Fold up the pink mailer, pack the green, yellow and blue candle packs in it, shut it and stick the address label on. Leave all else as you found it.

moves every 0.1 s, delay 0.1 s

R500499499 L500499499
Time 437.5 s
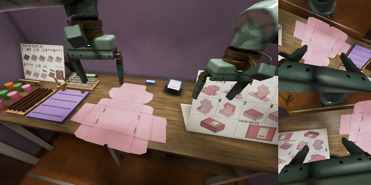C540 R559558312500600499400500504110e615518268 L465544316500600500400500504110e400500286

B499503499
B498510496
B496519491
B493528487
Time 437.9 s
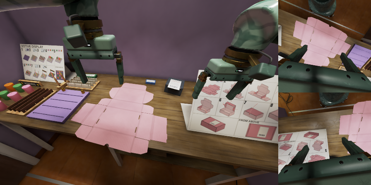C540 R559558311500600499400500504110e615518269 L465544316499600500400499504110e400500286

L498500499 B491536484
B490543481
B489548478
R499500500 B489552476
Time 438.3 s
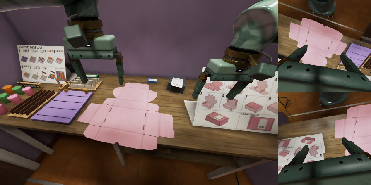C540 R559558311500600499400500504110e617518270 L465544316500600500400500504110e402500286

B488554476
B488553476
B489551477
B490547479
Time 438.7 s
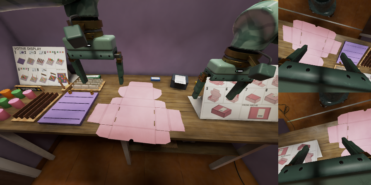C540 R559558312500600499400500504110e617518270 L465544316500600500400500504110e402500286

B491541481
B492534484
B493527488
B495518492
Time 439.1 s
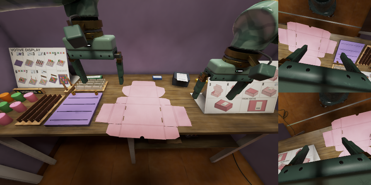C540 R559558311500600499400500504110e616518269 L465544316500600500400500504110e401500286

B498508497
hold
hold
hold
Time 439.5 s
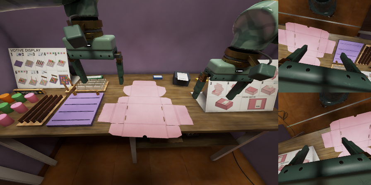C540 R559558311500600499400500504110e614518268 L465544316500600500400500504110e400500286

hold
hold
hold
R488514510501500500500 L508517494502513502483
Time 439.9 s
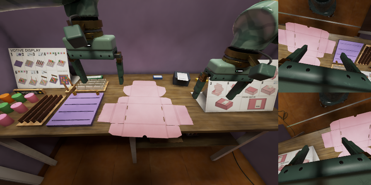C540 R559558311500600499400500504110e615518268 L465544316500600500400500504110e400500286

R476528520502500500500 L516535488505526504467
R471535525 L519542488506530505500
R471534524502500500497 L520541487506530505483
R472533523503500500500 L520540486505530505500
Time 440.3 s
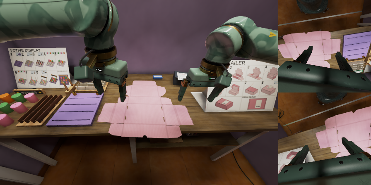C540 R549570320500600501400500505110e609522276 L472558312495600508408492539064e403506292

R472534523503500500500e488509514 L519540486505531505484e518530520
R471534524e475519523 L519541486505531505500e519533520
R470534524502499500500 L519541486506530505483e522533517
R471535524503499500500 L519541487506530505500e522534515
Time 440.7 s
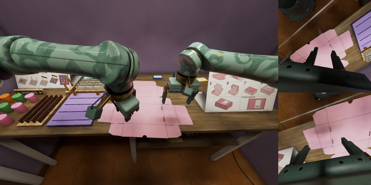C540 R537585330500600503400500504107e599528287 L480577306493598519437481576031e411519301

R472533524503500500497 L520539487505530504483e523537512
R471533523503500500500 L520540486505530505500e521541511
R472534523503500500500 L519541487506530505490
R477538520503500500500 L516543490507526504500
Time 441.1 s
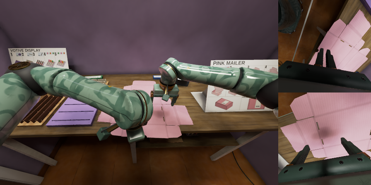C540 R524599341500600506400500504104e585538296 L489595300497595530479470593000e422535306

R482539515 L512544494508520503500
R490531508 L506544499509511502500e508543496
R497519503 L502541503509503500500
R499509500 L500526503507499499500
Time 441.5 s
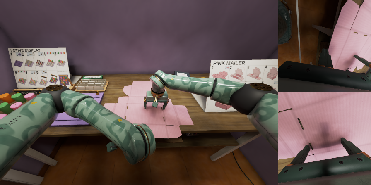C540 R518614346500600508400500504103e575547299 L494614298501591541504459591000e428554306

L499510502
hold
hold
L499500501500500500500
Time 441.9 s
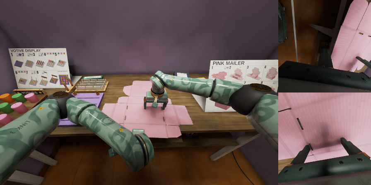C540 R518614347500600509400500504103e575548300 L494619299502589546503454589000e429560306

hold
R500508500500500499500 L500500502
R500510500500500498500 L502500506
R500512500500500496500 L503499510
L502494510501500500500
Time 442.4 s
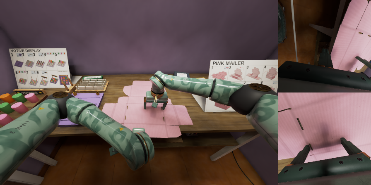C540 R518614347500600509400500504103e575548300 L494619301501589546503454589000e428560306

L500487507502500500500
L500483505502501500500
L500481507502500500500
L500482508
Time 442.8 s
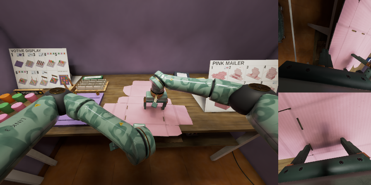C540 R518614347500600509400500504102e575548300 L495613303502588547504453588000e428556307

L501483509
L500484511499500499500
L499485513496499499500
L495487515492490495500
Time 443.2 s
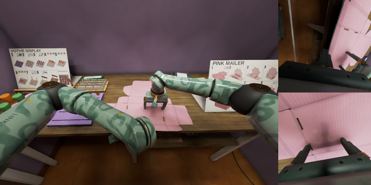C540 R518614347500600509400500504102e575548300 L495607307502589546503454589000e427551308

L492489517489479491500e481496498
L490491521486469489500e481497498
L489494524485462489500e483496498
L489497528485459490500
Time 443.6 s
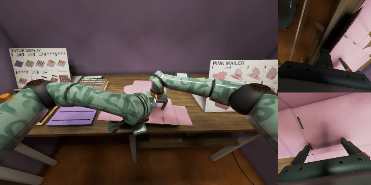C540 R517613347500600509400500505103e575547300 L492602313501596529466473590000e420548307

L490500530486458492500
L492507529487456494500
L493512526489455496500
L495514520491457498500
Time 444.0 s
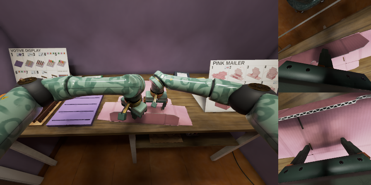C540 R517613347500600509400500505103e574547300 L488603324500600508416496554000e417546306

L497513515493462499500e506503501
L498511510496472500500
L498510506499482500500
L498511506501491501500
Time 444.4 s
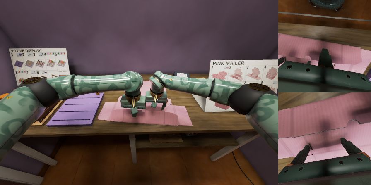C540 R517614347500600510400500505103e574548300 L488607329501600500400501509000e419546307

L497512505
L497512505500499501500
L497513504
L497513504
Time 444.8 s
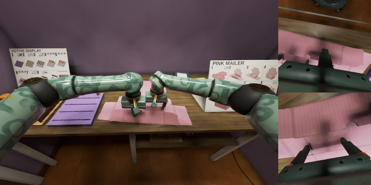C540 R517614348500600510400500505103e574548300 L488608330501600501400501505000e419547307

L497514503
L497513503
hold
hold
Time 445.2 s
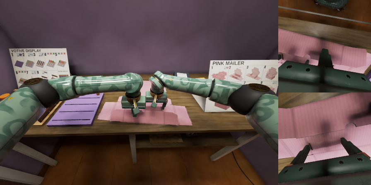C540 R517614348500600510400500505103e574548300 L488608330501600501400501505000e419547307

hold
hold
hold
hold
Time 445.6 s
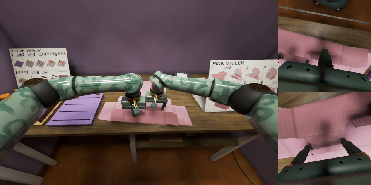C540 R517614348500600510400500505103e574548300 L488609331501600501400501504000e419547307

L496508499
L493495487501499501500
L489481474504499501500
L485478464506500501500
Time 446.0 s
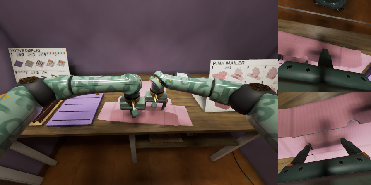C540 R517613347500600509400500505103e574547300 L486606326501600503400501504000e418546306

L481485459506500501500
L476495459509500500500
L475501464511500500500e476496491
L483502477507500500500
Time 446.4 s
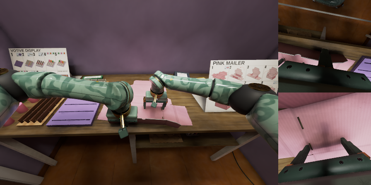C540 R517613347500600509400500505103e575547300 L478600309501599517400500504000e407538303

L493501491
hold
hold
hold
hold
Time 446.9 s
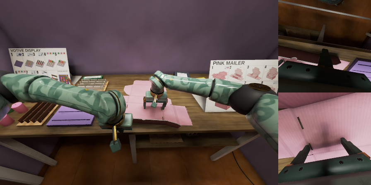C540 R517613347500600509400500505103e575547300 L475601305501598521400500504000e403538302

L500501501
hold
L500501501
hold
L500501501
hold
L508500501501503501500
L521500501503508501500
L525501503504516503500
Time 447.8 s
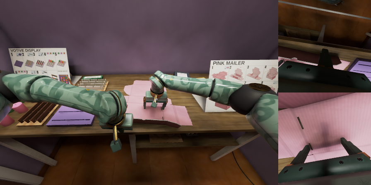C540 R517613347500600509400500505103e575547300 L476601305501598521400499506000e405538302

L518502505502523505500
L511503508501527506500
L508504510500528506500
L508505510500528507500
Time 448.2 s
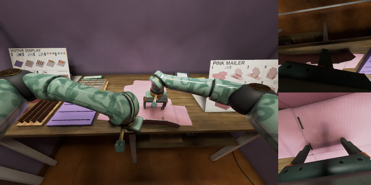C540 R517613347500600509400500505103e575547300 L484601307501597524407492536000e413539305

L508505510501528507500e506514501
L507502514500522505500
L504495520497510502500
L501494526495502500500
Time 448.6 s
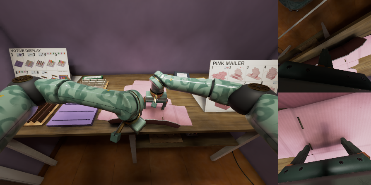C540 R517614347500600509400500505103e574548300 L488603312501597524429484569000e415545306

L498499530493500500500
L496505530491489499500
L495511527489471498500
L496514521490461498500
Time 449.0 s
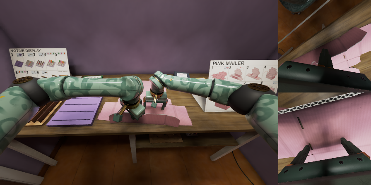C540 R517614347500600509400500505103e574548300 L487603324501599513426492567000e415546306

L498513516492460499500
L499511511495466499500
L499510507498477500500e503504501
L498510506500487501500
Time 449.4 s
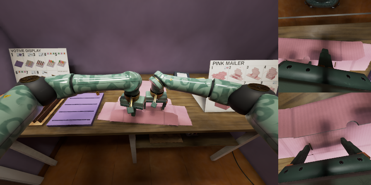C540 R517614347500600509400500505103e574548300 L486607330500600500402500519000e418545307

L498511505500494501500
L497511505
L497512504
L497513504501499501500
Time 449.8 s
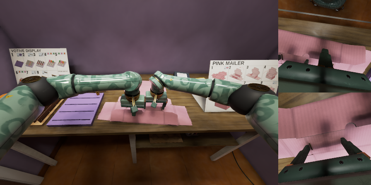C540 R517614348500600510400500505103e574548300 L487608331501600499400501508000e419546307

L497513504
L497513503
hold
hold
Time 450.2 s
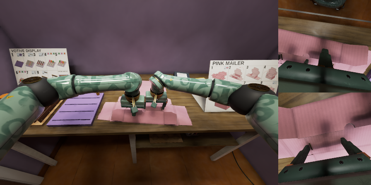C540 R517614348500599510400500505103e574548300 L487609332501600501400501508000e419546307

hold
L497510502
hold
hold
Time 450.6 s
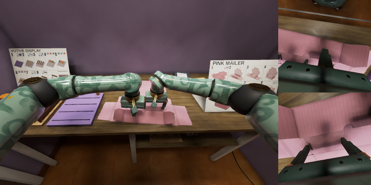C540 R517614347500600510400500505103e574548300 L487609332501600501400501508000e419547307

hold
L495499493501500501500
L491483480503500501500
L486476468505499500500
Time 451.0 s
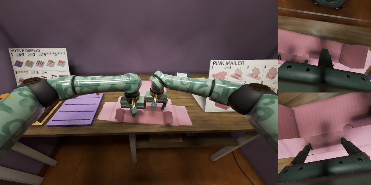C540 R517613347500600509400500505103e574547300 L486609331500600502400500508000e418546306

L481480460506499500500
L477490458508500500500
L474498461510500500500
L478501470509500500500e478498491
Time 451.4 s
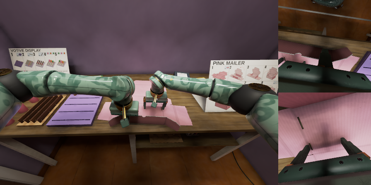C540 R517613347500600509400500505103e575547300 L479601315501599512400500508000e407538303

L488502484505500500500
L496502495
hold
hold
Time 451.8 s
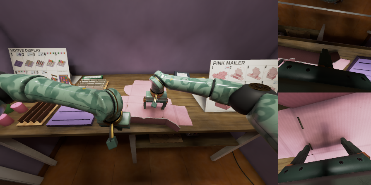C540 R517613347500600509400500505103e575547300 L473601307502598521400500508000e401537301

hold
L493516507501500500500
L486529513503500500500
L480525516504500499500
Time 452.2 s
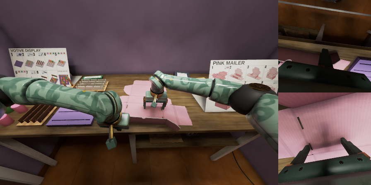C540 R517613347500600509400500505103e574547300 L471605309501598522400500507000e399539300

L478514519504500499500
L480507523
L485502527500500500500
L493500528497500496500
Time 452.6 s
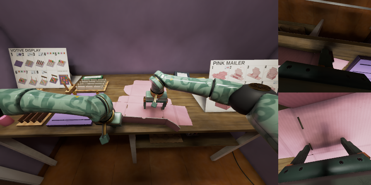C540 R517613347500600509400500505103e575547300 L462611317502597526400500508000e391546295

L499499528495500492500
L506497527493500491500
L513496524490501493500
L521494520489501497500
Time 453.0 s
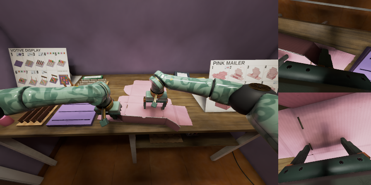C540 R517613347500600509400500505103e575547300 L463610329512598517401511507000e389548293

L527493514489501500500
L528495507491501503500
L526498501493501505500
L524500495495501505500
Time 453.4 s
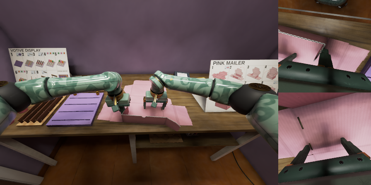C540 R517613347500600509400500505103e575547300 L473608334511599501401511507000e401546301

L523502488497500506500
L520503481498500507500
L515503478498500506500
L507502485498500503500
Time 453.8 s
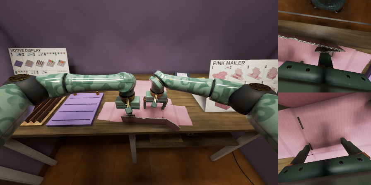C540 R517613347500600509400500505103e575547300 L483608327501600496400502507000e414543305

L503501498499500499527
L508500516500500490500
R503510499500501498500 L512498536502500484540
R502499499500502506500 L508497547505500491526
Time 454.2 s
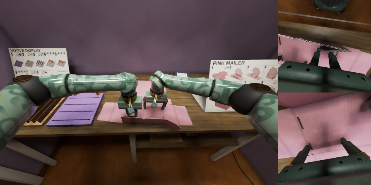C540 R517613347500600509400500504103e575547300 L486608330509600497401509507039e415544306

R506486498500504515460 L504498548507500502529
R524479491500503512460 L504504541508499509500
R541480483500502502460 L501513532507499511500
R547485478499501497460 L498517519505500507500
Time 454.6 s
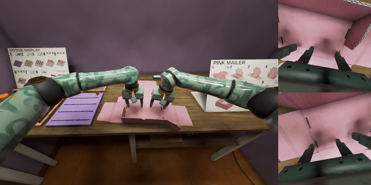C540 R524607344487599509401486508064e586547295 L488609348505600506400504507070e422546307

R546488475499500496460 L498515507
R540492466498500496466 L499508501
R533496457498500496500
R527499452498500496500
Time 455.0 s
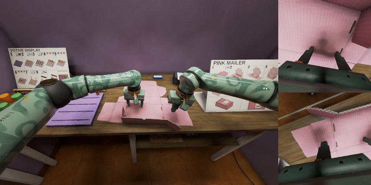C540 R543603331492599508401491508000e603543285 L488614352501600509400500508070e428549307

R519501449498500496500e524501475
R505504448498500495500
R491506450499500496500
R476507460503500496500
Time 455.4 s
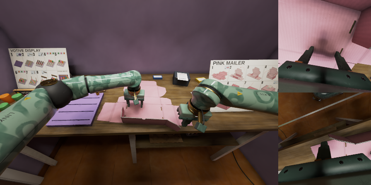C540 R548604309498600507400497508000e614542275 L488614352500600509400500508070e428549307

R465508474508500497500
R459510495510500498500
R463512512511499499500
R487511518509499499500
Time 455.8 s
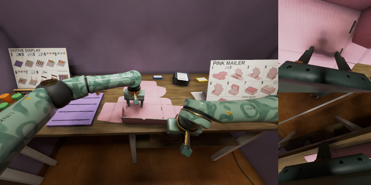C540 R533608302502598519400500508000e606545283 L488614352500600509400500508070e428549307

R513509517505500500500
R524506519
R521503523500500501500
R513500526499500504500
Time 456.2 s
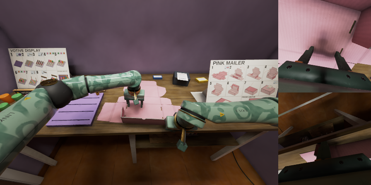C540 R537611311502597526400500508000e605546283 L488614352500600509400500508070e428549307

R506499526497500509500
R499497526494499510500
R491495525491499508500
R482493522489499504500
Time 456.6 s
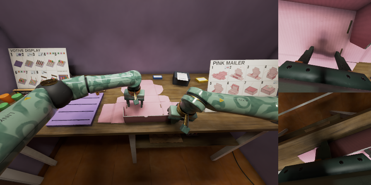C540 R539611322490598518401489508000e609548280 L488614352500600509400500508070e428549307

R476492518489499501500
R474494511491499499500
R474497504493499497500
R474500497495499495500
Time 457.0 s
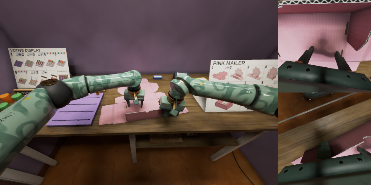C540 R529608328489599502401489508000e598546289 L488614352500600509400499508070e428549307

R474502491496500494500
R478502484497500494500
R483502480497500495500
R490501486
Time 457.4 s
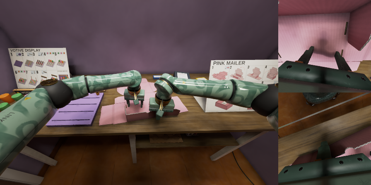C540 R519609324498600496400498508000e586545296 L488614352500600509400500508070e428549307

R496500498500500500500
R497498521503500508500
R498496540506500514500e510514495
R510492546506500510500
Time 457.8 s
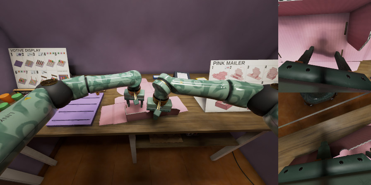C540 R516609328492600498401492508000e584545296 L488614352500600509400500508070e428549307

R523490542505500502500
R533491536505501497500
R539493531505501495500
R542494528504500494500
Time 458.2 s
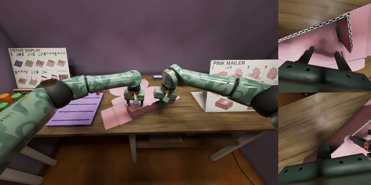C540 R527605345489599506401489508000e587545295 L488614352500600509400500508070e428549307

R544495527504501494500
R544496527504501494500
R542500525504500494500
R531516519503500495500
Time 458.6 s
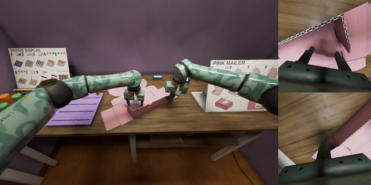C540 R546604357497599511400496508000e590542294 L488614352500600509400500508070e428549307

R519530511502500497500
R508529505
R502523501501500499500
R499508500
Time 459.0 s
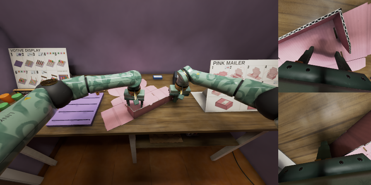C540 R553614362501599513400500508000e590546293 L488614352500600509400499508070e428549307

R499505499
hold
hold
L500503501
L500505501
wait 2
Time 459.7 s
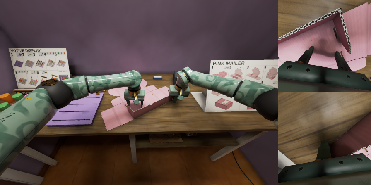C540 R553614362501599515400500508000e590547294 L488614352500600509400500508070e428549308

R499484499
R499462499 L500506500
R499448500 L501505497500503500500
R498451496 L503505493500507500500
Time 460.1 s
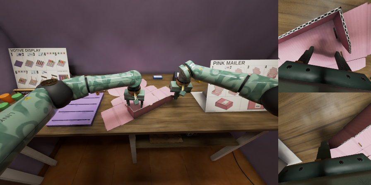C540 R553604362501599514400500508000e591542293 L488614352500600509400499508070e428549307

R497469480499500500500e513485492 L505506489500510499500
R498488462498500500500 L506506486500512499500
R499498455497500500500 L508506483499514499500
R498500453497499501500 L508506483499516500500
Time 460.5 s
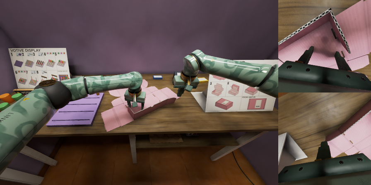C540 R553592351501599513400500507000e597535290 L490614348502600509403499523070e427549307

R497499453 L508506484499517500500
R497498453498499500500 L507506484499518500500
R497499452497499500500 L506506485499518500500
R498500452496499500500 L505506487499517500500
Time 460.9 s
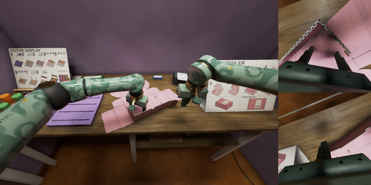C540 R552592331501599511400500506000e607534281 L493614342504600509412499547070e426550307

R498499453 L504506489499516500500
R497499453497500501500 L504506491499514500500
R497499453497499501500 L503506493499512500500
R498499457497499500500 L502506495499510500500
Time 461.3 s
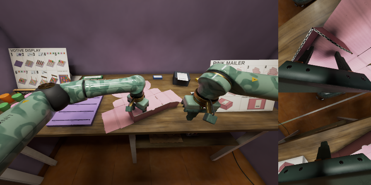C540 R551591310500600507400500505000e614534274 L494614339505600507423499564070e425552307

R499500473 L501506496
R499500490
hold
hold
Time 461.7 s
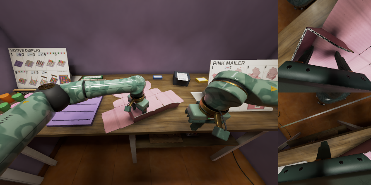C540 R550591301501600506400500504000e617534271 L494614339506600507427499568070e425552307

hold
L500483499500506501495
L501460499501511503486
L505448496503514506500
R500500498 L511454487503517508490
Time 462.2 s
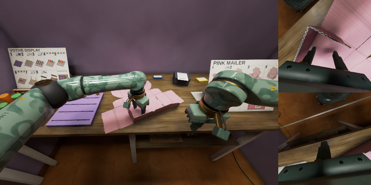C540 R550591300501600505400500504000e617534270 L494606338504600507433497574056e425547307

L520470476503518508500
L526489469503517507486
L518516478502511505500
L507536493500504502468
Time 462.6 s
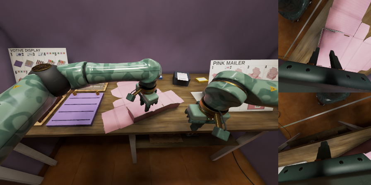C540 R550591300501600505400500504000e617534271 L502593329495599512455487588032e434536307

L500529501
L499511501
hold
L499507499499501500500
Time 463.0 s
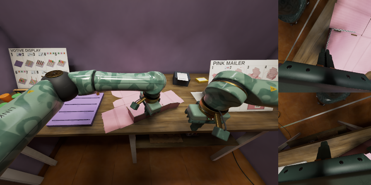C540 R550591301501600505400500504000e617534271 L504602328494599513458485590002e437542308

L497507497499503500500
L495507494499506500500
L492507490499509500500
L491505488498511499500
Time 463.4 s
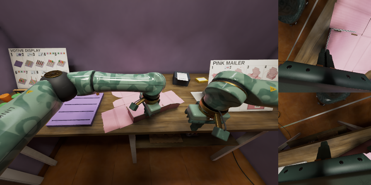C540 R550591300501600505400500504000e617534271 L503602327494599514462484591003e436542308

L490505488498512500500
L490505488498513500500
L491505488498514500500
L492505489499514500500
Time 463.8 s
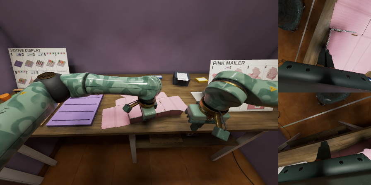C540 R550591300500600505400500504000e617534271 L500602322497599515479485597002e430543308

L493505491499513500500
L494505494498511500500
L495505496498509501500
L497504497499508501527
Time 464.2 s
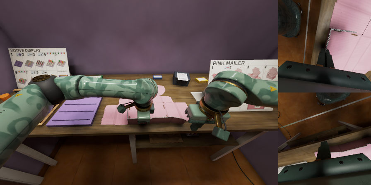C540 R550591300501600505400500504000e617534271 L498602319500599515497485599003e426545307

L498504498
hold
hold
L500495499
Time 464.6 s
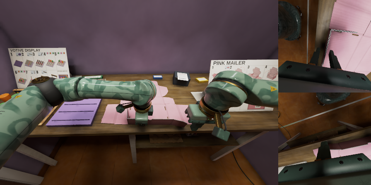C540 R550591300501600505400500504000e617534270 L497603318500599514504486599030e425546307

L499479499e499488500
L498464500499497499507e498476500
L498471505499484498500e499476500
L497487511498471497510e501484500
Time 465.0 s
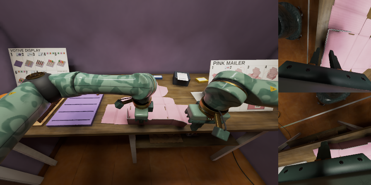C540 R550591300501600505400500504000e617534270 L497595318501599514503486599031e424541307

L496497517498465496500e499489499
L496501520498463496505e500493499
L496501520498463496500
L496504520498464496508
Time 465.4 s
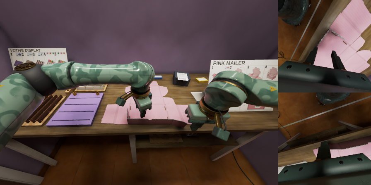C540 R550591300501600505400500504000e617534271 L495592325500599511454490588046e424535307

L497509524499464496500
R498502499 L498515529499464496510
R490514497504500500500 L499522533499464497500
R482527494509501500500 L499529534500465497506
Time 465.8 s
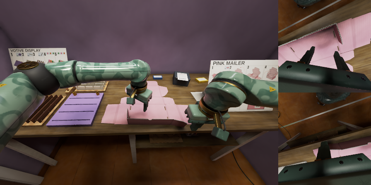C540 R550592300501600505400500504000e617534271 L494596336500600508414496551064e426535307

R478533492510501500500 L500536529501471497500
R478531492510501500500 L500537522501478498500
R486519495506500500500 L500530512501488499500
L500520504501496499500
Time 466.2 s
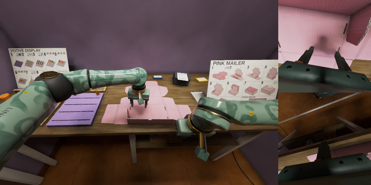C540 R541605298501598519400500506000e612541277 L494611349500600508400499508070e432543308

L500510499
L500508499
R500500501500500500500
hold
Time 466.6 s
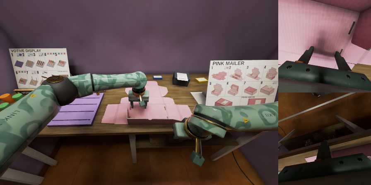C540 R540607298501598521400500505000e611543279 L494615350500600509400500504070e433546308

hold
R495506513503498500500 L500510499
R492511525506497500500 L500511499
R504512525505498500500
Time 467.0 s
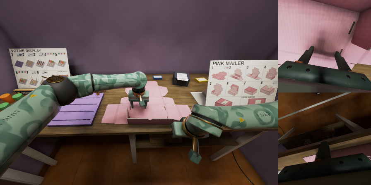C540 R539608301501597524400500504000e610543280 L494615350500600509400500504070e433546308

R518509520504499500500
R522505521
R518502526
R511500528498500505500
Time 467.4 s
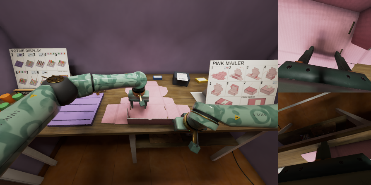C540 R545612311500596528400500502000e613545277 L494615350500600509400499504070e433546308

R505499527496500509500
R498498526493500510500
R490496526490499508500
R481494522488498504500
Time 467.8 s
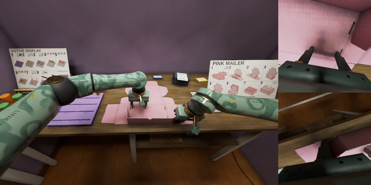C540 R546611322489597520401488503000e614546275 L494615350500600509400499504070e433546308

R475492517487498501500
R474494510489499498500
R474497504493499496500
R474501497495500495500
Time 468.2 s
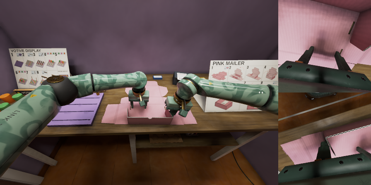C540 R536608328488599502401488502000e603544286 L494615350500600509400499504070e434546308

R475503491496500494500
R479503484496500493500
R483502480497500493500
R491501486498500496500
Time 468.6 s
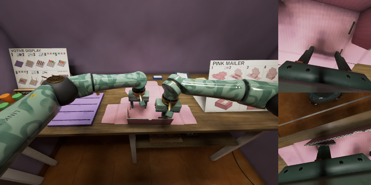C540 R526609323498600496400498503000e592542293 L494615350500600509400499504070e434546308

R497501498499500501500
R496500521502500509500
R495497541505500514500e506515497
R507493547506500510500
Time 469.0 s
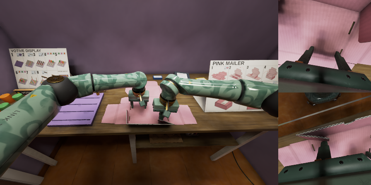C540 R523609327492600498400492503000e590543294 L494615350500600509400499504070e434546308

R521491545505500503500
R531491540505501497500
R538493535505501495500
R542495532505500494500
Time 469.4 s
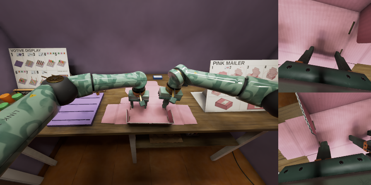C540 R533605345489599505401489502000e592543293 L494614350500600509400500504070e433546308

R543496531505500494500
R543497530504501494500
R541500529504501494500
R530516522503500495500
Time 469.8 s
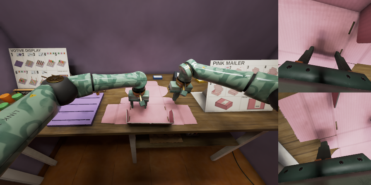C540 R551603358497599511400496503000e593540292 L494614350500600509400499504070e433546308

R518532513502500497500
R508530506
R502519502
R500509501
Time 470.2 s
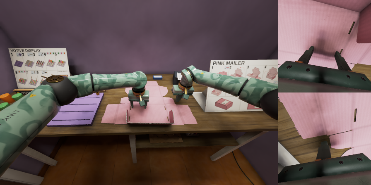C540 R558614363500599513400500503000e592545293 L494614350500600509400499504070e433546308

R500505501
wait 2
R495503504500499500500
R490502507
R490501506
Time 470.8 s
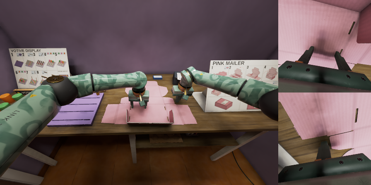C540 R558614363500599514400500502000e591546294 L494614350500600509400499504070e433546308

R494501503500500501500
R498499501500500507500
R498496501501500513500
R498494501501502514500
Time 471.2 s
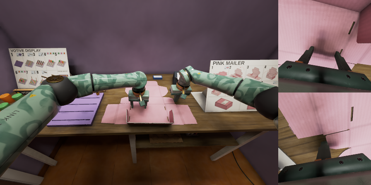C540 R556614364496599513400496502000e590546294 L494614350500600509400499504070e433546308

R498493501500504513500
R497491501498507511500
R496490501497510509500
R495490501497512508500
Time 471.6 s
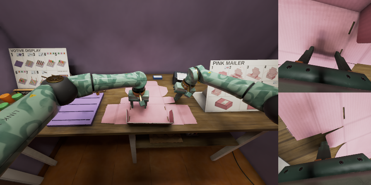C540 R555611364478597514403477508000e595548291 L494614350500600509400499504070e433546308

R494490501497512507500
R492490501497512506500
R490490502497511505500
R485492502498507503500
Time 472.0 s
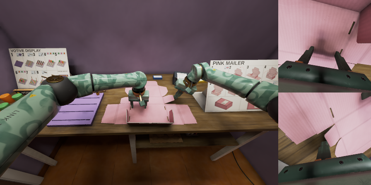C540 R553606364471595514409468526000e597548290 L494614350500600509400499504070e433546308

R479494502499502500500
R475497502501496494500
R473497502502491489500
R471500501502490488500
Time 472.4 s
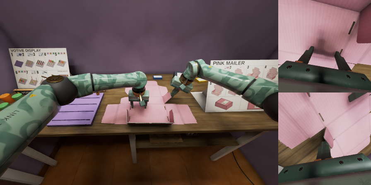C540 R545602365472595514409469529000e593546292 L494614350500600509400499504070e433546308

R471504501502491489500
R475510501501492491500
R479516501501493492500
R485520501501495494500
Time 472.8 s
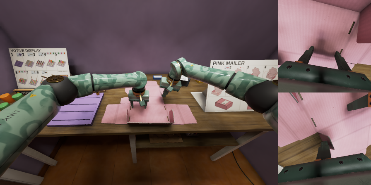C540 R533604365486598514402484515000e582543298 L494614350500600509400499504070e434546308

R490520501500497497500
R496515501
R499508501
R500504501
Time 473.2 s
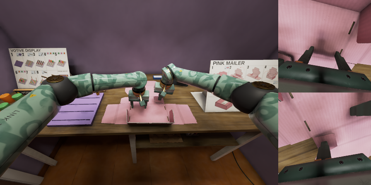C540 R529611365491599514401490510000e576546300 L494614350500600509400500504070e434546308

R501499501
R508479501
R516459500
R518451500
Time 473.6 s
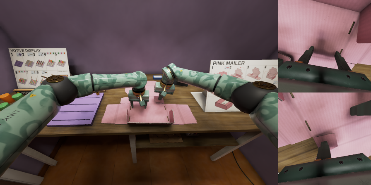C540 R530608365491599514401490510000e577544299 L494614350500600509400500504070e434546308

R515456497
R504472482500500499500e518485492
R493488466501499498500
R487495458501498497500
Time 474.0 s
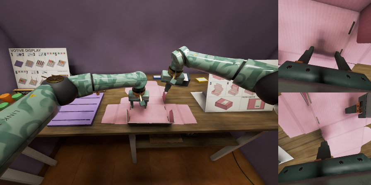C540 R535590361492599515401490509000e584534296 L494614350500600509400500504070e434546308

R485496456501498497500
R486497456501498498500
R487498456501498498500
R486500455500498498500
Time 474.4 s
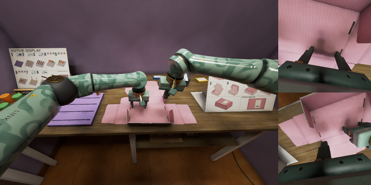C540 R530588342495598518400494506000e592531292 L494614350500600509400500504070e434546308

R486503455500498498500
R487506455501498498500
R488509456501498498500
R488515460501499498500e494508505
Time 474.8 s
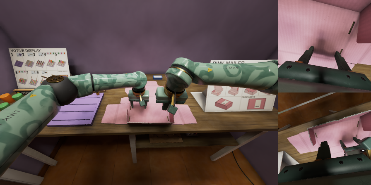C540 R524588322498598520400498503000e594529291 L494614350500600509400500504070e434546308

R490523466501499498500
R494534481502499499500
R498539496502499500500
R500522508
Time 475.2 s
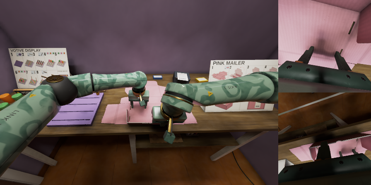C540 R521598308501597523400500502000e592534293 L494614350500600509400500504070e434546308

R500501515
R500492517496500500500
R500493516493500500500
R500496513493500500500
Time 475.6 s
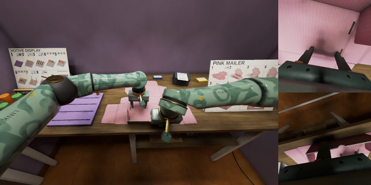C540 R520602313500598522400500501000e591536294 L494614350500600509400500504070e433546308

R500499510495500500500
hold
R500500502499500501500
hold
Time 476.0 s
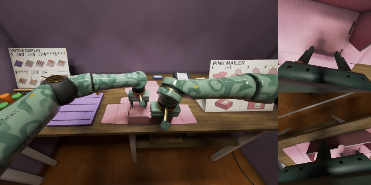C540 R520601317500599514400500501000e590536294 L494614350500600509400500504070e433546308

R501499500
R503488494501500499500
R505475491
R509472500501501500500
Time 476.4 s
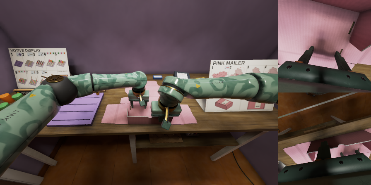C540 R521599315500599515400500501000e591534293 L494614350500600509400499504070e433546308

R512476515501500500500
R514484526501500500500
R514492530501500500500
R510498520
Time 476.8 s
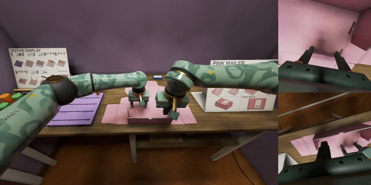C540 R526588320500599516400500501000e595528290 L494614350500600509400500504070e433546308

R504500508
R500500502
hold
hold
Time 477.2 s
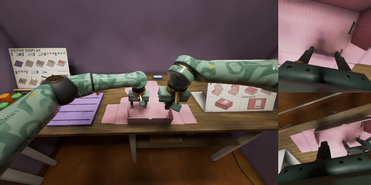C540 R528587325500599517400500501000e595528290 L494614350500600509400500504070e433546308

hold
hold
R500501501
R500501502
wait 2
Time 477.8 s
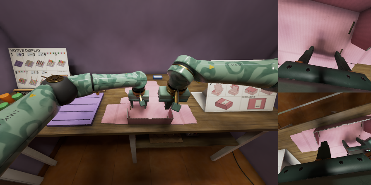C540 R528588325500599517400500501000e595528290 L494614350500600509400500504070e433546308

hold
R512502520502500500500 L500500498
R521502536504500500500 L500490498
R517501527 L501488500
R507499509
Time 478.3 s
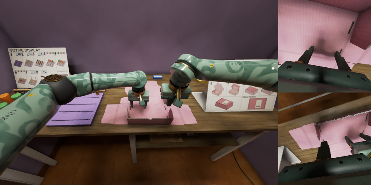C540 R532588333500598519400500501000e596528288 L494612349500600509400500504070e433544307

hold
L500500499
hold
R500500500
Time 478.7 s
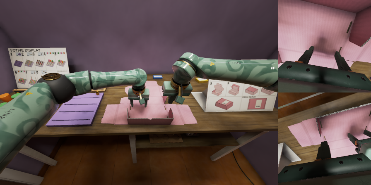C540 R534588335500598520400500501000e597528288 L494611349500600509400500505070e433544308

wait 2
R499500499
R499499498
L499499498
hold
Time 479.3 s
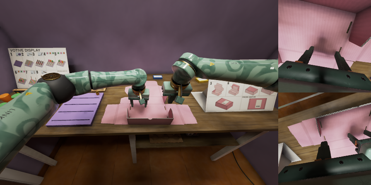C540 R534588335500598520400500501000e597528288 L494611349500600509400500505070e432544308

L500500500
hold
B501500500
B503499501
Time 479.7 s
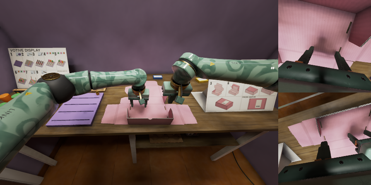C540 R534588335500598520400500501000e597528288 L494611349500600509400500505070e432544308

B507497502
B511496502
B514495502
B515494503
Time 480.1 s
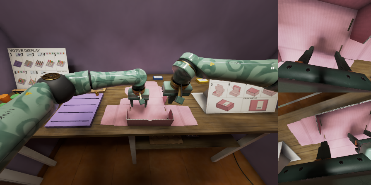C540 R534588335500598520400500501000e597528289 L494611349500600509400500505070e432544308

B517494504
L500499499 B518494504
B518494504
B517494504
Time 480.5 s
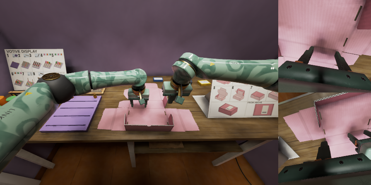C540 R534588335500598520400500501000e597528289 L494611349500600509400500505070e432544308

B515494503
B513495503
B510496502
B507498501
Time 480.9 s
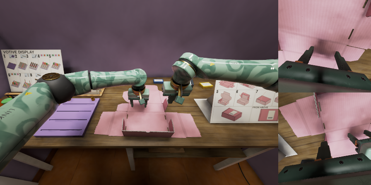C540 R534588335500598520400500501000e597528288 L494611349500600509400500505070e432544308

hold
hold
hold
hold
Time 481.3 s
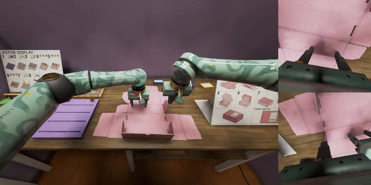C540 R534588335500598520400500501000e597528288 L494611349500600509400500505070e432544308

hold
R511499517501500500500 L506496519503499490473
R521500535 L512492538507498481460
R524505542501501500500 L513491545508497478462
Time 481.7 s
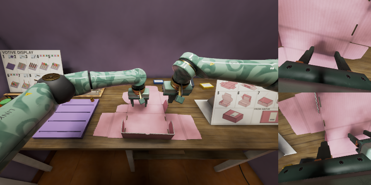C540 R536588338500598521400500501000e597528289 L495610353506599511400506504053e432545308

R522510542502501500500 L513493544508497478470
R520516540503501499500 L513502537507498480500
R517522538 L512511529506498485500
R515526538502500500500 L507515517504499492500
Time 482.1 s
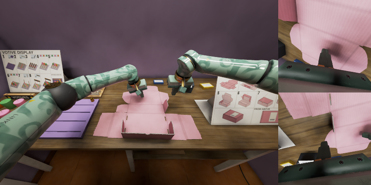C540 R545592357500597523400500502000e594532291 L501609370535591521407536503000e431553307

R514528536503500500500 L503514505
R510534525 L501508500501499499500
R505540514 L500504499
R502533506 L500504499500500500500
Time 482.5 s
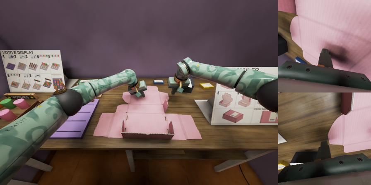C540 R551605371500597525400500503000e587541296 L503613375542588525409542503000e434557306

R501520502
R499509500 L500503499
hold
hold
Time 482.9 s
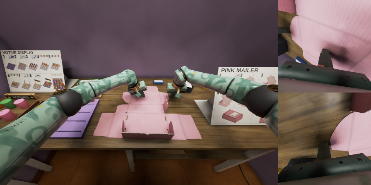C540 R552614373500597526400500503000e584546297 L503613375542587525410542503000e433558307

R495504500500501500500 L500506500
R490502500500502500500 L500508500
R489502501 L500508500
R493501501500500501500
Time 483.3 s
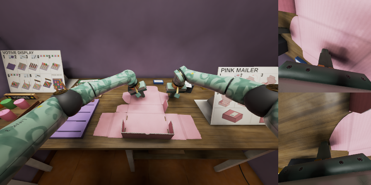C540 R550614373501597526400500504000e583546297 L502614375542587525410542503000e433558307

R497500501500500506500
R498497501500500511500 L500508500
R498494501501502513500
R497493501500504512500
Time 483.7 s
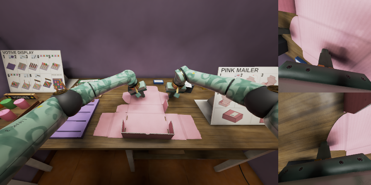C540 R549613373494596526400492505000e585547296 L502614375542587525410543503000e433558306

R497491501499507510500
R496490501499509509500
R495490501498511509500
R494490501498513509500
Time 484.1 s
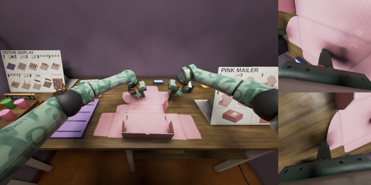C540 R549610373481595526404477515000e589548294 L502614375542587525410543503000e433558306

R492490501498513507500
R491491501498511506500
R486492502
R480494502499501501500
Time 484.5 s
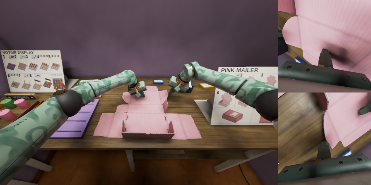C540 R546605373476593527411468532000e590547294 L502614375542587525410543503000e433558306

R475496503500496495500
R472499503501492490500
R472500502502490490500
R472503502502491492500
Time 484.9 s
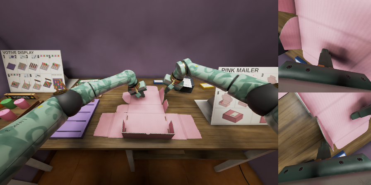C540 R537603374481595526408474528000e583545297 L503614375542587525410543503000e433558306

R475511501501492492500
R479517501500493492500
R485520501500495494500
R492520500500497496500
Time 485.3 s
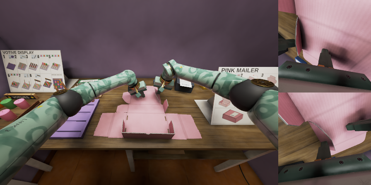C540 R527606375490596527402485516000e572544300 L503614375542587525410543503000e433558306

R497515500
R500509500
hold
R502500500
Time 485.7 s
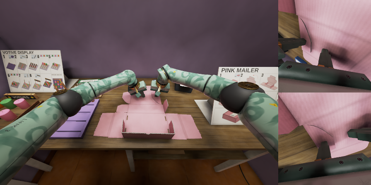C540 R524612374492596527402488513000e569547301 L503614375542587525410543503000e433558306

R507483500
R513463500 L500506499
R516453500 L500496499
R516457500 L498485500
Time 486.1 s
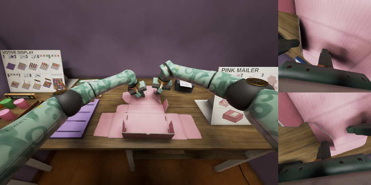C540 R527604374492596527402489513000e572542300 L502614375542587525410543503000e433558306

R510473499 L483477503500500506500
R499490498500500501500 L467478505500500511500e489477503
R477500497500502508500 L457485505500500513500
R458505495499504516500 L453491504500500514500
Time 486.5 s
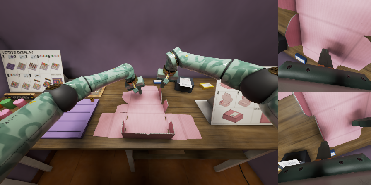C540 R531592374492596527402488513000e575535299 L495606376534591525406535503000e430551307

R456517496500504519500e496529502 L452495502501500514500
R463530499500504519500 L452497501501500514500
R472540501500503516500 L452502501500500514500
R479542501500502511500 L454507502500500513500
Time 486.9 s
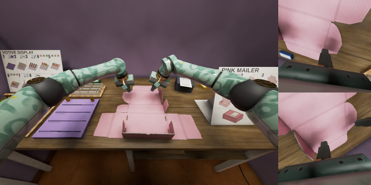C540 R514599373469591527409464519000e574546300 L474603377515595526401515503000e421546307

R488532500501501506500 L467520501500500509500
R497520499 L482532500500500505500
R501510499 L493529500
L499518499500500501500
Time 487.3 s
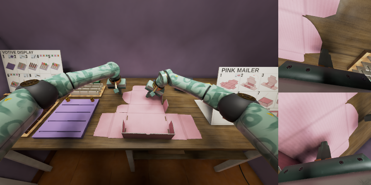C540 R508612373460587528414454520000e571556299 L460612378502597526400501503000e417549305

L500509500
R501505500
hold
hold
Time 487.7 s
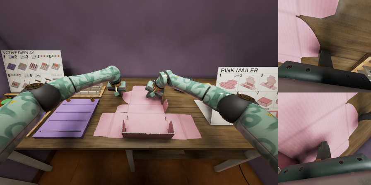C540 R508613374460587528414454520000e571557299 L459615379501596527400500503000e417551306

R501507500 L505505499
R501509500 L508503499
R501509500 L510502499
L508501499499500498500
L505499500499500492500
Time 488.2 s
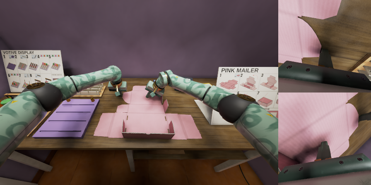C540 R508613374460587528414454520000e571557299 L461615378500597526400499503000e419551306

L503497501500500487500e483501496
L502494501500500486500
L503491501500500487500
L504490501500500490500
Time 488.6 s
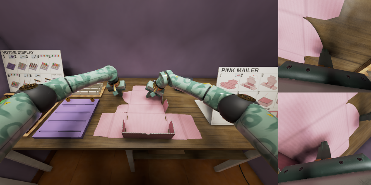C540 R508613373460587528414454520000e572557299 L462613378515596525401514503000e414551305

L504490501500500492500
L505490501500500494500
L507490500499500495500
L509489500499500496500
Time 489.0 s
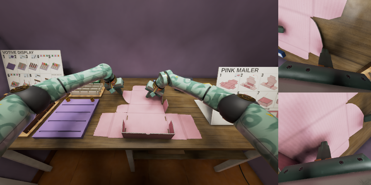C540 R508613373460587528414453520000e572557299 L463609378526593525404526503000e410552303

L511491500500500497500
L515492500
L520493499
L525496499500501504500
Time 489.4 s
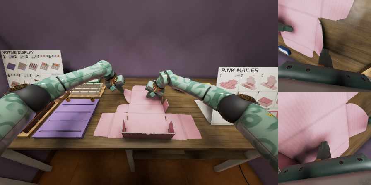C540 R508613373460587528414454520000e572557299 L466605378530592525405530503000e411550304

L527499500500501509500
L527501499500500510500
L526504499500500510500
L524511499500500509500
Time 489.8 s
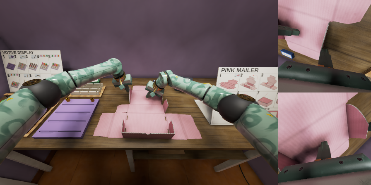C540 R508613373460587528414453520000e571557299 L476603378521594525402521504000e421548307

L521517499500500507500
L514520500500500505500
L509520500500500503500
L504515501500500502500
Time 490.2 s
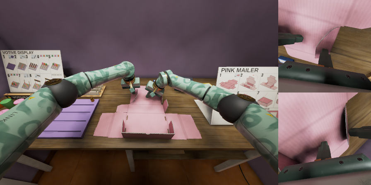C540 R508613373459587528414453520000e571557299 L485609377511596525401511504000e433549308

L501510501
hold
L498500500
L493482500e491487501
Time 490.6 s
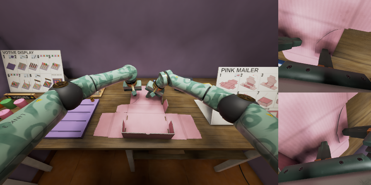C540 R508613373460587528414453520000e571557299 L486613377510596526400509504000e436551308

R501507500 L487463501e484476502
R501497500 L484454501
R501487497499500498511 L481458499
R503486481500499495500 L473472491498500501500
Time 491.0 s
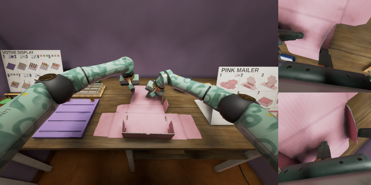C540 R508612373460587528414454520000e572556299 L482600377510596526400509504000e430543308

R505492462500497491513 L466490481497500503500
R506497454500496489500 L466503474496500503500
R506498454500496489510 L469510470496500503500
R506498454499496489500 L473514466495500503500
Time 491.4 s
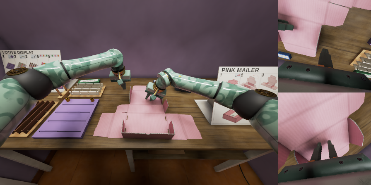C540 R510608360469591527408464517021e581550297 L469593370507597523400506503000e415539305

R506498453499495489511 L477517463495500503500
R506499453499495489500 L480520463495501503500
R506499454499496488510 L481523466496501503500
R506499454499496488500e502488499 L487530477497500502500
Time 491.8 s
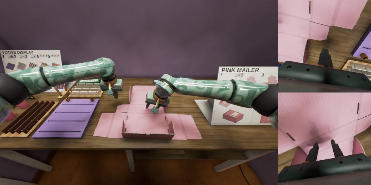C540 R512608339483595525403479511042e587544295 L458600355503599517400502504000e401540300

R506500454499496489508 L494537488
R506508460499497490500 L498531495499500501500
R504515467499497492500 L499519498
R502517480500498495500 L500508499
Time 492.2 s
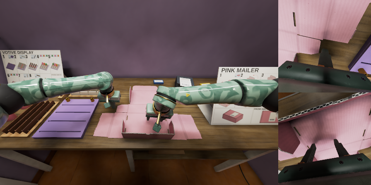C540 R515609321497597524400496506060e586539295 L454614349501599514400500504000e397547298

R501516494
R500510500
hold
L501506500
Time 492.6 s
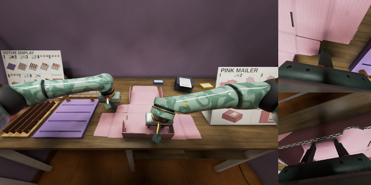C540 R516613316501597525400500504060e585541297 L454615349500599515400500504000e397547299

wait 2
L506504499
L510502499499499499500
L511502500
L507501501500499498500
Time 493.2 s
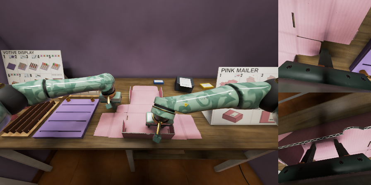C540 R516613316501597525400500504060e585541297 L456615349500599514400499503000e399547300

L504499501500500493500
L503496501500500487500
L503493501500500485500
L503491501500500487500
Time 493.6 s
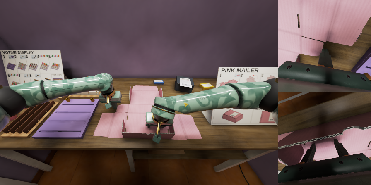C540 R516613316501597525400500504060e585540296 L457614349509599513400509503000e396548298

L504490501500500489500
L505489501500500491500
L506488500500500494500
L507488500500500495500e497494499
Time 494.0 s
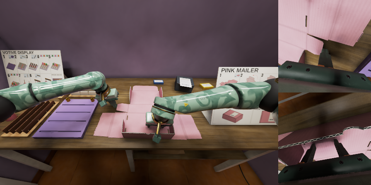C540 R516613316501597525400500504060e585541296 L458610349525596513403525503000e390550294

L509489500500500496500
L512489500500500497500
L517490500
L522493500
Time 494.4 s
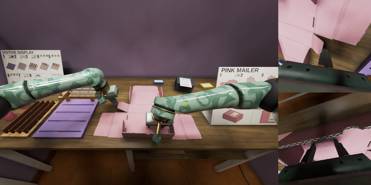C540 R516613316501597525400500504060e585540296 L461605349530594513405530503000e390547294

L524495500500500504500
L526497499500500509500
L527499500500500510500
L527504500500500510500
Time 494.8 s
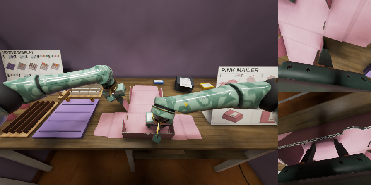C540 R516613316501597525400500504060e585540296 L471603348524596513403524503000e399544300

L524510500500500508500
L521516500501500507500
L515519500501500505500
L509519500500500503500
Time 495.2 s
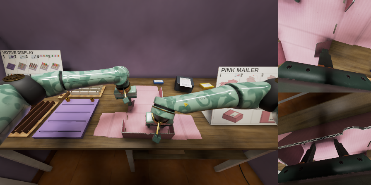C540 R516613316501597525400500504060e585540296 L482606348512598514401511503000e413543305

L504514500
L502508500
L501504501
L499498501
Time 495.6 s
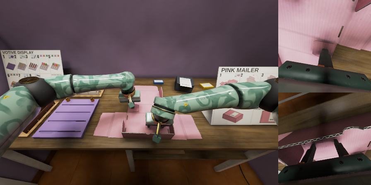C540 R516613316501597525400500504060e585540296 L484612348509599514400509503000e417546306

L491478501
L484459501
L481452500
L483455500499500501518
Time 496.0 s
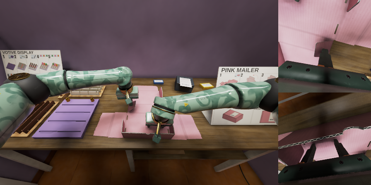C540 R516613316501597525400500504060e585540296 L481603348509599514400509503000e413541305

L489472499493500503500
L495489497487500505525
L497497497484501506500
L498497497485501506500
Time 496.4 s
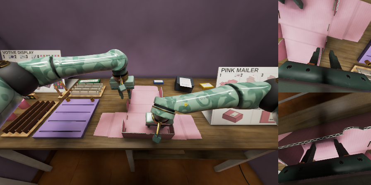C540 R516613316501597525400500504060e585540297 L476591347505600504400505502036e413533305

L499499498491501504500
L499500499497500501500
L499500500
hold
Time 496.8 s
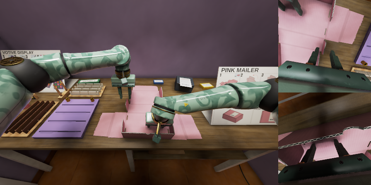C540 R516613316501597525400500504060e585540296 L475590346500599490400500503036e419532306

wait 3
L500501501
hold
hold
L500500501
hold
L500502501498500500496
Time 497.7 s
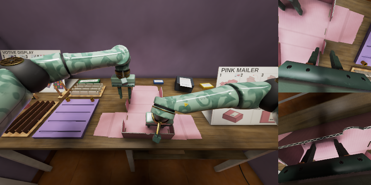C540 R516613316501597525400500504060e585540296 L475590346500599490400500502036e420532306

L500513502493500500500
L500524502487501500492
L500529503485501500500
L500527504485500501494
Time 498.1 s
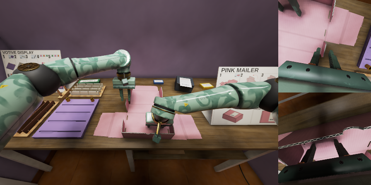C540 R516613316501597525400500504060e585540296 L475597347500597476400500503028e424536307

L501516502491500501500
L502505501498500500478
hold
L499500501
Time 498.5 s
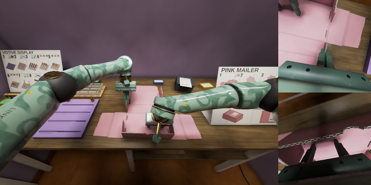C540 R516613316501597525400500504060e585540297 L476603347500594466400501503002e434542308

L499500501500500501500
L499500501501500501500
L499499499505500501500
L500498497510500501500
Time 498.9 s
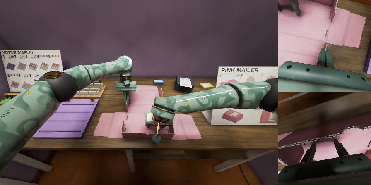C540 R516613316501597525400500504060e585540296 L476603347499594467400500503002e434542308

L499498494515500500500
L499497491519500500500
L499497489521500499500e462493493
L499498488523500499500e466496492
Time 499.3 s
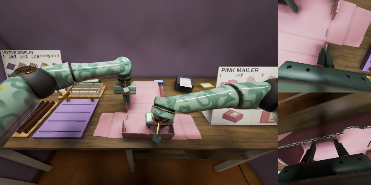C540 R516613316501597525400500504060e585540296 L476601345499600493400499503002e421538307

L499500487524500499500
R501508501 L499502486524500499500
L499504486522500500500
L499506486519500500500
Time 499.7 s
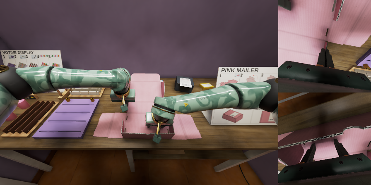C540 R516613316501597525400500503060e585541297 L476600340501595531400500503002e408536304

L499508485511500500500
L499511484
L499514484
L498516484
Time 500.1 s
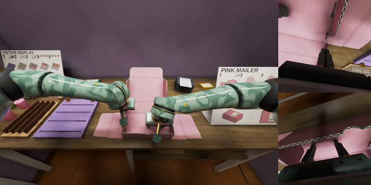C540 R516613316501597525400500503060e585541297 L476601335502589546400500503003e405536303

L498518485495500500500
L498519487493500500500
L498515493
hold
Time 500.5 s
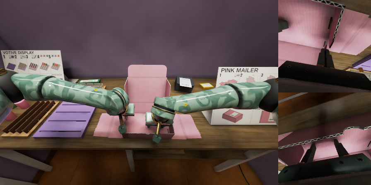C540 R516613316501597525400500503060e585541297 L476605329502590543400500504003e405538303

L499508500
hold
hold
hold
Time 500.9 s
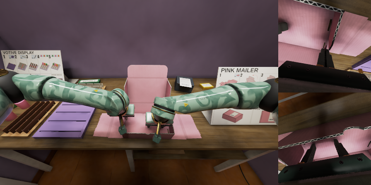C540 R516613316501597525400500503060e585541297 L476606329502591542400500503002e405538303

R501497501
R500484502500501500470
R497466508505500500500
R495455513511499500460
R493452517513499500460
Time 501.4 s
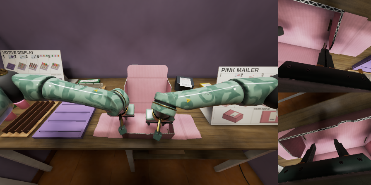C540 R515605317501596528400500504060e585535296 L476606328502591542400500503002e405538302

R494454520513499499460
R495459529512499499460
R497466537511500500475
R498470542510500500500
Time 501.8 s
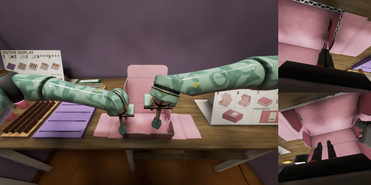C540 R513586326501589546400500502016e583523295 L476606329502591542400500503002e405538303

R498474544509500499500e494495501
R499491546504500500500
R501510547497500500500
R502523543492500500500
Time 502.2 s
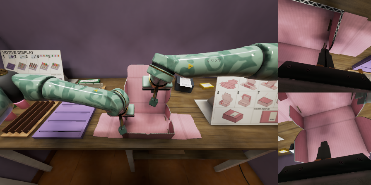C540 R512576345501583555400500502000e580520295 L476606328502591542400500503002e405538302

R501531535490500500500
R501538525489500500500
R501540517489500500500
R501536508489500500500
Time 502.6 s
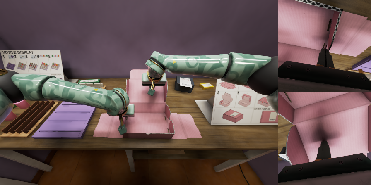C540 R512587360501590543400500502000e573529299 L476605328502591541400500503002e405538302

R501532502490500500500
R500526498492500500500
R500516496495500500500
R500490491
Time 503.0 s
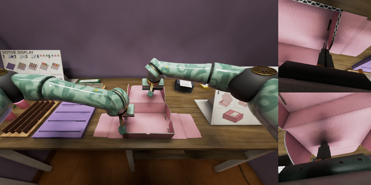C540 R512599362501595530400500502000e568536301 L476605328502591541400501503002e405538302

R501464484
R501456474
R502463466
R505478458e526484489
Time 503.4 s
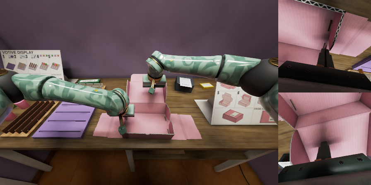C540 R513588355501596529400500502000e572528299 L476606328502591542400500503002e405538302

R507492451500500500500e528492489
R509501448e527495489
R511505449e527499489
R523508459500501500500
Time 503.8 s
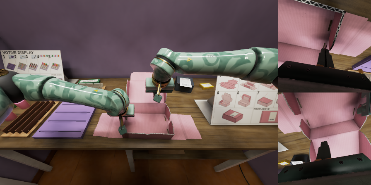C540 R516582335501595530400500502000e583523295 L476606329502591542400500503002e405538302

R537509470
R547509481 L499506501
R551509489
R553510492 L498508499
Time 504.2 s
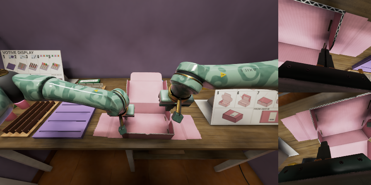C540 R530586321501595531400500502000e599525286 L476606329502591542400500503002e405538302

R553511493500500500500 L498509497499498500500
R551516494 L498509497
R549522493
R546526493
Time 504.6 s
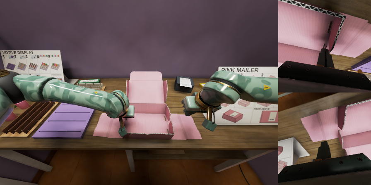C540 R553591318500595531400499502000e618530269 L476607328501590543400500502002e405538302

R543529494500500499500
R532537495
R520541497
R509527499
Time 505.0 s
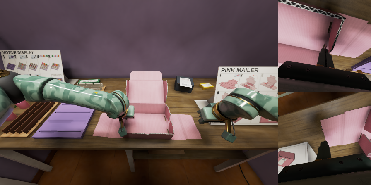C540 R571604315500595531400499502000e627538254 L475607328501591542400500502002e405539302

R502510500
R500501500
hold
hold
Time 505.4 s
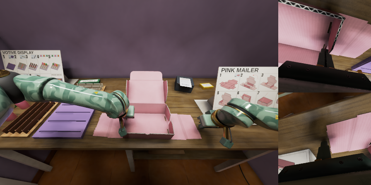C540 R573612314500595531400500502000e627541253 L476607328502591542400501502002e405538302

hold
hold
R499500501
R499500502
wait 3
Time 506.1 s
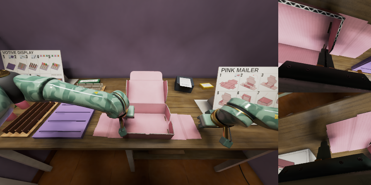C540 R573612315500595531400500502000e627541253 L476607328501591542400500502002e405538302

R498506500
R497511500500501500500
R498509500
hold
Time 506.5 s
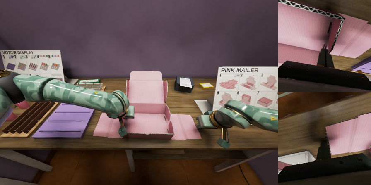C540 R573614315501595531400500503000e627541255 L476607328501591542400500502002e405539303

hold
R495504496499501500500
R491502493499501502500
R491500493499501510500
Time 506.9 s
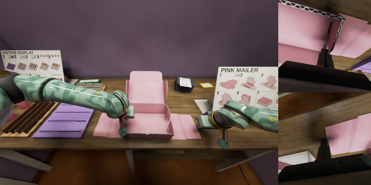C540 R572613314501595532400500504000e626541255 L475607328501591542400500502002e405539302

R494498497500500519500
R496496499501500524500
R497495500501500525500 L500504499498500500500
R496494500501500525500
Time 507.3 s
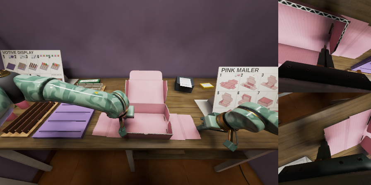C540 R570612312475591532404472505000e630543245 L475607328500591542400500502002e405538302

R495493500501500525500
R493493501501500525500
R490493501501500522500
R487492499501500515500
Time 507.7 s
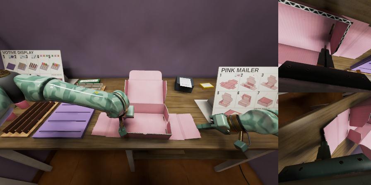C540 R568610313443575533421439504000e632545235 L475607328499591542400499501002e405538302

R483489497501500508500
R481483496500500504500
R479477496
R473470497
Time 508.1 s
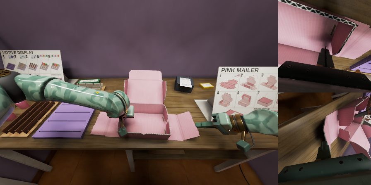C540 R562603312436568535428431503000e632545233 L474608328499591542400498500003e406538302

R471467497
R480478498
R491492499
hold
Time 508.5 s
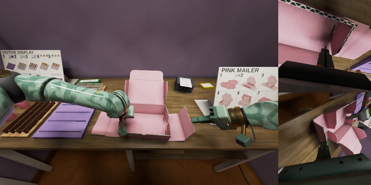C540 R554592311436568534428431503000e632543235 L475608328499591542400499501002e406538302

hold
hold
R504506499500503500500 L502507499496504499505
R508512499500505500500 L501511499493507499500
R506517498500504500500 L500514501492506498500
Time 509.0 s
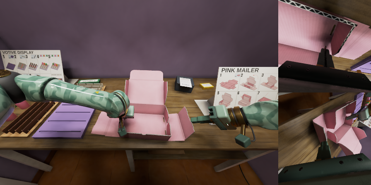C540 R554593311436569535428431505000e632543235 L475608328500592540400498503003e405539302

R501519498 L500514501492503499500
R495518498 L501514500494501500500
R489516498 L501513500
R483511497 L501510500498501500500
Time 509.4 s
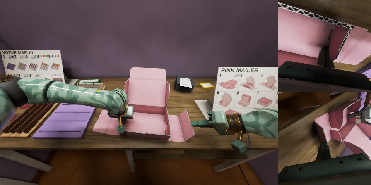C540 R555599311437568539429430507000e632544234 L474613328502595531400500507003e404542302

R481497500e498497514
R478486499
R475481499
R473482500
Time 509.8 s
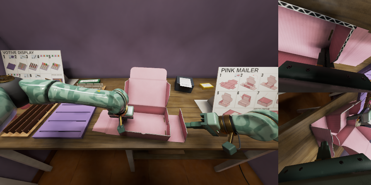C540 R547599309438568538428431507000e631544239 L475613328502595530400500508003e404542302

R473484501
R482490501
R493496501
R498499501
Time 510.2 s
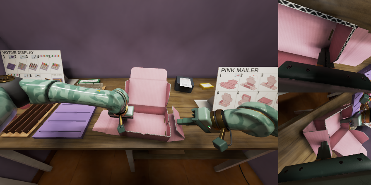C540 R537592309438569538428431507000e630543247 L475613328502595530400500508003e405542302

hold
hold
hold
R509509498500502501500
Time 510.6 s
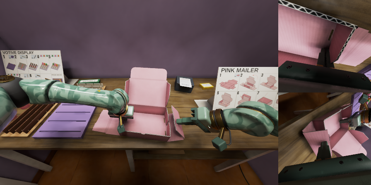C540 R537592309438569537428431507000e629542248 L475613328502595530400500508002e404542302

R517517497500504501532
R515516497500503500500
R509510498500501500540
R504506499500500502531
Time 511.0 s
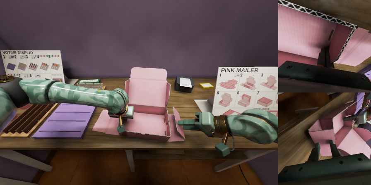C540 R542597308439568540429430510045e631544242 L475613328502595530400500508002e404542302

R501504500500500506500
R493505501501500511500
R488508502502500514500
R491506502502500510500
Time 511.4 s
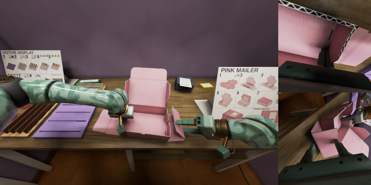C540 R541600308431559541438422509063e631545240 L475613328502595530400500508002e404542302

R497503502
R499501501
hold
hold
R493496501499499498483
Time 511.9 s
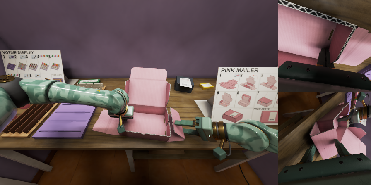C540 R540601308427554542443418508063e631547241 L475613328502595530400500508002e404542302

R486492502499499495485
R481491503498500491500 L499508499499500499500
R480493504498500486503e491492533
R479495505498500484500
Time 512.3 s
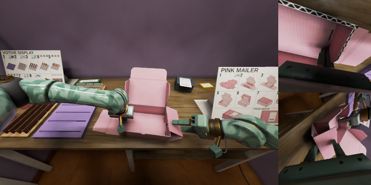C540 R535598309431560540437423509049e630546246 L474613328502595530400500508003e404542302

R479496505498501483500
R481500504497501482500
R485502504498500483500
R491502503499500489500
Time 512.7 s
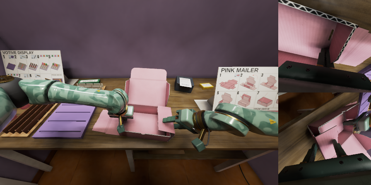C540 R527597310449577538420442512052e621542265 L475613328502595530400500508002e404542302

hold
hold
hold
hold
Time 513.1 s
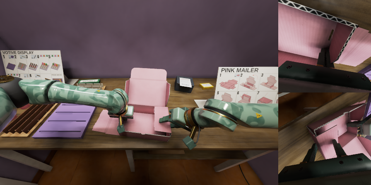C540 R525597310457582537414450512052e617539271 L475613328502595530400500508002e404542302

L500508499499500500510
L500508499499500500508
hold
L498508500
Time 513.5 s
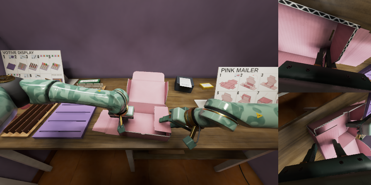C540 R525597311457582538415449512052e617539271 L475613328502595530400500508011e404542302

L498497500497501500509
L498478501493504501500
L500459501492509502517
L500452496494514503500
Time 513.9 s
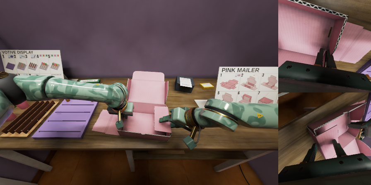C540 R525597310457582537415449512052e617539271 L474607328502597523401500512010e404540301

L499459490496522504540
L497473485497533506524
L496486483498541507527
L496494482499544508500
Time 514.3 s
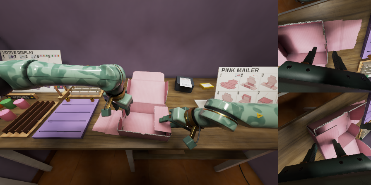C540 R525597310457582538415449512052e617539271 L474592324503599517414494551065e402530300

L495497481500545508526
L495499481500546507500
L496501483501546507503
L497505486504545507500
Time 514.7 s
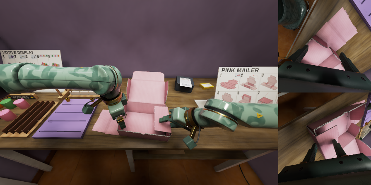C540 R525597310457582538415449512052e617539271 L472591316503599515467487594107e399532299

L498509491507535506500
L499513496507516503500e497518500
L500515504504504500500e499517500
L502513513499500500500e503512502
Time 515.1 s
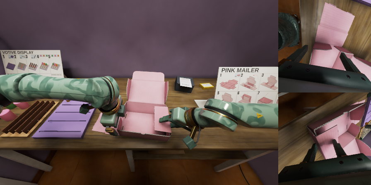C540 R525597310457582538415449512052e617539271 L471595313503597522508478597107e397539299

L502510515495499501500
L502509509492499501500
L501507503491500500500
L500507498492500501500
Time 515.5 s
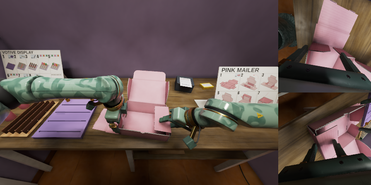C540 R525597310457582538415449512052e617539271 L472599318502599514508486599107e399542300

R497505500499500494503 L499506495493500501487
R493513500498500485500 L499506494493500501500
R493517500497500479496 L499506495493500501476
R498517499496500477500
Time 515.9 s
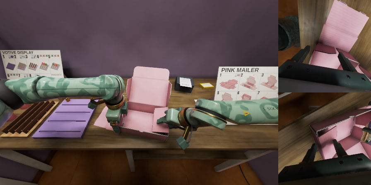C540 R523601310469588536408463513054e612537277 L471601316501600504508496600083e400543300

R504514499497500478488
R509517498496501479500
R512521497496501482490
R514525497496500486490
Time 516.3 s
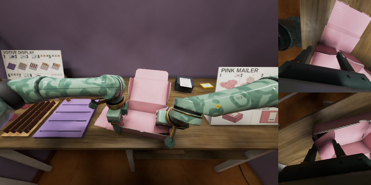C540 R523603311494594534402489514049e597530290 L472602316500600503509497600083e401544301

R515526497496500490490
R502501501500500501490
hold
R500502502500499499490
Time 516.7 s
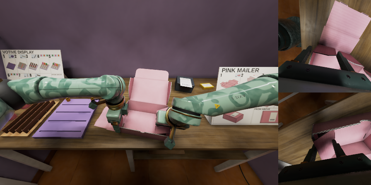C540 R523602311495594534402489514048e595528290 L471602315500600502508498600083e400544300

R500503499499500497490
R500503499499500498490
R501502500
hold
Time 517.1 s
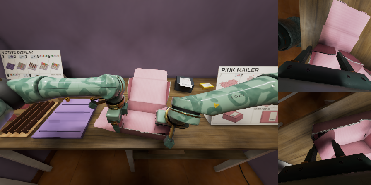C540 R523602311496594534402491514046e595528290 L472602315500600502509498600083e401543300

R501501499500499499500 L500500500
R501501499500499499506 L500500500500500500507
L498492499508502499500
L496481498518504497513
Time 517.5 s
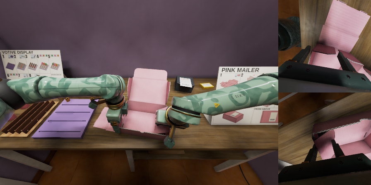C540 R524601311496594534401491514045e595528290 L471601315500600504509496600090e401543300

L497485504515504497500
R500501499500500500513 L500497512505502499507
R498501500500501508500 L502506513496500501500
R495499502501503520500 L502509508491500502500
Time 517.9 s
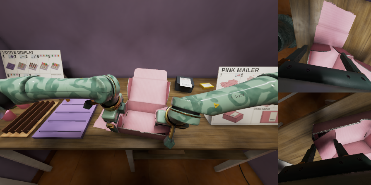C540 R523602311495594534402489515058e595528290 L471597318504598519513481597110e397542298

R497498501501503519500 L502508503491500502500
R499498500 L501507500494500501490
L499509499495500501500
L498508499495500501490
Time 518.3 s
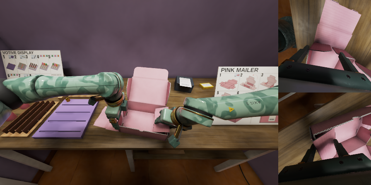C540 R522601311478591535406470517059e604534284 L471600320502600509513491599099e399543300

L499506499
hold
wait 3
R500501499
hold
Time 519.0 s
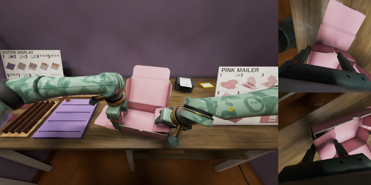C540 R522601311478591535406470517058e604534284 L471601320501600507513493599088e400543300

hold
L500505499
L500507499
L500507500
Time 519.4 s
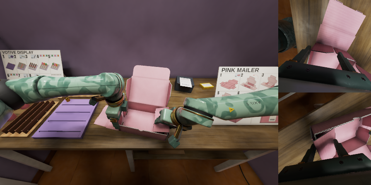C540 R522601311478591535406470517058e604535284 L471601320501600507513493599088e400544300

R500501500500500500500 L500506501497500500494
hold
hold
hold
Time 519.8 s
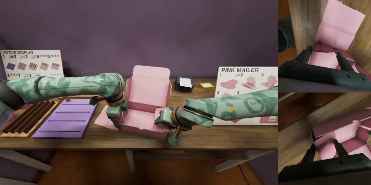C540 R522601311478591536406470517058e604535284 L471601321502600507513493599082e400544300

hold
R500500501
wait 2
R500503500500502497496
R500507500499504494489
R501509500498503490500
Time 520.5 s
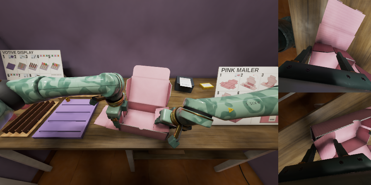C540 R522602311480591536406472518055e603534285 L471601321502600507513492599082e400544300

R502510500497501488490
R505511499497500486500
R506511499497500486494
R506510499497500489496
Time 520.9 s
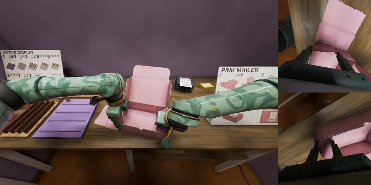C540 R524606311497594533403489522038e594531291 L471601321502600507513492599083e400544300

R506509499498500493487 L499506498497500501500
R506506499
R506503498499500499473
R505501498
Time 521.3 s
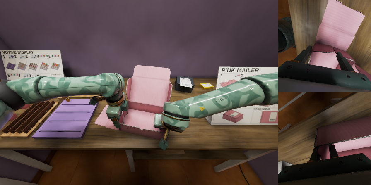C540 R526609310507595531402500522023e589530293 L471601321502600508513492599083e400544300

R503499499
hold
hold
hold
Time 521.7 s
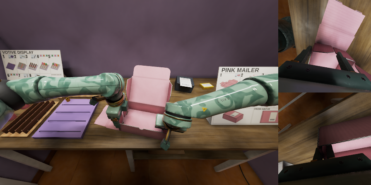C540 R527609310507595530402500522012e590530293 L471601321502600508513492599082e400544300

hold
hold
hold
hold
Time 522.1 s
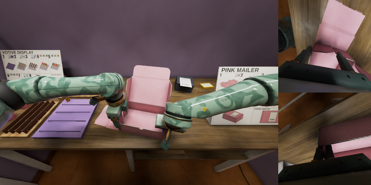C540 R527609310507595530402500522010e590530293 L471601321502600508513492599082e400544300

hold
hold
hold
hold
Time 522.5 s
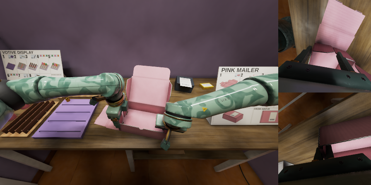C540 R527609310507595530402501522009e590530293 L471601321502600508513492599082e400544300

hold
hold
hold
L501485500500502500507
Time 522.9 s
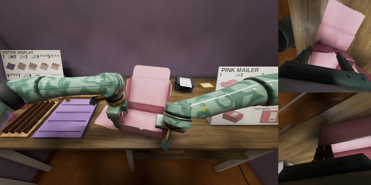C540 R527609310508595530402501522009e590530293 L471601321502600508513492599082e400544300

L504467502502500499485
L511467504502487495500
L518478505499472491475
L523487507497466490500
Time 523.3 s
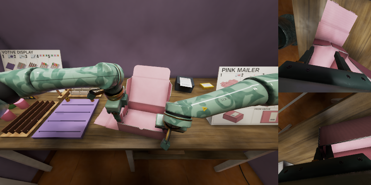C540 R527609310507595530402501522009e590530293 L474591322504599511505489599067e401537300

L529491508495465490478
L540494507491467489500
L548497505487468487477
L552499505486469487500
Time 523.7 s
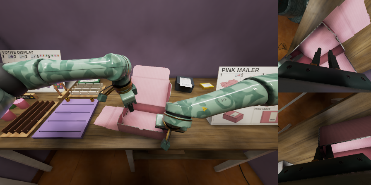C540 R527609310507595530402501521009e590530293 L487587325515599507454501589023e409533303

L553501504486471487500
L553504503489479490500
L551507502492489494500
L551509501494495495500
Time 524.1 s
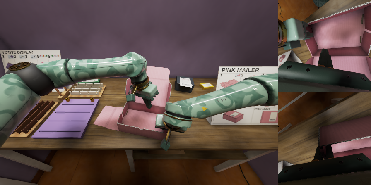C540 R527609310507595530402501521009e590530292 L510587327531595497425526560000e424536307

L547509500495497496500
L529506499497498497500
L511502499
hold
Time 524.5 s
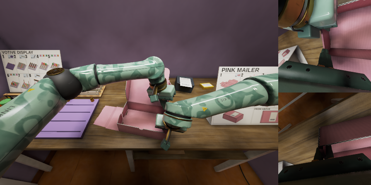C540 R527609310507595530402501521009e590530292 L528591327536593491423535553000e440540307

L500500500
hold
L500500499
L500501499
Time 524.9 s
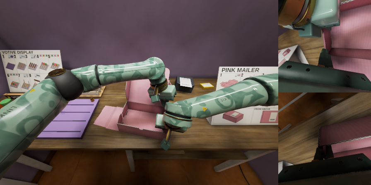C540 R527609310507595530402501521009e590530292 L529591328537593492423535553000e441540307

L501507499500499500500
L503513499500498500500
L502513499
L501510499500499500500
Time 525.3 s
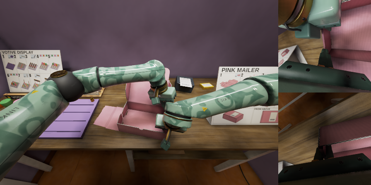C540 R527609310507595530402501521009e590530292 L529594327537593492422535552000e441542307

L500507499
L500509499
L500510500
hold
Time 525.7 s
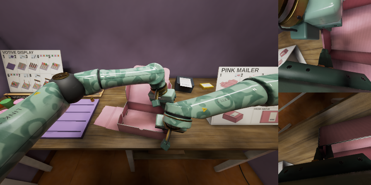C540 R527609310507595530402501521009e590530293 L530596328538592492422536551000e441543308

hold
R500501499500500500506 L500512500
R500503499 L500515500
R500505499
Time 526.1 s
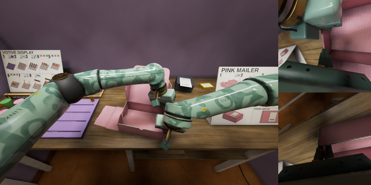C540 R527609310507595530402500522009e590530293 L530596328538592492422536551000e441544308

R500506499499500499500
R500506500
R500505500499500500510
R500504500499500500505
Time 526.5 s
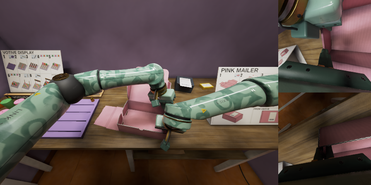C540 R527610310507595531402500522009e590531293 L530596328538592492422537551000e441544308

hold
R501500501
hold
hold
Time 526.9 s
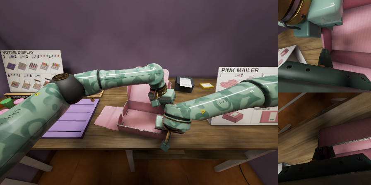C540 R527611310507595530402500522014e590531293 L530596328539592492422537551000e441544308

hold
hold
R501500502
hold
hold
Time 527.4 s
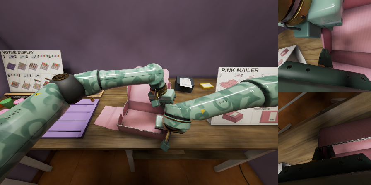C540 R527611310507595530402501522014e590531293 L530596328539592492422537551000e441544308

hold
R501500501 L500506500
R501499501500500499496 L500498500
R501496501 L500497500
R500493500500500500500 L500498499
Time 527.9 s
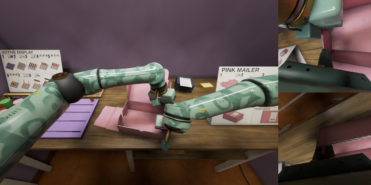C540 R527610310508595530402501522011e590530293 L530595327537592492422536551000e441543307

R500494499500500500497
hold
hold
hold
R500500500500500500497 L500505499
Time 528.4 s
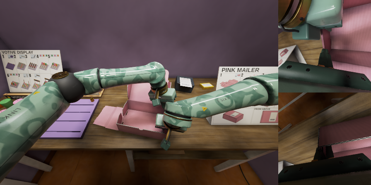C540 R527609310508595530402501522009e590529292 L530595327537593492422535551000e441542307

L500511499
R500499500 L499515499
L499519500
R500498500 L499519500
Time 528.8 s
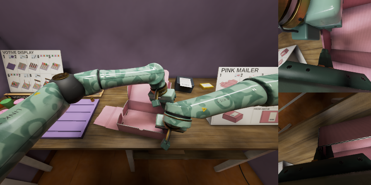C540 R527609311507595530402501522009e591530293 L530596328538592492422537551000e441544308

R500498500499500500506 L500519501
R500497500 L500519501
hold
hold
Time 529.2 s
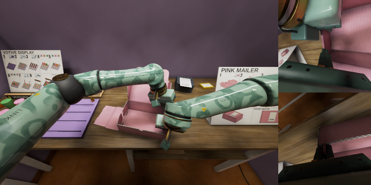C540 R527609310507595530402501522009e591530293 L530596328539592492423537551000e441544308

hold
hold
hold
hold
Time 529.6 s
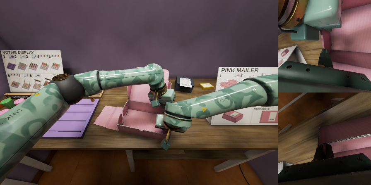C540 R527609310507595530402501522009e591530293 L530596328539592491423537551000e441544308

R500500501
R500502501
R500503501
R501504502
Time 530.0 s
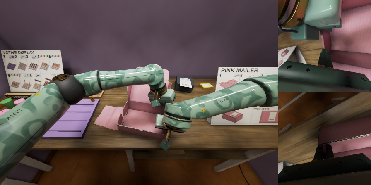C540 R527610311508595531402501522009e590530294 L530596328539592492423537551000e441544308

R501504502
R501504502499500500510
R501504502499500500505
R501503501
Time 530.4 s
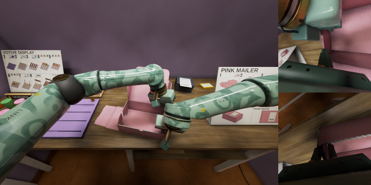C540 R527610311508595530402501522019e590531294 L530596328539592492423537551000e441545308

hold
hold
hold
hold
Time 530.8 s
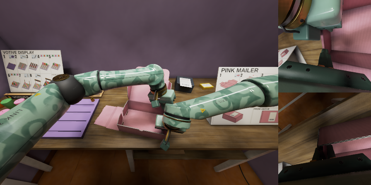C540 R527610310508595530402501522014e590531294 L530596328539592492423537551000e441545308

R501501501500500500500
hold
hold
hold
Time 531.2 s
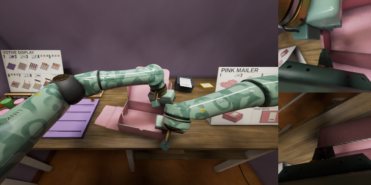C540 R527611310508595530402501522014e590531294 L530597328538592492423537551000e441545308

hold
hold
R501501502
hold
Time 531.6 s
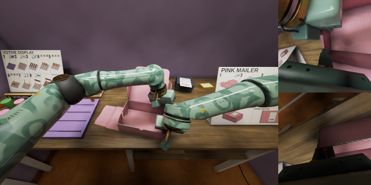C540 R527610310508595530402501522014e590531294 L530597327538592492423537551000e441545308

R501502502
hold
R500501502
R500500502 L500514503
R501497501 L500507502
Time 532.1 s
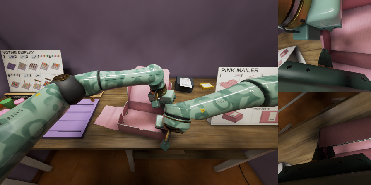C540 R527611311508595530402501522014e590531294 L530597327538592492423537551000e441545308

R501494501500500500486 L499498502
R500495501 L493484501
L487472499
L489479498
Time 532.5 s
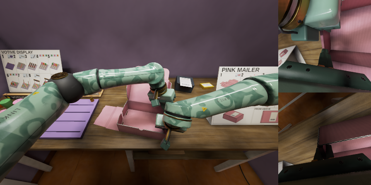C540 R527609310508595530402501522009e590529292 L528594327537593492422536551000e439542307

R501500499500499500500 L493492498500499501500
R504501500500497500500 L486498496502491505500
R507500500500495500500 L473497493504483509500
R510499500500492500500 L465495490505480511500
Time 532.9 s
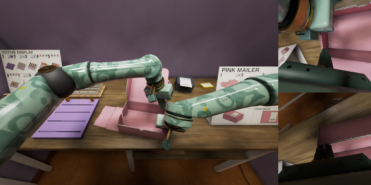C540 R528609310507595530402501520009e591529292 L523588326534594496418532547000e435536307

R512500501500490500500 L464496491505480511500
R511500501500491500500 L462497492505482510500
R508500501500494500500 L459498492505484509500
R503500500500497499500 L454500493505488507500
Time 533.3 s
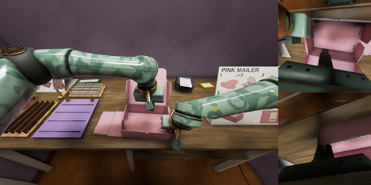C540 R532609311502595531400500507009e597529288 L507586323519597511404516523000e426524305

L451501495506493506500
R500500500 L449502495506495505500
L449503495506494504500
L449503495505494504500
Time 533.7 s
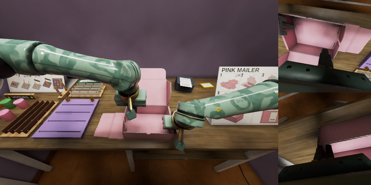C540 R533609311502595531400501504009e599528287 L487586320509597522401507510000e412517300

L449504495505495505500
L450509497504497504500
L452515498502498502500
L454520499
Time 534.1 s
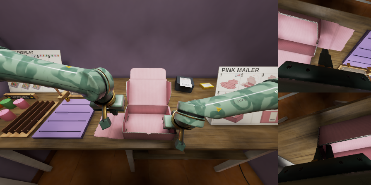C540 R533609311502595531400501504009e599529287 L465589318502595530400501503000e394518293

L456522500
L457523500
L459526499
L470533499
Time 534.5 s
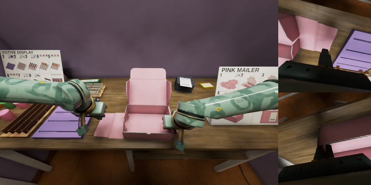C540 R533609311502595531400501504009e599529287 L445598318501595530400501503000e377528281

L482537500
L492524500
L497509500
R500499499
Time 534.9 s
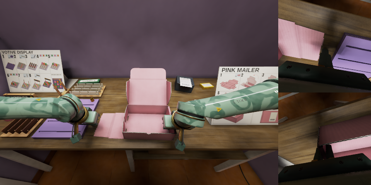C540 R533609311502595531400501504009e599529287 L436612318501595530400500503000e371537276

hold
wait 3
R500499499 L500499499
R499499498 L500499498
L500499498
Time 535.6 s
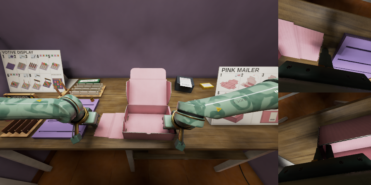C540 R533609311502595531400501504009e599528287 L436612318501595530400500503000e371537276

R500499499500499500500
hold
hold
R500501499 L500506501
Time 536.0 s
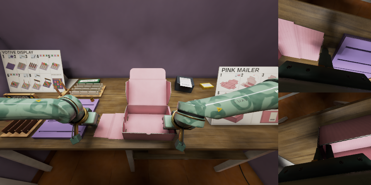C540 R533608311502595531400501503009e599528287 L436612318501595530400500502000e371537276

R500502499 L500512502
L500509501
R500501500 L500506500
L500506500500500500500
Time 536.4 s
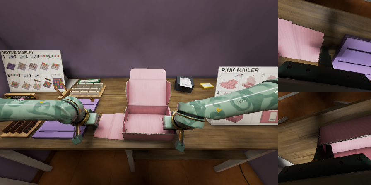C540 R533609311502595531400501504009e599529288 L436614319501595531400500502000e371538277

hold
hold
L504504499
L508502498500500498500
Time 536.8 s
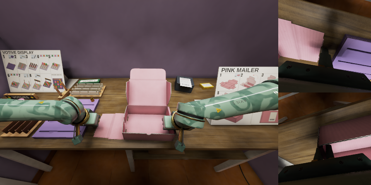C540 R533609311502595531400501503009e599529288 L436614319500595531400500502000e372538277

L509500498499501490500
L507497498499501481500
L504495499499500475500
L504493499500500473500
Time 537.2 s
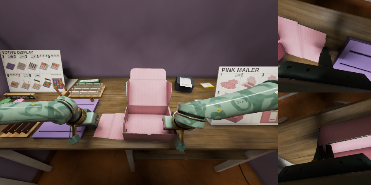C540 R534609310502595531400501503009e599529287 L438613318518594530402518503000e368540271

L506493499500500474500
L508492499500500474500
L511492500500500474500
L513492500500500476500
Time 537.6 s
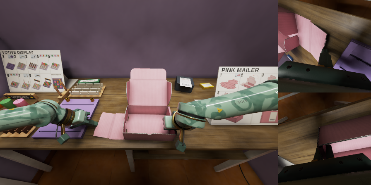C540 R534609311502595531400501504009e599529287 L439611318551581529415553502000e360544256

L518490499500500484500
L521487499500500492500
L524486496500500496500
L526485495e505494514
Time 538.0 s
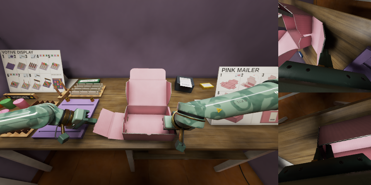C540 R533609310502595531400501503009e599529287 L447606317566569529428569502000e360545254

L529481494
L533477493
L534478493
L534480494
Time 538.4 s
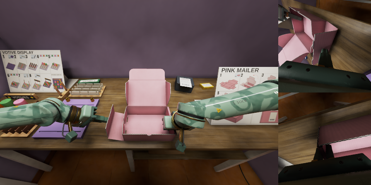C540 R533610311501595531400501502009e599529287 L459598315567568529428569502000e362542261

L523488496
L509495497
L502499498
hold
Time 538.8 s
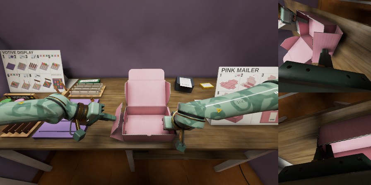C540 R533610310501595531400501502009e599529287 L466593314567568530428570502000e366541268

hold
hold
L495505498500498500500
L491510498500496498528
L489513497499497496500
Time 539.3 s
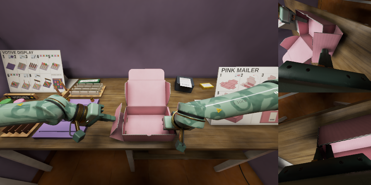C540 R533610311501595531400501502009e599529287 L465595314567568531429570501000e365541267

L491513497500499494540
L499510497500500492534
L507505496500500492514
L512502496500500494500
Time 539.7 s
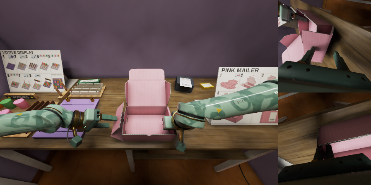C540 R533609311501595531400501502009e599529287 L463599313573561532436577499061e363545262

L516500495500500498490
L519496496500501506500
L521493498500501513503
L521493500500500517500
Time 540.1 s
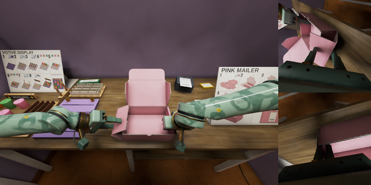C540 R533609311502595531400501502009e599529287 L470599312571563531434575499049e365547266

L520496500500500518500e532484543
L518500500500500518500
L514503500500500517500
L508502500500500511500
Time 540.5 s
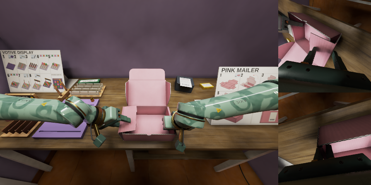C540 R533609311502595531400501503009e599529287 L478597312553579532417556499052e377541283

hold
L500500500500500501500
hold
hold
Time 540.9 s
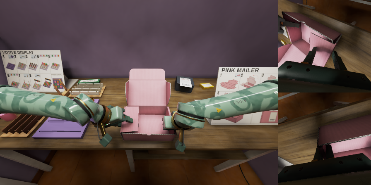C540 R533609311502595531400501503009e599529287 L480598312547582532413550499052e383538289

L504509500500500510503
L507517499500500520500
L504518500500500523496
L498515500500500523485
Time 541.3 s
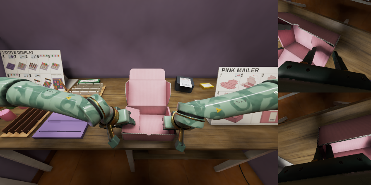C540 R533609311502595531400501503009e599529287 L482602312531590531406533499055e392535295

R500499499500501499500 L493513499499500522500
L493512499499500518492
L493510500500500513493
L493508499500500507487
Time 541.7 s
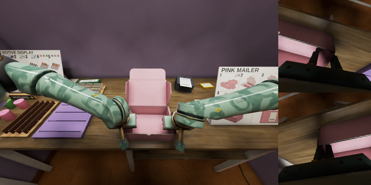C540 R533609310502595530400501503009e598529287 L479608312504595531400504499033e409528302

L494504499500500503500
R501500500 L493502499500500502474
L494501499
R502499500500501499523 L495501499
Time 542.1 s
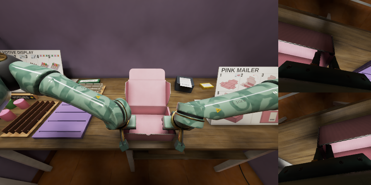C540 R533610311501595531400500503009e598529288 L478609312501595532400502499021e411527303

L496501500499499502500
hold
hold
R500497499 L500501499
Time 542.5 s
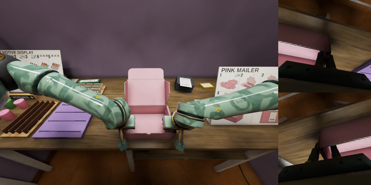C540 R533609311502595530400501504032e599529287 L477608312500595531400500499009e411527303

R500484497499497500500
R500468494498494500500
R500457493496496500500
R495454496495498501500
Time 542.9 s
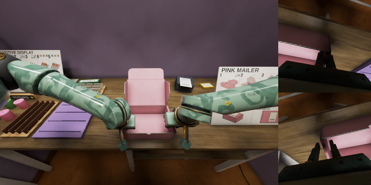C540 R533600309500596529400501499032e600524285 L477608312499595531400500499008e411527303

R479465503493496505500
R462479510492493509488
R452491515492490511500
R449497516493489512480
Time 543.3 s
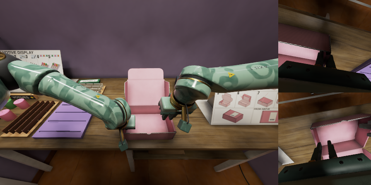C540 R522587311490598518401491491020e598518285 L477609312499595531400500499008e411527303

R449501517493490513500
R450503518493490512500
R450506518496490510500
R450508516499490507500
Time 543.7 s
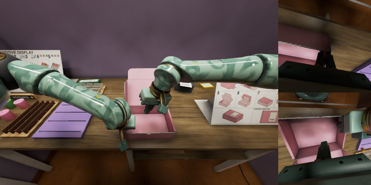C540 R500587319471596504406473478000e586525294 L477608312499595531400500499008e411527303

R451509514500490505500
R455509513501491504500
R472507508501495503500
R489503503 L500501500
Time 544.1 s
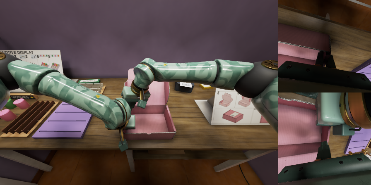C540 R480591325464593499413466465000e569532300 L477609312499595531400500498008e412527303

R498501501
hold
hold
hold
R497506501500499501500
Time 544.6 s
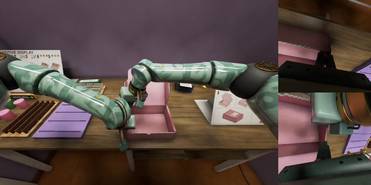C540 R479591325464593499413466465000e566533301 L477609312499595531400500499008e411527303

R494511503
R495512502
R498510500
R500507500
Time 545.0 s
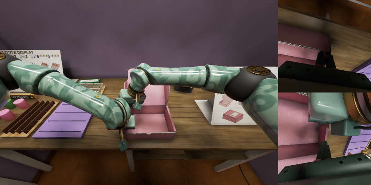C540 R477595326463593499414465464000e565535301 L477609312499595531400500499008e411527303

R501508500
R501509500500500500500
hold
R500508500
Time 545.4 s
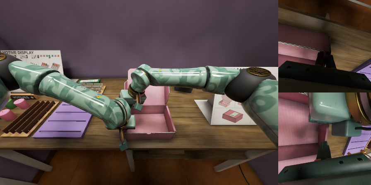C540 R477596326461592499414464464000e565536302 L476609312499595531400500498009e411527303

hold
hold
R500513500 L500502500500500500506
R500517500 L500504500
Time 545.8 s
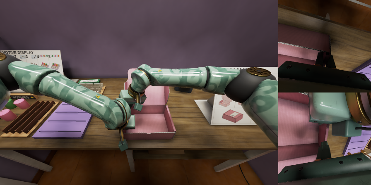C540 R477596326461592499414464464000e565536302 L476609312499595531400500499009e411527303

R500517500 L500505500
L500506500
hold
L500505501500500500510
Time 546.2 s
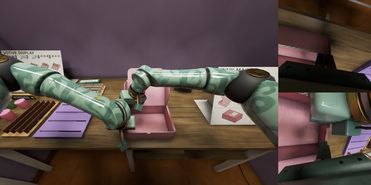C540 R477596327460592500414463464000e566537302 L476610312499595531400500498009e411528304

L500504501500500500504
L500500502500500500496
hold
hold
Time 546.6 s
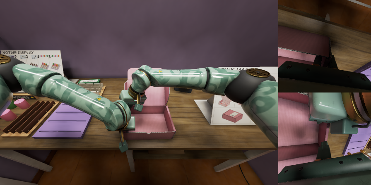C540 R477596327460592500415463464000e566537302 L476611312499595531400500498015e411529304

hold
hold
hold
L499501503
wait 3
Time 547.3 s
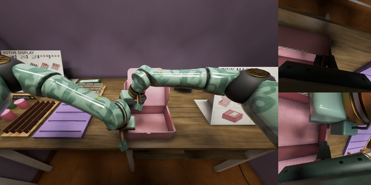C540 R477596327460592499415463464000e566537302 L476611313499595531400500498015e411529304

R500509500 L500497502
R502500499500500497500 L500493502500500500516
R514484496501505494500
R529469493502510492500 L500495498
R542471490502512492500 L500482494498500500500
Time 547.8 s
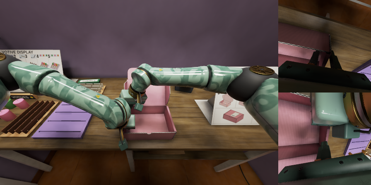C540 R480593325464593501412466466000e567533300 L476609312499595531400500498031e411527302

R550482489502513492500 L500468491496500500500
R554488489501513491500 L500462489495500500500
R555489488501512491500 L498462489495500500500
R554489488501512491500 L490466491496500500500
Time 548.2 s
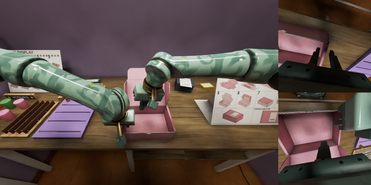C540 R500584321477597509404478483000e581522295 L476597309500596526400500498031e409518300

R550490489501511492500 L483472493496500500500
R532494493500507495500 L486483496497500500500
R513498497 L494494499
R503500499 L498499500499500501500
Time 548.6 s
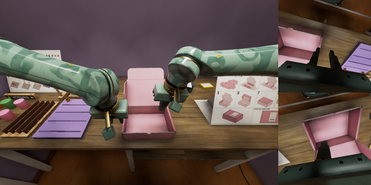C540 R519580318488598514401488497000e594517287 L471585307500598522400501499031e402511294

R501500499500500499500
hold
hold
R500500500
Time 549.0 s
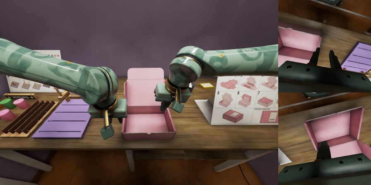C540 R520580317489598514401489497000e594516287 L471585306499598521400500499031e401511294

hold
L501500499
L501500498
hold
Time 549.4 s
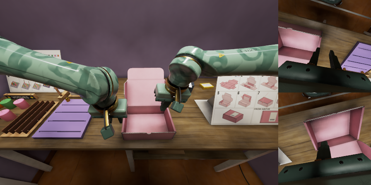C540 R520580317489598514401489497000e594516287 L471585306499598521400500499031e402511294

L500500499
hold
hold
R517488492501501498500 L478498503499506500504
R536477484502502497500 L457496506497512501508
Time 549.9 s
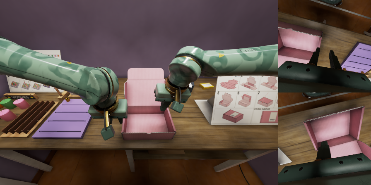C540 R521580317489599514401490497000e594516286 L470585306500598520400500500031e402511294

R544476482502502497500 L449495505497515501500
R548481484501502496500 L449495506497515502504
R551484487501503496500 L449495508497515502500
R551484488502503496500 L449495508497515502504
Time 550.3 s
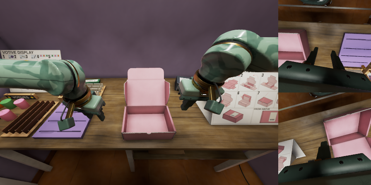C540 R541570310495598517400495501000e608512273 L448583309502599516402499522043e380519282

R551485487502502496500 L449495507497515502500
R548486488501502496500 L449495507497515503504
R530492492 L448495507497515503500
L448495508497515502504
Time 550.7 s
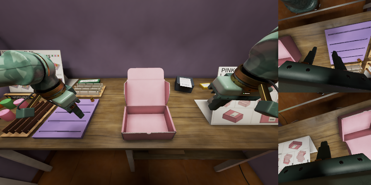C540 R561564305499598520400499504000e621515256 L425581313503599511410498543051e366527266

R501499500 L447495508497515502500
L448495508497516503504
L449495508497515502500
L448495507497515502504
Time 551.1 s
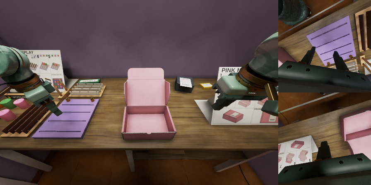C540 R562564305500598520400500504000e622515254 L403579316502600505422499563059e361533256

L449495507497515502500
R500500499 L453495507497514503500
L470497505499509502500
L488498502
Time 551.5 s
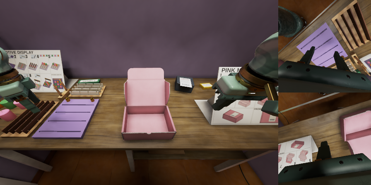C540 R562564305500598520400500504000e622515254 L382577319501600500437501577063e359535252

hold
L500499500500500501500
hold
hold
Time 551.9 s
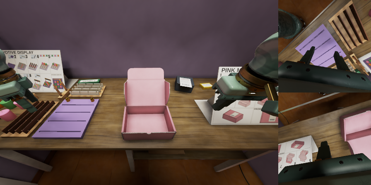C540 R562564305500598520400500504000e622515254 L381577319500600500438500578063e359535251

hold
B502504493
B504512481
B507520467
B511526454
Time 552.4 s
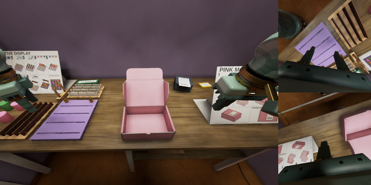C540 R562564305500598520400499504000e621515254 L381577319500600500438500578063e359535252

B514532443
B515537436
B517540430
B518541427
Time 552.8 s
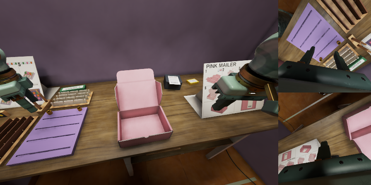C540 R562564305500598519400500504000e622515254 L381577319500600500438500578063e359535251

B518541427
B517540430
B516537436
B513532444
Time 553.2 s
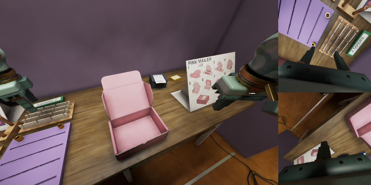C540 R562564305500598520400500504000e622515254 L381577319500600500438500578063e359535252

B510526454
B508519466
B505512480
hold
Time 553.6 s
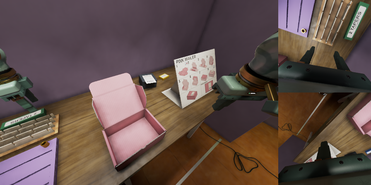C540 R562564305500598520400500504000e622515254 L381577319500600500438500578063e359535252

hold
hold
hold
hold
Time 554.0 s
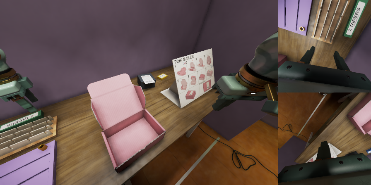C540 R562564305500598520400500504000e622515254 L381577319500600500438500578063e359535252

hold
hold
L481504501501500501500
L462509502502500501500
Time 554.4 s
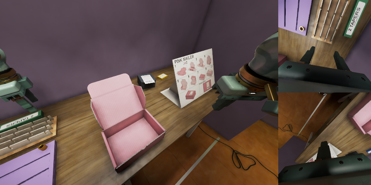C540 R562564305500598520400500504000e622515254 L380577320500600500438499578063e359535252

L455511502503500501500
L455511501503500502500
L456511502503500503500
L456511502504500502500
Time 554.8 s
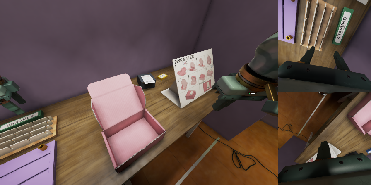C540 R562564305500598520400500504000e622515254 L361582320498600504438496578063e358538247

L456512502504500502500
L458516502503500503503
L469525503502500502500
L481532504
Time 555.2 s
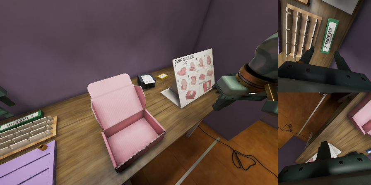C540 R562564305500598520400500504000e622515254 L343589321495600508438491578066e357539246

L490523503
L497509501
hold
hold
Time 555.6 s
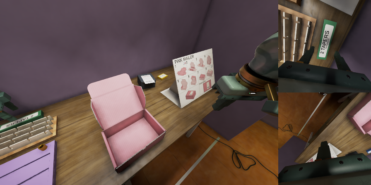C540 R562564305500598520400500504000e622515254 L339597322495600508438490578066e358541247

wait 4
L501499499
hold
hold
L500499500
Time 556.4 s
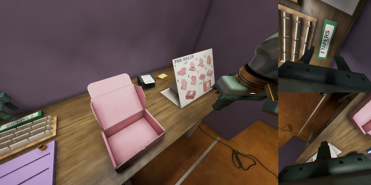C540 R562564305500598519400500504000e622515254 L339597322495599509438490578066e358541247

hold
L498506499
L494518497
L492527496
L494531498
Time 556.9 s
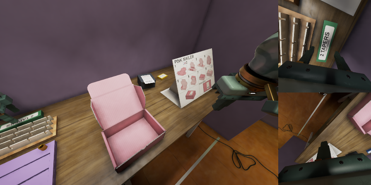C540 R562564305500598520400500504000e622515254 L337602322495599508438490578066e358541247

L497526500501499500500
L498516500
L499507499500500500474
L500502500
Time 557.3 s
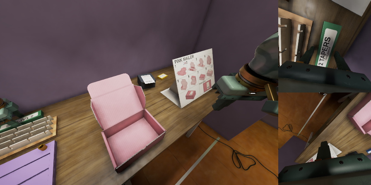C540 R562564305500598519400500504000e622515254 L336612321495599509438490578062e358543248

hold
hold
L502487499500500500494
L506463498
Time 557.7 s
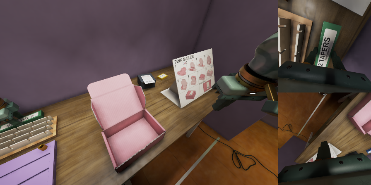C540 R562564305500598519400500504000e622515254 L336611321495600508438490578046e358543248

L513446497
L521443495500501500500
L530449494
L539456493499501500500
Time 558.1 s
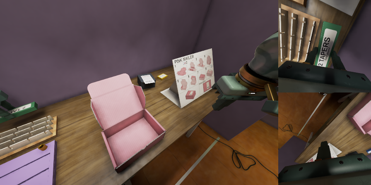C540 R562564305500598519400500504000e622515254 L343590320494599509438489578046e357541244

L546463491499501500500
L551469491
L553473491499501500500
L554474491499502500500
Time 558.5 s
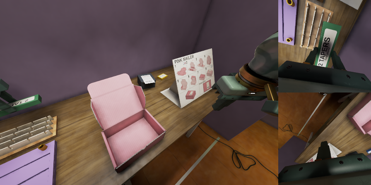C540 R562564305500598519400500504000e622515254 L363575317494599509439489578046e357539242

Re500500499 L555474490e503489511
L555474490e505486515
L554474490499501499500e507483519
L554476491e509481522
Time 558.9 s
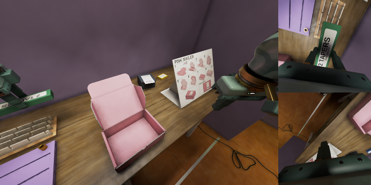C540 R562565305500598519400500504000e622515254 L387564313494599509440489579046e358535247

L555477491500501500500e511476523
L557479490500501500500
L558483490499501500500
L559489490
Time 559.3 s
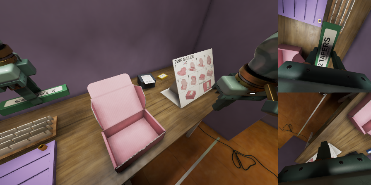C540 R562564305501598520400500504000e622515254 L411555310494599509441489580046e363525257

L559494491500501499500
L560498491500501499500
L560501491
L560503492500501499500
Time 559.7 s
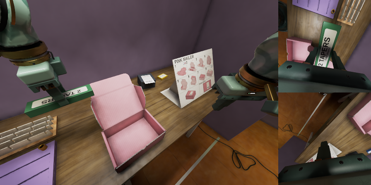C540 R562564305501598519400500504000e622515254 L437553306494599509442489581046e374514271

L559509494500502499500
L557516496
L555523498
L551530500500501499500
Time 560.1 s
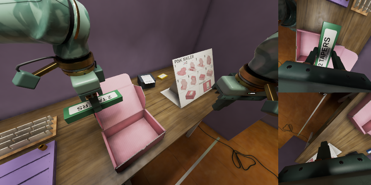C540 R562564305501598519400500504000e622515254 L462558304494599509444489582046e392507285

L546537502e543519531
L541543503500501499500
L533548504500501499500
L523551504
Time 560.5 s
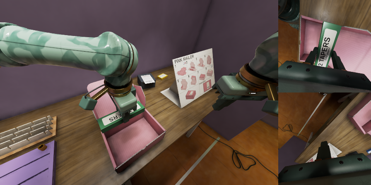C540 R562564305500598519400500504000e622515254 L481575305494599509445489583046e410513298

L514542502500501500500
L506522500
L502506500
hold
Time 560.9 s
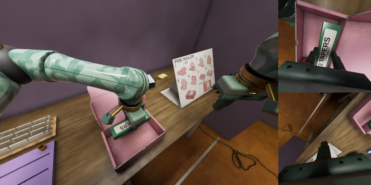C540 R562564305500598519400500504000e622515254 L486589306494599509446489583046e418524304

hold
hold
L499518499
L498537499e499529505
L497544502e497537505
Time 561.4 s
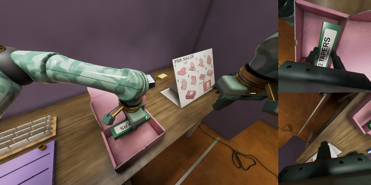C540 R562564305500598520400500504000e622515254 L486593306494599509446489583046e418526305

L496540505
L496527505
L498512503501500499500
L499504501
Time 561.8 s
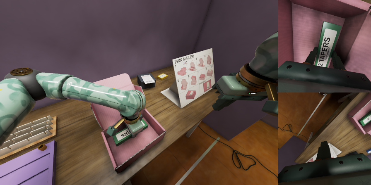C540 R562564305500598519400500504000e622515254 L484609308494599508446490583046e417539306

L499501500500500500510
L499500500500500500507
hold
L500499499
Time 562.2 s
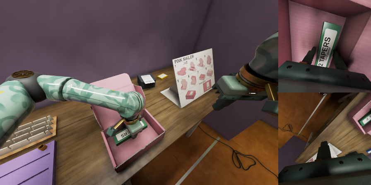C540 R562564305500598520400500504000e622515254 L484611308495599509446489583054e416541306

L500495499
L502475497
L503454494
L501444492500496500503
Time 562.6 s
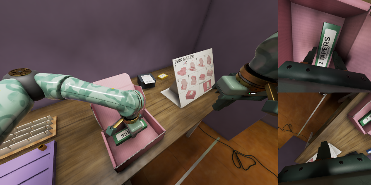C540 R562564305500598519400500504000e622515254 L484606308495599509446490583053e416537305

L497443492500491500508
L493443493501484498500
L488444493502477497506e485455480
L482446494502473497500e480459476
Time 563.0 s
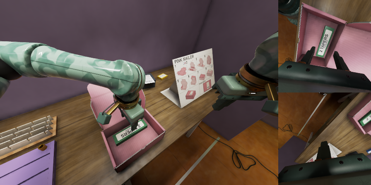C540 R562564305500598519400500504000e622515254 L483582305495599510435490575061e414517301

L477449498501472497507
L467458505501472497500
L458466511502472496506
L451474514502473496500
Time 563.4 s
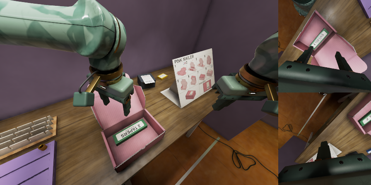C540 R562564305500598519400500504000e622515254 L473560305496599511410492542074e403501289

L449479516502474497506
L449483519502474498500
L449487522502473497506
L450496526502473497500
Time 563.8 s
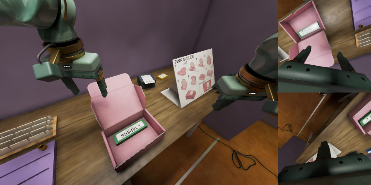C540 R562564305500598520400500504000e622515254 L451551312497599513400497504086e387500276

L451504530502473497506
L452510533502473497500
L453514534502473497506
L454515534503474498500
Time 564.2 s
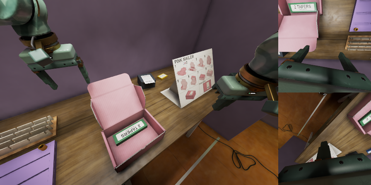C540 R562564305500598520400500504000e622515254 L430551324498599514407503464098e377506270

L455515534503474498506
L455515533502474497500
L458514530502476497500
L473509519502485499500
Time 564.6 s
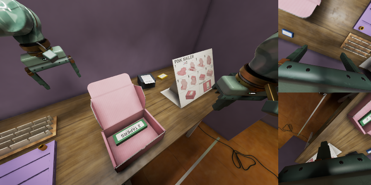C540 R562564305500598520400500504000e622515254 L411558339497599516428509431110e374512270

L489504508
L497501502501498501500
hold
hold
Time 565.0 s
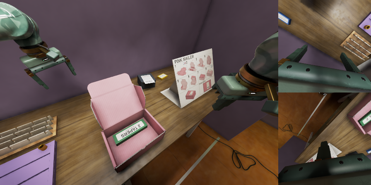C540 R562564305500598520400500504000e622515254 L404560344496599517438510422110e373514271

hold
hold
B501498500
B504492499
B508484497
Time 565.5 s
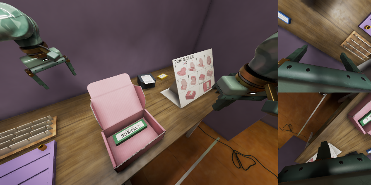C540 R562564305501598520400500504000e622515254 L404561344496598517439511422110e373514271

B512476496
L503499500 B515469495
B518463495
B520458494
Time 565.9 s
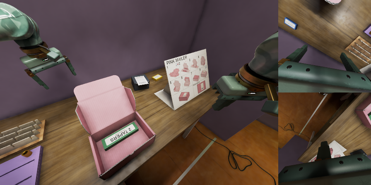C540 R562564305501598520400500504000e620515253 L404561344496598517439511422110e371514270

B522455493
B522454493
B522455493
B522456493
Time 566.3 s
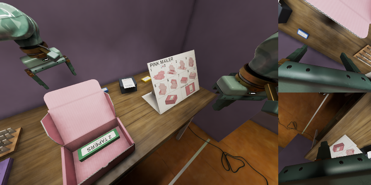C540 R562564305500598519400500504000e619515253 L404560344495598517439510422110e370514269

B520459494
B517464495
B514471495
B511478496
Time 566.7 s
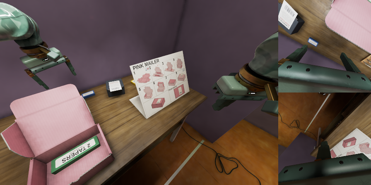C540 R562564305500598519400499504000e620515253 L404560344495598517439510422110e371514269

B507486498
B504494499
B502498499
B503497499
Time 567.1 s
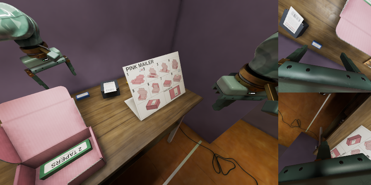C540 R562564305500598519400499504000e622515254 L404560344495598517439510422110e373514270

B506495498
B509493497
B511491495
B513489495
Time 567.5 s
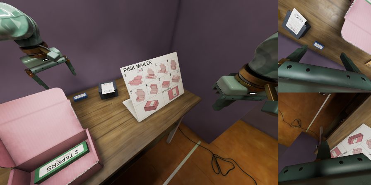C540 R562564305500598519400500504000e621515254 L404560344495598517439510422110e373514270

B515487494
B517486493
B519484492
B521483492
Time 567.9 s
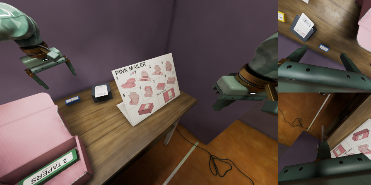C540 R562564305500598520400500504000e621515253 L404560344495598517439510422110e372514269

B522482491
B523481490
B524480490
B525479491
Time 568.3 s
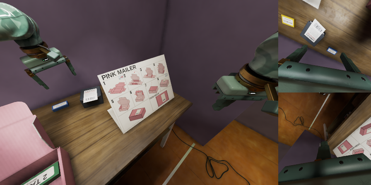C540 R562564305500598520400500504000e621515253 L404560344495598517439511422110e372514269

B525479490
B525479490
B524479490
B524479490
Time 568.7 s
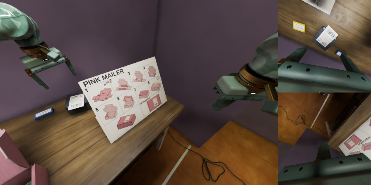C540 R562564305500598519400500504000e621515253 L404560344495598517439510422110e372514269

B524480490
B523481491
B521483492
B520484492
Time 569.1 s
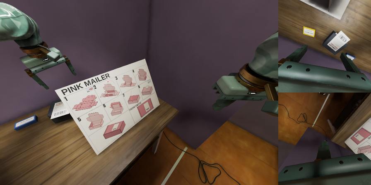C540 R562564305500598519400500504000e621515253 L404561344495598517439510422110e372514269

B518485492
B516486493
B514488495
B512490496
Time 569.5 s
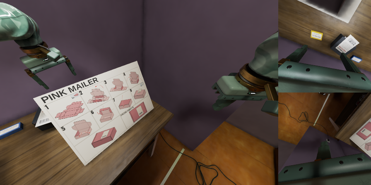C540 R562564305500598519400500504000e621515253 L404560344495598517439510422110e372514270

B510492496
B507494497
B505496498
hold
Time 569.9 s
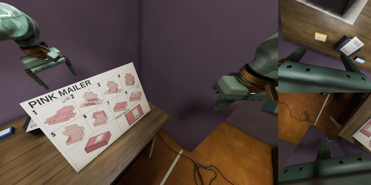C540 R562564305500598519400500504000e621515254 L404560344495598517439510422110e373514270

hold
hold
hold
hold
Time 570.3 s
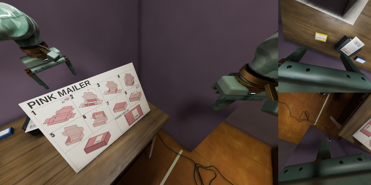C540 R562564305500598520400500504000e622515254 L404560344495598517439510422110e373514271

L499516510496500499500
L497532521492500498500
L497539525491500497500
L498539523491500497500
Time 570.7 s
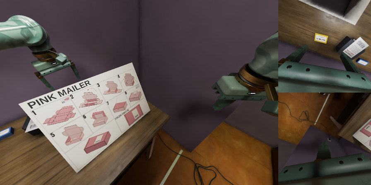C540 R562564305500598520400500504000e622515254 L403570350497600509439505421110e376516276

L500540518494500498500
L501543515497500499500
L503544511499500500500
L504541507
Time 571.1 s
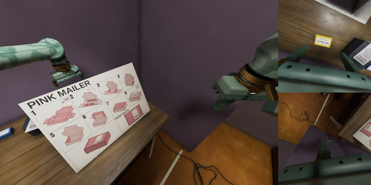C540 R562564305500598520400500504000e622515254 L403588357500600500439500421110e384524287

L503525503
L501509501
hold
hold
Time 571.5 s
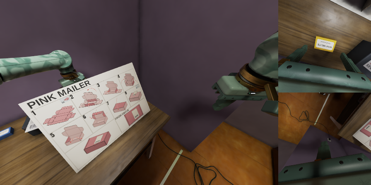C540 R562564305500598520400500504000e622515254 L404597359500600500439500421110e386530290

hold
L501512499
L503525499
L503531499
L501529500500501500500e503511503
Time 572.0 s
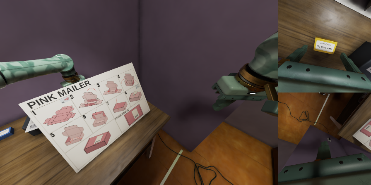C540 R562564305500598520400500504000e622515254 L405603359500600500439500421110e386533290

L500521499
L500511499500500500470
L501504499
hold
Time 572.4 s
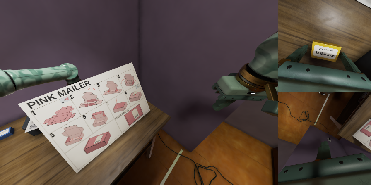C540 R562564305500598519400500504000e622515254 L405612359500600500438500421096e387536292

L500500500
R501499500500502501510 L500496500
R505493504502513503500 L499478499500500500496
R509487508504525506520 L498457498501501500500
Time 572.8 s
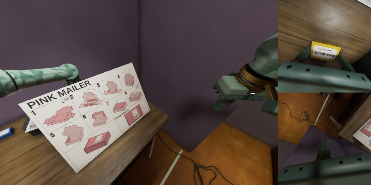C540 R562564305500598519400499505000e622515254 L405612359500600500438499421083e387536292

R511485509504530507500 L498447496504504502500
R511485510504530507510 L497448495506507503500
R511485510505531507500 L495449493507508504500
R511486510505531507510e501501498 L495450490507508504500e487476480
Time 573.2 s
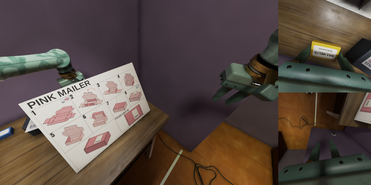C540 R567558309500597525411489545030e623516252 L404592358497600505434502425083e382527287

R511485510504530507500e500496497 L496451485507508504500
R511485510504530508510 L497453479508509504500
R510485510505530507500 L498456474508509505500
R510485510505531507510 L498458470507508505500
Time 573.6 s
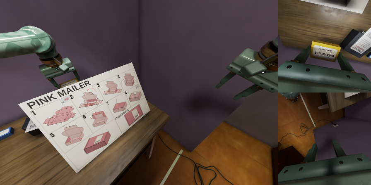C540 R571552314502595530443476579050e623515251 L402571351493598518424507435083e375519276

R511485510505531507500 L498459468506508504500
R511486510504530507510 L499460468506508504500
R511485510504530507500 L500461468507508504500
R510486509504527506500 L499465471506508504500e489503479
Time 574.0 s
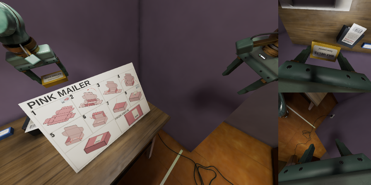C540 R576546319508594534487467593070e622514252 L402553338489595530416508446083e368516263

R506491505503517504500 L499477481504505502500e494505490
R502497502 L500491493e498504498
R500500501500501500500
hold
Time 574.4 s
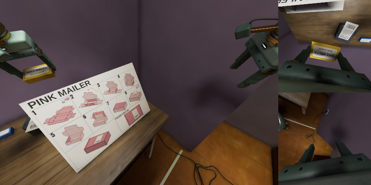C540 R579542322511593536515463592070e621512253 L402542330489592537412509452083e365517257

R500499499
hold
hold
hold
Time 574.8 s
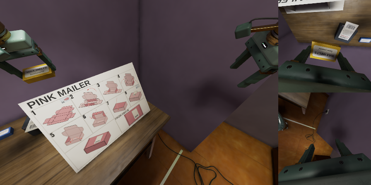C540 R579542322511593535515463592070e621512253 L402542330489592537413509452083e365517257

B499501502
B496506508
B491512516
B485517524
B480523532
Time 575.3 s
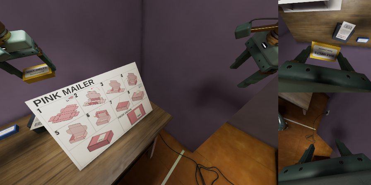C540 R579542322511593535515463592070e621512252 L402542330489592537413508452083e364517257

B476528539
B473531545
B470534549
B468537553
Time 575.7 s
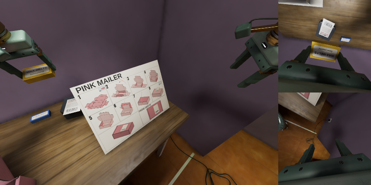C540 R579542322511593535515463592070e621512253 L402542330489592537413509452083e365517257

B466538555
L499499498 B466539556
B466539556
B467537554
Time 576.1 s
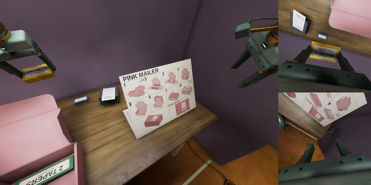C540 R579542322511593535515463592070e621512253 L402542330489592537413509452083e365517257

B469535550
L501498499500500501500 B472532546
L501499500 B475528541
B479524534
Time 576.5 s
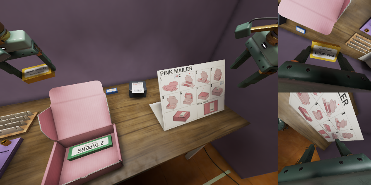C540 R579542322511593535515463592070e622512253 L402542330489592537412509452083e365517257

B484519527
B489514519
B494508510
B499503506
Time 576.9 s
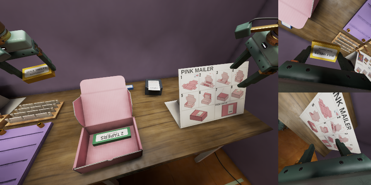C540 R579542322511593535515463592070e622512253 L402542330489592537412509452083e365517258

B502503511
B503507523
B504513536
B505517547
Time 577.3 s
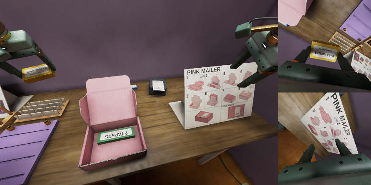C540 R579542322511593535515463592070e620512253 L401542330488592537412508452083e364517257

B505520557
B506522565
B507524570
B507526573
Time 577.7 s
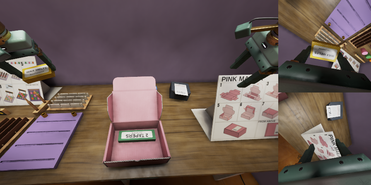C540 R579542322511593535515463592070e621512253 L402542330488592537412508452083e365517257

B507527575
B507526573
B506524569
B506521562
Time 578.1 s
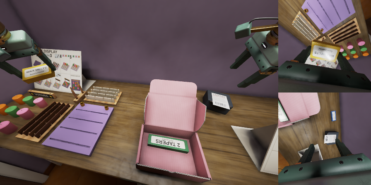C540 R579542322511593535515463592070e621512253 L402542330489592537412508452083e365517257

B505519554
B504516544
B503511533
B503506520
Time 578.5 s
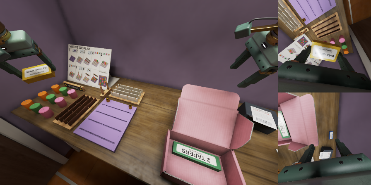C540 R579542322511593535515463592070e622512253 L402542330489592537412508452083e365517257

hold
hold
hold
hold
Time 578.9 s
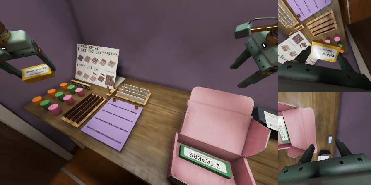C540 R579542322511593535515463592070e621512253 L402542330488592537412508452083e365517257

hold
hold
hold
hold
R503500501 L504501499
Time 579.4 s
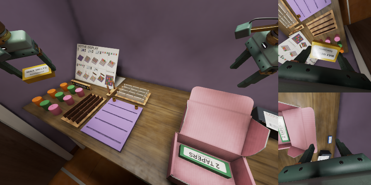C540 R579542322511593535515463592070e621512253 L402542330488592537412508452083e365517257

R517506512498503501500 L524509497497504500500
R533512523495505503497 L545517495494508500500
R540516528494506503500 L555521495493509500500
R540517528495507503500 L557522494493509499500
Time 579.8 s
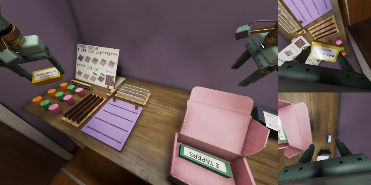C540 R586544327510594531519467593067e622514254 L412546329490594534410506457083e368515262

R538520526495507502500 L556521493494509499500
R536525523495506502500 L555521494494509499500
R533533519495506503500 L555522494493509499500
R529539516495507503497 L556522494493509499500
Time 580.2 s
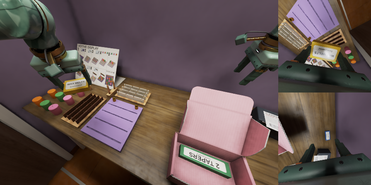C540 R603554339508597522530477593067e620517260 L436556327494597525405502469083e379510274

R525543512495507502500 L556521494493509499500
R522545509495506502500 L555522493494509499500
R517547508496505502500 L553524491494509499500
R513549507497504502500 L552526489494509499500
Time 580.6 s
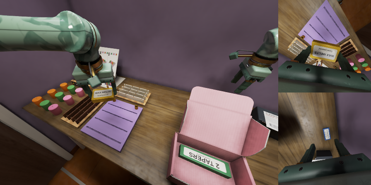C540 R614572344505599512540486591064e618524266 L460566324497599516402500482083e395508288

R509550506 L550529487493510499500
R506547505 L548531485493510499500
R502528503 L545533483494509499500
R500508500 L540532483495508499500
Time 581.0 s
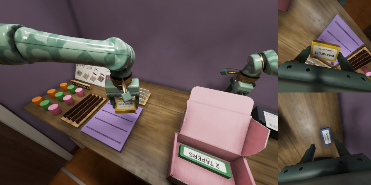C540 R618594347504600509543490590064e617534270 L482579319499600505400499497083e413513299

L525520489496505499500
L509507496
L501500499
hold
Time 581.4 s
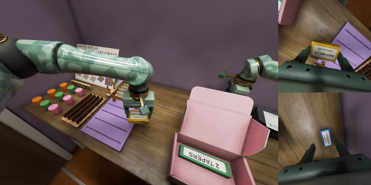C540 R618597348504599510543490590064e617535270 L494589314500600500400500504083e424519304

hold
hold
R502512503
R504525506
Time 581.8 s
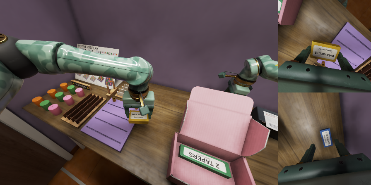C540 R619597348504599510543490590064e617535270 L494588314500600500400500504083e424519304

R504531506 L500500500
R503528504
R501520502
R500511501500499499473
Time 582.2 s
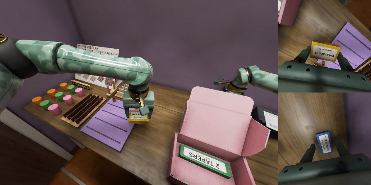C540 R620610350504600509543490590064e615541274 L494588314500600500400500504083e424519304

R500505500
R500501499500500500500
hold
R500496499
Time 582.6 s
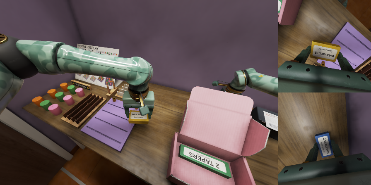C540 R620612351504599509543490590041e614542275 L494588314500600500400500504083e424519304

R498475497501500500495
R494451494501499500500
R490440490500496499500
R487441488500493499500
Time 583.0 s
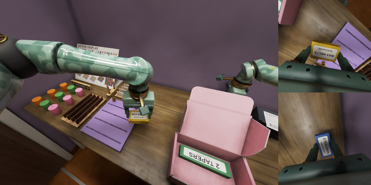C540 R618598349504599510541489590041e616537272 L494588314500600500400500504083e424519304

R485442488500492499500
R484442488500492499500
R481443486501492499500
R478445485501491498500e499473488
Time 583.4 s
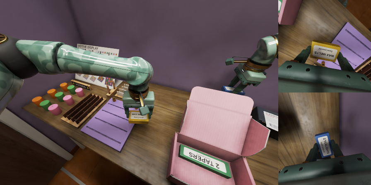C540 R612573344505599512530487595041e619526266 L494589314500600500400500504083e424519304

R474447483500491498500e496472491
R469450480500492499500e496475491
R463458476500491499500
R459467472500491499500
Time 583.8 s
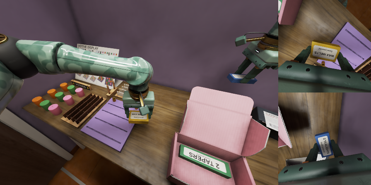C540 R600551336506599515517484597041e618515261 L494589314500600500400500504083e424519304

R455478468501491499500
R457487468501492499500
R472494479500495500500
R488498491
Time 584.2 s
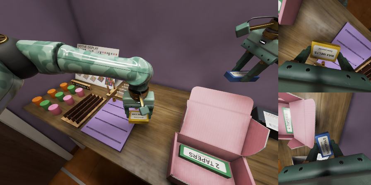C540 R583543323507598517504482598041e618510257 L494589314500600500400500504083e424519304

R497499498
hold
hold
hold
B499500499
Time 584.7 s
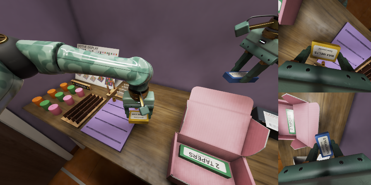C540 R581543322506598517504483598041e618509257 L494589314500600500400500504083e424519304

B494498491
B485494476
B475490459
B466488446
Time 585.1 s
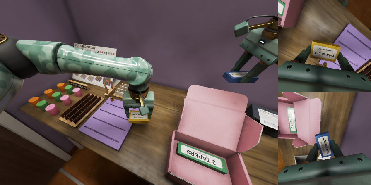C540 R581543322507598516504484599041e619509256 L494589314500600499400500504083e425519303

B460487438
B458486434
B459486435
B463487441
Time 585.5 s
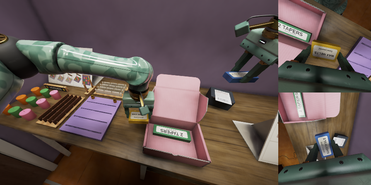C540 R581543322506598517504483598041e618509257 L494589314500600500400500504083e424519304

B470489452
B480492467
B490496484
hold
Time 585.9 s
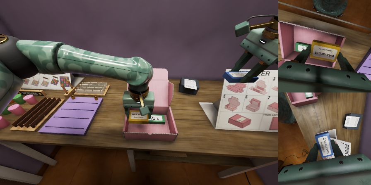C540 R581543323506598517504483598041e618510258 L494588314500600500400500504083e423519304

hold
hold
hold
hold
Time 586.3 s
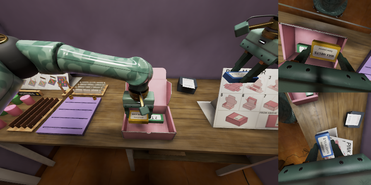C540 R581543322506598516504483599041e618509257 L494589314500600500400500504083e424519303

hold
L502520498500499500500
L505540497
L504547498
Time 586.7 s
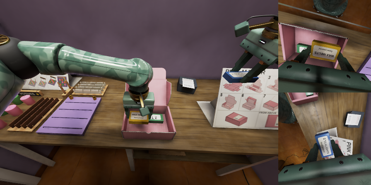C540 R581543323506598517504483598041e618509257 L494592314500600500400500504083e425521304

L501544500
L499530500
R497501498 L500514500
R481510494498500501500
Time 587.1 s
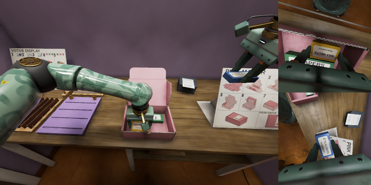C540 R581543322506598517504483599041e618509257 L495610314500600499400500504083e427533307

R464521490496500501500 L500500499500500500510
R457526488495500501500 L499499500500500500508
R456526487495499502500 L499496500
R456526487495499502500 L499480499
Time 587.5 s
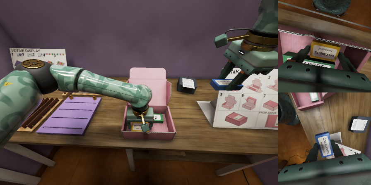C540 R569551319506599512504488599041e616511262 L495611314500600500400500504092e427533307

R456526487496500502500 L498462498
R456527488496500502500 L495454499
R457529490495500502500 L490456502501499499504
R458531493495500502500 L479466507503499495500
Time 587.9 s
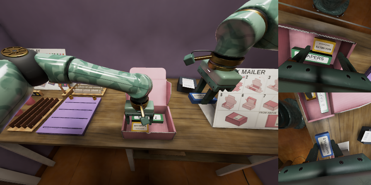C540 R550562314504600505504495600041e609514273 L494598314500600500400500504091e425524305

R459532494495500502500 L467477512505499491504
R459533495495499502500 L460485514506499490500
R460535497495499502500 L460490516506499490504
R462535498496500501500 L462498519506499490500
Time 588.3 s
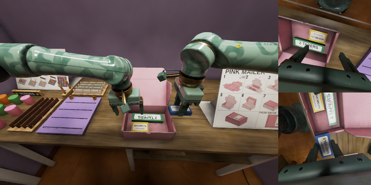C540 R532576311502600497503503600041e598520285 L481586318511599507401511502100e406521299

R465533499496500501500 L463505522506499490504
R478520499 L465511524506499490500
R492506500 L470513524506499491500
R500500500 L483508515504499495500
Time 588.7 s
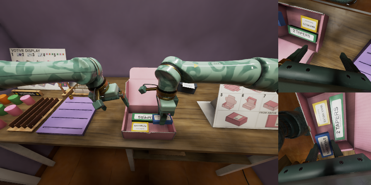C540 R518589310501600491503509600041e587528294 L465588328526595516404526503108e385530289

L494503505502499498500
hold
hold
hold
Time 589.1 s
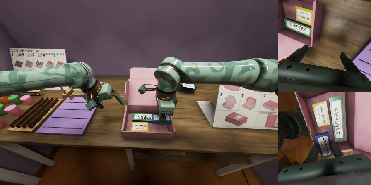C540 R518590311500600491503509600041e587529294 L460590332531593520405531503108e380534286

R500518498
R500537498500501500500
R500544499 L500500500
R500541500
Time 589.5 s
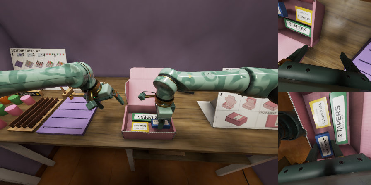C540 R518600310500600491503509600041e586533295 L460590332531593520405531503108e380534286

R500527500
R501513500
R501504499
R500501499500500500510
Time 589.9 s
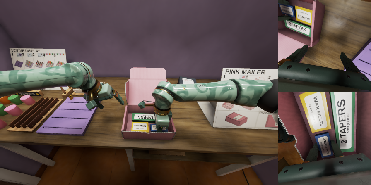C540 R518610311500600491503509600041e586541296 L460590332531593520405531503108e380534286

R500500499500500500508
R500496500
R500474500
R500452500500500500503
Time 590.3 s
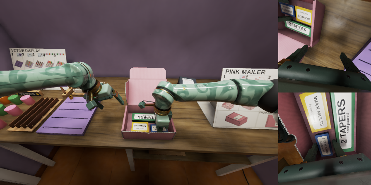C540 R518609310500600491503509600049e586541295 L460590332531593520405531503108e380534286

R500442502501500500500
R500442507502500500513
R501444514505500500500
R502445519507500500523
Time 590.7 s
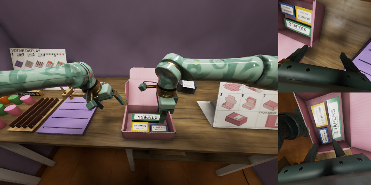C540 R518584313500600494503506600049e587527294 L460590332531593520405531503108e380534286

R503446523508500499500
R503448526509500499524
R502455534510500499500
R501464544510500499510
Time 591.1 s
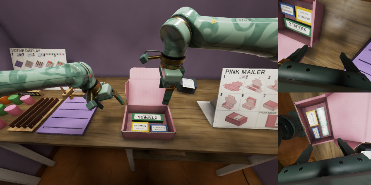C540 R519561324500600507503493600083e585513290 L460590332531593520405531503108e380534286

R501476553510500500500
R501487558510500500511
R501497558509500499500
R501503554509500499500
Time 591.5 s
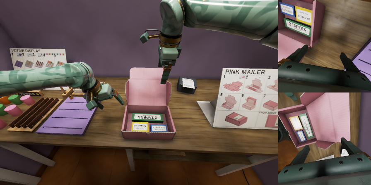C540 R519552347500598521503479598104e577507291 L460590332531593520405531503108e380534286

R501504534
R501502513503500500500
hold
hold
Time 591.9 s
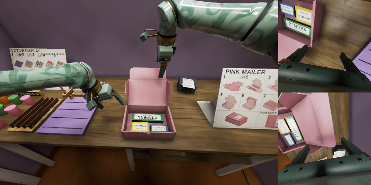C540 R520553360501596527503473596104e569510294 L460590332531593520405531503108e380534286

hold
hold
R499516503497500500500 L505514500
R498532507495499500496 L509527500
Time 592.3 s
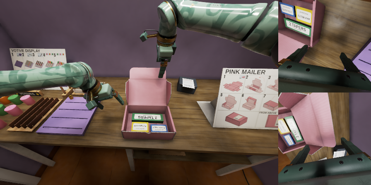C540 R519554360501596527503473596104e570510294 L460591332531593520405531503108e380534286

R498539507494499500500 L508525500
R499535503496499500500 L504515499
R500520500498500500500 L501510498
R500505500499500500460 L501509499
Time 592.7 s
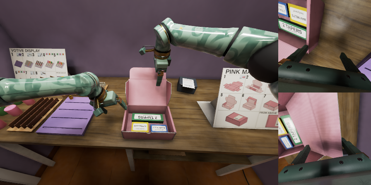C540 R519569362501598519502481598100e567518297 L463600332531593520405531503108e382539288

R499492504499500500460 L500510499
R498485506499500500460
R499483503504500500466
R500487500512500499492
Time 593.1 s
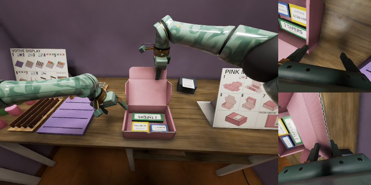C540 R518566364501598518502482598030e564518298 L464601333534592520406534503109e382541288

R502496502524501499500
R502506504533501499500
R502517505537500499500e538516494
R501526505536499500490e527522498
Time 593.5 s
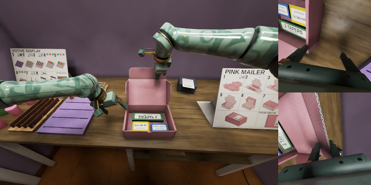C540 R519565365503584553502447584031e575516296 L464601333535592521406535502109e382541288

R499533503531499500493e513519501
R498536500524499500489e497507503
R497538497515499501500e482489503
R498533495504499501523e474476501
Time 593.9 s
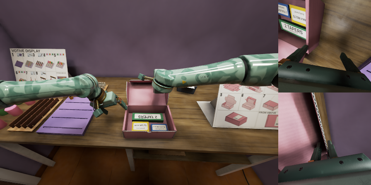C540 R518579366503556583501417556014e581523296 L464601332535592520406535503108e381541288

R501508492486500500500e491476495
R502480488470501500540e510482491
R501468486464501501531e507484491 Le505500504
R500472485463500502538
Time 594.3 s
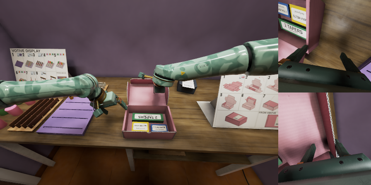C540 R519579362503575566502434575074e577514294 L464601333534592520406535503108e381541288

R500486478463499502500
R503498468465498501508
R508492455472489499500
R512481446479478497500
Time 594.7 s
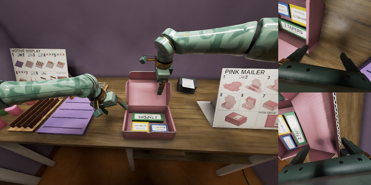C540 R520573350501598520499480598108e574510293 L464601332535592520406535503109e382541288

R514484450488470496500
R513495463495468497500
R509500481498479498500
R504501493499492499500
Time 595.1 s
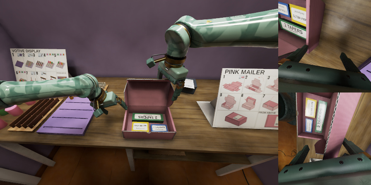C540 R525567332499600506458494591108e583505287 L464601333535592520406535503109e381541288

hold
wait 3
R501500501
hold
hold
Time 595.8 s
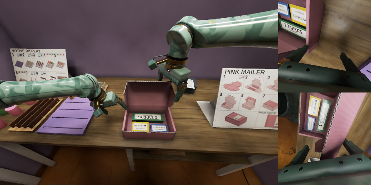C540 R526568331500600505455495589108e584505287 L464601332535592520406535503109e381541288

hold
R506504495503485498496
R510507490506470497475
R503507494508469496500
R495505500510476496479
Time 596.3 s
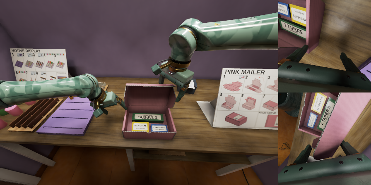C540 R528569329500599510437492577086e588505285 L464601332535592520406535503109e382541288

R493505498510487497500
R496506490509496499500
R498508483509500500500
R499510478507503501517
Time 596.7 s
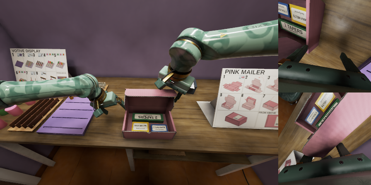C540 R526572327501597525421485559065e590504283 L464601332535592520406535503108e381541288

R503509468496513503500
R506506461485522506525
R502502462481527506500
R495499467481529505504
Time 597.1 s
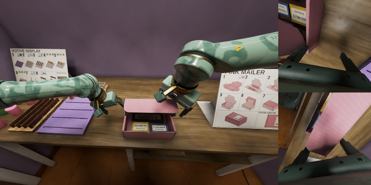C540 R527575314501598521433485573104e594505281 L464601332535592520406535503109e382541288

R490497475483531503500
R487497481485531501495
R486499488489531499500e486499508
R487502496494529498486
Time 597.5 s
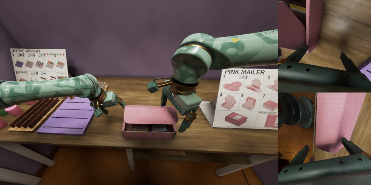C540 R524574302500600496474504597104e592507284 L464601332534592520406535503109e381541288

R492511514500518499500
R498520528505506500484
R501517524510501500500
R501509513514499500488
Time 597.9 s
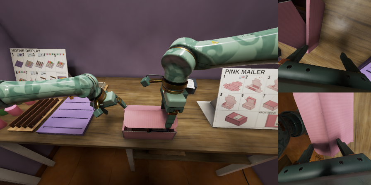C540 R520578306500600494503506600074e587508287 L464601332534592520406535503109e381541288

R500503507516499500500
R500502506516500500487
R500502505517500499500
R500503502516500499490
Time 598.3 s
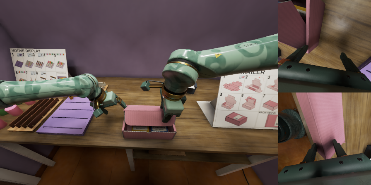C540 R520580310500599517503483599050e588507286 L464601332534592520406535503109e381541288

R500507498515500500492
R500511495514499500497 L498505500
R500514495512499499500 L495491500
R500516495509500499500 L488476500501502506483
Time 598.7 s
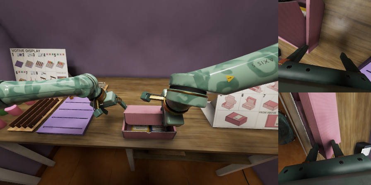C540 R520583310501592539502461592041e587505286 L463601332534592520406534503109e381541288

R499515496506500500500 L470471503508508512500
R499513497 L452475505516514519471
R500510497 L443476508519517522500
R500507496497500500515 L443476510519518523488
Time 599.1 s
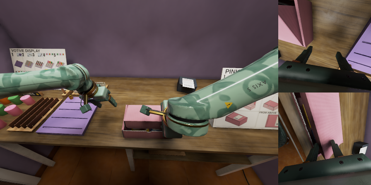C540 R520589308501587548502452587040e583507288 L451590333521593528403517516075e376535282

R501507492489500500500 L447484511519518523500
R501507489481500500508 L451492511520518523489
R500508488477500501500 L454498511520517523500
R499509489477500501500 L458500510519517523491
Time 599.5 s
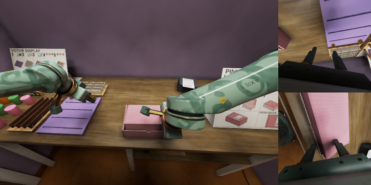C540 R520592305501594535502465594062e585510289 L428583338502585552412476542052e367535269

R500511492481500500500 L462500509519517522500
R500512496487500500500 L466500508520517522494
R500509498493500500500 L471499506520517522500
R501503499 L476498503520517522495
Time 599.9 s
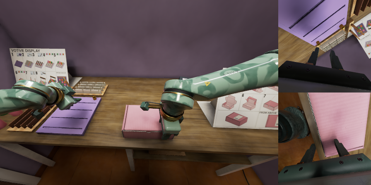C540 R520596301500600507502493600062e587516290 L411583342493565575439437549037e360541254

R504487499 L480496500520518522500
R508471498 L484492498520518522494
R513465496e516479482 L488485495520517522500
R519468494e519481479 L491482493518516521500
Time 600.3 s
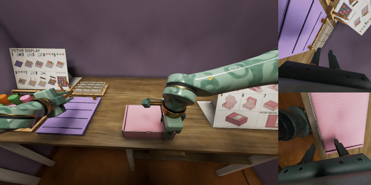C540 R522591301500600505502495600062e590513288 L402582343498539592478410537026e356544239

R522471493 L495488494511510513500
R522474493
R515484496 L500499500501501500500
R506494499
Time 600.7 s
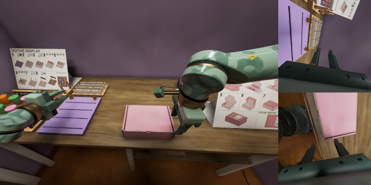C540 R530578298500600506502494600062e599507278 L399577341507523597502403523026e356543231

hold
L500499500
hold
hold
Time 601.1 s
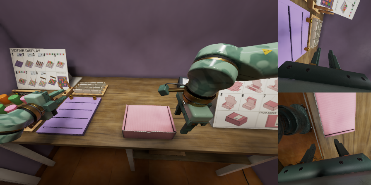C540 R532577298500600505502495600062e600506277 L399577341507523597501403523026e356543231

hold
hold
R500500499
hold
R500499499
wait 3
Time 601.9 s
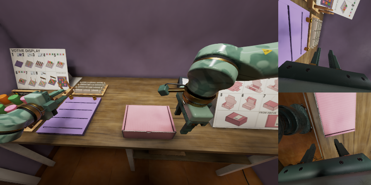C540 R532577298500600505502495600062e600506277 L399577341507523597501403523026e356543231

B500497498
B499489493
B497478486
B495467479
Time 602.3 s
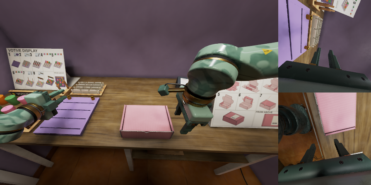C540 R532576298501600505502495600062e599506277 L400577341508523597501403523026e355543230

B494457474
B494451470
B493447466
B492445465
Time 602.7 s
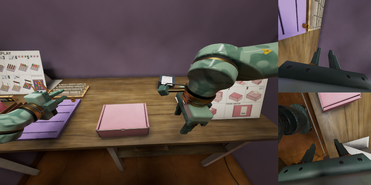C540 R532577298501600505502495600062e596506279 L399577341507523597501403523026e352543229

B492445466
B493449468
B494456472
B495464478
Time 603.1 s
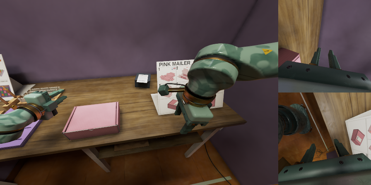C540 R532577298500600505502495600062e596506278 L399577341507523597501403523026e352543230

B497474484
B498485491
hold
hold
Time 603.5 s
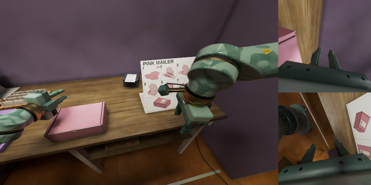C540 R532577298500600505502495600062e599506277 L399577341507523597501403523026e355543231

hold
hold
hold
hold
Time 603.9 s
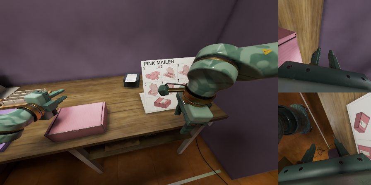C540 R532577298500600505502495600062e600506277 L399577341507523597501403523026e355543231

hold
L520500512
L540500525
L547501530
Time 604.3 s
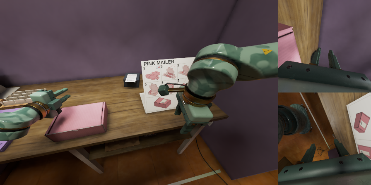C540 R532576298501600505502495600062e600506277 L405577345508522597501403522026e356544235

L547500529500501500500
L547499528
L546499528e526503556
L547499529
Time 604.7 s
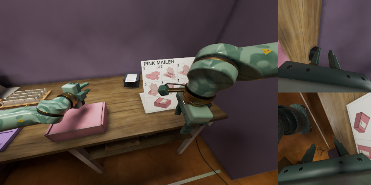C540 R532577298501600505502495600062e600506277 L426577358508522597501403522026e363547261

L547499529
L546500528
L546500528500501500500
L546500528e540501536
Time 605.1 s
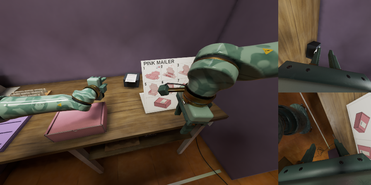C540 R532576298501600505502495600062e600506277 L446577371508522597501403522026e377548283

L545499528e543499533
L545499527
L542499525500501500500
L526500516
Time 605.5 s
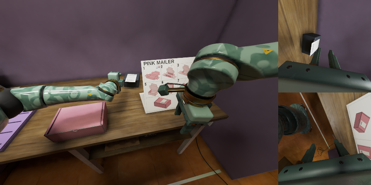C540 R532576298501600505502495600062e600506277 L466577383509522597502403522026e396549297

L509500506
L500499500500500500500
hold
hold
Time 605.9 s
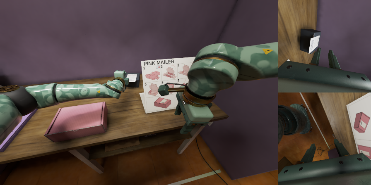C540 R532576298501600505502495600062e600506277 L471578386509523597502403523026e403550301

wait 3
L499500500
hold
L499499499
hold
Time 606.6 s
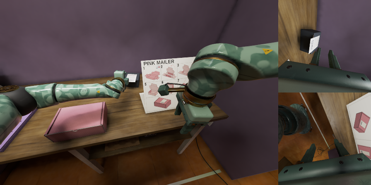C540 R532576298500600505502495600062e600506277 L471578386509523597502403523026e403550301

hold
hold
L507519501501500500506
L513537504e518520504
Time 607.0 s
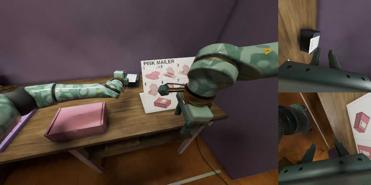C540 R532576298500600505502495600062e600506277 L471578386509522597502402522029e403550301

L515541512501501500496e524520505
L512534519e526517505
L508520520
L504507517
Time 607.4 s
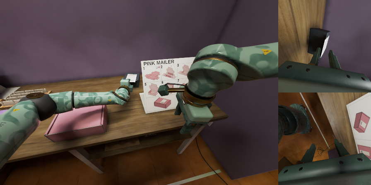C540 R532577298501600505502495600062e600506277 L477595393510521597502402521028e412559303

L502499514
L501498510
L500498505
hold
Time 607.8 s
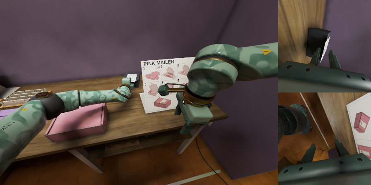C540 R532577298501600505502495600062e600506277 L477596398510521597502402521028e417559304

hold
L500499499501500500472
hold
hold
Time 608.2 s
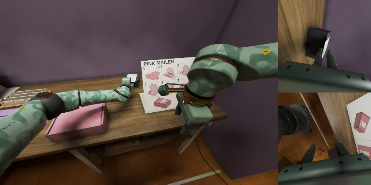C540 R532577298500600505502495600062e600506277 L477595398510521597503402520001e417559304

hold
hold
hold
L500500499
L500496498501500499500
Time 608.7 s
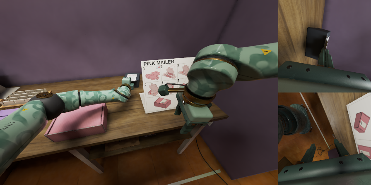C540 R532577298500600505502495600062e600506277 L477595399510520597503402520000e417559304

L500489496503500499500
L499475489504500499500
L497466482505500500500e482488498
L497470473505499500500e480490496
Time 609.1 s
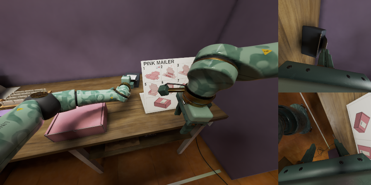C540 R532577298500600505502495600062e600506277 L477588395510515598501401515000e415559303

L496479466e480497494
L496486461503499500500e480503492
L496491458503498500500e483508492
L496492458e485510492
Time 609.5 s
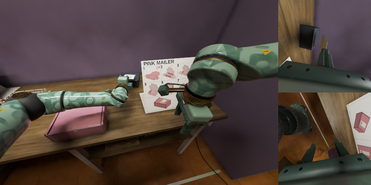C540 R532577298500600505502495600062e600506277 L476579380509510599501401510000e406556301

L496493458502498500500e487511491
L495493458503498500500e489512491
L496493458e491513492
L496494458502498500500e493515492
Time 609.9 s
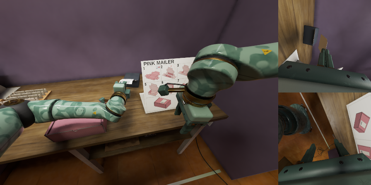C540 R532577298500600505502495600062e600506277 L474576362507508599501400507000e400561297

L496494462502498500500e496516493
L497495476e498511495
L499498491e500505498
L500500498e501501500
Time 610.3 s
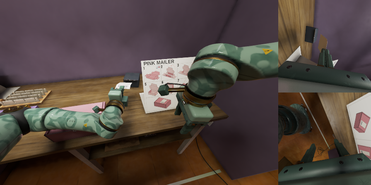C540 R532576298500600505502495600062e600506277 L472573349505506600500400506000e397566294

hold
hold
hold
B499502501
B495508506
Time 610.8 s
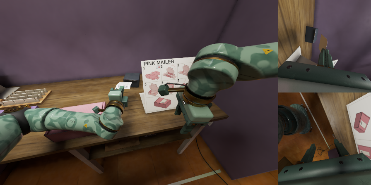C540 R532576298500600505502495600062e600506277 L472574348505506600501400506000e398566294

B490516513
B484523519
B479530524
B476536528
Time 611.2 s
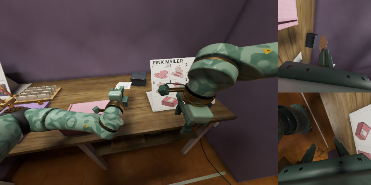C540 R532577298500600505502495600062e602506277 L472574348505506600501400506000e400566296

B473540531
B471541533
B471542534
B472541533
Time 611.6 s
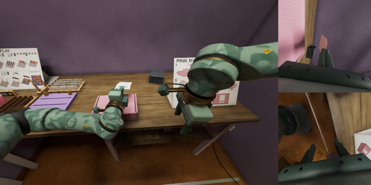C540 R532576298501600505502495600062e604506277 L473574348505506600500400506000e401566297

B474538531
B477534527
B481528522
B486521517
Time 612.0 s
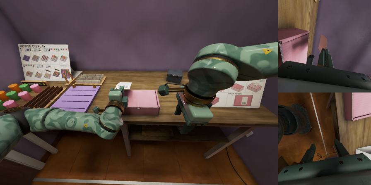C540 R532576298501600505502495600062e603506277 L473574348505506600500400506000e400566296

B491513511
B496506505
hold
hold
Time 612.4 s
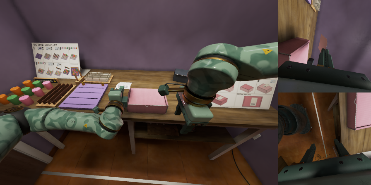C540 R532576298501600505502495600062e600506277 L473574348505506600500400506000e398566294

hold
hold
R503497518502486497495
R506496538503472495490 L503500499
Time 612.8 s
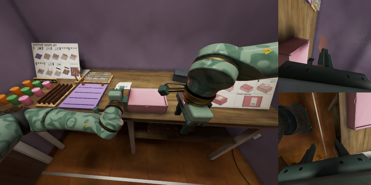C540 R532576299501600506499494600062e600506277 L473574349505506600500400506000e398566294

R507496545503467494500 L518503498501500500500
R508495545504466494494 L535505496
R508495545505466494500 L543505494502500500500e543518510
R508494545505466494495 L543505494503500500500e544515508
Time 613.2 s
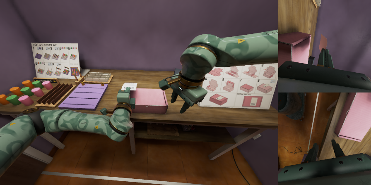C540 R535574318504599512451492587046e596505279 L483575347505505600501400505000e405571296

R507495545504466493500 L542506494e544514505
R507495545504466493494 L542506494502500499500e544512503
R507495545505467494500 L543506494502500499500e544510500
R507494545505467494495 L540506494502500500500e540507498
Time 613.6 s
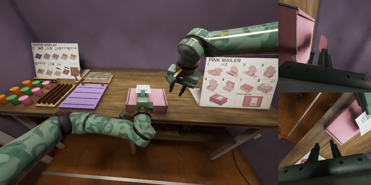C540 R538572338505598520414494551035e591505282 L502578345504501600500400501000e425577299

R508494544504467494500 L524503495
R506496540504469494500 L507501498
R503497525503480496500 L500500500
R501498509502492499500
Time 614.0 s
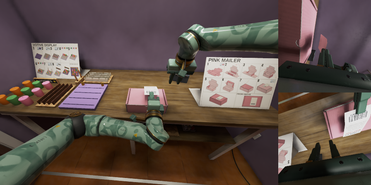C540 R541571356502596526400500507030e587508286 L510580344504500600500400500000e436579298

hold
hold
R500500500
hold
R498501501 L500502500
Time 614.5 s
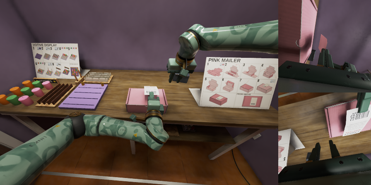C540 R541571357501596528400500504030e587508287 L510580344505500600500400500000e436579298

R484508505 L499516504499500500500
R469516509 L498529507498500500500
R463520511 L498526505496500500500
R463520511 L499516501494500500500e499501500
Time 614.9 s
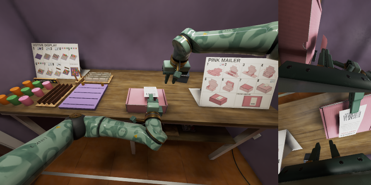C540 R534575359501596528400500504030e581511291 L510586346504501600500400501000e436581297

R464520510 L500510499494500500500
R465522510 L500507499495500500500
R467526508 L500504499
R473529504
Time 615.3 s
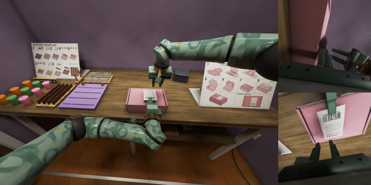C540 R518584364501596527400500504030e567517297 L510592346504509599500400509000e436581297

R485524502
R495515500 L500499499
R500509499
R500506499 L500499499500500500512
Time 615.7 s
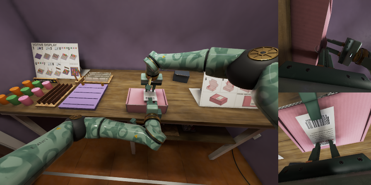C540 R511594366501596527400500504030e559524300 L510592346504510599500400510000e436581297

R500503500500501500500 L500498500
R500502500 L500497498501500500500
L499497490
R500501499 L499498479501500500500
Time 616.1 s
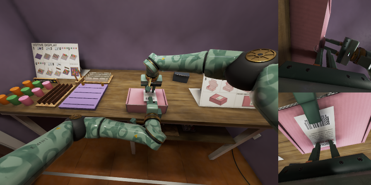C540 R511596366501596528400500505030e559525300 L510592346504509599500400509012e436581297

R500495496 L498497467
R500489490 L495497459501500500512e499521485
R499490481 L479498468
R499497474 L463501482501500500513
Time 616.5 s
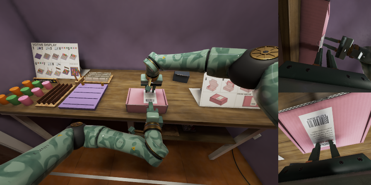C540 R511594364501596527400500505030e561523299 L509591332505509600500400509024e435589292

R498507481 L455503490
R499511491 L453504492501499500513e455497494
R500509496 L453503492
L457502492
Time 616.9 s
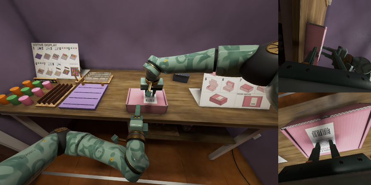C540 R510596356501596528400500505030e565521299 L491592326505508600500400508050e418590288

R500495496 L473501494501500500500
R500488490
R500489480 L499499500
R499498472
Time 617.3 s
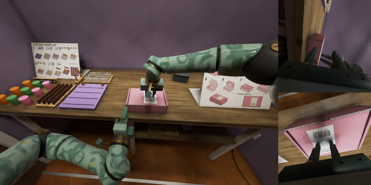C540 R510593354501596528400500505030e566519298 L479592324505507600500400507050e406588285

R499507478
R500512490
R500510497
R500502499500500500503
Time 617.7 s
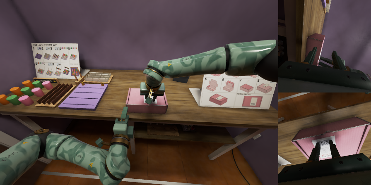C540 R510596346501596528400500505030e569517297 L479592324505507600500400507050e406588286

R505486497
R513470494499500500509
R523466491
R532472489500500500509
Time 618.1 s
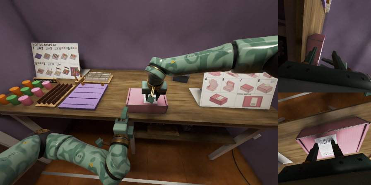C540 R513590344501596528400500505042e572514295 L479592324505507600500400507050e406588285

R536476489
R537477489500500500509
R537478488
R534480489
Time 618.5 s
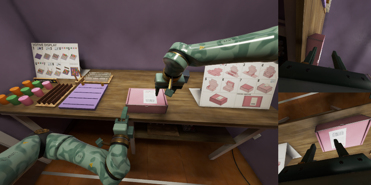C540 R527579340501596528400499505060e586507287 L479592324505507600500400507050e406588286

R521487493
R508495497499500499500
hold
hold
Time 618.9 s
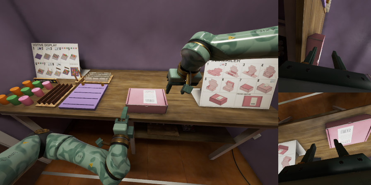C540 R537573337501596528400500504060e594505280 L479592324505507600500400507050e406588286

hold
hold
hold
hold
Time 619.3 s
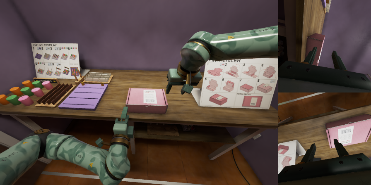C540 R537573337501596527400500504060e594505280 L479592324505507600500400507050e406588286

hold
hold
hold
hold
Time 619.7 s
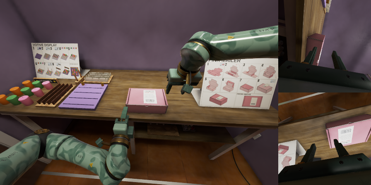C540 R537573337501596527400500504060e594505280 L479592324505507600500400507050e406588286

done
